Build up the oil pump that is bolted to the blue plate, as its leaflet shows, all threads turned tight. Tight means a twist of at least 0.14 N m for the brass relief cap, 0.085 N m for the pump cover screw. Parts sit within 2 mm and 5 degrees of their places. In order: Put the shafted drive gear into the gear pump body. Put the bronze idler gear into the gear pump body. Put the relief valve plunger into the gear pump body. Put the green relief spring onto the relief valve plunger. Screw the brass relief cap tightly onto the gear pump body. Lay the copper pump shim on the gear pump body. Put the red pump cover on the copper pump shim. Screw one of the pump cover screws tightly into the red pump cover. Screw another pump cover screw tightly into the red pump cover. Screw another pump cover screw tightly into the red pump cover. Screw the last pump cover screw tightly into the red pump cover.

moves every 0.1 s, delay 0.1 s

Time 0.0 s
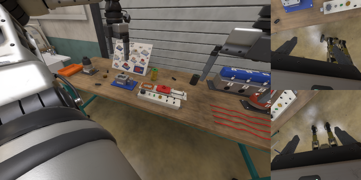C540 R563536295500600500570500429110e593493230 L482538358500600500570500429110e424493317

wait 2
L500500501501501500500
L500500502502501499500
L500499504503502498500
L499499506505503498500
L500498507507504498500
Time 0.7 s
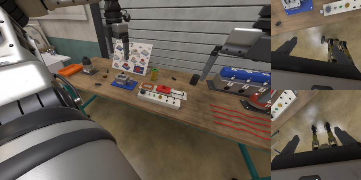C540 R563536295500600500570500429110e593493230 L482538360502600504569502427110e423494317

L500497508508505498500e494502496
L501497509509506497500e493502495
L501496511511507496500e491505495
L502494512513508496500
L504492513514509496500
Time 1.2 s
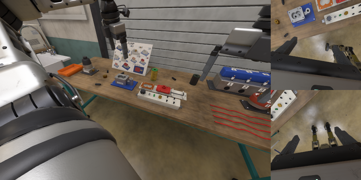C540 R563537295500600500570500429110e593493230 L482536365509597521560512421110e419496315

L505490513516510496500e490510496
L507488513517511496500e490509495
L509484513519512496500
L511481512521513496500
L513478510522514497500
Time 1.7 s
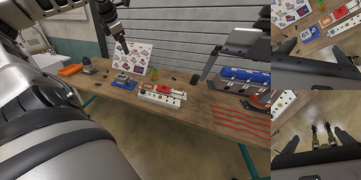C540 R563536295500600500570500429110e593493230 L486529372523584548545535418110e413502313

L516474508524515497500
L519468506527516497500
L521462504530517496500
L524456502533517496500
L525453500536517496500
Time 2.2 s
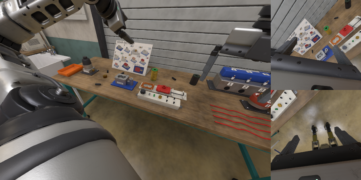C540 R563536295500600500570500429110e593493230 L496511376547550573524572435110e408512312

L523455499535516496500
L519461499532515496500
L515469499528514497500
L511476498525513499500
L508483497524512500500
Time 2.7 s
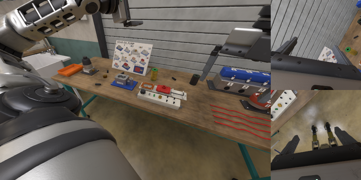C540 R563536295500600500570500429110e593493230 L507490375570500571517597483110e406517311

L506488495524512501500
L505494492523513502500
L503499488524514504500
L502503483526514505500
L501507478528514507500e496506496
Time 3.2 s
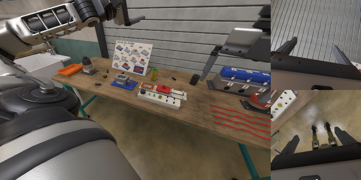C540 R563536295500600500570500429110e593493230 L509486371586477546512596525110e404517308

L501511474533515509500
L503516469539515510500
L505521464547516510500e502517508
L507525461553516509500e505522513
L508530462556516508500e509518516
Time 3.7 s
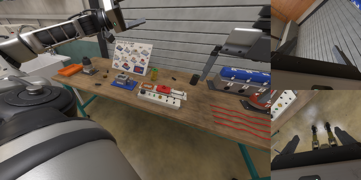C540 R563537295500600500570500429110e593493230 L511495354597476500513555582110e403522308

L508533466556516507500e511514518
L508535471554517506500e513512520
L505538476552518505500e514507519
L502540482550519506500e514504517
L499540489547520507500e515501517
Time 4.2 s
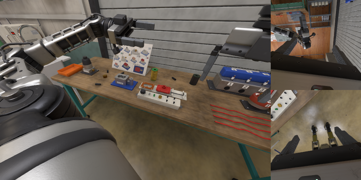C540 R563536295500600500570500429110e593493230 L514514338591511460541463583110e409530317

L495539496544521507500
L491537501541522508500
L488534507538522510500e516495513
L486529512535522511500e515494512
Re500499500 L483524516532521511500e512489509
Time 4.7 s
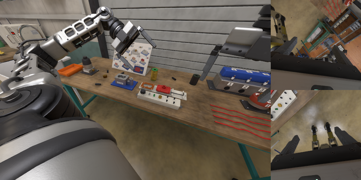C540 R563536295500600500570500429110e593493230 L509536339563565457573432504110e419528326

L481519519529520512500e511487506
L475515523530521515500e511484506
L473510525529521516500e510483505
L477504522521516514500e508487504
L478500519516513513500e507489503
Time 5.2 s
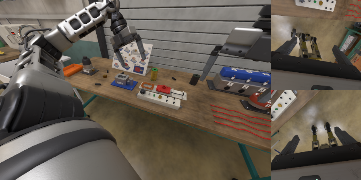C540 R563536295500600500570500429110e593493230 L497542350531592478578462451110e423522329

L479498518514511513500e506489502
L481495516512510512500e505489501
L483494513510508511500
L485494511508506509500
L487494509506505508500
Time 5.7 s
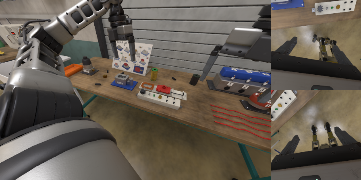C540 R563536295500600500570500429110e593493230 L488540357509599493574489433110e425517330

L490494507505504507500
L493496504504503505500
L495498502e498497498
L498499501
hold
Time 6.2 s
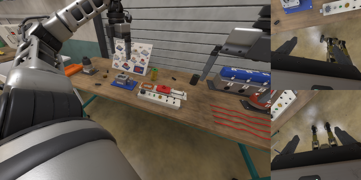C540 R563536295500600500570500429110e593493230 L483538360500600500570500429110e426515330

hold
hold
hold
B502500505
B506500516
B511500530
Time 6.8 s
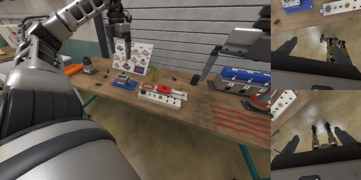C540 R563536295500600500571500429110e593493230 L483538360500600500571500429110e426515330

L499501501 B516501543
R499500501 B520501553
L498500501 B523501562
L499500500 B525501569
R500500501 B527502572
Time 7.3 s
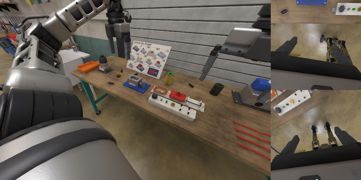C539 R558537298500600500571500429110e588493230 L478538363500600500571500429110e423515332

B527502572
B526502569
B523502564
B520501556
B517501546
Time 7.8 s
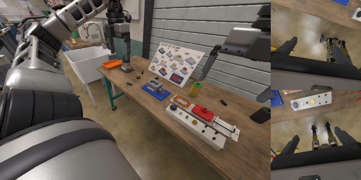C541 R559539297500600500571500430110e589496230 L478541361501600500571499430110e423518330

R500500499 B512500533
L501500500 B507500520
R500500498 B504500505
R501500498 L501499499 B509500488
B521499469
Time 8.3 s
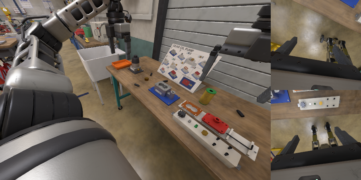C540 R559537297500600500569500428110e589494232 L481539363501600500570499428110e423516332

L504501501500500501500 B534499454
R504501502 B542498443
B545497438
L501499500 B544497440
B539498447
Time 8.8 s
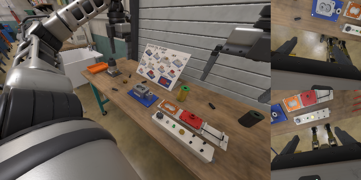C540 R565539298500600500568500427110e591495233 L488540366500600500568500427110e425517333

L499500500 B529499460
B516500477
R497499498 L496499498
hold
hold
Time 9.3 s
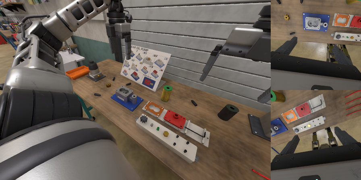C540 R560540296500600500570500429110e590497232 L480541362500600500570500429110e423518332

hold
hold
hold
hold
R502510490 L505510492500499500460
R505522480 L511521484500499500460
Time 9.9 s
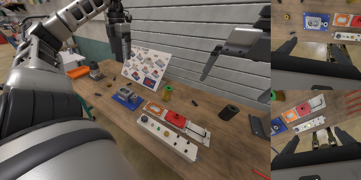C540 R558535298500600500570500428110e587492233 L479536364500600500570500428110e422513333

R508532471 L516529477500498500460
R509537466 L519534473500497500486
R509539464 L520537471500497500500
R508537465e519513472 L520537471
R506530471 L520537471499498499500
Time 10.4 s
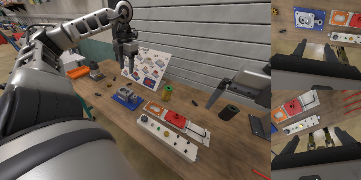C540 R562552282500600500570500428110e600499220 L487553351499600500573501431056e420518334

R504521480 L521537471499497499500
R503511490 L521537471500497500500e513494507
L520537471500497500500e518492508
L520537471500497499500
L520538471500497499500
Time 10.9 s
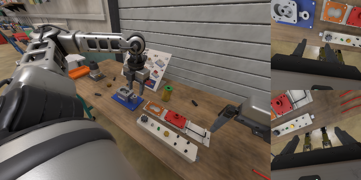C540 R564562272500600500570500428110e604502212 L499573335499600500576501435056e427516337

L520538473500497500500
R500500500 L518537476500498500500
L513532483500498499500
L507524490e513511506
L503513496e505510503
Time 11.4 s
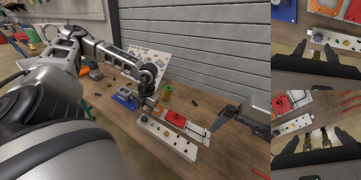C540 R564562272500600500570500428110e604502213 L508594321499600500579501439056e444516343

hold
hold
hold
L501507501
L502514500
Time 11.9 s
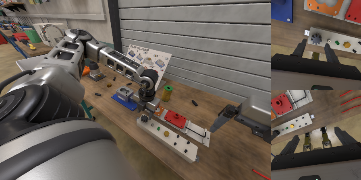C540 R564562272500600500570500428110e604502213 L509597320500600500580500439056e445519344

L502516500
L501513500
L500509500
L500505500
hold
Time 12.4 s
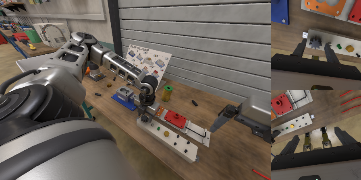C540 R564562272500600500570500428110e604502213 L510604320500600500579500439056e448521345

hold
L500500500
hold
L500500500500500500460
L500500500500500500460
L500500500500500500460
L500500500499500500490
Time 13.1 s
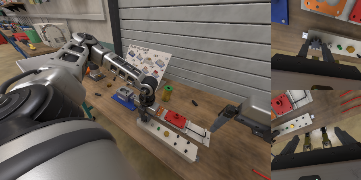C540 R564562272500600500570500428110e604502213 L510604320500600500580500439038e448522345

L500500500499500500490
L500498500500500500490
L500496500
L500492500
L500489500
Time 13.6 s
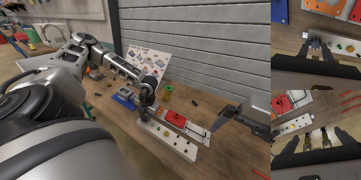C540 R564562272500600500570500428110e604502212 L510603320500600500579500439038e447521345

L500485500
L499481501
L496474506
L491469514
L484472526e469496490
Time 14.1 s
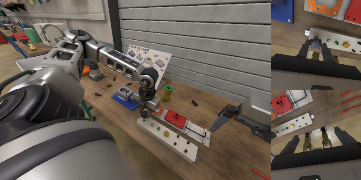C540 R564562272500600500570500428110e604502213 L509594321500600500579500439038e443519343

L477479537e464501487
L474487542
L473493543
L472495544
L472496545
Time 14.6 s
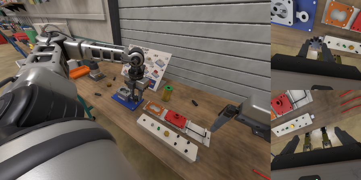C540 R564562272500600500570500428110e604502212 L497584340501600499579499439038e425521337

L472496545
L472496545
L473498544
L475501542
L481506532
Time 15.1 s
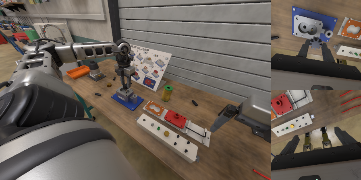C540 R564562272500600500570500428110e604502212 L481582365501600499579499439038e417526332

L488510520501501501500
L495508509
hold
L500500500
hold
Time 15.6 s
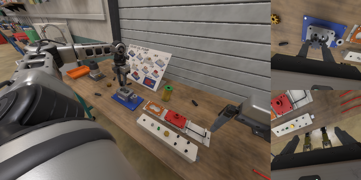C540 R564562272500600500570500428110e604502212 L476585374500600500579500439038e417526332

hold
hold
L500506500500499500500
L500512500
L499515500
L500515500
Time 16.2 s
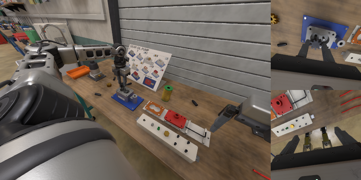C540 R564562272500600500570500428110e604502212 L475589375500600500579500439038e417527333

L500515500
L500514500
L500514500
L500513500
L500509500
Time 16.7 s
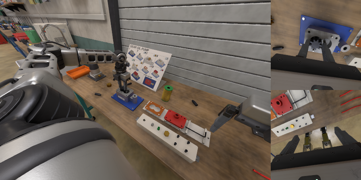C540 R564562272500600500570500428110e604502212 L475597374500600500579500439038e418527333

L500504500
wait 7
L499500500500500500518
hold
hold
hold
hold
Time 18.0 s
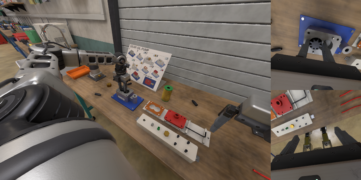C540 R564562272500600500570500428110e604502212 L475599374500600500579500439038e418528333

hold
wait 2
L501499500
L501497500
L500495500
L500494499
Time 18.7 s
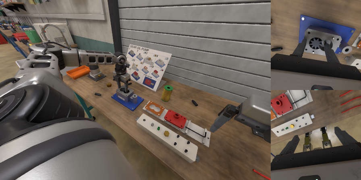C540 R564562272500600500570500428110e604502212 L475599375500600500579500439056e418528333

L497490502500497499500
L493483507500491499500
L484485515500484500500
L474493524500478501500
L467502531500474500500
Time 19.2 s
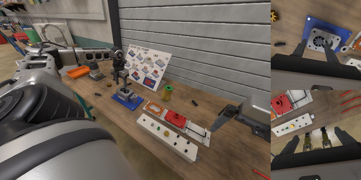C540 R564562272500600500570500428110e604502213 L472592378500600500587500450056e416528332

L465509532500473500500
L465512532500473500500
L465512533500473500500e511497507
L466513532500473501500e516495509
L467515531501473501500e518499512
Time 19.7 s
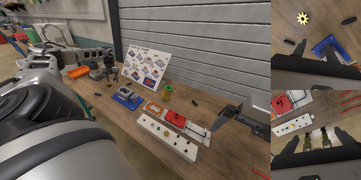C540 R564562272500600500570500428110e604502213 L453596395501600499600499500056e419528334

L473516526501476500500e518505511
L482517517501482500500
L491514509501489501500
hold
hold
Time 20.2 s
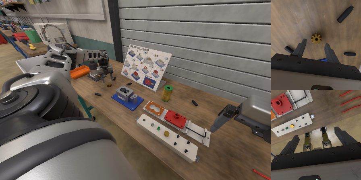C540 R564562272500600500570500428110e604502212 L440605407500600500592500538056e428530339

L500500499500500500500
hold
L501503500500505500500
L502507501500513500500
L502510502500514500500
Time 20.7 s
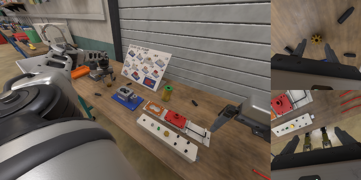C540 R564562272500600500570500428110e604502213 L440606407500600500593500536056e428530339

L501511501
L500511500500502500500
L499510500
L500508500
L501505500
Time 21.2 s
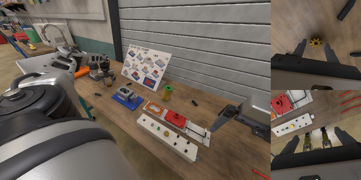C540 R564562272500600500570500428110e604502213 L441611407500600500597500524056e431532340

hold
hold
hold
L500500500500500500460
L500500500500500500460
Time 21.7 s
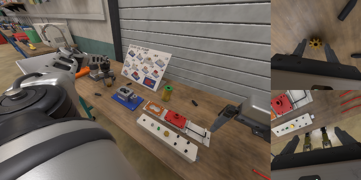C540 R564562272500600500570500428110e604502213 L441613407500600500597500524055e431533340

L500500500500500500460
hold
L500498500
L499494500
L500487500500502500500
L502479499500505500500
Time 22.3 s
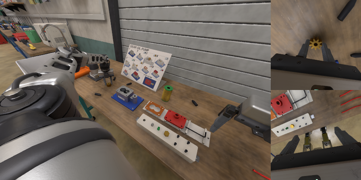C540 R564562272500600500570500428110e604502212 L441611407500600500597500523038e431532340

L506471495500509500500
L511465489500513500500
L518466483500516500500
L524472478499517500500
L529480474499516500500
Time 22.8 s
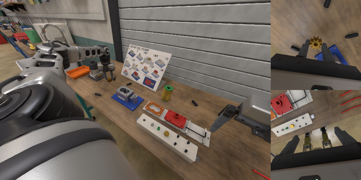C540 R564562272500600500570500428110e604502213 L447595401500600500600500500038e422528336

L531486471499516499500
L532491470500516499500
L533494469500516500500
L533496469499517500500
L533497469499517500500
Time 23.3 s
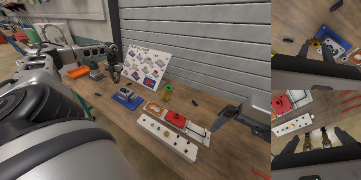C540 R564562272500600500570500428110e604502213 L465589385500600501595500469038e416528332

L533499470499516500500
L532501471499516500500
L526505476500515499500
L516510484500511499500e505497502
L508510492499507500500e505497503
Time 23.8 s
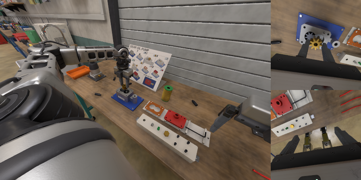C540 R564562272500600500570500428110e604502213 L480590370500600500582500443038e418527333

Le502498501
hold
hold
hold
L500506500
L500513500
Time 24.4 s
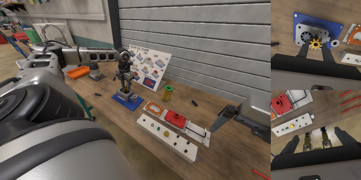C540 R564562272500600500570500428110e604502213 L482592369500600499579500439038e420527334

L500516500501500500500
L500514500
L500509500
L500504500
L500501500
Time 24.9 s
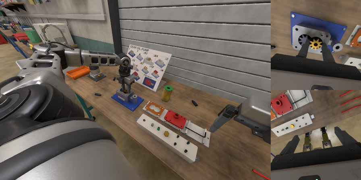C540 R564562272500600500570500428110e604502213 L482599369500600500580500439038e420528335

hold
hold
L500500500500500500510
L500500500500500500509
hold
hold
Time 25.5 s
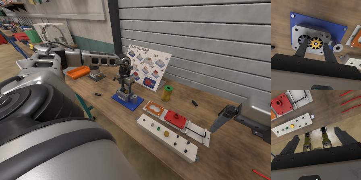C540 R564562272500600500570500428110e604502213 L482600369500600500580500439047e421528335

R505500495 L500499500
R513500487 L500498500
R522500477 L500495500
R530500469 L500493500
R534500465 L503490495500497500500
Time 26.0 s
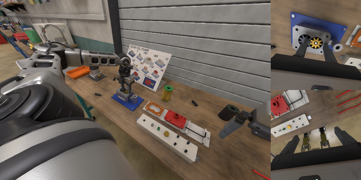C540 R569562267500600500570500428110e607504205 L482599369500600500579500439047e420528335

R535500464e504510451 L508485486500492500500
R535500464e500510451 L516485475500487500500
R535500464e497513453 L524492464500482500500
R534500464e495516456 L528498458499478500500
R534500465e492514459 L530500456499477500500
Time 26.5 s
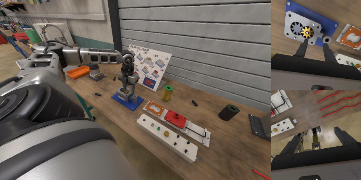C540 R589562247500600501570501428110e608510178 L489592359500600500590500455047e421527335

R530501470 L530500455500477500500
R522500478 L529501455500477500500e527490512
R513500486 L529501456499477499500
R506500495 L529500456499477499500
L529501456500477500500
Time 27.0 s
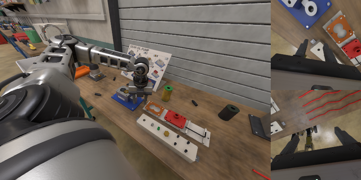C540 R602562233500600500570501428110e604517161 L505592334500600500600500497047e435522341

L529503456500477500500
L525508463499479500500e544496506
L517513475499484499500
L509511487500490499500
L503505495
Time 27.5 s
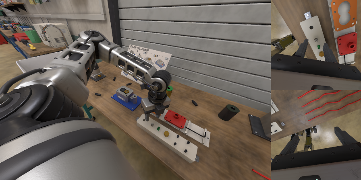C540 R603562233500600500570500428110e604517161 L518596313500600500594500535047e457520346

hold
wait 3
L500500501
hold
hold
hold
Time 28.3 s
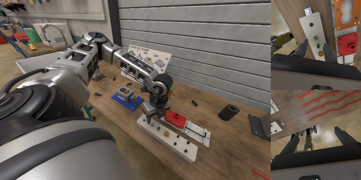C540 R603562233500600500570500428110e604517161 L519597312500600500592500538047e459521346

L500507500500500500479
L501514500
L501516500
L500516500
L500515500
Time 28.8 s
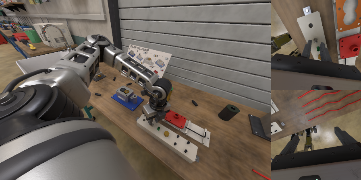C540 R603562233500600500570500428110e604517161 L520603312500600500592500539026e460523346

L500512500
L499508500
L500504500
L500502500
hold
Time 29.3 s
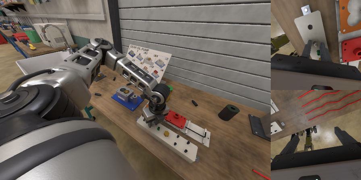C540 R603562233500600500570500428110e604517161 L520608312500600500592500538026e461526346

L500500500
hold
L500500500500499500474
hold
hold
hold
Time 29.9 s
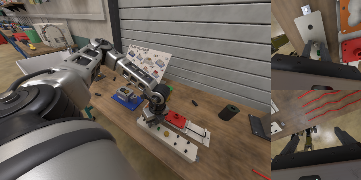C540 R603562233500600500570500428110e604517161 L520608312500600500592500539026e461526346

hold
hold
hold
L500498500
L500496500
L500493499
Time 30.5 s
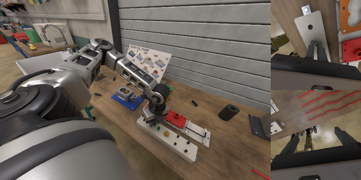C540 R603562233500600500570500428110e604517161 L520608312500600500592500539011e461526346

L500490500
L498484504500496500500
L495479510499492500500e487487498
L490479520499487500500e477489497
L485482530500483501500
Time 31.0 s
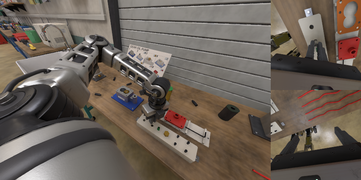C540 R603562233500600500570500428110e604517161 L518600314500600500589500545011e457522346

L482486536500481501500
L480490539500481500500
L480493539501481500500
L480494539501481500500
L481494539500482501500
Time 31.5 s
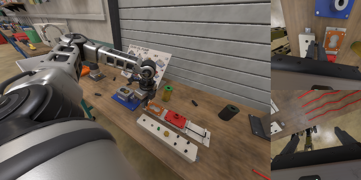C540 R603562233500600500570500428110e604517161 L509593334500600499568500573011e439522343

L481494539500482501500
L481496538501481500500
L482499535501482500500
L487505525500486500500e494500497
L493510514500490500500
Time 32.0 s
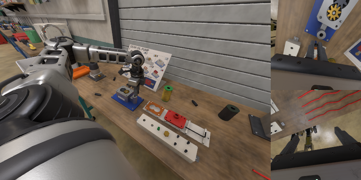C540 R603562233500600500570500428110e604517161 L498591355500600500539500592011e429525339

L497507506501494500500
hold
hold
hold
hold
hold
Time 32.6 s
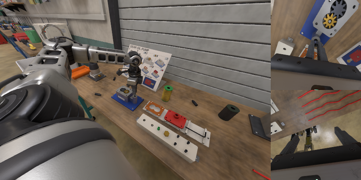C540 R603562233500600500570500428110e604517161 L496593358500600500529500596011e428524339

L500506500
L500511500
L500513500
L500511500
L500508500
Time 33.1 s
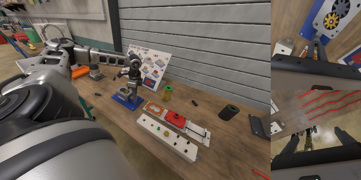C540 R603562233500600500570500428110e604517161 L496598358500600500529500596011e429525339

L500505500
hold
hold
L500500500500500500515
hold
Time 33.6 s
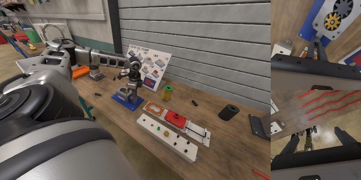C540 R603562233500600500570500428110e604517161 L496599358500600500529500596011e429526339

hold
hold
L500499500
L500497500
L500495500
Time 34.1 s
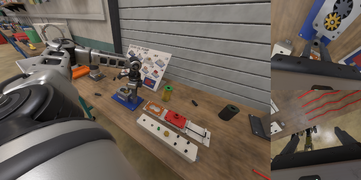C540 R603562233500600500570500428110e604517161 L496599358500600500529500596026e429526339

L500492500
L501488499500499500500
L506485490500494500500
L512485479500488500500
L520492467500481500500
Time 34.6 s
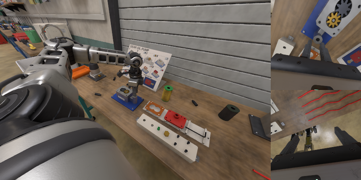C540 R603562233500600500570500428110e604517161 L498593355501600500523500597026e428525339

L525501457499476501500e523492509
L527505454499473500500e530493510
L528506454500472500500e532494510
L527506453500472500500e536495509
L527505454500473500500e542496507
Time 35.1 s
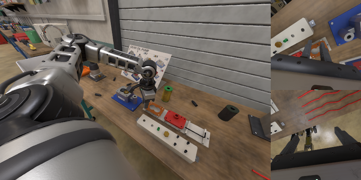C540 R605567232500600500570500428110e607521160 L514599331500600500476500597026e444526342

L527506454500473500500e547497505
L526509455499473499500e548500502
L521514464499478499500
L515518475500484499500
L508517487500491500500
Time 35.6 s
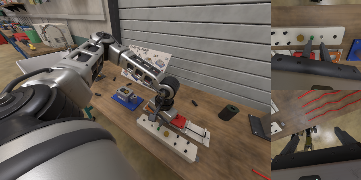C540 R603562233500600500570500428110e604517161 L525600309500600500436500577026e466521346

L502513496
L500510501
L500509501
L500507501
L500504500
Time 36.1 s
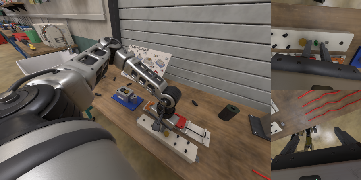C540 R603562233500600500570500428110e604517161 L527606307500600500432500573026e471525345

hold
hold
hold
L500500500500500500474
hold
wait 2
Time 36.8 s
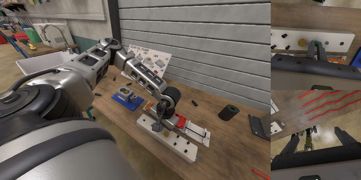C540 R603562233500600500570500428110e604517161 L526607307500600500432500573010e471526345

L500499500
L500496500
L500493500
L500490500
L498484503500497500500
L495478509500493500500
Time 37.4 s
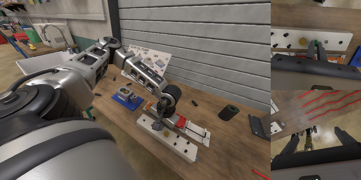C540 R603562233500600500570500428110e604517161 L526604307500600500432500573010e471524345

L489477519500487500500
L482480530500482500500e462490500
L478485538500479500500e457493498
L476490541500477500500
L475493542500477500500
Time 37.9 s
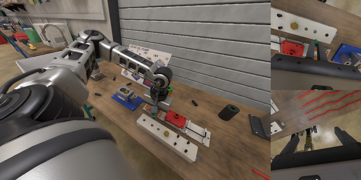C540 R603562233500600500570500428110e604517161 L519593320501600500415500552010e454519345

L475494541500478501500
L476494542500478501500
L476494542500477500500
L476495541501477500500
L476497541501478501500
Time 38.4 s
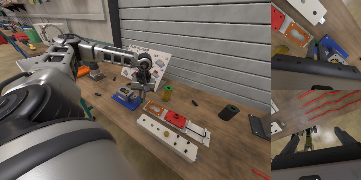C540 R603562233500600500570500428110e604517161 L505589343501600499401501511010e434523341

L480502534500481501500
L487508522500485500500
L494509512501490500500
L498505505e501497500
hold
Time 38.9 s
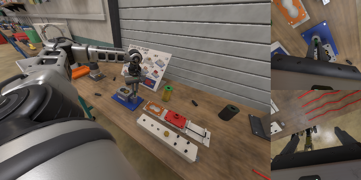C540 R603562233500600500570500428110e604517161 L496591358500600500402500478010e428525339

hold
L500500499
L500504499
L500511499
L500516500
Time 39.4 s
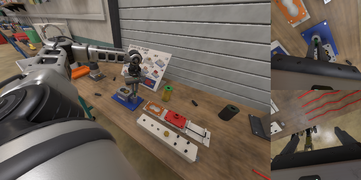C540 R603562233500600500570500428110e604517161 L496592358500600500402500478010e428524339

L500516500
L500513500
L501507500
L500503500
hold
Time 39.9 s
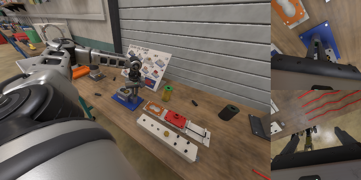C540 R603562233500600500570500428110e604517161 L496599358500600500402500478010e429526339

hold
hold
L500500500500500500526
hold
hold
hold
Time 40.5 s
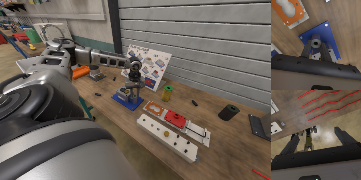C540 R603562233500600500570500428110e604517161 L496599358500600500402500478036e429526339

L500499500
L500498500
L500496500
L500493500
L503490496
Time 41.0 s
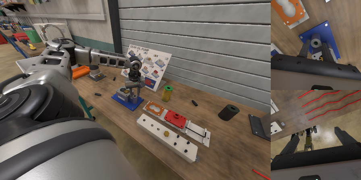C540 R603562233500600500570500428110e604517161 L496599358500600500402500478036e429525339

L509486487500499500500
L516488476500498500500
L524495465500497500500
L528501458499496500500
L529504456499496500500e531492510
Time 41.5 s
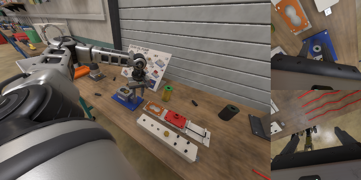C540 R603562233500600500570500428110e604517161 L505593346500600501403500474036e436523342

L529504456500496500500e537490509
L529504456500496500500
L529505457499497500500
R500499500 L529504457499497500500
L529505457500496500500
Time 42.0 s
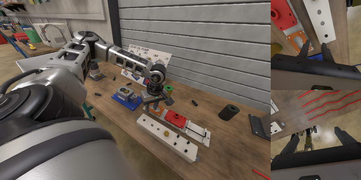C540 R603562233500600500570500428110e604517161 L519595324500600500405500468036e453520345

L529506456500496499500
L525510461500497499500e546502494
L519515471499498500500
L512518483499498500500
L505516493
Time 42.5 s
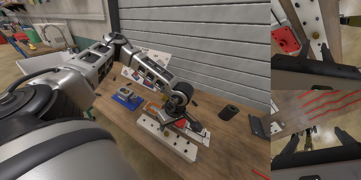C540 R603562233500600500570500428110e604517161 L533601303500600500407500463036e479522343

L501513499
L500511500
L500509500
L500506500
hold
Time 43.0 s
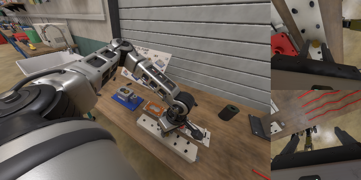C540 R603562233500600500570500428110e604517161 L535608301500600500408500462036e483527343

hold
hold
L500500501500500500464
hold
L500500500
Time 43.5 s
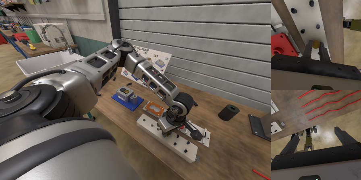C540 R603562233500600500570500428110e604517161 L535608301500600500408500462021e482527343

hold
L500499500
L500498500
L500496500
L500493500
L499488502500498500500
L496481507500495500500
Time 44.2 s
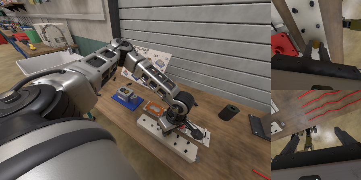C540 R603562233500600500570500428110e604517161 L535607301500600500408500462021e482526343

L489478516500490500500
L481480528500485500500
L476485536500482500500e456489505
L474490539500481500500
L473492539500482501500
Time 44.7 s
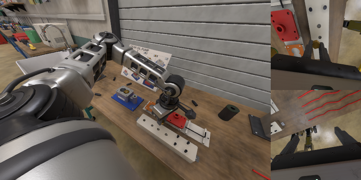C540 R603562233500600500570500428110e604517161 L527597312501600500418500442021e466520345

L473494540501482501500
L473495540501482501500
L474494540500482500500
L474494541500482500500
L473494541500482500500
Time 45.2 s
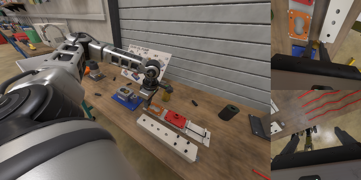C540 R603562233500600500570500428110e604517161 L512593334500600500443500418021e442522344

L473495540501482501500
L474497539501482501500e480500492
L479502532500484500500
L486509521500487500500
L492510511501492500500
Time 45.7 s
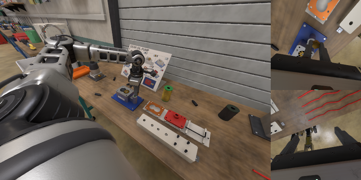C540 R603562233500600500570500428110e604517161 L498592356500600500476500403021e429524339

L497505504501497500500
hold
hold
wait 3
L501499499
hold
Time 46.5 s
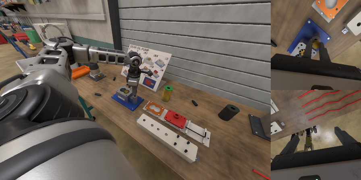C540 R603562233500600500570500428110e604517161 L496594358500600501481501402021e428524339

hold
hold
L500507500500493500500
L500512500500486500500
L500510500499490500500
L500505501
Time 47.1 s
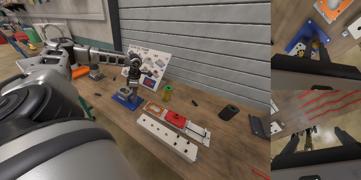C540 R603562233500600500570500428110e604517161 L496596358500600500491500400021e429525339

hold
L500501500500500500500
hold
hold
L500501500500510500500
L500501500500521500500
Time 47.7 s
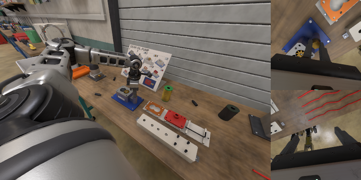C540 R603562233500600500570500428110e604517161 L496598358500600500494500400021e429525339

L500501500500536500500
L500501500500548500500
L500501500500553500500
L501501500500555500500e500499500
L500501500500555500500
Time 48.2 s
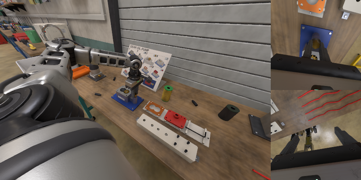C540 R603562233500600500570500428110e604517161 L496598358500600500429500429021e429526339

L500501500500555500500
L500501500500555500500e501498500
L500501500500554500500
L500501500500554500500
L500501500500555500500
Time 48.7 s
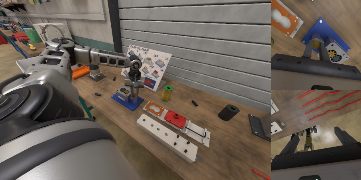C540 R603562233500600500570500428110e604517161 L496598358500600500403500526021e429525339

L500501500500555500500
L500501500500555500500e501498500
L500501500500554500500
L500501500500554500500
L500501500500555500500
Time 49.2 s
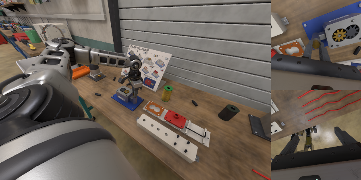C540 R603562233500600500570500428110e604517161 L496598358500600500474500596021e429525339

L500501500500555500500
L500501500500555500500e501498500
L500501500500555500500
L500501500500554500500
L500501500500554500500
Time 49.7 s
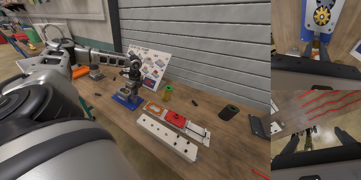C540 R603562233500600500570500428110e604517161 L496598358500600500570500571021e429525339

L500501500500555500500
L500501500500555500500e501497500
L500501500500555500500
L500501500500554500500
L500501500500554500500
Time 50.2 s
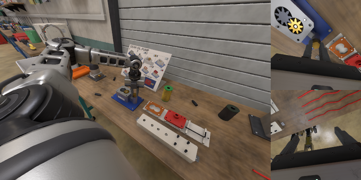C540 R603562233500600500570500428110e604517161 L496598358500600500597500475021e429525339

L500501500500553500500
L500501500500541500500
L500501500500527500500
L500501500500514500500
L500501500500505500500
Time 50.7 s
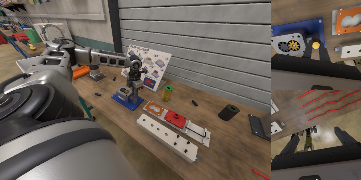C540 R603562233500600500570500428110e604517161 L496598358500600500547500412021e429526339

hold
hold
L500501500500499500511
hold
hold
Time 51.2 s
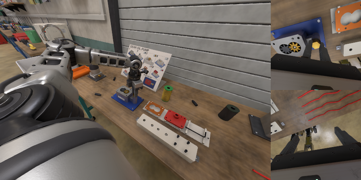C540 R603562233500600500570500428110e604517161 L496598358500600500543500410032e429526339

hold
L501500500500493500500e500497500
L501500500500480500500
L500500500500466500500
L499500500500454500500
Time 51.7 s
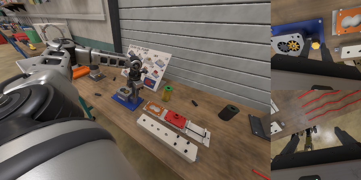C540 R603562233500600500570500428110e604517161 L497598358500600500556500417032e429526339

L500500500500447500500e501498500
L500500500500445500500
L500499500500445500500
L500500500500445500500
L500500500500446500500
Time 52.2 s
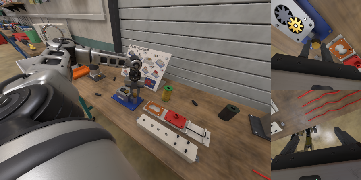C540 R603562233500600500570500428110e604517161 L496598358500600500600500499032e429525339

L500500500500446500500e501498500
L500500500500445500500
L501499500500445500500
L500500500500445500500
L499500500500445500500
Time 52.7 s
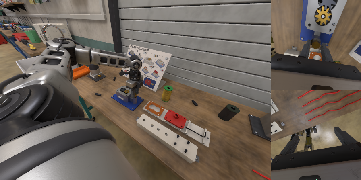C540 R603562233500600500570500428110e604517161 L497598358500600499551500586032e429526339

L500500500500445500500e501498500
L500500500500446500500
L500500500501446500500
L500501499500445500500
L500500500500445500500e501498500
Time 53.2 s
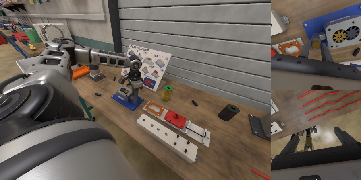C540 R603562233500600500570500428110e604517161 L496598358500600500451500587032e429526339

L500500501500445500500
L500499500500445500500
L500500500500445500500
L500500500500446500500
L500500500500446500500e501497500
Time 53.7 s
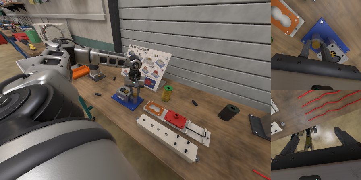C540 R603562233500600500570500428110e604517161 L496598358500600500400500501032e429526339

L500500500500446500500
L500500500500448500500
L500500500500461500500
L500500500500481500500
hold
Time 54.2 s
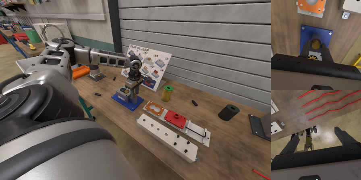C540 R603562233500600500570500428110e604517161 L497598358500600501440501420032e429525339

hold
L500500500500501500468
hold
hold
hold
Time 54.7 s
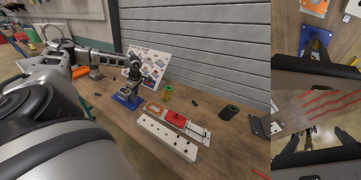C540 R603562233500600500570500428110e604517161 L497598358500600501443501418021e429525339

L500500500500502500500
L500500500500513500500
L500500500500527500500
L500500500500541500500
L500500500500550500500e501498500
L500500500500554500500
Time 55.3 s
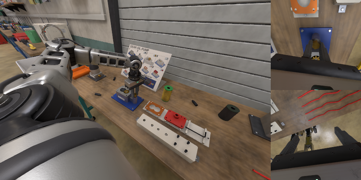C540 R603562233500600500570500428110e604517161 L496598358500600500416500445021e429526339

L500500500500555500500
L500500500500555500500
L500500500500555500500
L501500500500554500500e503498501
L501500500500554500500
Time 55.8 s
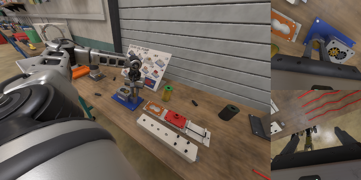C540 R603562233500600500570500428110e604517161 L496598358500600500410500544021e429526339

L501500500500555500500
L501500500500555500500
L501500500500555500500e501498500
L501500500500555500500
L501500500500555500500
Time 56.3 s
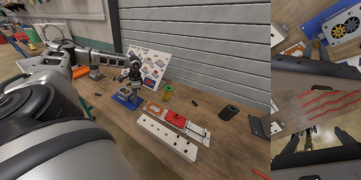C540 R603562233500600500570500428110e604517161 L496598358500600500493500600021e429526339

L501500500500555500500
L501500499500555500500
L501500499500555500500e500498500
L501500499500555500500
L501500499500555500500
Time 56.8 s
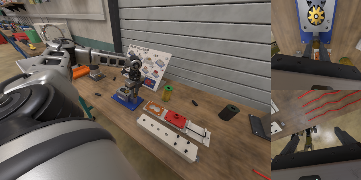C540 R603562233500600500570500428110e604517161 L496598358500600500583500556021e429525339

L501500499500555500500
L500500499500555500500e501499500
L500500499500555500500
L500500499500555500500
L500500499500554500500
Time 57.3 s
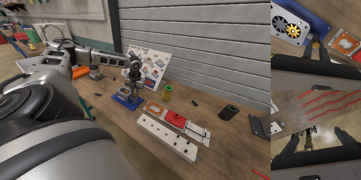C540 R603562233500600500570500428110e604517161 L496598358500600500590501456021e429526339

L500500499500549500500e501499500
L500500499499530500500
hold
L500500499500501500500
hold
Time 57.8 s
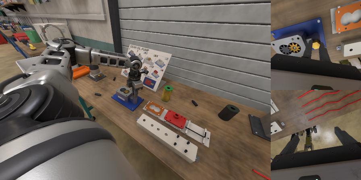C540 R603562233500600500570500428110e604517161 L497598358500600500542500409021e429525339

hold
L500500499500500500511
hold
hold
hold
L500500501500497500500
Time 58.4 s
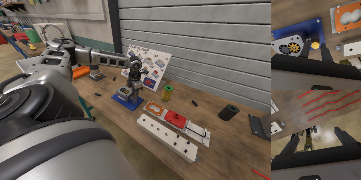C540 R603562233500600500570500428110e604517161 L497598358500600500542500409032e429526339

L500500501500486500500
L500500500500473500500
L500500500500460500500
L500500500500450500500e501497500
L500500500500446500500
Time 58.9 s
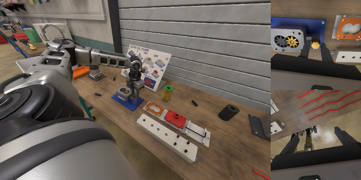C540 R603562233500600500570500428110e604517161 L497598358500600500573500432032e429526339

L500499500500445500500
L499500500500445500500
L500500500500445499500
L500500500500445499500
L500500500500446500500e501497500
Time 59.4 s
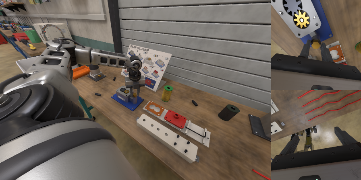C540 R603562233500600500570500428110e604517161 L496598358500600500596500529032e429526339

L500500500500446500500
L501500500500445500500
L500501500500445500500
L500500500500445500500
L500500500500445500500e501497500
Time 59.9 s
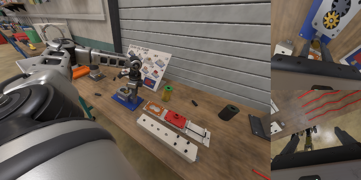C540 R603562233500600500570500428110e604517161 L497598358500600500523500597032e429526339

L500500500500446500500
L500499500500446500500
L499500500500445500500
L500500500500445500500
L500500500500445500500
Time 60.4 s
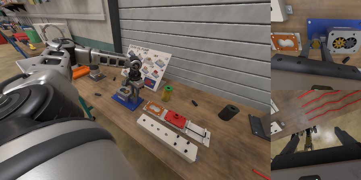C540 R603562233500600500570500428110e604517161 L496598358500600500427500569032e429526339

L500500500500445500500e501498500
L500500500500445500500
L500500500500446500500
L500501500500446500500
L500500500500447500500
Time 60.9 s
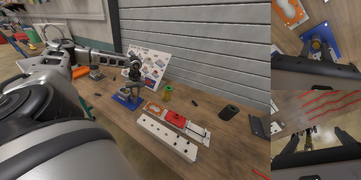C540 R603562233500600500570500428110e604517161 L496598358500600500404500471032e429526339

L500500500500452500500e501497500
L500500500500471500500
L500499500500490500500
L500500500
hold
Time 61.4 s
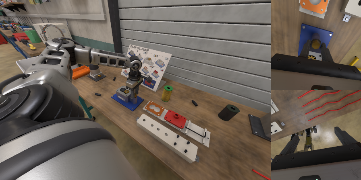C540 R603562233500600500570500428110e604517161 L496598358500600500443500418032e429525339

L500500500500501500468
hold
L500500500500500500500
hold
L500500500500502500500
L500500500500514500500
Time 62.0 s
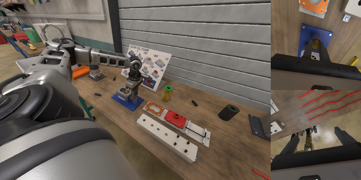C540 R603562233500600500570500428110e604517161 L496598358500600500442500418021e429525339

L500500500500527500500
L500500500500540500500
L500500500500550500500
L500500500500554500500
L500500500500555500500e501498500
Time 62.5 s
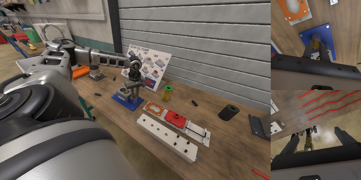C540 R603562233500600500570500428110e604517161 L496598358500600500403500474021e429526339

L500500500500555500500
L500500500500555500500
L501500500500555500500
L501500500500555500500
L501500500500554500500e501496500
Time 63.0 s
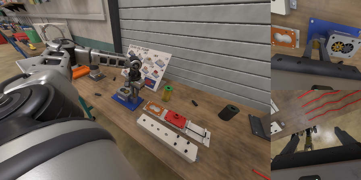C540 R603562233500600500570500428110e604517161 L496598358500600500429500571021e429526339

L501500500500554500500
L501500500500555500500
L501500500500555500500
L501500500500555500500
L501500500500555500500
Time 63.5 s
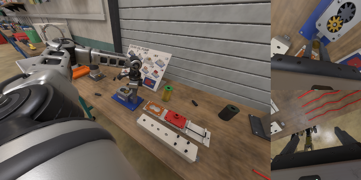C540 R603562233500600500570500428110e604517161 L496598358500600500535500594021e429526339

L501500499500555500500e500499500
L501500499500555500500
L501500499500555500500
L501500499500555500500e501497500
L501500499500555500500
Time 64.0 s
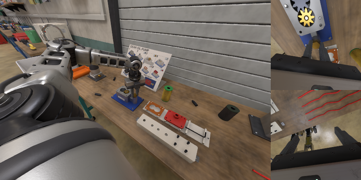C540 R603562233500600500570500428110e604517161 L496599358500600500599500516021e429525339

L500500499500555500500
L500500499500555500500
L500500499500554500500
L500500499499553500500
L500500499499548500500e501498500
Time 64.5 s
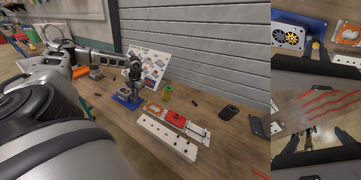C540 R603562233500600500570500428110e604517161 L496599358500600500572500430021e429526339

L500500499500529500500
hold
hold
L500500499500500500500
L500500499500500500511
hold
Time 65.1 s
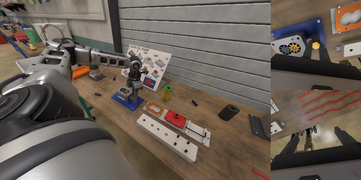C540 R603562233500600500570500428110e604517161 L496599358500600500542500409021e429525339

L500500500
hold
L500500501500498500500
L500500500500486500500
L500500500500472500500
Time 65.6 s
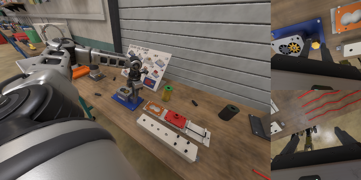C540 R603562233500600500570500428110e604517161 L497599358500600500543500410032e429525339

L500500500500460500500
L500500500500450500500
L500500500500446500500e500499500
L500500500500445500500
L500500500500445500500
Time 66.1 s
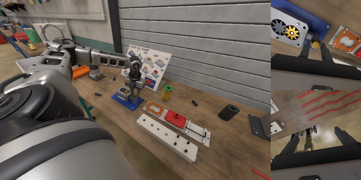C540 R603562233500600500570500428110e604517161 L496599358500600500595500467032e429526339

L499500500500446500500
L500500500500446499500e499497499
L500500500500445499500
L500500500500445500500
L500500500500445500500
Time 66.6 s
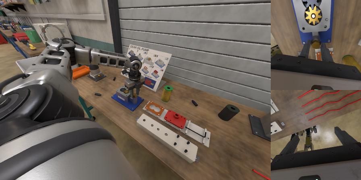C540 R603562233500600500570500428110e604517161 L497599358500600500576500565032e429525339

L500500500500445500500
L500500500500446500500
L500500500500447500500e501497500
L500500500500452500500
L501500500500471500500
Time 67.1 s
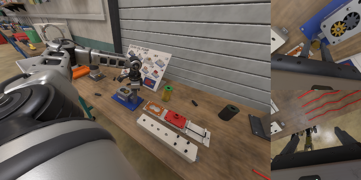C540 R603562233500600500570500428110e604517161 L496599358500600500482500598032e429525339

L500500500
L500500500500499500500
hold
L500500500500500500468
hold
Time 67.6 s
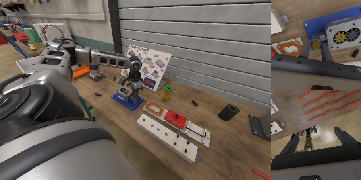C540 R603562233500600500570500428110e604517161 L496599358500600500457500590032e429525339

hold
hold
L500500500500503500500
L500500500500514500500
L500500500500527500500
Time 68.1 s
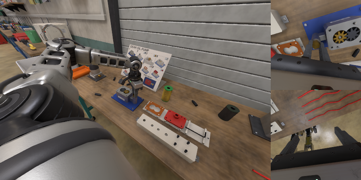C540 R603562233500600500570500428110e604517161 L496599358500600500462500592021e429525339

L500500500500540500500
L500500500500550500500
L500500500500554500500
L500500500500555500500e501497500
L500500500500555500500
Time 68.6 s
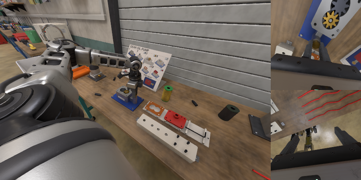C540 R603562233500600500570500428110e604517161 L496599358500600500554500584021e429526339

L500500500500555500500
L500500500500554500500
L500500500500554500500
L500500500500555500500e501498500
L500500500500554500500
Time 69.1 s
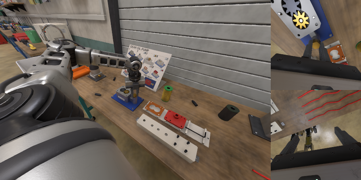C540 R603562233500600500570500428110e604517161 L496599358500600500600500506021e429526339

L500500500500550500500
L500500500500542500500
L500500500500525500500
L500500500500510500500
hold
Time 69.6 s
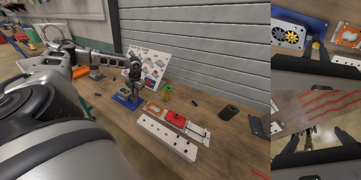C540 R603562233500600500570500428110e604517161 L496599358500600500581500441021e429526339

hold
L500500500500502500540
L500500500500502500540
L500500500500503500540
L500500500500502500540
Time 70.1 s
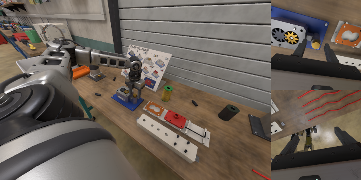C540 R603562233500600500570500428110e604517161 L496599358500600500580500440062e429526339

L500500499500500500533
L500500500500500500500
L500499500
L500498500
L500496500
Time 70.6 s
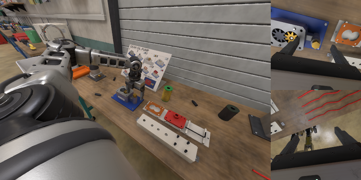C540 R603562233500600500570500428110e604517161 L496599358500600500579500439096e429526339

L500492500
L501489499500498500500
L507485497500489500500
L515484494500478500500e511491504
L528492489500464500500e525489509
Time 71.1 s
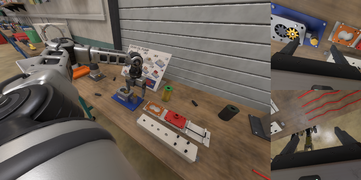C540 R603562233500600500570500428110e604517161 L499593357500600500586500449096e429525339

L538502484500454500500
L543511481500450500500
L543517481500448500500
L540522483500448500500
L535525485500450499500e539504504
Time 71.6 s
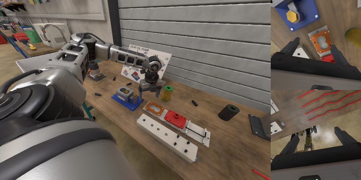C540 R603562233500600500570500428110e604517161 L520597348499600500594501535096e448522345

L523525490500459499500
L511521495500471499500
L504512499500485499500
L501504500500495500500
L500500500
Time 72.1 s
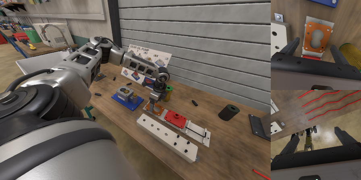C540 R603562233500600500570500428110e604517161 L529607344500600500561500580096e462525346

hold
hold
hold
L499500500
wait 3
L500507501
L500514501
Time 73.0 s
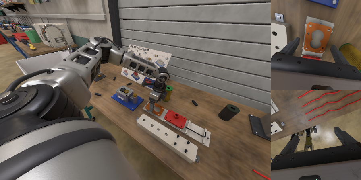C540 R603562233500600500570500428110e604517161 L528607344500600500560500580096e462525346

L501516501
L500514501
L500509500
L500505500
hold
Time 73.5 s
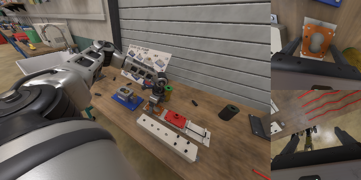C540 R603562233500600500570500428110e604517161 L528614345500600500560501580096e463528346

hold
hold
L500500500500500500460
L500500500500500500460
L500500500500500500460
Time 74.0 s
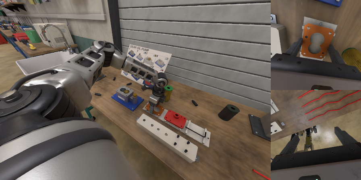C540 R603562233500600500570500428110e604517161 L528615345500600500560500580079e464529346

L500500500500500500490
L500499500500500500490
L501498500500500499490
L501495500
L500493499
L499487500
L497477502
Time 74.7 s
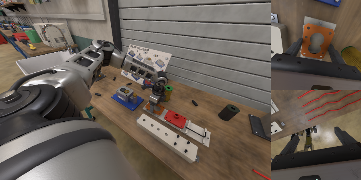C540 R603562233500600500570500428110e604517161 L529612345501600500561500580079e463528346

L489469506
L478466512
L468470517e466488496
L461477520500500501500e460491493
L458485523
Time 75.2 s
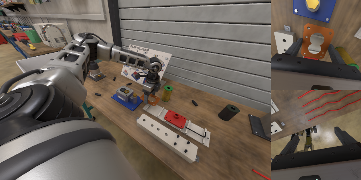C540 R603562233500600500570500428110e604517161 L515595352501600500561499580079e445521344

L456491524
L455493524
L455494524
L456496525
L456499525
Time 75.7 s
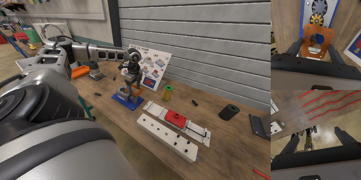C540 R603561233500600500570500428110e604517161 L493591364500600500561500579079e428524339

L463504520
L475509513
L487509507
L496505503
hold
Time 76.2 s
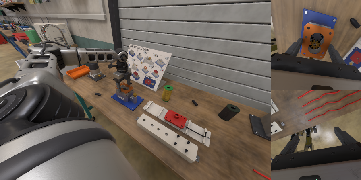C540 R603561233500600500570500428110e604517161 L478594372500600500561500580079e418527333

L500500500
hold
L500502500
L501506500
L501510500e502497501
L500510500
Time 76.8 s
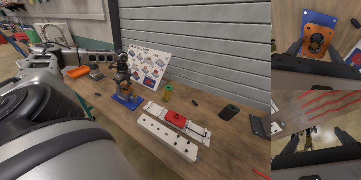C540 R603561233500600500570500428110e604517161 L478596372500600500561500580079e419528334

L500508500
L500505500
hold
hold
hold
L500500500500500500517
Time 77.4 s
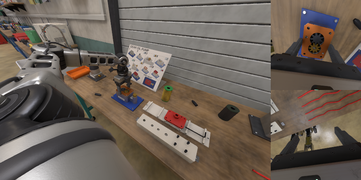C540 R603562233500600500570500428110e604517161 L478600372500600500561500580079e419528334

hold
hold
hold
L500499500
L500498500
L500495500
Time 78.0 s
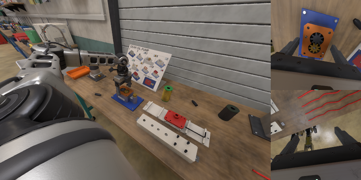C540 R603562233500600500570500428110e604517161 L478600372500600500561500580096e419528334

L500492500
L505488496
L515484490
L527486483
L538492477
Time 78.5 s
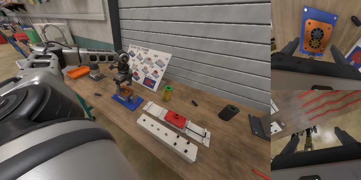C540 R603562233500600500570500428110e604517161 L481594370500600500561500580096e420527334

L544497473e527490514
L546500471e534488515
L547501471e537489514
L547501471500501499500e539490512
L547500471e541492510
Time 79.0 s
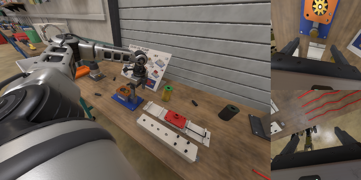C540 R603562233500600500570500428110e604517161 L505592356500600500560500580096e436522342

L546500471
L546501471
L546501471
L546502472
L546504472
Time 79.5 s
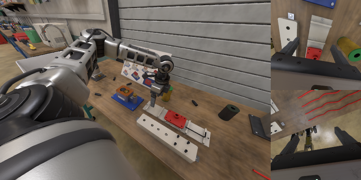C540 R603562233500600500570500428110e604517161 L531592339500600500561500579096e461519345

L544512473e549503492
L540521475e548507489
L530527481e537513490
L516527490
L505520498
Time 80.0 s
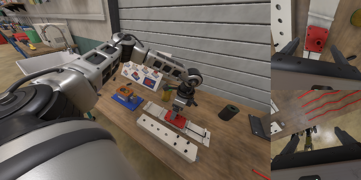C540 R603562233500600500570500428110e604517161 L553601325500600500561500579096e487522341

L501509500
L500502500500501500500
hold
hold
L500507501500499500500
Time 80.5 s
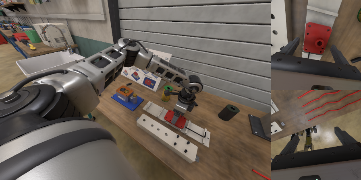C540 R603562233500600500570500428110e604517161 L555606324500600500562500579096e489525340

L500515501
L500517500
L501514500
L501508500
L500505500
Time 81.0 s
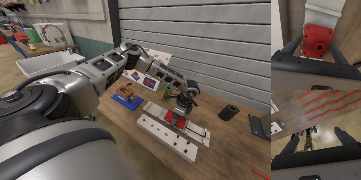C540 R603562233500600500570500428110e604517161 L555613325500600500561500579096e490529340

hold
hold
hold
L500500500500500500460
L500500500500500500460
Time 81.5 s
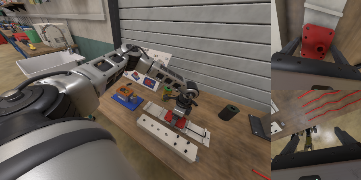C540 R603562233500600500570500428110e604517161 L555614325500600500561500579096e491530340

L500500500500500500460
L500500500500500500490
L500499500500500500490
L500497499500500500490
L500495499
L500492500
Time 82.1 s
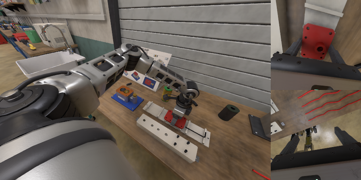C540 R603562233500600500570500428110e604517161 L555613324500600500561500579080e490529340

L499486501
L497477502
L490469506
L479466513
L470470519
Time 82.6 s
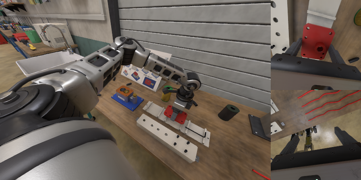C540 R603562233500600500570500428110e604517161 L551602327500600500561500579080e486524341

L463478523
L459485525
L458491526e454496504
L457495526e455498501
L457496526e456499498
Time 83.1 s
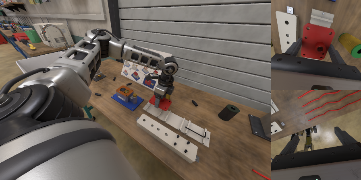C540 R603562233500600500570500428110e604517161 L530593340501600500561500579080e463519345

L458496527
L458497527
L457497526
L457497526
L457496526
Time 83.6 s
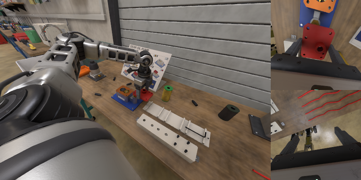C540 R603562233500600500570500428110e604517161 L506591355500600500561500579080e439521342

L458496527
L458498527
L459500526
L466504521
L477510514
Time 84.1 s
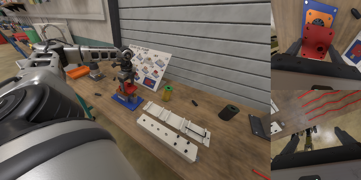C540 R603562233500600500570500428110e604517161 L483590369501600500561500579080e421526335

L488510508
L495504503
L499500500
hold
hold
hold
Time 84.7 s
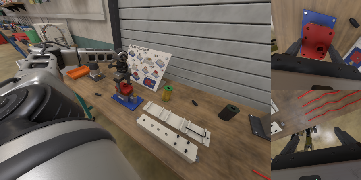C540 R603562233500600500570500428110e604517161 L478594372500600500561500579080e418528333

hold
L501499499
hold
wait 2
L500504500
L500509500
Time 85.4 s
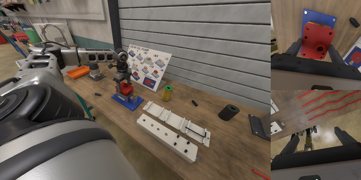C540 R603562233500600500570500428110e604517161 L479594372500600500561500579080e418528333

L500511500
L500510500
L500506500
L500503500
hold
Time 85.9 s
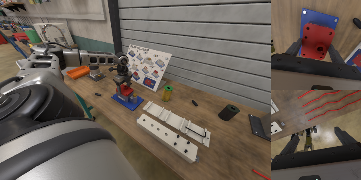C540 R603562233500600500570500428110e604517161 L479599372500600500561500579080e419528334

hold
L500501500500500500512
hold
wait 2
L500499500
L500497500
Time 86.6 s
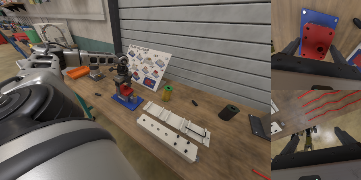C540 R603562233500600500570500428110e604517161 L479599372500600500561500579092e419528334

L500495500
L500492500
L503487496500499500500
L508480489500497500500
L516480479500495500500
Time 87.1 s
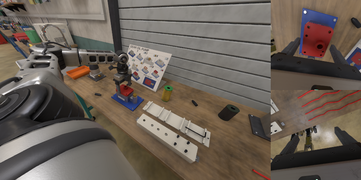C540 R603562233500600500570500428110e604517161 L479595371500600500561500579092e419528334

L525487467500494500500e507493503
L531496459500493500500e512491507
L533501457500492500500
L532503457499492500500
L533504457499493500500
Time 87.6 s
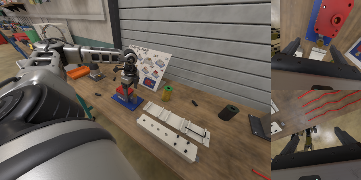C540 R603562233500600500570500428110e604517161 L493590353500600501551499586092e423525336

L533504457499493500500
L533503457500492499500e536488512
L532503457500492499500
L532503458499492500500
L533504457499492500500
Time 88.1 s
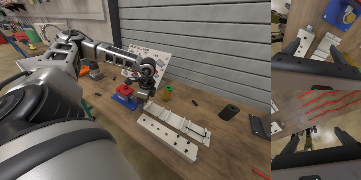C540 R603562233500600500570500428110e604517161 L511591329500600501538499593092e442519343

L533504457500492499500
L533503457500492499500
L532503458500492500500e556496495
L532504458500492500500e557499490
L533506458499492499500e555502485
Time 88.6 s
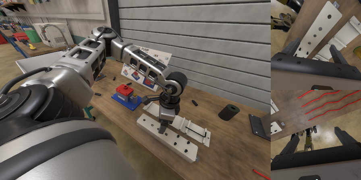C540 R603562233500600500570500428110e604517161 L529593306499600501523499597092e472517344

L527510465499493499500
L518513477500495499500
L509512488500497499500
L503506495
hold
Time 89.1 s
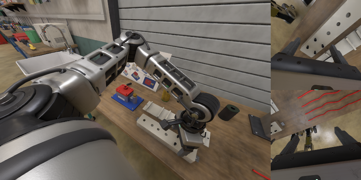C540 R603562233500600500570500428110e604517161 L541599289500600500512500599092e493520338

hold
L500500501
hold
L500504501500500500460
L500511500500500501460
L500515500500500501460
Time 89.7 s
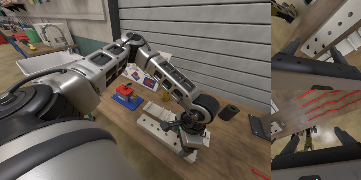C540 R603562233500600500570500428110e604517161 L541600289501600500512500599080e493521338

L500515500500500500472
L500511500
L500506500
L500503500
hold
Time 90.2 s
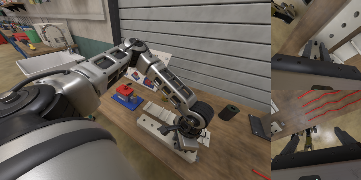C540 R603562233500600500570500428110e604517161 L541607289500600500512500599024e495525337

hold
L500500500
hold
L500500500500500500476
hold
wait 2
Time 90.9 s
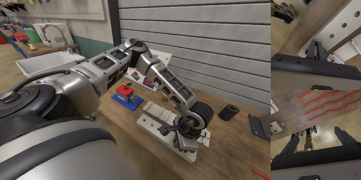C540 R603562233500600500570500428110e604517161 L541607289500600500512500599008e495525337

L500499500
L500498500
L500495500
L500491500
L497485504500494500500
L492478509500484500500
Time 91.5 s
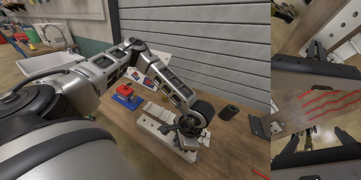C540 R603562233500600500570500428110e604517161 L541604289500600500511500599008e493522338

L484476519500471500500
L474480531500458500500e458486513
L468486539500450500500e446488514
L466491541500448500500
L466494541500448501500
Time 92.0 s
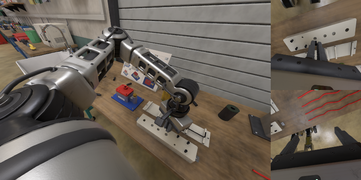C540 R603562233500600500570500428110e604517161 L531594302501600500451500587008e475517344

L465495541500448501500
L465494541500449501500
L466494542500449500500e447504492
L466494542500448501500e452504489
L466494541500448501500
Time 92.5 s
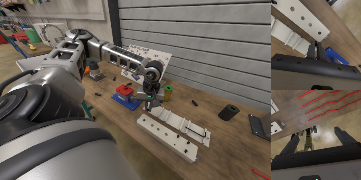C540 R603562233500600500570500428110e604517161 L511590325501600500400501507008e443519343

L465494541501449501500
L466494542501449501500
L466495542500448500500
L466497541500448500500
L471501535501455501500
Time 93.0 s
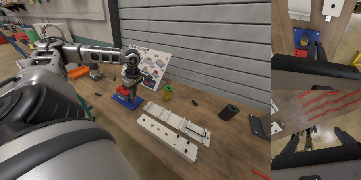C540 R603562233500600500570500428110e604517161 L490587350501600499449500414008e419526334

L480508524501465501500
L490510513500478501500
L497506505500491500500
hold
hold
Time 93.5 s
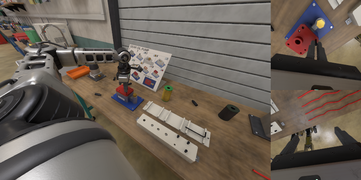C540 R603562233500600500570500428110e604517161 L483590360500600500493500400008e417528332

hold
L500505500500493500500
L500510500500486500500
L500512500500490500500
L500511500
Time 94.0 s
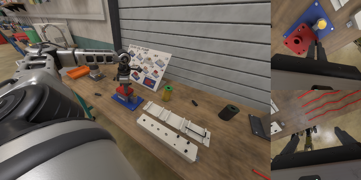C540 R603562233500600500570500428110e604517161 L483592360500600500503500400008e417528332

L500508500
L500504500
hold
hold
L501501500500510500500
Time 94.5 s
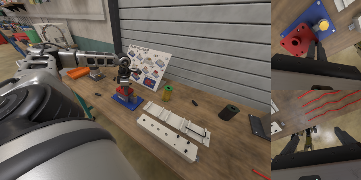C540 R603562233500600500570500428110e604517161 L483595360500600500506500400008e417528333

L501501500500522500500
L501501500500536500500
L501501500500548500500e500498499
L501501500500554499500
L501501500500556499500
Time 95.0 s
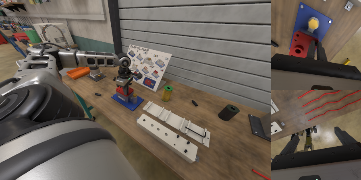C540 R603562233500600500570500428110e604517161 L483596360500600500447500415008e417528333

L501501500500555500500
L501501499500555500500
L501501499500555500500
L500501499500555500500
L500501499500555500500
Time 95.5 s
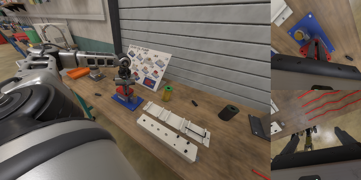C540 R603562233500600500570500428110e604517161 L483596360500600500400500503008e417529332

Re499500500 L500501499499555500500e501497500
L500501499499555500500
L500501499500555500500
L500501499500555500500
L500501499500555500500
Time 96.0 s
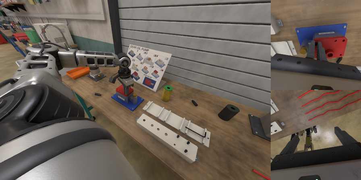C540 R603562233500600500570500428110e604517161 L483595360500600500453500588008e417528332

L500501500499554500500
L500501500499554500500
L500501500500555500500
L500501500500555500500
L500501500500554500500e501498499
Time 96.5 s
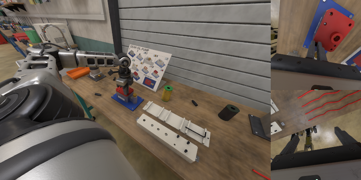C540 R603562233500600500570500428110e604517161 L483596360500600500553500585008e417528333

L500501500500554500500
L500501500500555500500
L500501500500555500500
L500501500500555500500
L500501500500555500500
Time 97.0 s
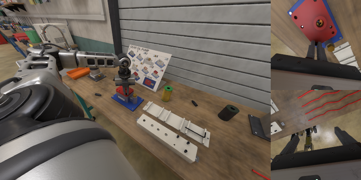C540 R603563233500600500570500428110e604517161 L483596360500600500600500497008e417529333

L500501500500554500500
L500501500500552500500
Re499500500 L501501500500541500500e501497501
L501501500500528500500
L501501500500514500500
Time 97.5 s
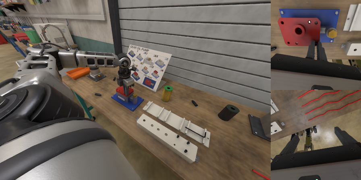C540 R603562233500600500570500428110e604517161 L483596360500600500560500420008e417528333

L501501500500504500500
hold
hold
L501501500500499500510
L501501500500499500507
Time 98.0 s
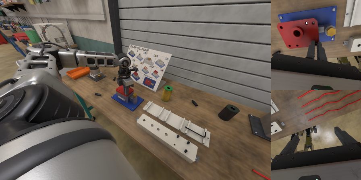C540 R603562233500600500570500428110e604516161 L483596360500600500553500415009e417528333

hold
hold
L500500500500493500500
L500500500500480500500
L500500500500466500500
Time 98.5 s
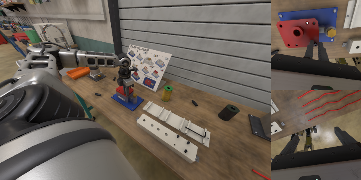C540 R603562233500600500570500428110e604516161 L483596359500600500561500421015e417528333

L499500500500454500500
L499500500500447500500
L500500500500445500500
L500500500500445500500
L500500500500446500500
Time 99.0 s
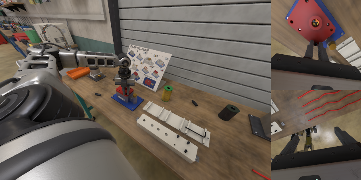C540 R603562233500600500570500428110e604516161 L483596359499600500600501501015e417528333

L500500500500446500500
Re500501500 L500500500501445500500e500497500
L500500500501445500500
L501499500500445499500
L500500500500445500500
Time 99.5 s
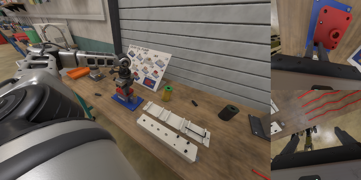C540 R603562233500600500570500428110e604517161 L483596359500600500540500592015e417528332

L500500501500445500500
L500500500500446500500
L500500500500446500500
L500500500500445500500
L500500500500445500500
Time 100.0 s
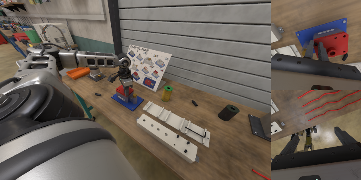C540 R603562233500600500570500428110e604517161 L483596360500600500450500586015e417529333

L500500500500445500500
Re499500500 L500500500500445500500e500497500
L500500500500445500500
L501499500500446500500
L500500499500446500500
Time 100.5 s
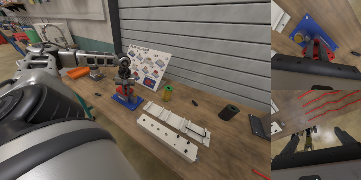C540 R603562233500600500570500428110e604516161 L483596360500600500400500499015e417528332

L500500500500445500500
L500500500500446500500
L500500500500448500500
L500500500500461500500
L499500500500481500500
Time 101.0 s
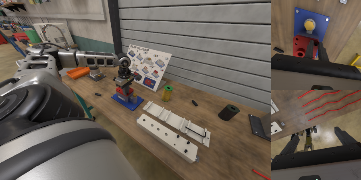C540 R603562233500600500570500428110e604516161 L483596360500600500446501416015e417528332

hold
L500500500
hold
L501500500500501500485
hold
L500500500
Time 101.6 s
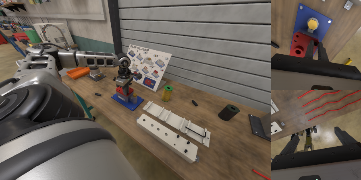C540 R603562233500600500570500428110e604516161 L483596360500600501454501411009e417528332

hold
L500500500500507500500
L500500500500520500500
L500500500500534500500
L500500500500546500500
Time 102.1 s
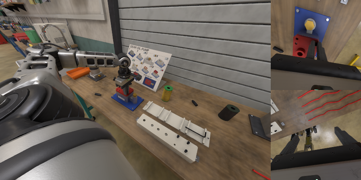C540 R603562233500600500570500428110e604516161 L483596360500600500436500423008e417528332

L500500500500552500500e501497500
Re501503501 L500500500500554500500
L500500500500555500500
L500500500500555500500
Re499500500 L500500500500555500500e501497501
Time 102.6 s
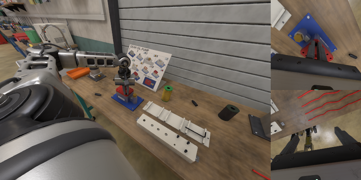C540 R603562233500600500570500428110e604517161 L483596360500600500401500513008e417529332

L500500500500555500500
L500500500500555500500
L500500500500554500500
L501500500500554500500
L501500500500555500500
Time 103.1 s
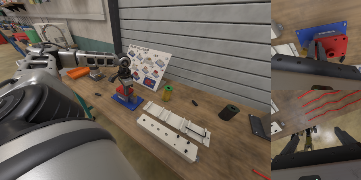C540 R603562233500600500570500428110e604517161 L483596360500600500461500592008e417528332

L501500500500555500500
L501500500500555500500
L501500500500555499500
L501500500500555499500e500498499
L501500500500555500500
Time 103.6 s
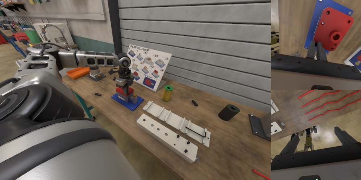C540 R603562233500600500570500428110e604517161 L483596360500600500560500580008e417528333

L501500500500555500500
L500500500500555500500
L500500499500554500500
L500500499500554500500
L500500499499555500500
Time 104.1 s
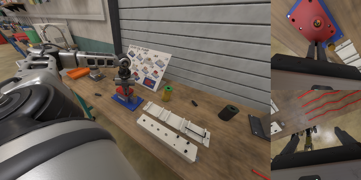C540 R603563233500600500570500428110e604517161 L483596360500600500599500488008e417529332

L500500499499554500500
L500500499500553500500
Re499500500 L500500499500540500500e501497500
L500500500500519500500
hold
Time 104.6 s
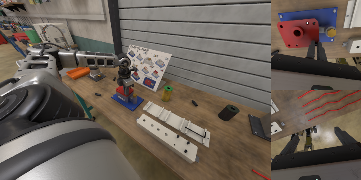C540 R603562233500600500570500428110e604517161 L483596360500600500554500416008e417528332

hold
L500500500500500500510
L500500499500500500507
L500500500500497500500
L500500500500486500500
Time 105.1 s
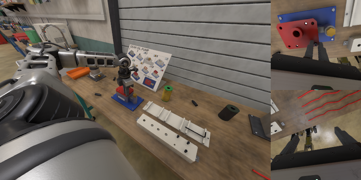C540 R603562233500600500570500428110e604517161 L483596359500600500553500415015e417528332

L500500500500473500500
L500500500500460500500
L500500500500450500500
L500500500500446500500
L500500500500445500500
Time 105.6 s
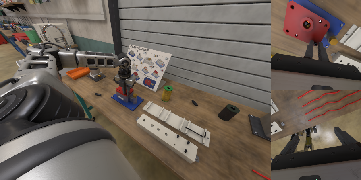C540 R603562233500600500570500428110e604517161 L483596359500600500595500469015e417528333

L500500500500445500500
L500500501500445500500
L500500501500445500500
L500500500500445500500e500498499
L500500499500446500500
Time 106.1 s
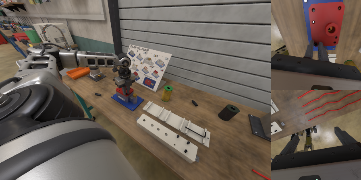C540 R603562233500600500570500428110e604517161 L483596360500600500574500567015e417529333

L500500500500446499500
L500500500500445500500
L500500500500445500500
L501500500501445500500
L500500500500445500500
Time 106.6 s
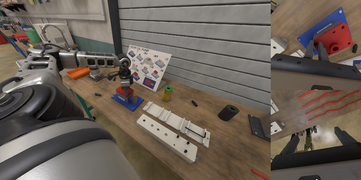C540 R605567232500600500570500428110e607521160 L485601359500600500479500598015e419533331

L500500500500446500500
Re499500500 L499500500500446500500e500497500
L500500500500445500500
L501499500500445500500
L500501499500445500500
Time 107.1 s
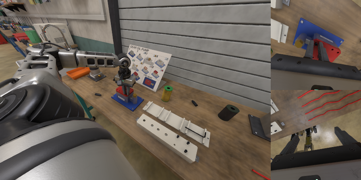C540 R603563233500600500570500428110e604517161 L483596360500600500405500531015e417528333

L500500500500445500500
L499500500500445500500
L500500500500446500500
L500500500500447500500
L500500500500452500500
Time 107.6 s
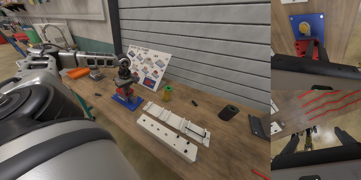C540 R603563233500600500570500428110e604517161 L483596359500600500425500434015e417529332

L500500500500471500500
hold
L500500500500499500500
hold
L500500500500500500485
hold
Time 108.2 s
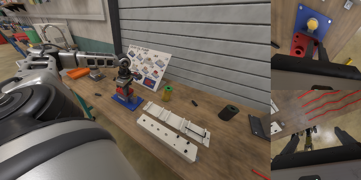C540 R603563233500600500570500428110e604517161 L483596360500600500453500412015e417529332

hold
hold
L500500500499502500500
L500500500499514500500
L500500500500527500500
L500500500500540500500
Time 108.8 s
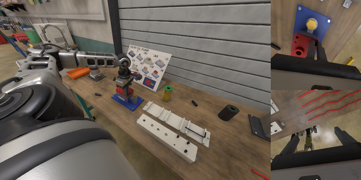C540 R603563233500600500570500428110e604517161 L483596360500600500445500416008e417529332

L500500500500550500500
L500500500500554500500
L500500500500555500500
L500500500500555500500
L500500500500555500500
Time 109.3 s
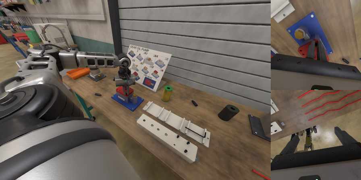C540 R603563233500600500570500428110e604517161 L483596360500600500400500493008e417529332

L500500500500555500500
L500500500500555500500
L501500500500554499500
L501500500500554499500
L501500500500555500500
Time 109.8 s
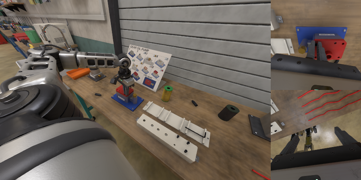C540 R603563233500600500570500428110e604517161 L483596360500600500452500588008e417530332

Re499500500 L501500500500555500500e501496500
L501500500500555500500
L501500500500555499500
L501500500500555499500
L501500499500555500500
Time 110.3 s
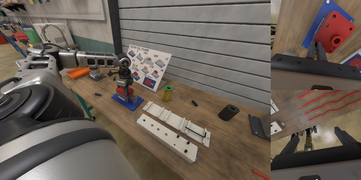C540 R603562233500600500570500428110e604516161 L483596360500600500543500590008e417529332

L501500499500555500500
L501500499499555500500
L500500499499554500500
L500500499500554500500
L500500499500555500500
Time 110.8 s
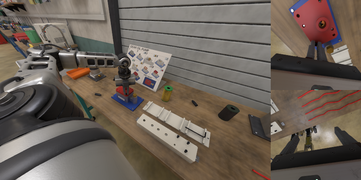C540 R603562233500600500570500428110e604516161 L483596360500600500600500508008e417529332

L500500499500555500500
L500500499500553500500
L500500499500547500500
L500500499500529501500
hold
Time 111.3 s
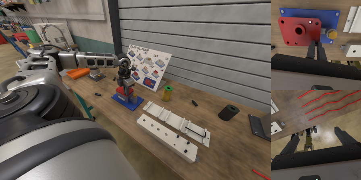C540 R603562233500600500570500428110e604516161 L483596360500600500560500420008e417530332

hold
L500500499499500500500
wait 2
L500500499500499500510
L500500499500499500507
L500500500
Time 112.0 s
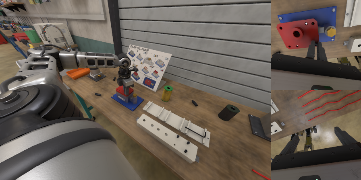C540 R603562233500600500570500428110e604516161 L483596360500600500553500415017e417530332

hold
L500500501500498500500
L500500500500487500500
L500500500500473500500
L500500500500459500500
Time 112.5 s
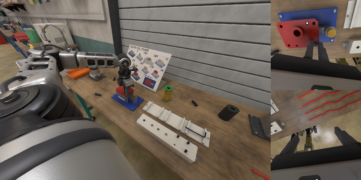C540 R603562233500600500570500428110e604516161 L483596360500600500561500420015e417530332

L500500500500450500500
L500500500500446500500
L500500500500445500500
L500500500500445500500
L500500500500446500500
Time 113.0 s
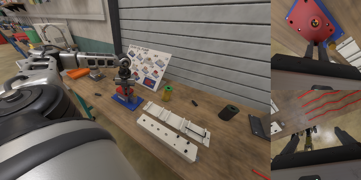C540 R603562233500600500570500428110e604516161 L483596360500600500600500500015e417530333

L500500500500446500500
L500500500500445500500
L500500500500445500500
L500500500500445500500
L500500500501445500500
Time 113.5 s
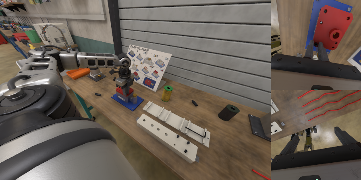C540 R603562233500600500570500428110e604516161 L483596360500600499550501587015e417530333

L500500500501445500500
L500500500500446500500
Re499500500 L500500500500446500500e500496500
L500500500500445500500
L501499500500445499500
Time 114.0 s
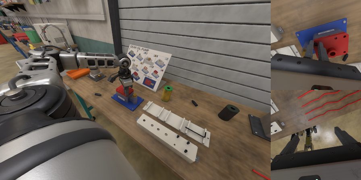C540 R603562233500600500570500428110e604516161 L483597360500600500450500587015e417530332

L499501499500445500500
L499500500500445500500
L500500500500445500500
L500500500500446500500
L500500500500446501500
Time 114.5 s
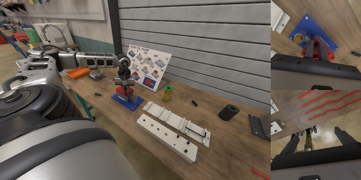C540 R603562233500600500570500428110e604516161 L483596360501600500400501500015e417530332

L500500500500445500500
L500500500500447500500
L500500500500452500500
L500500500500471500500
L500500500500490500500
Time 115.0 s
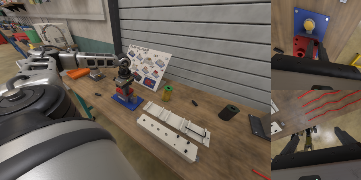C540 R603562233500600500570500428110e604516161 L483596360500600500446500416015e417530332

hold
hold
L500500500500501500485
hold
hold
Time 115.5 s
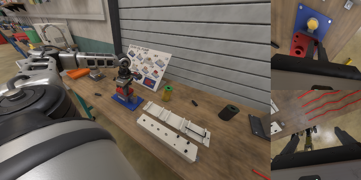C540 R603562233500600500570500428110e604516161 L483596360500600501453500411009e417530332

hold
L500500500499502500500
L500500500500513500500
L500500500500527500500
L500500500500541500500
L500500500500550500500
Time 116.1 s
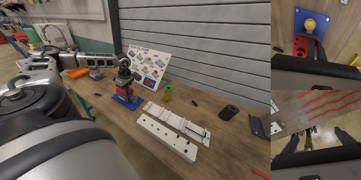C540 R603562233500600500570500428110e604516161 L483596360500600500430500429008e417530332

L500500500500554500500
L500500500500555500500e500497501
L500500500500554500500
L500500500500554500500
L500500500500555500500
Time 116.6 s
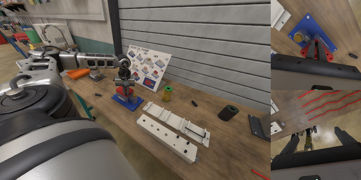C540 R605567232500600500570500428110e607521160 L485601359500600500401500513008e419535331

L500500500500555500500
L500500500500555500500
L500500500500555500500
L500500500500555500500
L500500500500555500500
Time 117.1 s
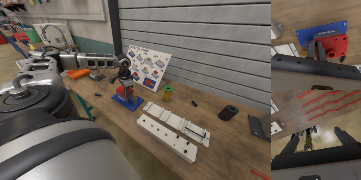C540 R605567232500600500570500428110e607521160 L485601359500600500462500592008e419535331

L500500500500555500500
L500500500500554500500
L500500500500554500500
L500500500500555500500
L500500500500555500500
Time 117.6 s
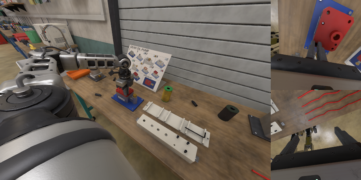C540 R605567232500600500570500428110e607521160 L485601359500600500561500580008e419535331

Re499500500 L500500500500555500500e501496501
L500500500500555500500
L500500500500555500500
L500500500500554500500
L500500500500554500500
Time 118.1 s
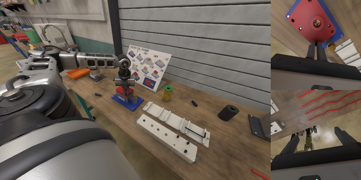C540 R605567232500600500570500428110e607520160 L485601359500600500599500487008e419534331

L500500500500553500500
L500500500500548500500
L500500500500530500500
hold
hold
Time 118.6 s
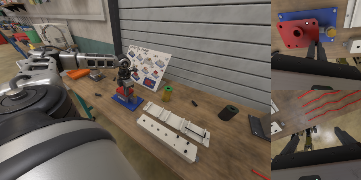C540 R605567232500600500570500428110e607520160 L485601359500600500554500416008e419535331

hold
L500500500500500500510
L500500500500500500507
hold
hold
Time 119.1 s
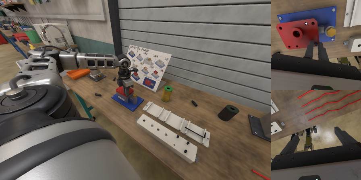C540 R605567232500600500570500428110e607520160 L485601359500600500553500415015e419535331

L500500500500495501500
L500500500500486500500
L500500500500473500500
L500500499500458500500
L500500500500449500500
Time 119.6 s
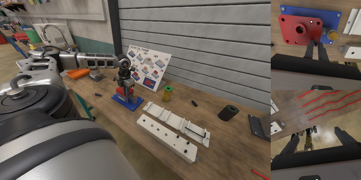C540 R605567232500600500570500428110e607520160 L485601359500600500582500443015e419535331

L500500500500446500500
L500500500500446500500
L500500500500447500500
L500500500500446500500
L500500500500446500500
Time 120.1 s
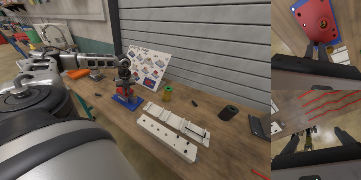C540 R605567232500600500570500428110e607521160 L485601359500600500595500532015e419535331

L500500500500446500500
L500500500500446500500
L501500500500446500500
L501500500500447500500
L500500500500447500500
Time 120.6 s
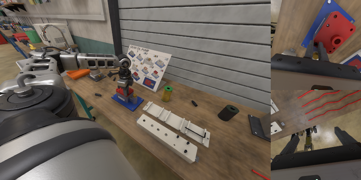C540 R605567232500600500570500428110e607521160 L485601359500600500522500598015e419535331

L500500500501446500500
L500500500501446500500
L500500500500446500500
L500500500500446500500e499497501
L500500500500446500500
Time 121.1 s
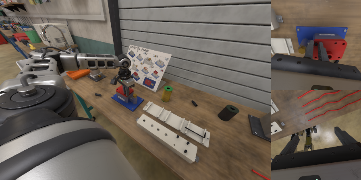C540 R605567232500600500570500428110e607521160 L485601359500600500427500569015e419536331

L500500500500446500500
L500501500500446500500
L500500500500447500500
L500500500500447500500
L500500500500453500500
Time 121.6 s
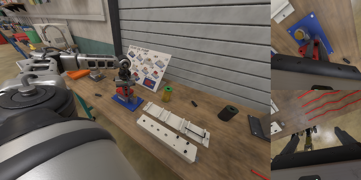C540 R605568232500600500570500428110e607521160 L485602359500600500404500474015e419536331

L500500500500466500500
L500500500500480500500
L500500500500492500500
hold
hold
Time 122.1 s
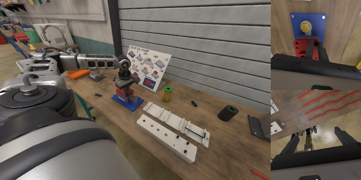C540 R605568232500600500570500428110e607521160 L485602359500600500425500434015e419536331

L500500500500500500485
hold
hold
hold
L500500500500505500500
L500500500500514500500
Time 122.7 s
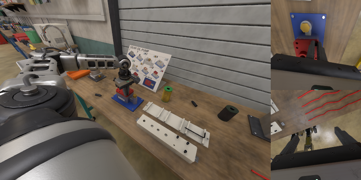C540 R605568232500600500570500428110e607521160 L485602359500600500424500435009e419536331

L500500500500528500500
L500500500500542500500
L500500500500550500500
L500500500500553500500
L500500500500554500500
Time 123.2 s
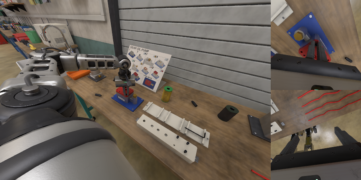C540 R605568232500600500570500428110e607521160 L485602358500600500400500510009e419536331

L500500500500554500500
L500500500500554500500
L501500500500554500500
L501500500500554500500
L501500500500554500500
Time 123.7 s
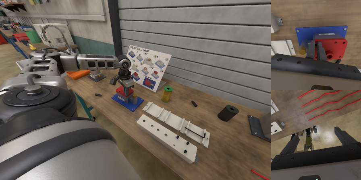C540 R605568232500600500570500428110e607521160 L485602359500600500448500586009e419536331

L501500500500553500500
L501500500500553499500
L501500500500554499500
L501500500500554500500
L501500499500554500500
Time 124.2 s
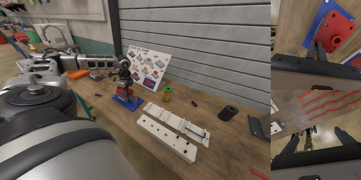C540 R605568232500600500570500428110e607521160 L485602359500600500546500589009e419537331

L501500499500554500500
L501500499499554500500
L501500499499554500500
L500500499500554500500e500497501
L500500499500554500500
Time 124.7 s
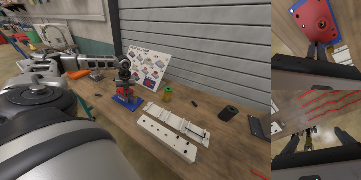C540 R605568232500600500570500428110e607521160 L485602359500600500600500506009e419537331

L500500499500554500500
L500500500500554500500
L500500500500547500500
L501500500500534500500
L500500500500520500500
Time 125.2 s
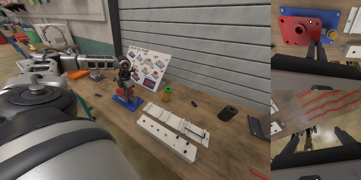C540 R605568232500600500570500428110e607521160 L485603359500600500564500423008e419537331

L500500500500509500500
hold
hold
L500500500500500500516
hold
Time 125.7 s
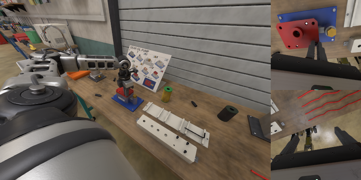C540 R605568232500600500570500428110e607521160 L485603359500600500554500416008e419537331

hold
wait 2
L500499500
L500497500
L500495500
L501493499500499500500
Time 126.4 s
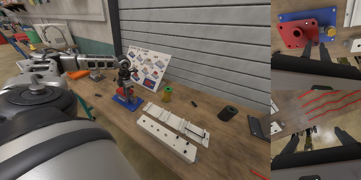C540 R605568232500600500570500428110e607521160 L485602359500600500554500416024e419537331

L507489493500495500500
L514486486500490500500
L525491477500484500500
L533498469499479500500
L536502465499478501500
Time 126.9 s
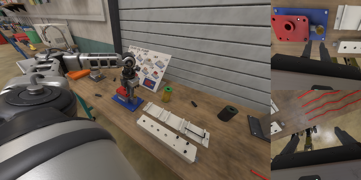C540 R605568232500600500570500428110e607521160 L493597351500600500569500428024e422537333

L537504465500477500500
L537505465500477500500
L536505464500477500500
L536505465500477500500e542511511
L537505465500477499500e543509509
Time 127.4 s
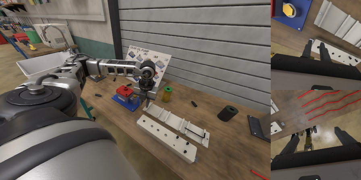C540 R605568232500600500570500428110e607521160 L513599331499600500593501463024e440544341

L537504465500477499500
L536504465499477500500
L537504465499477500500
L537505465500477500500
L536506464500477499500
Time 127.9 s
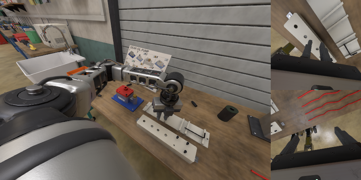C540 R605568232500600500570500428110e607521160 L536602309499600500599501511024e472552342

L535507466500478499500
L529513472500482500500
L521518480500487500500
L511519489500493499500
L503517497
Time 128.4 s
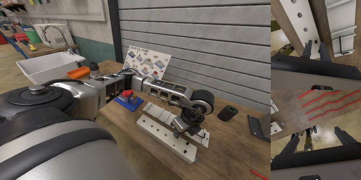C540 R605568232500600500570500428110e607521160 L550610296499600500592501539024e489559335

L500511500
L500506500
hold
hold
hold
hold
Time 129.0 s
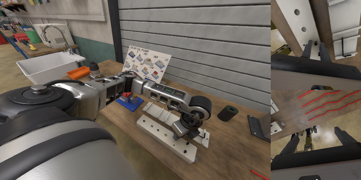C540 R605568232500600500570500428110e607521160 L550613296500600500592500539024e489560335

L500500500500500500476
hold
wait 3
L500499500
L500496500
L500493500
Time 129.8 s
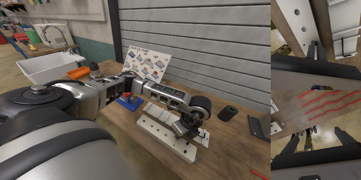C540 R605568232500600500570500428110e607521160 L550613296500600500592500539008e489560335

L499490501500498500500
L496483505500488500500
L491477511500476500500
L481478522500462500500
L473482532499450500500
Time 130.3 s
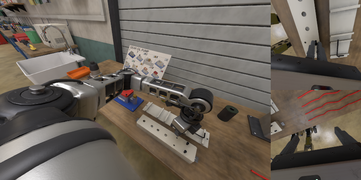C540 R605568232500600500570500428110e607521160 L548605299500600500583500556008e487558337

L470488536499445500500
L469493537500445501500
L469495537500445501500
L468494538500445500500
L468494538500445500500
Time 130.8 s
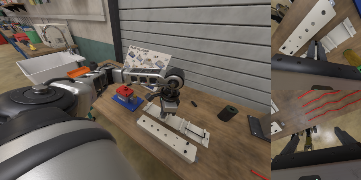C540 R605568232500600500570500428110e607521160 L532598318500600500497500600008e464555342

L469495537500445501500
L469495537500445501500
L468494538500445501500
L468494538500445501500
L469494538501445500500
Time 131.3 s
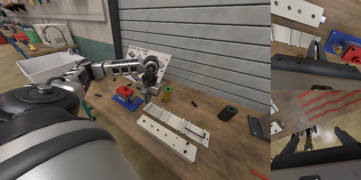C540 R605568232500600500570500428110e607521160 L514595339500600500411500546008e442550340

L469495537501445500500
L468494537500445500500
L469494538500445500500
L469495538500445501500
L468495537500445501500
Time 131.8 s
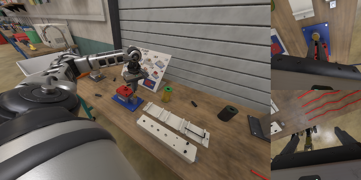C540 R605568232500600500570500428110e607521160 L496592360500600500417500445008e428544336

L468495537500445500500
L469500537501445500500
L472506534500448501500
L481512523500457500500
L490516512501469500500
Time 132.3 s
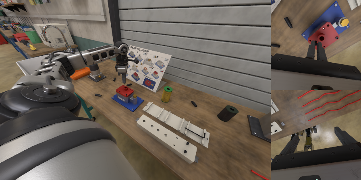C540 R605568232500600500570500428110e607521160 L479591380500600499506499400008e424541334

L496511504501484501500
hold
L500500500500500500500
hold
L500501500500499500500
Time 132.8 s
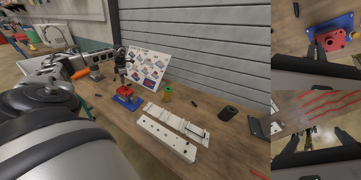C540 R605568232500600500570500428110e607521160 L477596383500600500535500406008e424542334

L500505500500496500500
L500510499500494500500
L500512500e500499500
L500512500500499500500e500499500
L500508500
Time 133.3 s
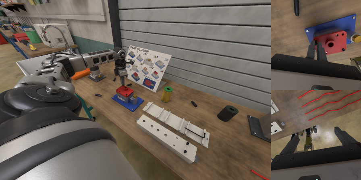C540 R605568232500600500570500428110e607521160 L476600383499600500540500408008e424542334

L500504500
hold
hold
L500501500500510500500
L500501500500521500500
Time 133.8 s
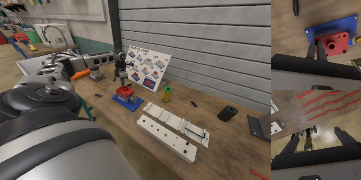C540 R605568232500600500570500428110e607521160 L476602383500600500539500408008e424542334

L500501500500536500500
L500502500500549500500
L500502500500554500500
L500502500500555500500
L500502499500555500500
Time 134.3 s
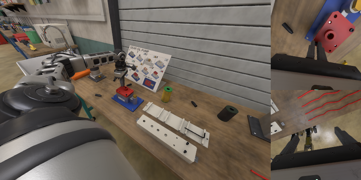C540 R605568232500600500570500428110e607521160 L476602383500600500460500408008e424542334

L500501499500555500500
L500501499500555500500
L500501499500555500500
L500502499500555500500
L499502499500555501500
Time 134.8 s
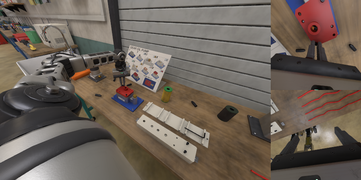C540 R605568232500600500570500428110e607521160 L477602383501600501400501498008e424542334

L499501499500555501500
L499501499499555501500
L499501499499555501500
L499501499500555500500
L499502499500555500500
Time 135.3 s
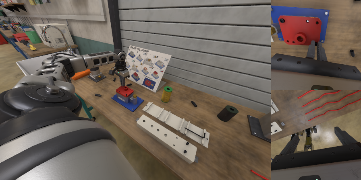C540 R605568232500600500570500428110e607521160 L477602383500600500440500580008e424543334

L499502499500555501500
L499501499500555501500e501498501
L498501500500555501500
L498501500500554501500
L498501500500554501500
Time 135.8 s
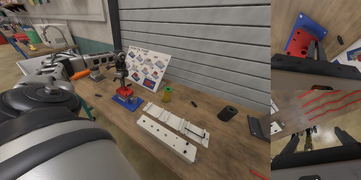C540 R605569232500600500570500428110e607521160 L477602383501600500539499592008e424542334

L499501500500555501500
L499501500500555501500
L499501500500554501500
L499501500500554500500
L499501500500555500500
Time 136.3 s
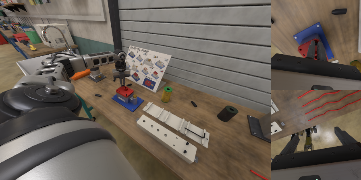C540 R605569232500600500570500428110e607521160 L477602383500600500599500513008e424542334

L499501500500552501500
L499501501500541501500
L499501500500528501500
L500501500500514500500
hold
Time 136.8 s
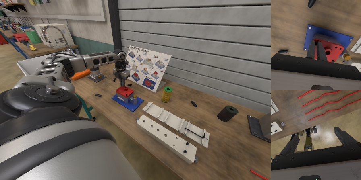C540 R605569232500600500570500428110e607521160 L476602383500600500581500441008e424542334

hold
L500501500500500500510
L500501500500500500507
hold
hold
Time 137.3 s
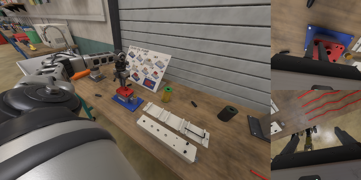C540 R605569232500600500570500428110e607521160 L476602383500600500580500440015e424542334

L500500500500497500500
L500500500500486500500
L500500501500473500500
L500500500500460500500
L500500500500450500500
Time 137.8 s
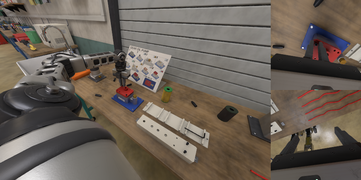C540 R605569232500600500570500428110e607521160 L476602383500600500594500466015e424543334

L500500500500446500500e500496501
L500500500500445500500
L500499500500445500500
L500500500500445500500
L500500500500445500500
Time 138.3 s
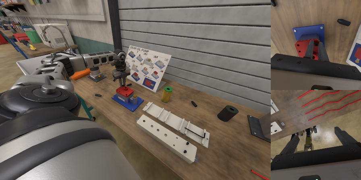C540 R605568232500600500570500428110e607521160 L476602383500600500578500563015e424541334

L500500500500446500500
L500500500500446500500
L500500500500445500500
L500500500500445500500
L500500500500445500500
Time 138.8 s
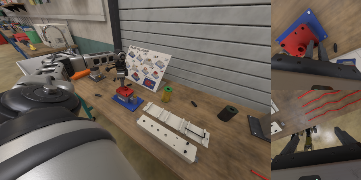C540 R605568232500600500570500428110e607521160 L476602383500600500484500599015e424542334

L500500500501445500500
L500500500501446500500
L500500500500446500500
L500500500500445500500
L500500500500445500500
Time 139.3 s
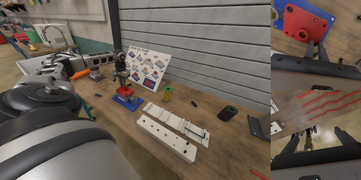C540 R605568232500600500570500428110e607521160 L476602383500600500407500536015e424542334

L500500500500445500500
L500500500500445500500
L500500500500445500500
L500500500500445500500
L500500500500446500500
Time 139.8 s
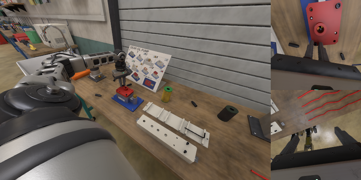C540 R605568232500600500570500428110e607521160 L476602383500600500422500437015e424543334

L500500500500447500500
L500500500500452500500e501498501
L500500500500471500500
hold
L500500500500499500500
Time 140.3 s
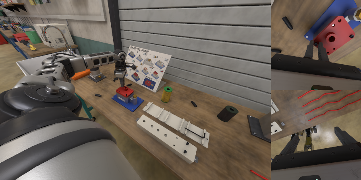C540 R605569232500600500570500428110e607521160 L476602383500600500488500401015e424543334

hold
L500500500500500500485
hold
hold
hold
L500500500500502500500
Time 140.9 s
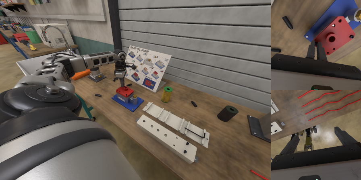C540 R605569232500600500570500428110e607521160 L476602383500600500488500401008e424543334

L500500500500514500500
L500500500500528500500
L500500499500540500500
L500500499500550500500
L500500499499554500500
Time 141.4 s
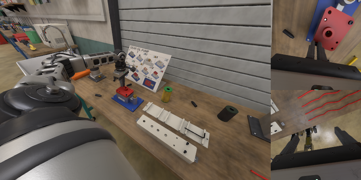C540 R605569232500600500570500428110e607521160 L476602383500600501443500418008e424543334

L500500499499554500500
L500500499500555500500
L500500499500555500500
L499500499500555500500
L499500499500555500500
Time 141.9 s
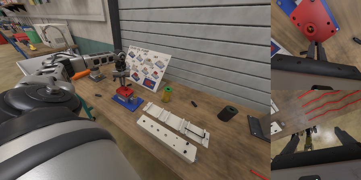C540 R605569232500600500570500428110e607521160 L477602383500600500400500508008e424543334

L499500499500555501500
L499500499500554501500
L499500499500554501500
L499500499500555500500
L499500499499555500500
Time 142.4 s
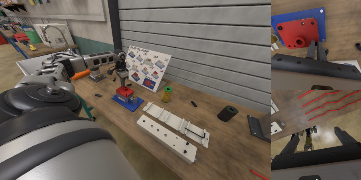C540 R605569232500600500570500428110e607521160 L477602383500600501457500590008e424543334

L498500499500555501500
L498500499500555501500e500496501
L498500500500554501500
L498500500500554501500
L498500500500555501500
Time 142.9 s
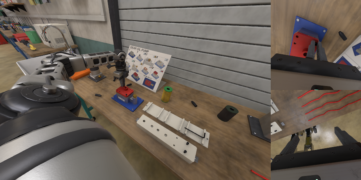C540 R605568232500600500570500428110e607521160 L477602383501600500557499582008e424542334

L499500500500555501500
L499500500500554501500
L499500500500554500500
L499500501500555500500
L499500501500553501500
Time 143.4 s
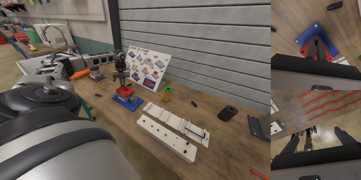C540 R605568232500600500570500428110e607521160 L477602383500600500600500492008e424542334

L499500501500548500500
L499500500500529500500
hold
L500500500500502500500
hold
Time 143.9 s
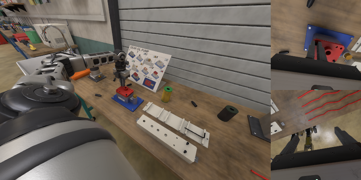C540 R605568232500600500570500428110e607521160 L476602383500600500580500440008e424542334

hold
L500500500500499500510
L500500500500499500507
hold
hold
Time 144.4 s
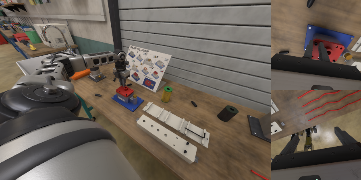C540 R605568232500600500570500428110e607521160 L476602383500600500580500440015e424542334

L500500500500498500500
L500500500500487500500
L500500500500473500500
L500500500500460500500
L500500500500450500500
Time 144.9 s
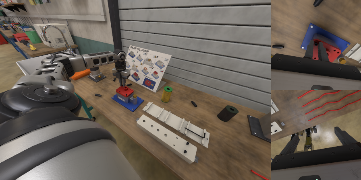C540 R605568232500600500570500428110e607521160 L476602383500600500594500466015e424542334

L500500500500446500500
L500500500500445500500
L500500500500445500500
L500500500500445500500
L500500500500446500500
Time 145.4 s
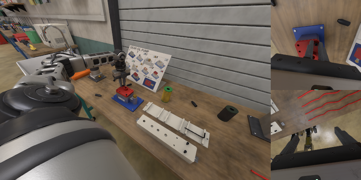C540 R605568232500600500570500428110e607521160 L476602383500600500578500563015e424542334

L500500500500446500500e501498501
L500500500500445500500
L500500500500445500500
L500501500500445500500
L500500500500445500500
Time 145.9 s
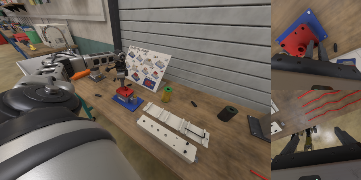C540 R605569232500600500570500428110e607521160 L476603383500600500484500599015e424542334

L500500500500445500500
L500500500500445500500
L500500500500446500500
L500500500500446500500
L500500500500445500500
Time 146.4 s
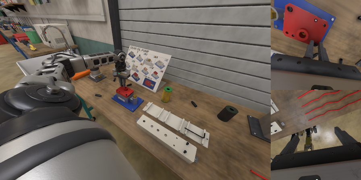C540 R605569232500600500570500428110e607521160 L476603383500600500407500536015e424543334

L500500500500445500500
L500500500500445500500
L500500500500445500500
L500500500500446500500e500497501
L500500500500446500500
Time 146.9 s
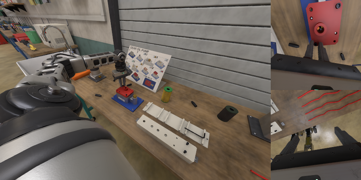C540 R605569232500600500570500428110e607521160 L476603383500600500422500437015e424543334

L500499500500447500500
L500500500500452500500
L500500500500471500500
L500500500500490500500
hold
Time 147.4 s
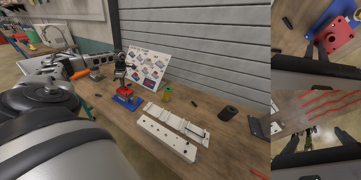C540 R605568232500600500570500428110e607521160 L476602383500600500488500401015e424542334

hold
L500500500500500500485
hold
hold
hold
L500500500499503500500
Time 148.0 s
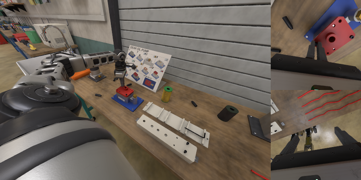C540 R605568232500600500570500428110e607521160 L476602383500600501489501401008e424542334

L500500500499514500500
L500500500500527500500
L500500499500540500500
L500501499500550500500
L500501499500554500500
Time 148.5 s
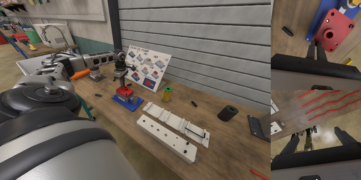C540 R605568232500600500570500428110e607521160 L476602383500600500452500412008e424542334

L500501499500555500500
L500501499500555500500
L500500499500555500500
L499500499500555500500
L499501499500555500500
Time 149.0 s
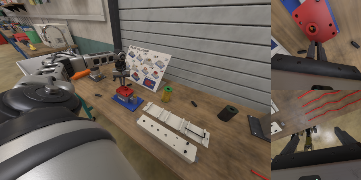C540 R605568232500600500570500428110e607521160 L477602383500600500400500497008e424542334

L499501499500555500500
L499501499500554501500
L499501499500554501500
L499500499500555500500
L499500499500555500500
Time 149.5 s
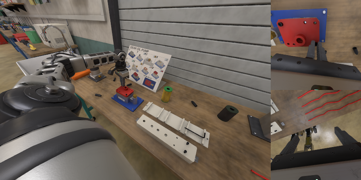C540 R605568232500600500570500428110e607521160 L477602383500600500448500585008e424542334

L499500499500555501500e501497501
L499501500500555501500
L499501500499554500500
L498500500499554500500
L499500500500555500500
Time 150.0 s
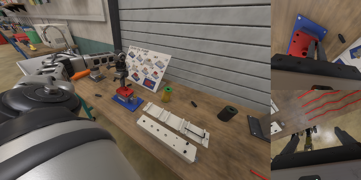C540 R605569232500600500570500428110e607521160 L477603383500600500548500588008e424542334

L499500500501555501500
L499500500501555500500
L499500500500555500500
L499501500500554501500
L499500500500553501500
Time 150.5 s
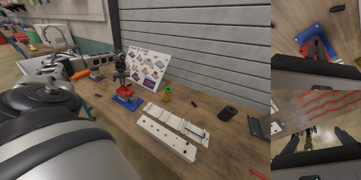C540 R605569232500600500570500428110e607521160 L477603383500600500600500502008e424542334

L499500500500548500500
L499500500500530500500
hold
hold
hold
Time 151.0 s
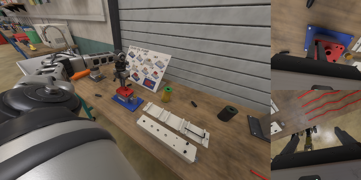C540 R605569232500600500570500428110e607521160 L476603383500600500580500439008e424542334

L500500500500500501510
L500500500500500501507
hold
L500500500
L500500500500492500500
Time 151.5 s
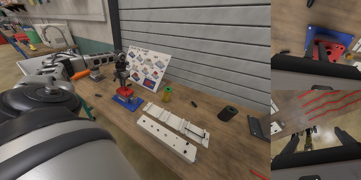C540 R605569232500600500570500428110e607521160 L476603383500600500579500439015e424542334

L500500500500479499500
L500500500500466499500
L500500500500454500500
L501500500500447500500
L500500500500446500500
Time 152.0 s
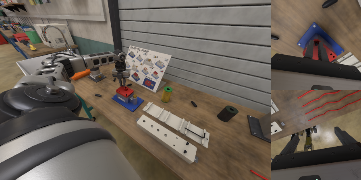C540 R605569232500600500570500428110e607521160 L476603383500600500600500495015e424543334

L500500500500446500500
L500500500500445500500e500496501
L500500500500445500500
L500499500500445500500
L500501500500445500500
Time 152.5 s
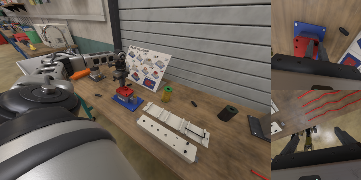C540 R605568232500600500570500428110e607521160 L476602383500600500555500584015e424541334

L500501500500445500500
L500500500500446500500
L500500500500446500500
L500500500500445500500
L500500500500445500500
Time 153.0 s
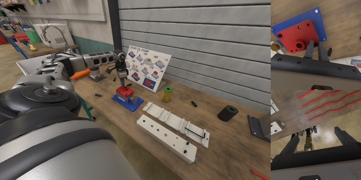C540 R605568232500600500570500428110e607521160 L476602383500600500455500589015e424542334

L500500500500445500500
L500500500500445500500
L500500500500445500500
L500500500500446500500
L500500500500446500500
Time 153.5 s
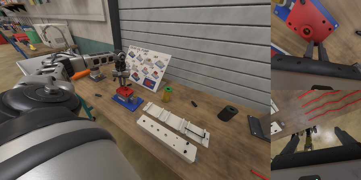C540 R605568232500600500570500428110e607521160 L476602383500600500400500506015e424542334

L500500500500445501500
L500500500500445501500
L500500500500445500500
L500500500500446500500
L500500500500448500500
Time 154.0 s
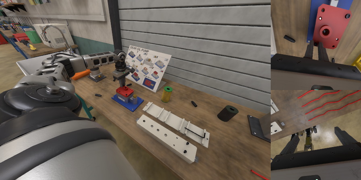C540 R605568232500600500570500428110e607521160 L476602383500600500445500416015e424543334

L500500500500461500500
L500500500500482500500
hold
L500500500500500500500
hold
L500500500500500500485
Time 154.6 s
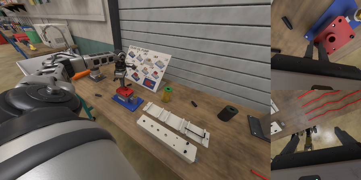C540 R605568232500600500570500428110e607521160 L476602383500600500488500401015e424543334

hold
hold
hold
L500500500500507500500
L500500500500520500500
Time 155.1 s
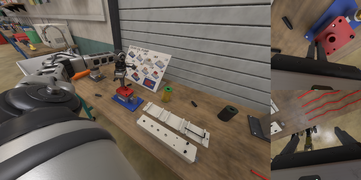C540 R605568232500600500570500428110e607521160 L476602383500600500486500401008e424543334

L500500500500535500500
L500500499500546500500
L500500499500552500500e500495501
L500500499500555500500
L500500499500555500500
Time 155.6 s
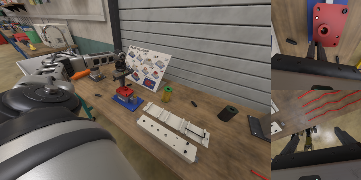C540 R605568232500600500570500428110e607521160 L476602383500600500420500440008e424542334

L500500499500555500500
L500500499500555500500
L499500499500554500500
L499500499500554500500
L499500499500555501500
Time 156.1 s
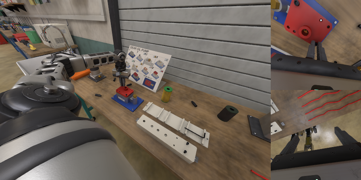C540 R605568232500600500570500428110e607521160 L477603383501600500408500539008e424542334

L499500499500555501500
L499500499500555501500
L499500499500555501500
L499500499500555500500
L498500499500555500500
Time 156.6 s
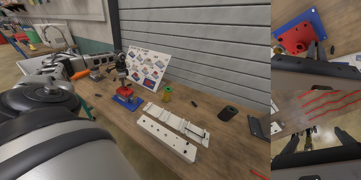C540 R605568232500600500570500428110e607521160 L477603383500600500488500599008e424542334

L498500500500554501500
L498500500500554501500
L499500500500555501500
L499500500500555501500
L499500500500555500500
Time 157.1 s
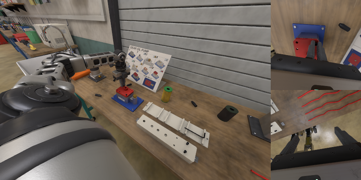C540 R605568232500600500570500428110e607521160 L477603383500600500580500560008e424542334

L499500500500554500500
L499500500500554500500
L499500500500554500500
L499500501500552500500
L499500501500539500500
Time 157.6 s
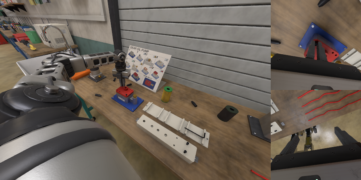C540 R605568232500600500570500428110e607521160 L476603383500600500593500462008e424542334

L500500500500518500500
hold
hold
L500500500501500500510
L500500500501500500507
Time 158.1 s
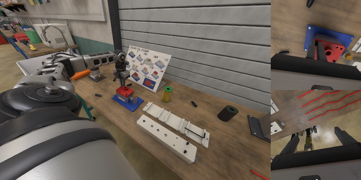C540 R605568232500600500570500428110e607521160 L476603383500600500580500440008e424543334

hold
hold
L500500500500498500500
L500500500500490500500
L500500500500480500500
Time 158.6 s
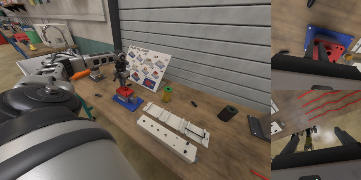C540 R605568232500600500570500428110e607521160 L476603383500600500582500443015e424542334

L500500500499465500500
L500500500499452500500e501497501
L500500500500447500500
L500499501501446500500
L500500500500447500500
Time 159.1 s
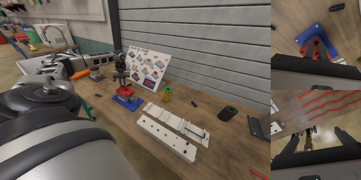C540 R605569232500600500570500428110e607521160 L476603383500600500598500518015e424542334

L500500500500447500500
L500500500500446500500
L500500500500446500500
L500500500500446500500
L500500500500446500500
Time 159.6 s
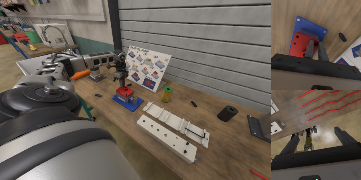C540 R605569232500600500570500428110e607521160 L476603383500600500525500597015e424542334

L500500500500446500500
L500500500500446500500
L500500500500446500500
L500500500500446500500
L500500500500446500500
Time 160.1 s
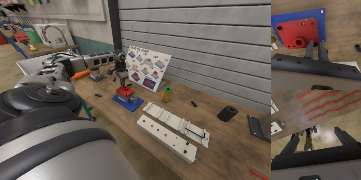C540 R605569232500600500570500428110e607521160 L476603383500600500438500578015e424543334

L500500500500446500500
L500500500500446500500
L500500500500446500500
L500500500500446500500
L500500499500447500500e500497501
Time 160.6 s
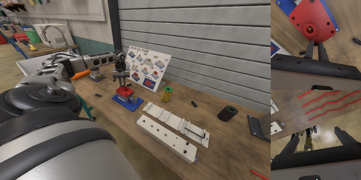C540 R605569232500600500570500428110e607521160 L476603383500600500401500486015e424543334

L500500499500447500500
L500499501500448500500
L500500500500459500500
L500501500500473500500
L500500500500486500500
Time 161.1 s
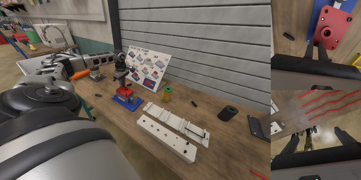C540 R605568232500600500570500428110e607521160 L476602383500600500448500415015e424542334

hold
hold
L500500500500501500485
hold
hold
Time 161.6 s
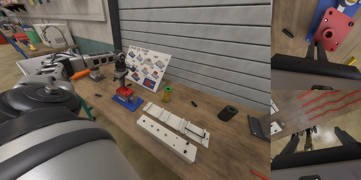C540 R605568232500600500570500428110e607521160 L477602383500600501454501411009e424542334

hold
L500500500499501501500
L500500500500509501500
L500500500500520500500
L500500500500535500500
L500500499500547500500
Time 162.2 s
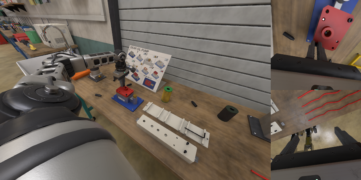C540 R605568232500600500570500428110e607521160 L477602383500600500436500423009e424543334

L500500499500553500500
L499500499500554500500
L499500499500554500500
L499500499499554500500
L499500499499554500500
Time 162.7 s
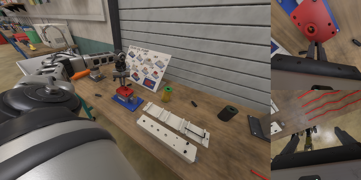C540 R605568232500600500570500428110e607521160 L476602383500600501400500503009e424542334

L499500499500554500500
L499500499500554500500
L499500499500553501500
L499500499500553501500
L499500500500554500500
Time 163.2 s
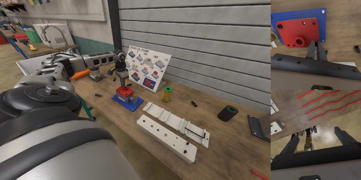C540 R605568232500600500570500428110e607521160 L477603383500600500451500587009e424543334

L499500500499554500500
L499500500500554501500
L499500500500554501500e499495500
L499500500500554500500
L499500500500554500500
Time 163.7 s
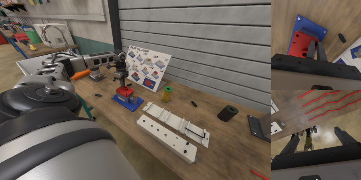C540 R605568232500600500570500428110e607521160 L477603383500600500550500587009e424542334

L499500500500553500500
L499500500500553500500
L499500500500554500500
L499500500500555501500
L499500499500552501500
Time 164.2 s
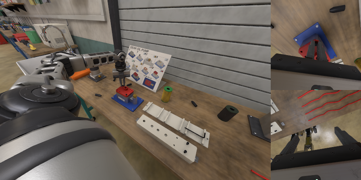C540 R605568232500600500570500428110e607521160 L477602383501600500600499503009e424541334

L499500499500541500500
L499500500500528500500
L499500500500514501500
hold
L500500501500501500500
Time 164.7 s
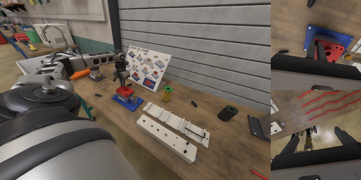C540 R605568232500600500570500428110e607521160 L476602383500600500581500441009e424541334

hold
hold
L500500500500500500515
hold
hold
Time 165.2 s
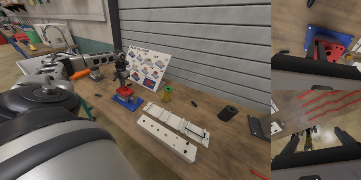C540 R605568232500600500570500428110e607521160 L476602383500600500581500441023e424542334

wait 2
L500499500
L500498500
L500495500
L501492499
L505485495500497500500
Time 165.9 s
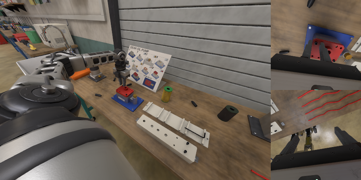C540 R605568232500600500570500428110e607521160 L476601383500600500581500441024e424541334

L510480488500494500500
L519484474500492500500
L527492463500489500500
L531499459500488500500
L532503458500488500500
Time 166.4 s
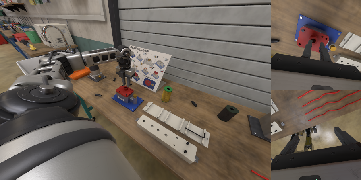C540 R605568232500600500570500428110e607521160 L486594370500600500588500453024e423540334

L532505458499488500500
L531505458499487500500
L531505458499487500500
L531505458500488500500
L532505458500488500500e528512509
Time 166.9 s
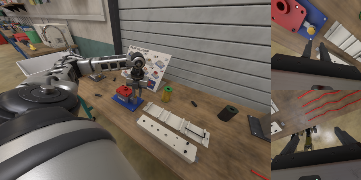C540 R605568232500600500570500428110e607521160 L505597344500600500597501477024e434547338

L532505458499488500500
L532504458500488499500
L531505458500487499500
L531504458499487500500
L532504458499488500500
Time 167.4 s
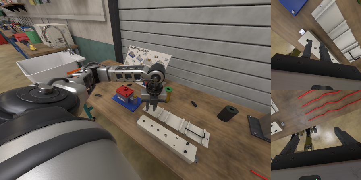C540 R605568232500600500570500428110e607521160 L521599323500600500600500499024e450554341

L532505458500488500500e548510498
L532505458500487500500e548502497
L532504458500487499500e548496495
L531504458500488499500e548500489
L531505458500488500500e548505484
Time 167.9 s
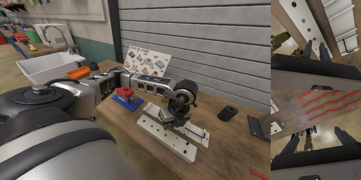C540 R605568232500600500570500428110e607521160 L539602300500600500598500522024e477558340

L530507459499488500500e546500482
L525513466500490500500e535500484
L518518476500493499500
L509519487
L503517496
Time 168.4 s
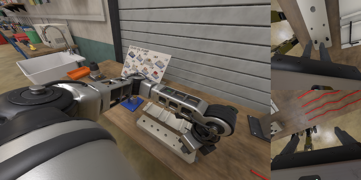C540 R605568232500600500570500428110e607521160 L552609282500600500592500539024e498560330

L501512500
L500506500
hold
L500501501
hold
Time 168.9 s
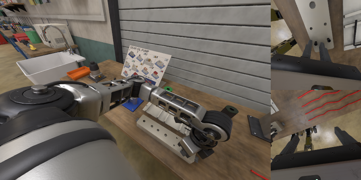C540 R605568232500600500570500428110e607521160 L553613282500600500592500539024e499562329

L500500500
L500500500500500500476
hold
hold
hold
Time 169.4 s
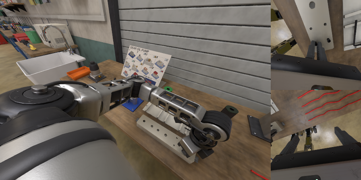C540 R605568232500600500570500428110e607521160 L553613282500600500592500539008e498562329

L500499500
L500498500
L500496500
L500493500
L499490500500498500500
L496484504500489500500
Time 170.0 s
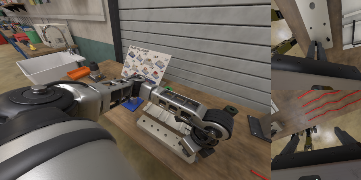C540 R605568232500600500570500428110e607521160 L553611282500600500592500539008e499562329

L493478510500477500500
L486479522500464501500e483489514
L480484531500453501500e471486520
L476489536500449500500e463491519
L475493538500448500500
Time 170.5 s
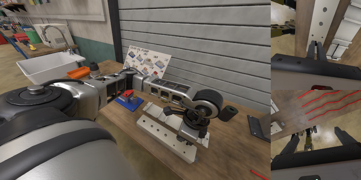C540 R605568232500600500570500428110e607521160 L545601293500600500551500586008e491557335

L474495538500448500500
L474496538500448500500
L475496538500448501500
L475496538500448501500
L475496538500448500500
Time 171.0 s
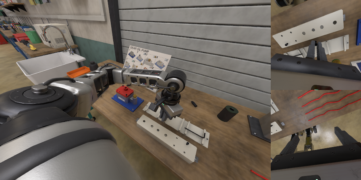C540 R605569232500600500570500428110e607521160 L531598314500600500455500590008e468555342

L475496538500448500500
L475495538500449500500
L475496538500449501500
L475496539500448501500
L474496539501448501500
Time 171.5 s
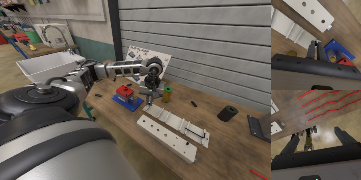C540 R605569232500600500570500428110e607521160 L516596337500600499400500501008e444551341

L474496538501448500500
L475495538500448500500
L475495538500449500500
L475496538500449500500
L475498537500448500500e487490496
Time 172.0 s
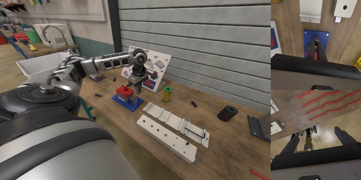C540 R605569232500600500570500428110e607521160 L503593356500600500437500423008e434547338

L477502534500450501500
L484506525501460501500
L490510514501471500500
L496507506501484500500
L499503502
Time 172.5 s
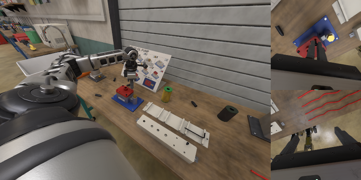C540 R605568232500600500570500428110e607521160 L493596370500600500507500400008e430544337

hold
hold
L500505499500497500500
L501510499499494500500
L501513500499495500500
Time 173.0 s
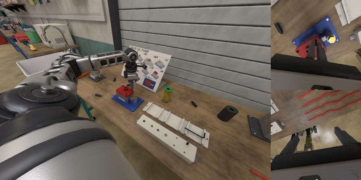C540 R605568232500600500570500428110e607521160 L494598370500600500512500401008e430545337

L500512500
L500507500
L500503500
L500501500
hold
hold
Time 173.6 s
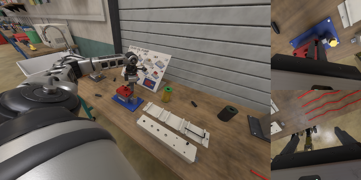C540 R605568232500600500570500428110e607521160 L494602370500600500515500401008e430546337

L500501500501510500500
L500501500501522500500
L500501500500536500500
L500501500500548500500
L500501500500554500500
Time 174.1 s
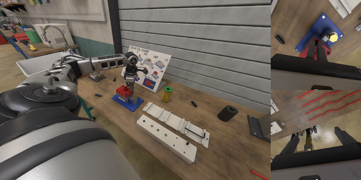C540 R605569232500600500570500428110e607521160 L494602370500600500473500404008e430546337

L500501500500555500500
L500501500500554500500
L500501500500554500500
L500501500500555500500
L500501500500555500500
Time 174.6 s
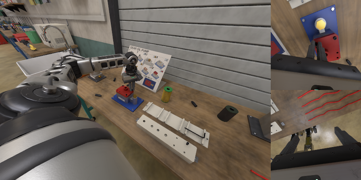C540 R605569232500600500570500428110e607521160 L494602370500600500403500474008e430546337

L500501500500555500500
L500501500500554500500
L500501500500554500500
L500501500500555500500e500495501
L500501500500555500500
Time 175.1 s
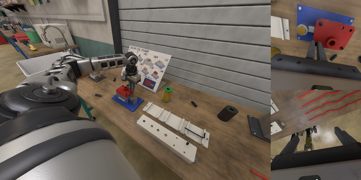C540 R605569232500600500570500428110e607521160 L494602370500600500429500571008e430545337

L500501500500554500500
L500501500500554500500
L500501500500555500500
L500501500500555500500
L500501500500554501500
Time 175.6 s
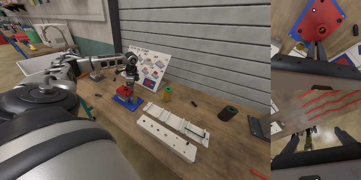C540 R605568232500600500570500428110e607521160 L494602370500600500526500597008e430544337

L500501500500554500500
L500501500500555500500
L500501500500555500500
L500501500500555500500
L500501500500554500500
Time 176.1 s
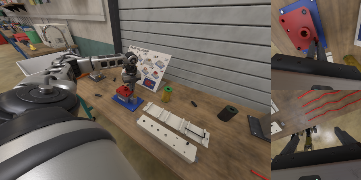C540 R605568232500600500570500428110e607521160 L494602370500600500596500527008e430544337

L500501500500554500500
L500501500500555500500
L500501500500553500500
L500501500500541500500
L500501500500527500500
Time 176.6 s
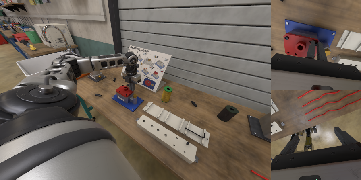C540 R605568232500600500570500428110e607521160 L494602370500600500574500433008e430544337

L500501500500514500500
hold
hold
L500501500500499500510
L500501500500499500507
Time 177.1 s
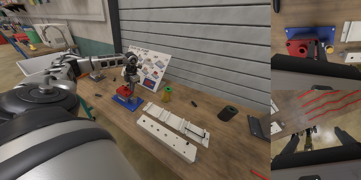C540 R605568232500600500570500428110e607521160 L494602370500600500561500421011e430544337

L500501500500497500500
L500500500500486500500
L500499500500473500500
L500499500500460500500e501497501
L501500500500450500500
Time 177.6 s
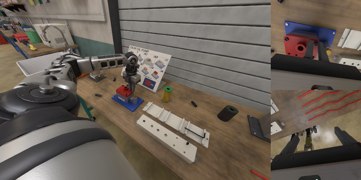C540 R605568232500600500570500428110e607521160 L494602370500600500581500442015e430544337

L500500500500446500500
L500500500500445500500
L500500500500445500500
L500500500500445500500
L500500500500445500500
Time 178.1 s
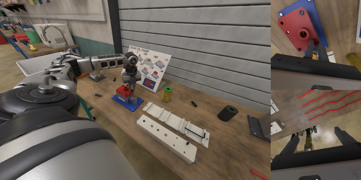C540 R605568232500600500570500428110e607521160 L494602370500600500592500540015e430544337

L500500500500446500500
L500500500500446500500
L500500500500445500500
L500500500500445500500
L500500500500445500500
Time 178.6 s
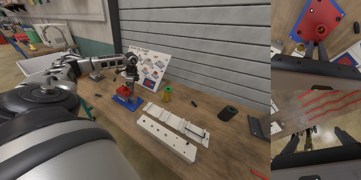C540 R605568232500600500570500428110e607521160 L494602370500600500511500599015e430545337

L500500500500445500500e499497500
L500500500500445500500
L500499500500446500500
L500500500500446500500
L500500500500445500500
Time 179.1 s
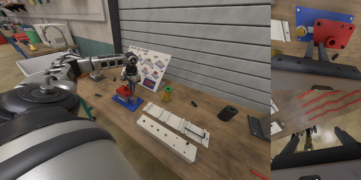C540 R605568232500600500570500428110e607521160 L494602370500600500414500551015e430545337

L500500500500445500500
L500500500500445500500
L501500500500445500500
L501500500500446500500
L500500500500446500500
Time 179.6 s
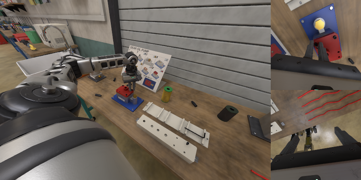C540 R605568232500600500570500428110e607521160 L494602370500600500408500460015e430545337

L499500500500447500500
L499500500500452500500
L500500500500471500500
L500500500500490500500
hold
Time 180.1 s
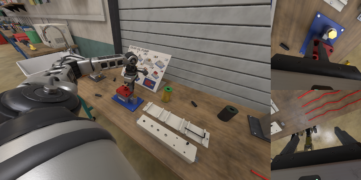C540 R605568232500600500570500428110e607521160 L494602370500600500462501408015e430546336

hold
L500500500500500500485
hold
L500500500
hold
L500500500499503501500
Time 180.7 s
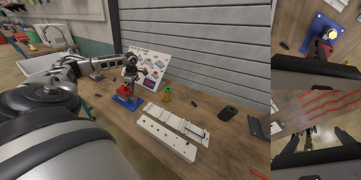C540 R605568232500600500570500428110e607521160 L494602370500600500462501407008e430546336

L500500500499514501500
L500500500500527500500
L500500500500540500500
L500500500500550500500e498494500
L500500500500554500500
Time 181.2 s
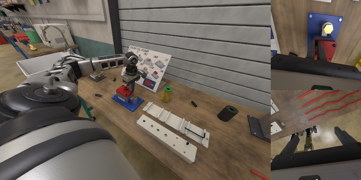C540 R605568232500600500570500428110e607521160 L494602370500600500423500436008e430546337

L500500500500555500500
L500500500500555499500
L500500500500554500500
L500500500500554500500
L500500500500555500500
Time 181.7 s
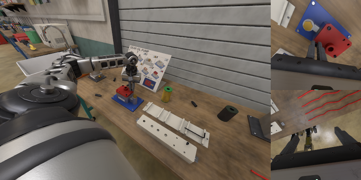C540 R605568232500600500570500428110e607521160 L494602370500600500406500534008e430545337

L500500500500555500500
L501500500500555500500
L501500500500555500500
L501500500500555500500
L501500500500555500500
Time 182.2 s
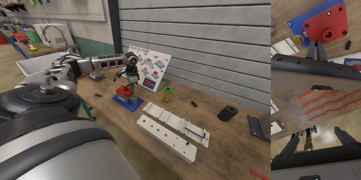C540 R605568232500600500570500428110e607521160 L494602370500600500483500599008e430545337

L501500500499555500500
L501500500499555500500
L501500500500554500500
L501500500500554499500
L501500500500555499500
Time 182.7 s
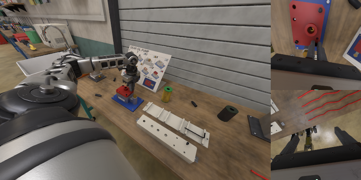C540 R605568232500600500570500428110e607521160 L494602370500600500576500565008e430545337

L500500500500555500500
L500500500500555500500
L500500499500555500500
L500500499500554500500e501497501
L500500499500553500500
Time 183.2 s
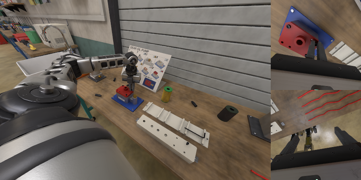C540 R605568232500600500570500428110e607521160 L494602370500600500594500466008e430545337

L500500500500548500500
L500500500500530500500
hold
hold
hold
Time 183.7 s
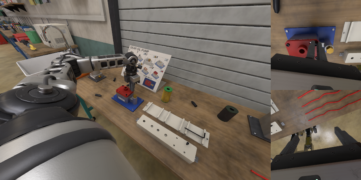C540 R605568232500600500570500428110e607521160 L494602370500600500561500421008e430544337

L500500500500500501510
L500500500500500501507
L500500500500500500500
hold
L500500500500493500500
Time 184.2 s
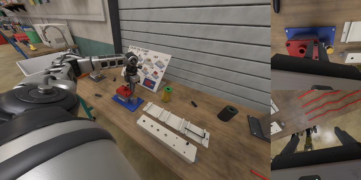C540 R605568232500600500570500428110e607521160 L494602370500600500561500421015e430544337

L500500500500480500500
L500500500500466500500
L500500500500454500500
L500500500500447500500
L500500500500445500500
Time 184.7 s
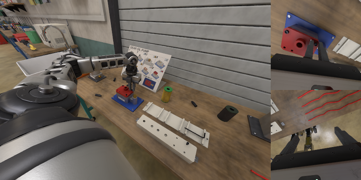C540 R605568232500600500570500428110e607521160 L494602370500600500598500478015e430544337

L500500499500445500500
L500500500500445500500
L500500500500445499500e499497500
L500500500500446499500
L500499500500446500500
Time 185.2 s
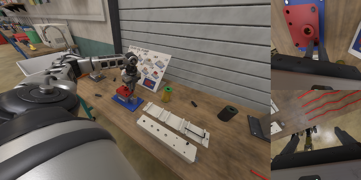C540 R605568232500600500570500428110e607521160 L494602370500600500575500566015e430544337

L500500500500445500500
L500501500500445500500
L500500500500445500500
L500500500500445500500
L500500500500445500500
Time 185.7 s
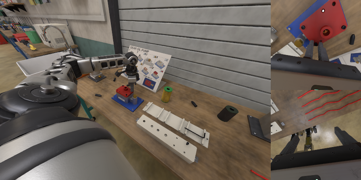C540 R605568232500600500570500428110e607521160 L494602370500600500480500598015e430545337

L500500500500446500500
L500500500500446500500
L500500500500445500500
L500500500500445500500
L500500500500445500500e501498501
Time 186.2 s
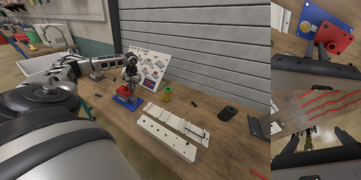C540 R605568232500600500570500428110e607521160 L494602370500600500405500532015e430546337

L500500500500445500500
L500500500500445500500
L500500500500446500500
L500500500500447500500
L500500500500448500500
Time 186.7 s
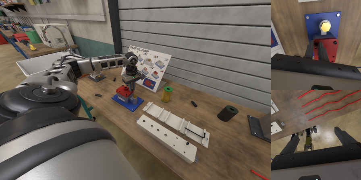C540 R605568232500600500570500428110e607521160 L494602370500600500424500434015e430545337

L500500500500460500500
L500500500500481500500
hold
hold
L500500500500501500485
hold
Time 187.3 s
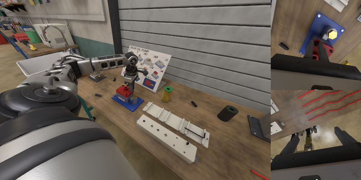C540 R605568232500600500570500428110e607521160 L494602370500600500462500408015e430546337

hold
hold
L500500500500502500500
L500500500500513500500
L500500500500527500500
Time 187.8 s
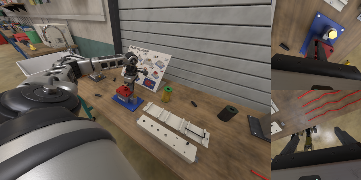C540 R605568232500600500570500428110e607521160 L494602370500600500458500409008e430546336

L500500500500541500500
L500500500500550500500
L500500500500554500500
L500500500500554500500
L500500500500554500500
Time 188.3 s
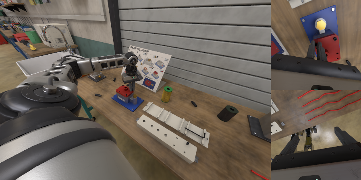C540 R605568232500600500570500428110e607521160 L494602370500600500404500473008e430546336

L500500500500555500500e501497501
L500500500500555500500
L500500500500555500500
L500500500500555500500
L501500500500555500500
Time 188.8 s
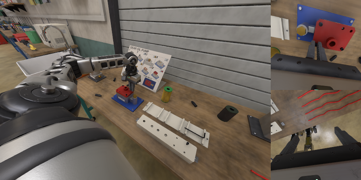C540 R605568232500600500570500428110e607521160 L494602370500600500428500570008e430545337

L501500500500555500500
L501500500500555500500
L501500500500554500500
L501500500500554500500
L501500500500555499500
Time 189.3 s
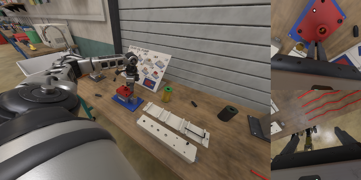C540 R605568232500600500570500428110e607521160 L494602370500600500524500597008e430545337

L501500500500555499500
L501500500500555500500e501497501
L501500500500555500500
L501500499500555500500
L500500499500555500500
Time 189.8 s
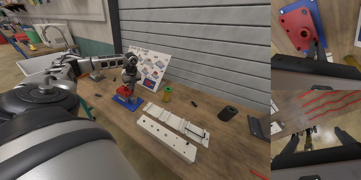C540 R605568232500600500570500428110e607521160 L494603370500600500596500527008e430544337

L500500499500555500500
L500500499499554500500
L500500499499553500500
L500500499500548500500
L500500499500529500500
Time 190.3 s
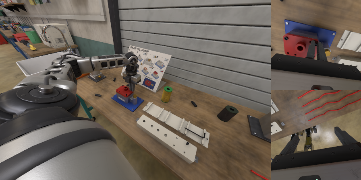C540 R605568232500600500570500428110e607521160 L494603370500600500573500432008e430544337

L500500500500510500500
hold
hold
L500500500500500500510
L500500500500500500507
hold
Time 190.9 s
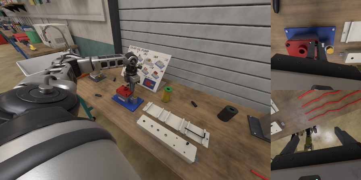C540 R605568232500600500570500428110e607521160 L494603370500600500561500420014e430544337

hold
L500500500500498500500
L500500500500486500500
L500500500500472500500
L500500500500460500500
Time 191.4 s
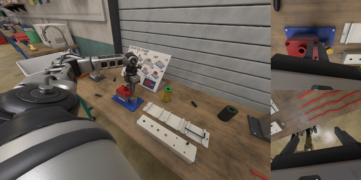C540 R605568232500600500570500428110e607521160 L494603370500600500568500426015e430544337

L500500500500450500500
L500500500500446500500e499497500
L500500500500445500500
L500499500500445500500
L500500500500446500500
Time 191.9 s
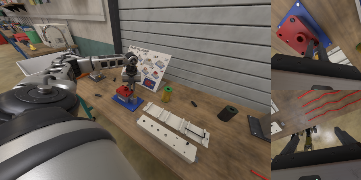C540 R605568232500600500570500428110e607521160 L494602370500600500600500509015e430544337

L500500500500446500500
L500500500500445500500
L500500500500445500500
L500500500500445500500
L500500500500445500500
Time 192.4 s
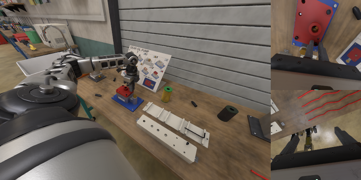C540 R605568232500600500570500428110e607521160 L494602370500600500542500591015e430545337

L500500500500445500500
L500500500500445500500
L500500500500446500500
L500500500501446500500
L500500500501445500500e499497500
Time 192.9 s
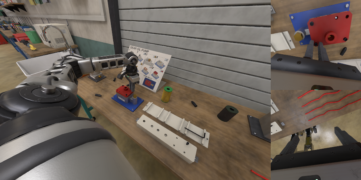C540 R605568232500600500570500428110e607521160 L494602370500600500443500582015e430545337

L499500500500445500500
L500500500500445500500
L500501500500445500500
L500500500500446500500
L500499500500446500500
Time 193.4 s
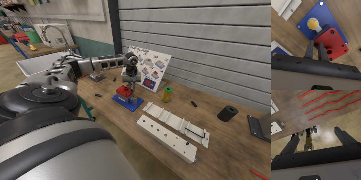C540 R605569232500600500570500428110e607521160 L494603370500600500400500491015e430545337

L500500500500445500500
L500501500500447500500
L500500500500452500500
L500499500500471500500
L500500500500490500500
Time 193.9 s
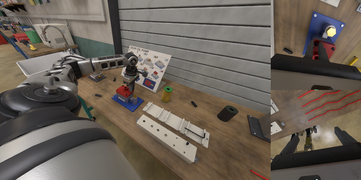C540 R605569232500600500570500428110e607521160 L494603370500600500458500409015e430546336

hold
hold
L500500500500501500485
hold
L500500500500500500500
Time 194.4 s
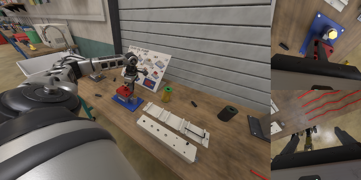C540 R605569232500600500570500428110e607521160 L494603370500600500462500408009e430546336

hold
L500500500500502500500
L500500500500514500500
L500500500500527500500
L500500500500540500500
L500500500500550500500
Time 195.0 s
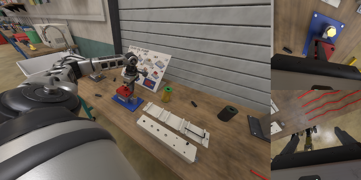C540 R605569232500600500570500428110e607521160 L494603370500600500443500418008e430546336

L500500500500554500500
L500500500500555500500
L500500500500555500500e500496501
L500500500500554500500
L500500500500554500500
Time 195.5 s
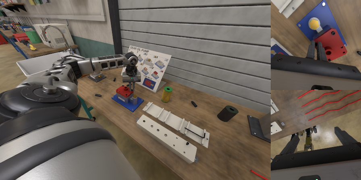C540 R605569232500600500570500428110e607521160 L494603370500600500400500504008e430545337

L500500500500555500500
L500500500500555500500
L500500500500555500500
L500500500500555500500
L500500500500555500500
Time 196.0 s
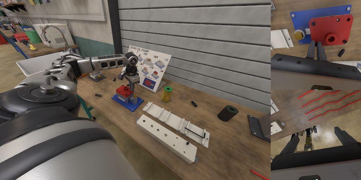C540 R605568232500600500570500428110e607521160 L494602370500600500454500589008e430545337

L500500500500555500500
L500500500500554500500
L500500500500554500500
L500500500500555500500
L500500500500555500500
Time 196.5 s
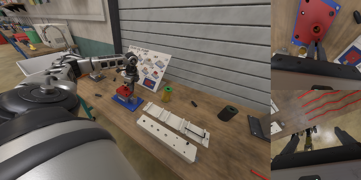C540 R605568232500600500570500428110e607521160 L494602370500600500553500585008e430545337

L500500500500555500500
L500500500500555500500e499496500
L500500500500555500500
L500500500500554500500
L500500500500554500500
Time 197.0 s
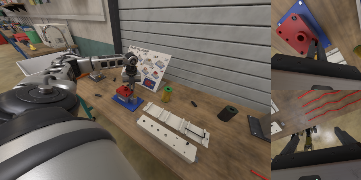C540 R605568232500600500570500428110e607521160 L494603370500600500599500485008e430544337

L500500500500553500500
L500500500500548500500
L500500500500529500500
hold
hold
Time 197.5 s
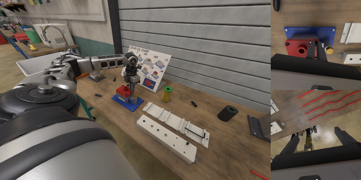C540 R605568232500600500570500428110e607521160 L494603370500600500562500422008e430544337

L500500500500500500500
hold
L500500500500500500510
L500500500500500500507
L500500500500498500500
L500500500500490500500
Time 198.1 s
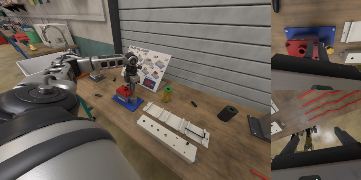C540 R605568232500600500570500428110e607521160 L494603370500600500561500421015e430544337

L500500500500480500500
L500500500500466500500
L500500500500453500500
L500500500500447500500
L500500500500446500500
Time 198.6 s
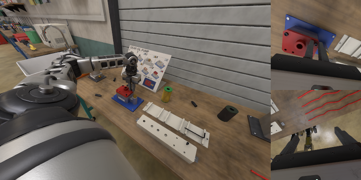C540 R605568232500600500570500428110e607521160 L494603370500600500592500461015e430544337

L500500499500446500500
L500500499500446500500
L500500500500446500500e499497500
L500500500500446500500
L500499501500446500500
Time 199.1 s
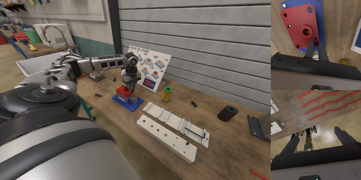C540 R605568232500600500570500428110e607521160 L494603370500600500574500567015e430544337

L500500500500446500500
L500500500500446500500
L500500500500447500500
L500500500500447500500
L500500500500446500500
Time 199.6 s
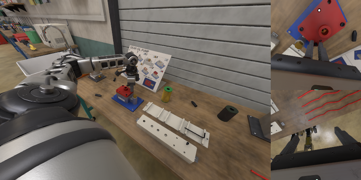C540 R605568232500600500570500428110e607521160 L494603370500600500491500600015e430545337

L500500500500446500500
L500501500500446500500
L500500500500446500500
L500500500501446500500
L500500500501446500500
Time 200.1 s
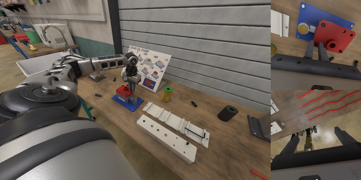C540 R605568232500600500570500428110e607521160 L494603370500600500410500544015e430546337

L500500500500446500500e499497500
L500500500500446500500
L500500500500449500500
L500500500500460500500
L500500500500473500500
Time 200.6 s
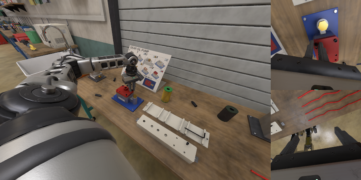C540 R605568232500600500570500428110e607521160 L494603370500600500415500447015e430545337

L500500500500486500500
hold
hold
L500500500500500500485
hold
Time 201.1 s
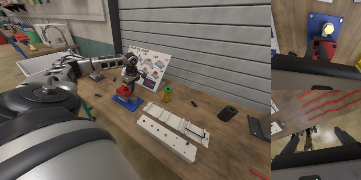C540 R605568232500600500570500428110e607521160 L494603370500600500432500427015e430545337

hold
hold
L500500500500502500500
L500500500500510500500
L500500500500520500500
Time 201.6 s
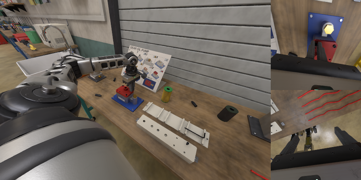C540 R605568232500600500570500428110e607521160 L494603370500600500430500429009e430545337

L500500500500535500500
L500500500500548500500
L500500500500553500500
L500500500500553500500
L500500500500553500500
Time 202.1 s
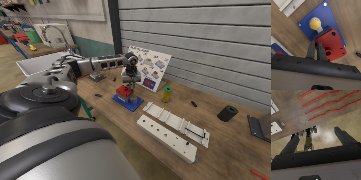C540 R605568232500600500570500428110e607521160 L494603370500600500400500500009e430545337

L500500500500554500500
L500500500500554500500
L500500500500554500500
L500500500500554500500
L500500500500554500500
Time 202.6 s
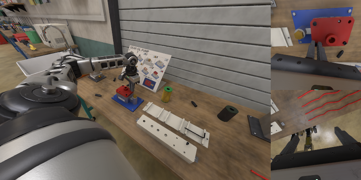C540 R605568232500600500570500428110e607521160 L494603370500600500449500586009e430545336

L501500500500554500500
L501500500500554500500e501497501
L501500500500554500500
L500500500500554500500
L500500500500554500500
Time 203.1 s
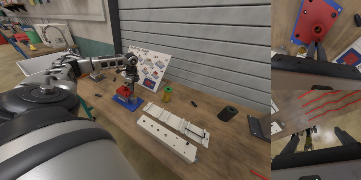C540 R605569232500600500570500428110e607521160 L494603370500600500547500588009e430545337

L500500500500554500500
L501500500500554500500
L501500500500554500500
L500500500500553500500
L500500500500554500500
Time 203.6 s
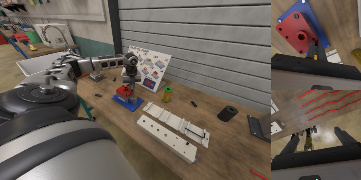C540 R605569232500600500570500428110e607521160 L494603370500600500600500505009e430545337

L500500500500554500500
L500500500500552500500
L500500500500541500500
L500500500500528500500
L500500500500514500500
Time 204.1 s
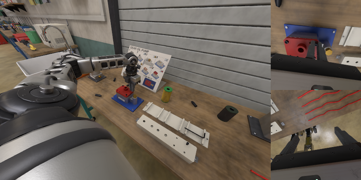C540 R605569232500600500570500428110e607521160 L494603370500600500567500426008e430545337

L500500500500505500500
hold
hold
L500500500500500500516
hold
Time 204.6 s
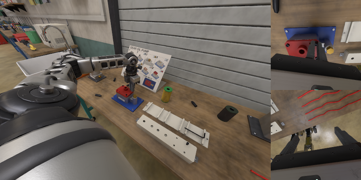C540 R605569232500600500570500428110e607521160 L494603370500600500561500421008e430545337

hold
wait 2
L500499500
L500497500
L500495500
L501493498500499500500
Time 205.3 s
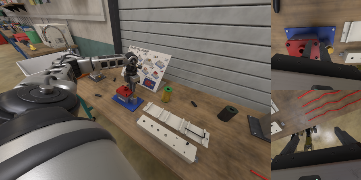C540 R605569232500600500570500428110e607521160 L494602370500600500561500421024e430544337

L506489492500496500500
L513486484500492500500
L522490473500487500500e510498505
L529497464500483500500
L532502460500481500500
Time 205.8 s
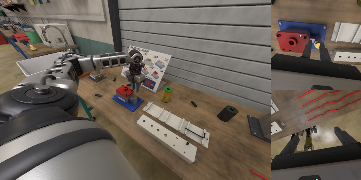C540 R605569232500600500570500428110e607521160 L501597361500600500573500431024e432543338

L532504460499480500500
L533504459499481500500
L533504459500481500500
L532504460500481500500
L532505460500481500500
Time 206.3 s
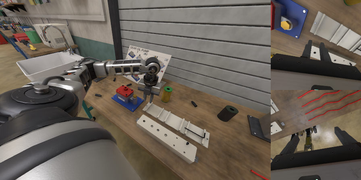C540 R605568232500600500570500428110e607521160 L519599338500600500592500462024e446549342

L533505459500481500500
L533504459499481500500
L532503460499481499500
L532504460500480499500
L532504459500480500500e545505491
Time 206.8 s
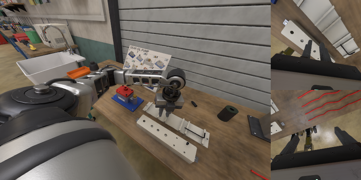C540 R605568232500600500570500428110e607521160 L537601316500600500600500497024e468557341

L533504460500481500500e545499490
L533505460500481499500
L531507461500482499500
L525512468500485500500
L519517477500489500500
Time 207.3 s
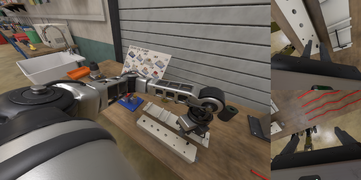C540 R605568232500600500570500428110e607521160 L555604294500600500595500532024e493560333

L510519487
L503517496
L500512500
L500506500
L500502500
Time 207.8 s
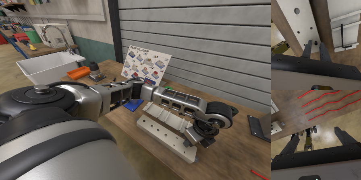C540 R605568232500600500570500428110e607521160 L559613289500600500592500538024e498564328

hold
hold
hold
L500500500500499500476
hold
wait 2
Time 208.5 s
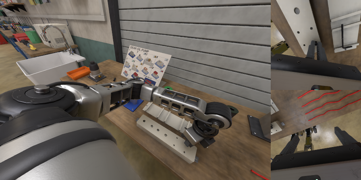C540 R605568232500600500570500428110e607521160 L559613289500600500592500539008e498565328

hold
L500498500
L500496501
L500493501
L499489501500498500500
L496481504500488500500
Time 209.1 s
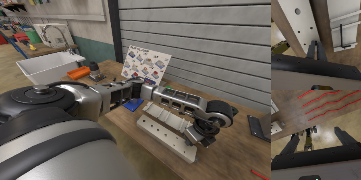C540 R605568232500600500570500428110e607521160 L558611290500600500592500540008e498564328

L490474509500476500500e493483512
L479474519500462500500e480473522
L469479528500451500500e466480524
L463487533499447500500
L461493535499446501500
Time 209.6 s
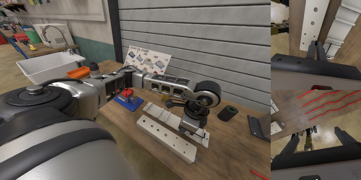C540 R605568232500600500570500428110e607521160 L545598301501600500539500592008e484555339

L461496535500445501500
L461497535500445501500
L461497535500445500500
L461497535500445501500
L461497535500446501500
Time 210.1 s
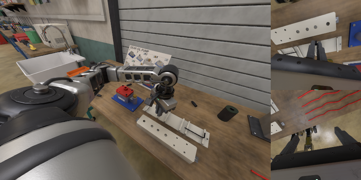C540 R605568232500600500570500428110e607521160 L524596321500600500439500579008e456553342

L462497536500446501500
L461497535500446500500
L461497535500446500500
L461497535500445500500
L462497535500445501500
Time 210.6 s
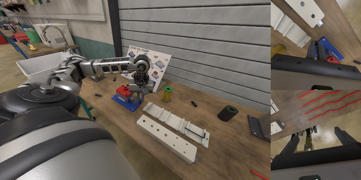C540 R605568232500600500570500428110e607521160 L504594339501600500400501498008e434547338

L461497536500446501500
L461497536500446501500
L461497535501446500500
L461497535501446500500
L462498535500446500500
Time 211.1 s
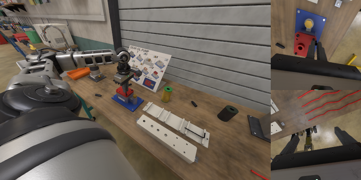C540 R605568232500600500570500428110e607521160 L482593358500600500452500412008e418537330

L464501533500448500500
L473507525500457501500
L483511515500469501500
L493509506500484500500
hold
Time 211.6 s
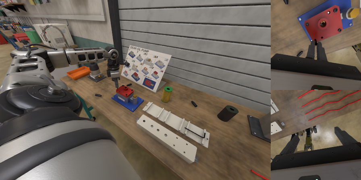C540 R605568232500600500570500428110e607521160 L468596372500600500529500404008e413533326

L500500500
hold
L500501500500500500500
L500505500500497500500
L500510499500494500500
L500513499
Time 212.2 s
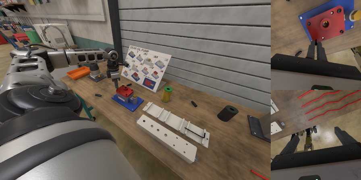C540 R605568232500600500570500428110e607521160 L468597372500600500533500406008e413533326

L500512500
L500508500
L500504500
hold
hold
L500501500500509500500
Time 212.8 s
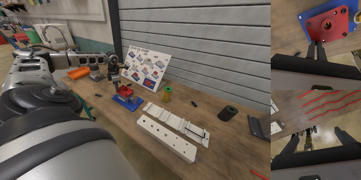C540 R605568232500600500570500428110e607521160 L468602372500600500535500406008e413533327

L500501500500521500500
L500501500500536500500
L500501500500549500500
L500501500500554500500
L501501500500555500500
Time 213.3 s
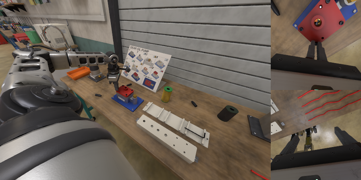C540 R605568232500600500570500428110e607521160 L468602372500600500485500401008e413533326

L501501500500556500500
L500501499500556500500
L500501499500555500500
L500501499500555500500
L500501499500555500500
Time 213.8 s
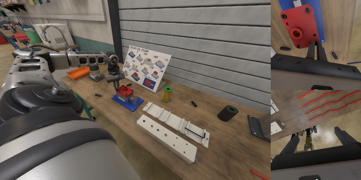C540 R605568232500600500570500428110e607521160 L468602372500600500407500464008e413533326

L500501499500555500500
L500501499500555500500
L499501499499555500500
L499501499499555500500
L499501499500555501500
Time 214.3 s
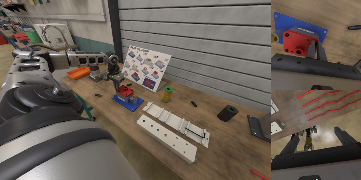C540 R605568232500600500570500428110e607521160 L468602372501600500422500562008e413533326

L499501499500555501500
L499501499500554500500
L499501499500554500500
L499501500500555501500
L499501500500555501500
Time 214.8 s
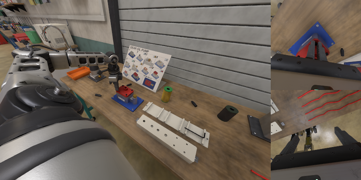C540 R605568232500600500570500428110e607521160 L468602372501600500515499599008e413533326

L499501500500554500500
L499501500500554500500
L499501500500555501500
L499501500500555501500
L499501501500554500500
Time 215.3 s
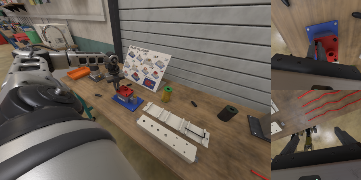C540 R605568232500600500570500428110e607521160 L468602372500600500593500537008e413533326

L499501501500554500500
L500501501500552501500
L500501501500541501500
L500501501500528500500
L500501500500514500500
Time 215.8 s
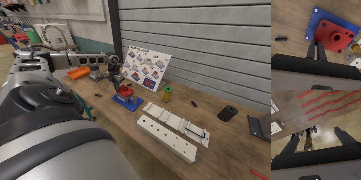C540 R605568232500600500570500428110e607521160 L468602372500600500584500446008e413533327

hold
hold
L500501500500500500510
L500501500500500500507
L500501501500497500500
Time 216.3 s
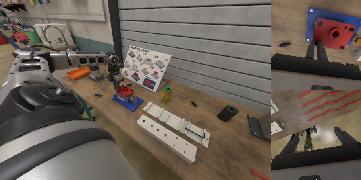C540 R605568232500600500570500428110e607521160 L468602372500600500576500435018e413533327

L500500500500486500500
L500500500500473500500
L500499500501459500500
L501499500501450500500
L500500500500446500500
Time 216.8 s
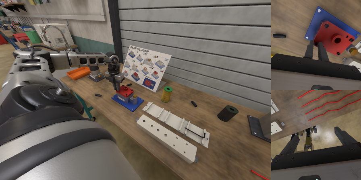C540 R605568232500600500570500428110e607521160 L468602372500600500595500469015e413533327

L500500500500445499500
L500500500500445500500
L500500500500446500500
L500500500500446500500
L500500500500445500500
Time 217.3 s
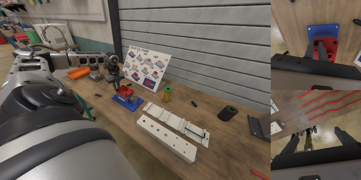C540 R605568232500600500570500428110e607521160 L468602372500600500575500566015e413533327

L500500500500445500500
L500500500500445500500
L500500500500445500500
L500500500500445500500
L500500500500446500500
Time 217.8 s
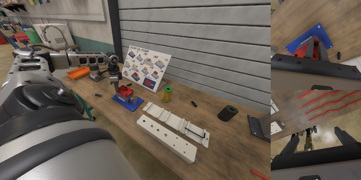C540 R605568232500600500570500428110e607521160 L468602372500600500480500598015e413533327

L500500500500446500500
L500500500500445500500
L500500500500445500500
L501500500500445500500
L501500500500445500500
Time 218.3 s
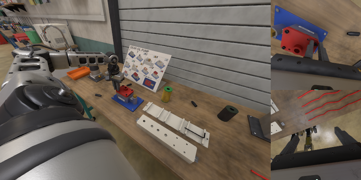C540 R605568232500600500570500428110e607521160 L468602372500600500405500532015e413533326

L500500500500446501500
L500500500500446501500
L500500500500445500500
L500500500500445500500
L500500500500447500500
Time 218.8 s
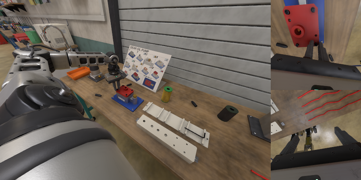C540 R605568232500600500570500428110e607521160 L468602372500600500425500434015e413533327

L500500500500452500500
L499500500500471500500
L500500500500490500500
L500500500
hold
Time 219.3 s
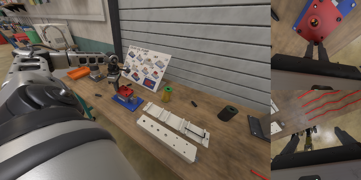C540 R605568232500600500570500428110e607521160 L468602372500600500483500402015e413533327

hold
hold
L500500500500500500485
hold
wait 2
L500500500500508500500
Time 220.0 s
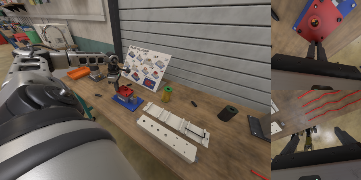C540 R605568232500600500570500428110e607521160 L468602372500600500483500402008e413533326

L500500500500521500500
L500500500500534500500
L500500500500546500500
L500500500500552500500
L500500499500554500500
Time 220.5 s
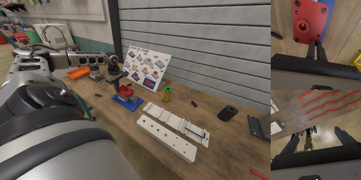C540 R605568232500600500570500428110e607521160 L468602372500600500430500428008e413533327

L500500499500555500500
L500500499500555500500
L500500499500555500500
L500500499500555500500
L500500499500555500500
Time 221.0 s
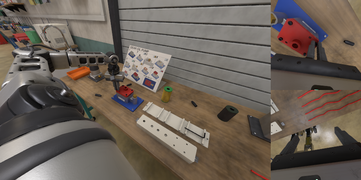C540 R605568232500600500570500428110e607521160 L468602372500600500403500524008e413533326

L499500499500555500500
L499500499500554500500
L499500499500554500500
L499500500500555501500
L499500500500555501500
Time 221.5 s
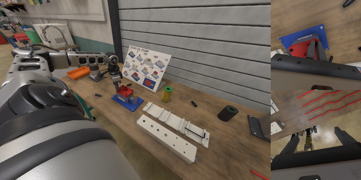C540 R605568232500600500570500428110e607521160 L468602372501600500472500596008e413532326

L499500500500555500500
L499500500500555500500
L499500500500554500500
L499500500500554500500
L499500500500555501500
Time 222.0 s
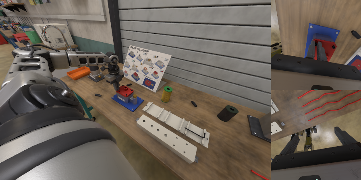C540 R605568232500600500570500428110e607521160 L468602372501600500569500572008e413533327

L499500500500555501500
L499500500500555500500
L499500500500555500500
L500500500500554500500
L500500500500553500500
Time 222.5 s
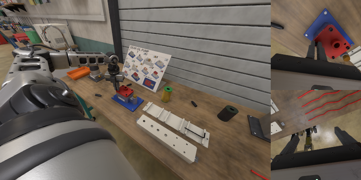C540 R605568232500600500570500428110e607521160 L468602372500600500597500476008e413533327

L500500500500540500500
L500500500500519500500
hold
hold
L500500500500500500510
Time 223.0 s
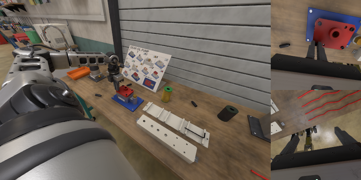C540 R605568232500600500570500428110e607521160 L468602372500600500576500435008e413533327

L500500500500500500507
hold
hold
L500500500500497500500
L500500500500486500500
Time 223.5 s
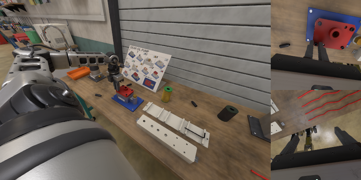C540 R605568232500600500570500428110e607521160 L468602372500600500576500435015e413533327

L500500500500473500500
L500500500500460500500
L500500500500450500500
L500500500500446500500
L500500500500445500500
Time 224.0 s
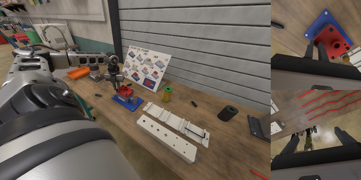C540 R605568232500600500570500428110e607521160 L468602372500600500600500498015e413533327

L500500500500445500500
L500500500500445500500
L500500500500445500500
L500500500500445500500
L500500500500446500500
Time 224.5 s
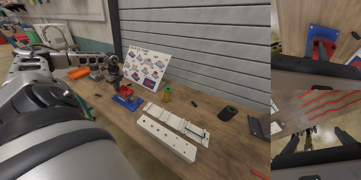C540 R605568232500600500570500428110e607521160 L468602372500600500551500586015e413533327

L500500500500446500500
L500500500500445500500
L500500500500445500500
L500500500500445500500
L500500500500445500500
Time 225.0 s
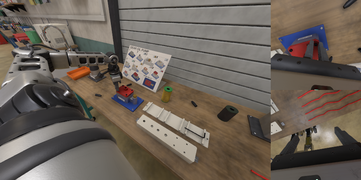C540 R605568232500600500570500428110e607521160 L468602372500600500451500587015e413532327

L500500500500446500500
L500500500500446500500
L500500500500445500500
L500500500500445500500
L500499500500445500500
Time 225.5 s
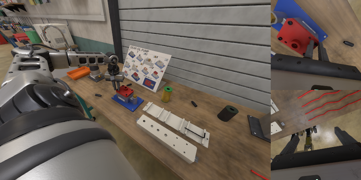C540 R605568232500600500570500428110e607521160 L468602372500600500400500502015e413532326

L500499500500445500500
L500500500500445500500
L500501500500446500500
L500500500499447500500
L500500500499452500500
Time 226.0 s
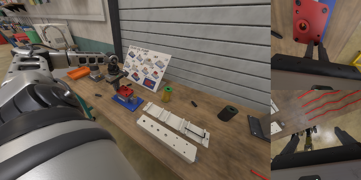C540 R605568232500600500570500428110e607521160 L468602372500600501448501415015e413532326

L500500500500471500500
hold
L500500500500499500500
hold
L500500500500500500485
hold
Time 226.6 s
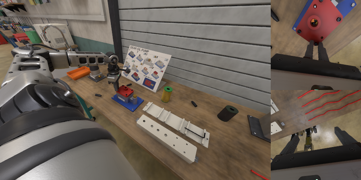C540 R605568232500600500570500428110e607521160 L468602372500600500482500402015e413532327

hold
hold
L500500500500502500500
L500500500500514500500
L500500500500527500500
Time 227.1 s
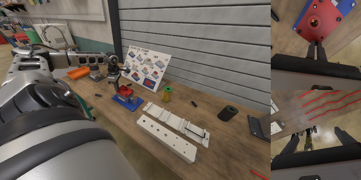C540 R605568232500600500570500428110e607521160 L468602372500600500480500402008e413532326

L500500500500540500500
L500500500500550500500
L500500499500554500500
L500500499500555500500
L500500499500555500500
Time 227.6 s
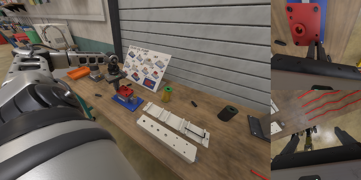C540 R605568232500600500570500428110e607521160 L468602372500600500417500445008e413532327

L500500499500555500500
L500500499500555500500
L500500499500555500500
L499500499500554500500
L499500499500554500500
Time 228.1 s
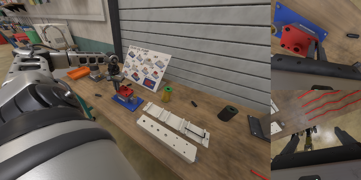C540 R605568232500600500570500428110e607521160 L468602372500600500411500545008e413532327

L499500499500555500500
L499500499500555500500
L499500500500555501500
L499500500500555501500
L499500500500555500500
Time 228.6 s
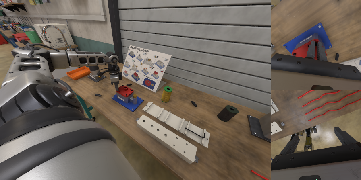C540 R605568232500600500570500428110e607521160 L468602372500600500494500600008e413533327

L499500500500555500500
L499500500500554500500
L499500500500554500500
L499500500500555500500
L499500500500555500500
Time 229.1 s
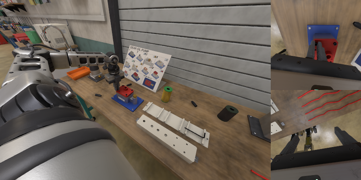C540 R605568232500600500570500428110e607521160 L468602372500600500589500546008e413532327

L499500500500555500500
L500500500500554500500
L500500500500553500500
L500500500500548500500
L500500500500529500500
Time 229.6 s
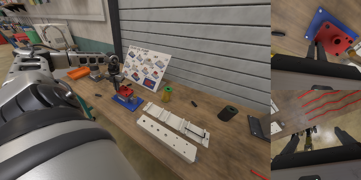C540 R605568232500600500570500428110e607521160 L468602372500600500590500457008e413533327

hold
hold
L500500500500500500500
hold
L500500500500500500510
L500500500500500500507
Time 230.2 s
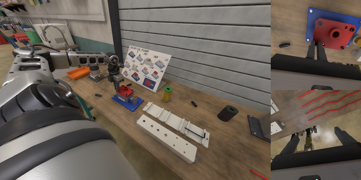C540 R605568232500600500570500428110e607521160 L468602372500600500576500435008e413533327

hold
hold
L500500500500498500500
L500500500500486500500
L500500500500473500500
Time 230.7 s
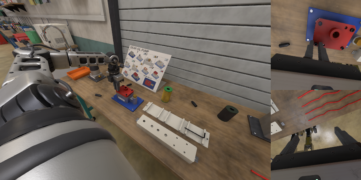C540 R605568232500600500570500428110e607521160 L468602372500600500579500438015e413533327

L500500500500460500500
L500500500500450500500
L500500500500446500500
L500500500500445500500
L500500500500445500500
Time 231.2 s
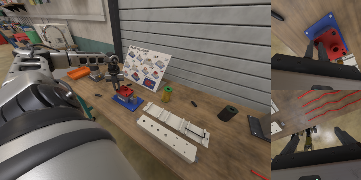C540 R605568232500600500570500428110e607521160 L468602372500600500598500519015e413532327

L500500500500445500500
L500500500500445500500
L500500500500445500500
L500500500500446500500
L500500500500446500500
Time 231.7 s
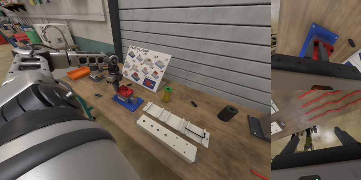C540 R605568232500600500570500428110e607521160 L468602372500600500532500595015e413532327

L500500500500445500500
L500500500500445500500
L500500500500445500500
L500500500500445500500
L500500500500445500500
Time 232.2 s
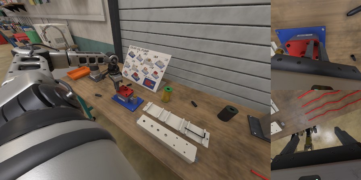C540 R605568232500600500570500428110e607521160 L468602372501600500434500575015e413532327

L500500500500446500500
L500500500500446500500
L500500500500445500500
L500500500500445500500
L500500500500445500500
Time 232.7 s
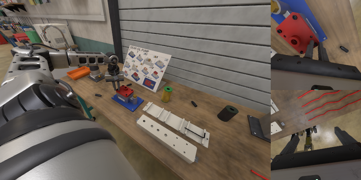C540 R605568232500600500570500428110e607521160 L468602372500600500402500480015e413532327

L500500500500445500500
L500500500499446500500
L500500500499447500500
L500500500500452500500
L500500500500471500500
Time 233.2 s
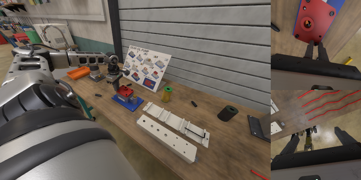C540 R605568232500600500570500428110e607521160 L468602372500600500466500406015e413532327

L500500500500490500500
hold
hold
L500500500500501500485
hold
hold
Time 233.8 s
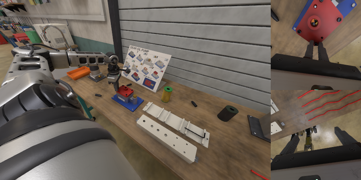C540 R605568232500600500570500428110e607521160 L468602372500600500482500402010e413532327

hold
L500500500500502500500
L500500500500513500500
L500500500500527500500
L500500500500541500500
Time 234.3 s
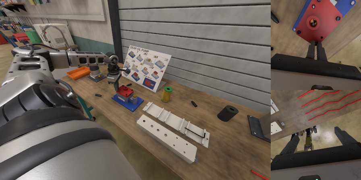C540 R605568232500600500570500428110e607521160 L468602372500600500473500404008e413532327

L500500500500550500500
L500500499500554500500
L500500499500555500500
L500500499500555500500
L500500499500554500500
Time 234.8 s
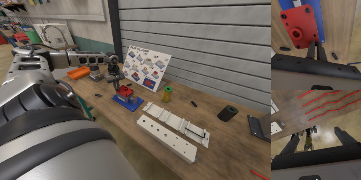C540 R605568232500600500570500428110e607521160 L468602372500600500407500463008e413532327

L500500499500554500500
L500500499500555500500
L500500499500555500500
L499500499500555500500
L499500499500555500500
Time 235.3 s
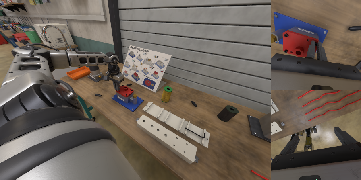C540 R605568232500600500570500428110e607521160 L468602372500600500421500562008e413532327

L499500499500555500500
L499500500500555501500
L499500500500554501500
L499500500500554500500
L499500500500555500500
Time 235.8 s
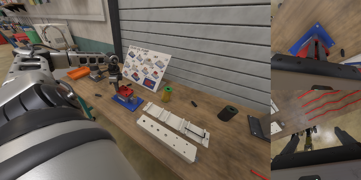C540 R605568232500600500570500428110e607521160 L468602372500600500514500599008e413532327

L499500500500555500500
L499500500500555500500
L499500500500555500500
L499500500500554500500
L499500500500554500500
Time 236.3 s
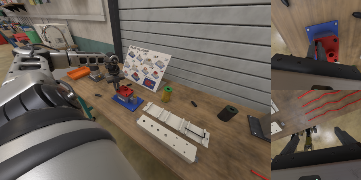C540 R605568232500600500570500428110e607521160 L468602372500600500593500537008e413532327

L499500500500555500500
L500500500500553500500
L500500500500548500500
L500500500500530500500
hold
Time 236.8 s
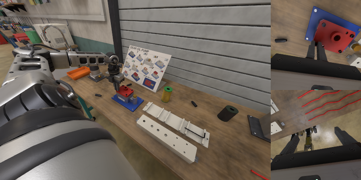C540 R605568232500600500570500428110e607521160 L468602372500600500581500442008e413532327

hold
hold
L500500500501500500510
L500500500501500500507
L500500500500500500500
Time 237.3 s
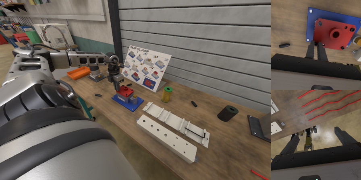C540 R605568232500600500570500428110e607521160 L468602372500600500576500435018e413532327

hold
L500500500500495500500
L500500500500486500500
L500500500500473500500
L500500500500458500500
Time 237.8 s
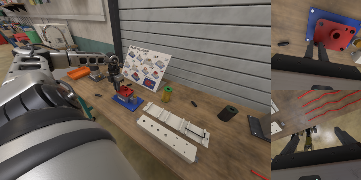C540 R605568232500600500570500428110e607521160 L468602372500600500582500443015e413532327

L500500500500449500500
L500500500500446500500
L500500500500446500500
L500500500500446500500
L500500500500446500500
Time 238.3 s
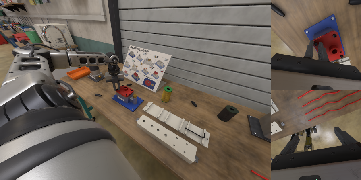C540 R605568232500600500570500428110e607521160 L468602372500600500595500531015e413532327

L500500500500447500500
L500500500500447500500
L500500500500446500500
L500500500500446500500
L500500500500446500500
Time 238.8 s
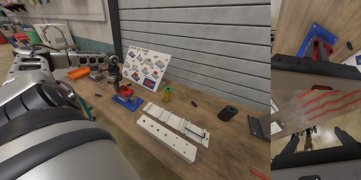C540 R605568232500600500570500428110e607521160 L468602372500600500523500597015e413532327

L500500500500446500500
L500500500500446500500
L500500500501446500500
L500500500501446500500
L500500500500447500500
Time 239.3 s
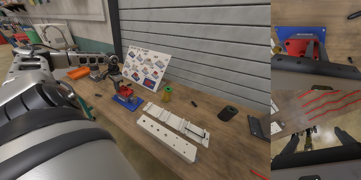C540 R605568232500600500570500428110e607521160 L468602372500600500428500569015e413532327

L500500500500447500500
L500500500500446500500
L500500500500446500500
L500500500500446500500
L500500500500446500500
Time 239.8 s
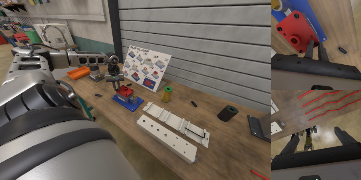C540 R605568232500600500570500428110e607521160 L468602372500600500403500474015e413532327

L500500500500453500500
L500500500500466500500
L500500500500480500500
hold
hold
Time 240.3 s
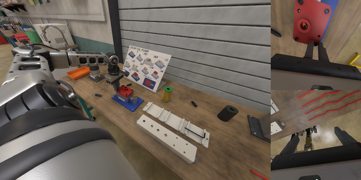C540 R605568232500600500570500428110e607521160 L468602372500600500446500416015e413532327

L500500500500500500500
hold
hold
L500500500500500500485
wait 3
L500500500500505500500
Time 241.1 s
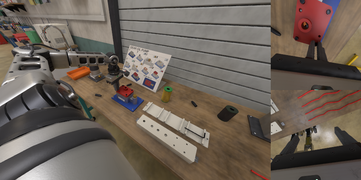C540 R605568232500600500570500428110e607521160 L468602372500600500447500415009e413532327

L500500500500514500500
L500500500500528500500
L500500500500542500500
L500500500500551500500
L500500500500553500500
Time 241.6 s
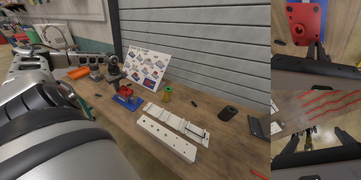C540 R605568232500600500570500428110e607521160 L468602372500600500418500443009e413532327

L500500500500553500500
L500500500500554500500
L500500500500554500500
L500500500500554500500
L500500500500554500500
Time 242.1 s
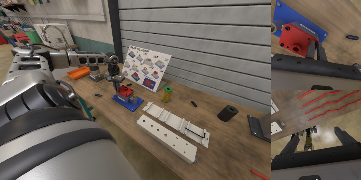C540 R605568232500600500570500428110e607521160 L468603372500600500409500541009e413532327

L500500500500554500500
L499500500500553500500
L499500500500553500500
L499500500500554500500
L500500500500554500500
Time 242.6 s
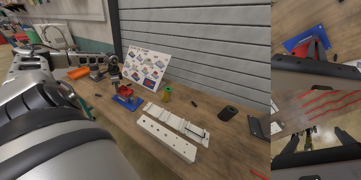C540 R605568232500600500570500428110e607521160 L468603372500600500498500600009e413532327

L500500500500554500500
L499500500500554500500
L499500500500554500500
L499500500501553500500
L500500500501553500500
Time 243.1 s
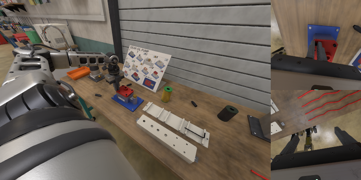C540 R605568232500600500570500428110e607521160 L468603372500600499579500562009e413532327

L500500500500554500500
L500500500500554500500
L500500500500554500500
L499500499500547501500
L499500500500534501500
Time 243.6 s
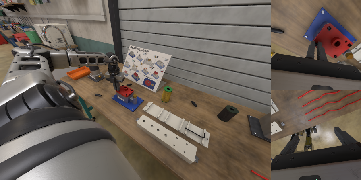C540 R605568232500600500570500428110e607521160 L468603372500600500594500465009e413532327

L500500500500521500500
L500500500500509500500
hold
hold
L500500500500500500532
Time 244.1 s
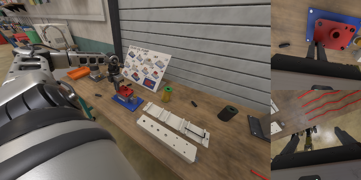C540 R605568232500600500570500428110e607521160 L468603372500600500576500435008e413532327

hold
hold
hold
L500499500
L500498500
L500496500
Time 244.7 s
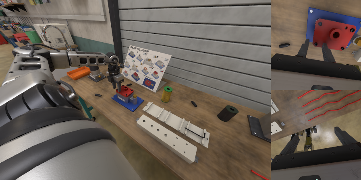C540 R605568232500600500570500428110e607521160 L468603372500600500576500435040e413532327

L500494500
L500490499500499500500
L500485498500496500500
L499477496500492500500
L499470493500488500500e496487495
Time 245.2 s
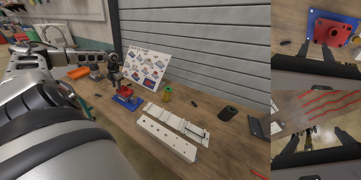C540 R605568232500600500570500428110e607521160 L468598371500600500578500438040e413529326

L500465490500486500500
L500464488500486500500
L499466487500486500500
L499469487499486500500
L500477489499487500500
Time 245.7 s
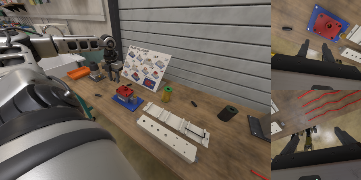C540 R605568232500600500570500428110e607521160 L467579366500600501591500459040e410520322

L500489491500490500500
L499498494500494500500
hold
hold
hold
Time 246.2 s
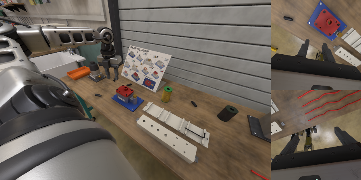C540 R605568232500600500570500428110e607521160 L467573361500600500597500474040e409516319

hold
hold
hold
hold
hold
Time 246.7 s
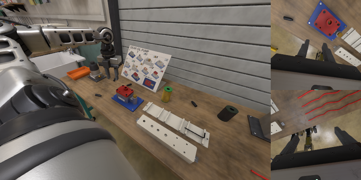C540 R605568232500600500570500428110e607521160 L467573362500600500597500474040e409516319

hold
hold
hold
hold
hold
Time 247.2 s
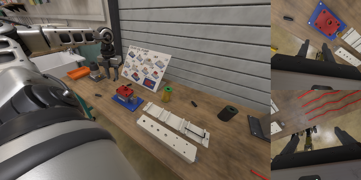C540 R605568232500600500570500428110e607521160 L467573362500600500597500474040e409516319

done
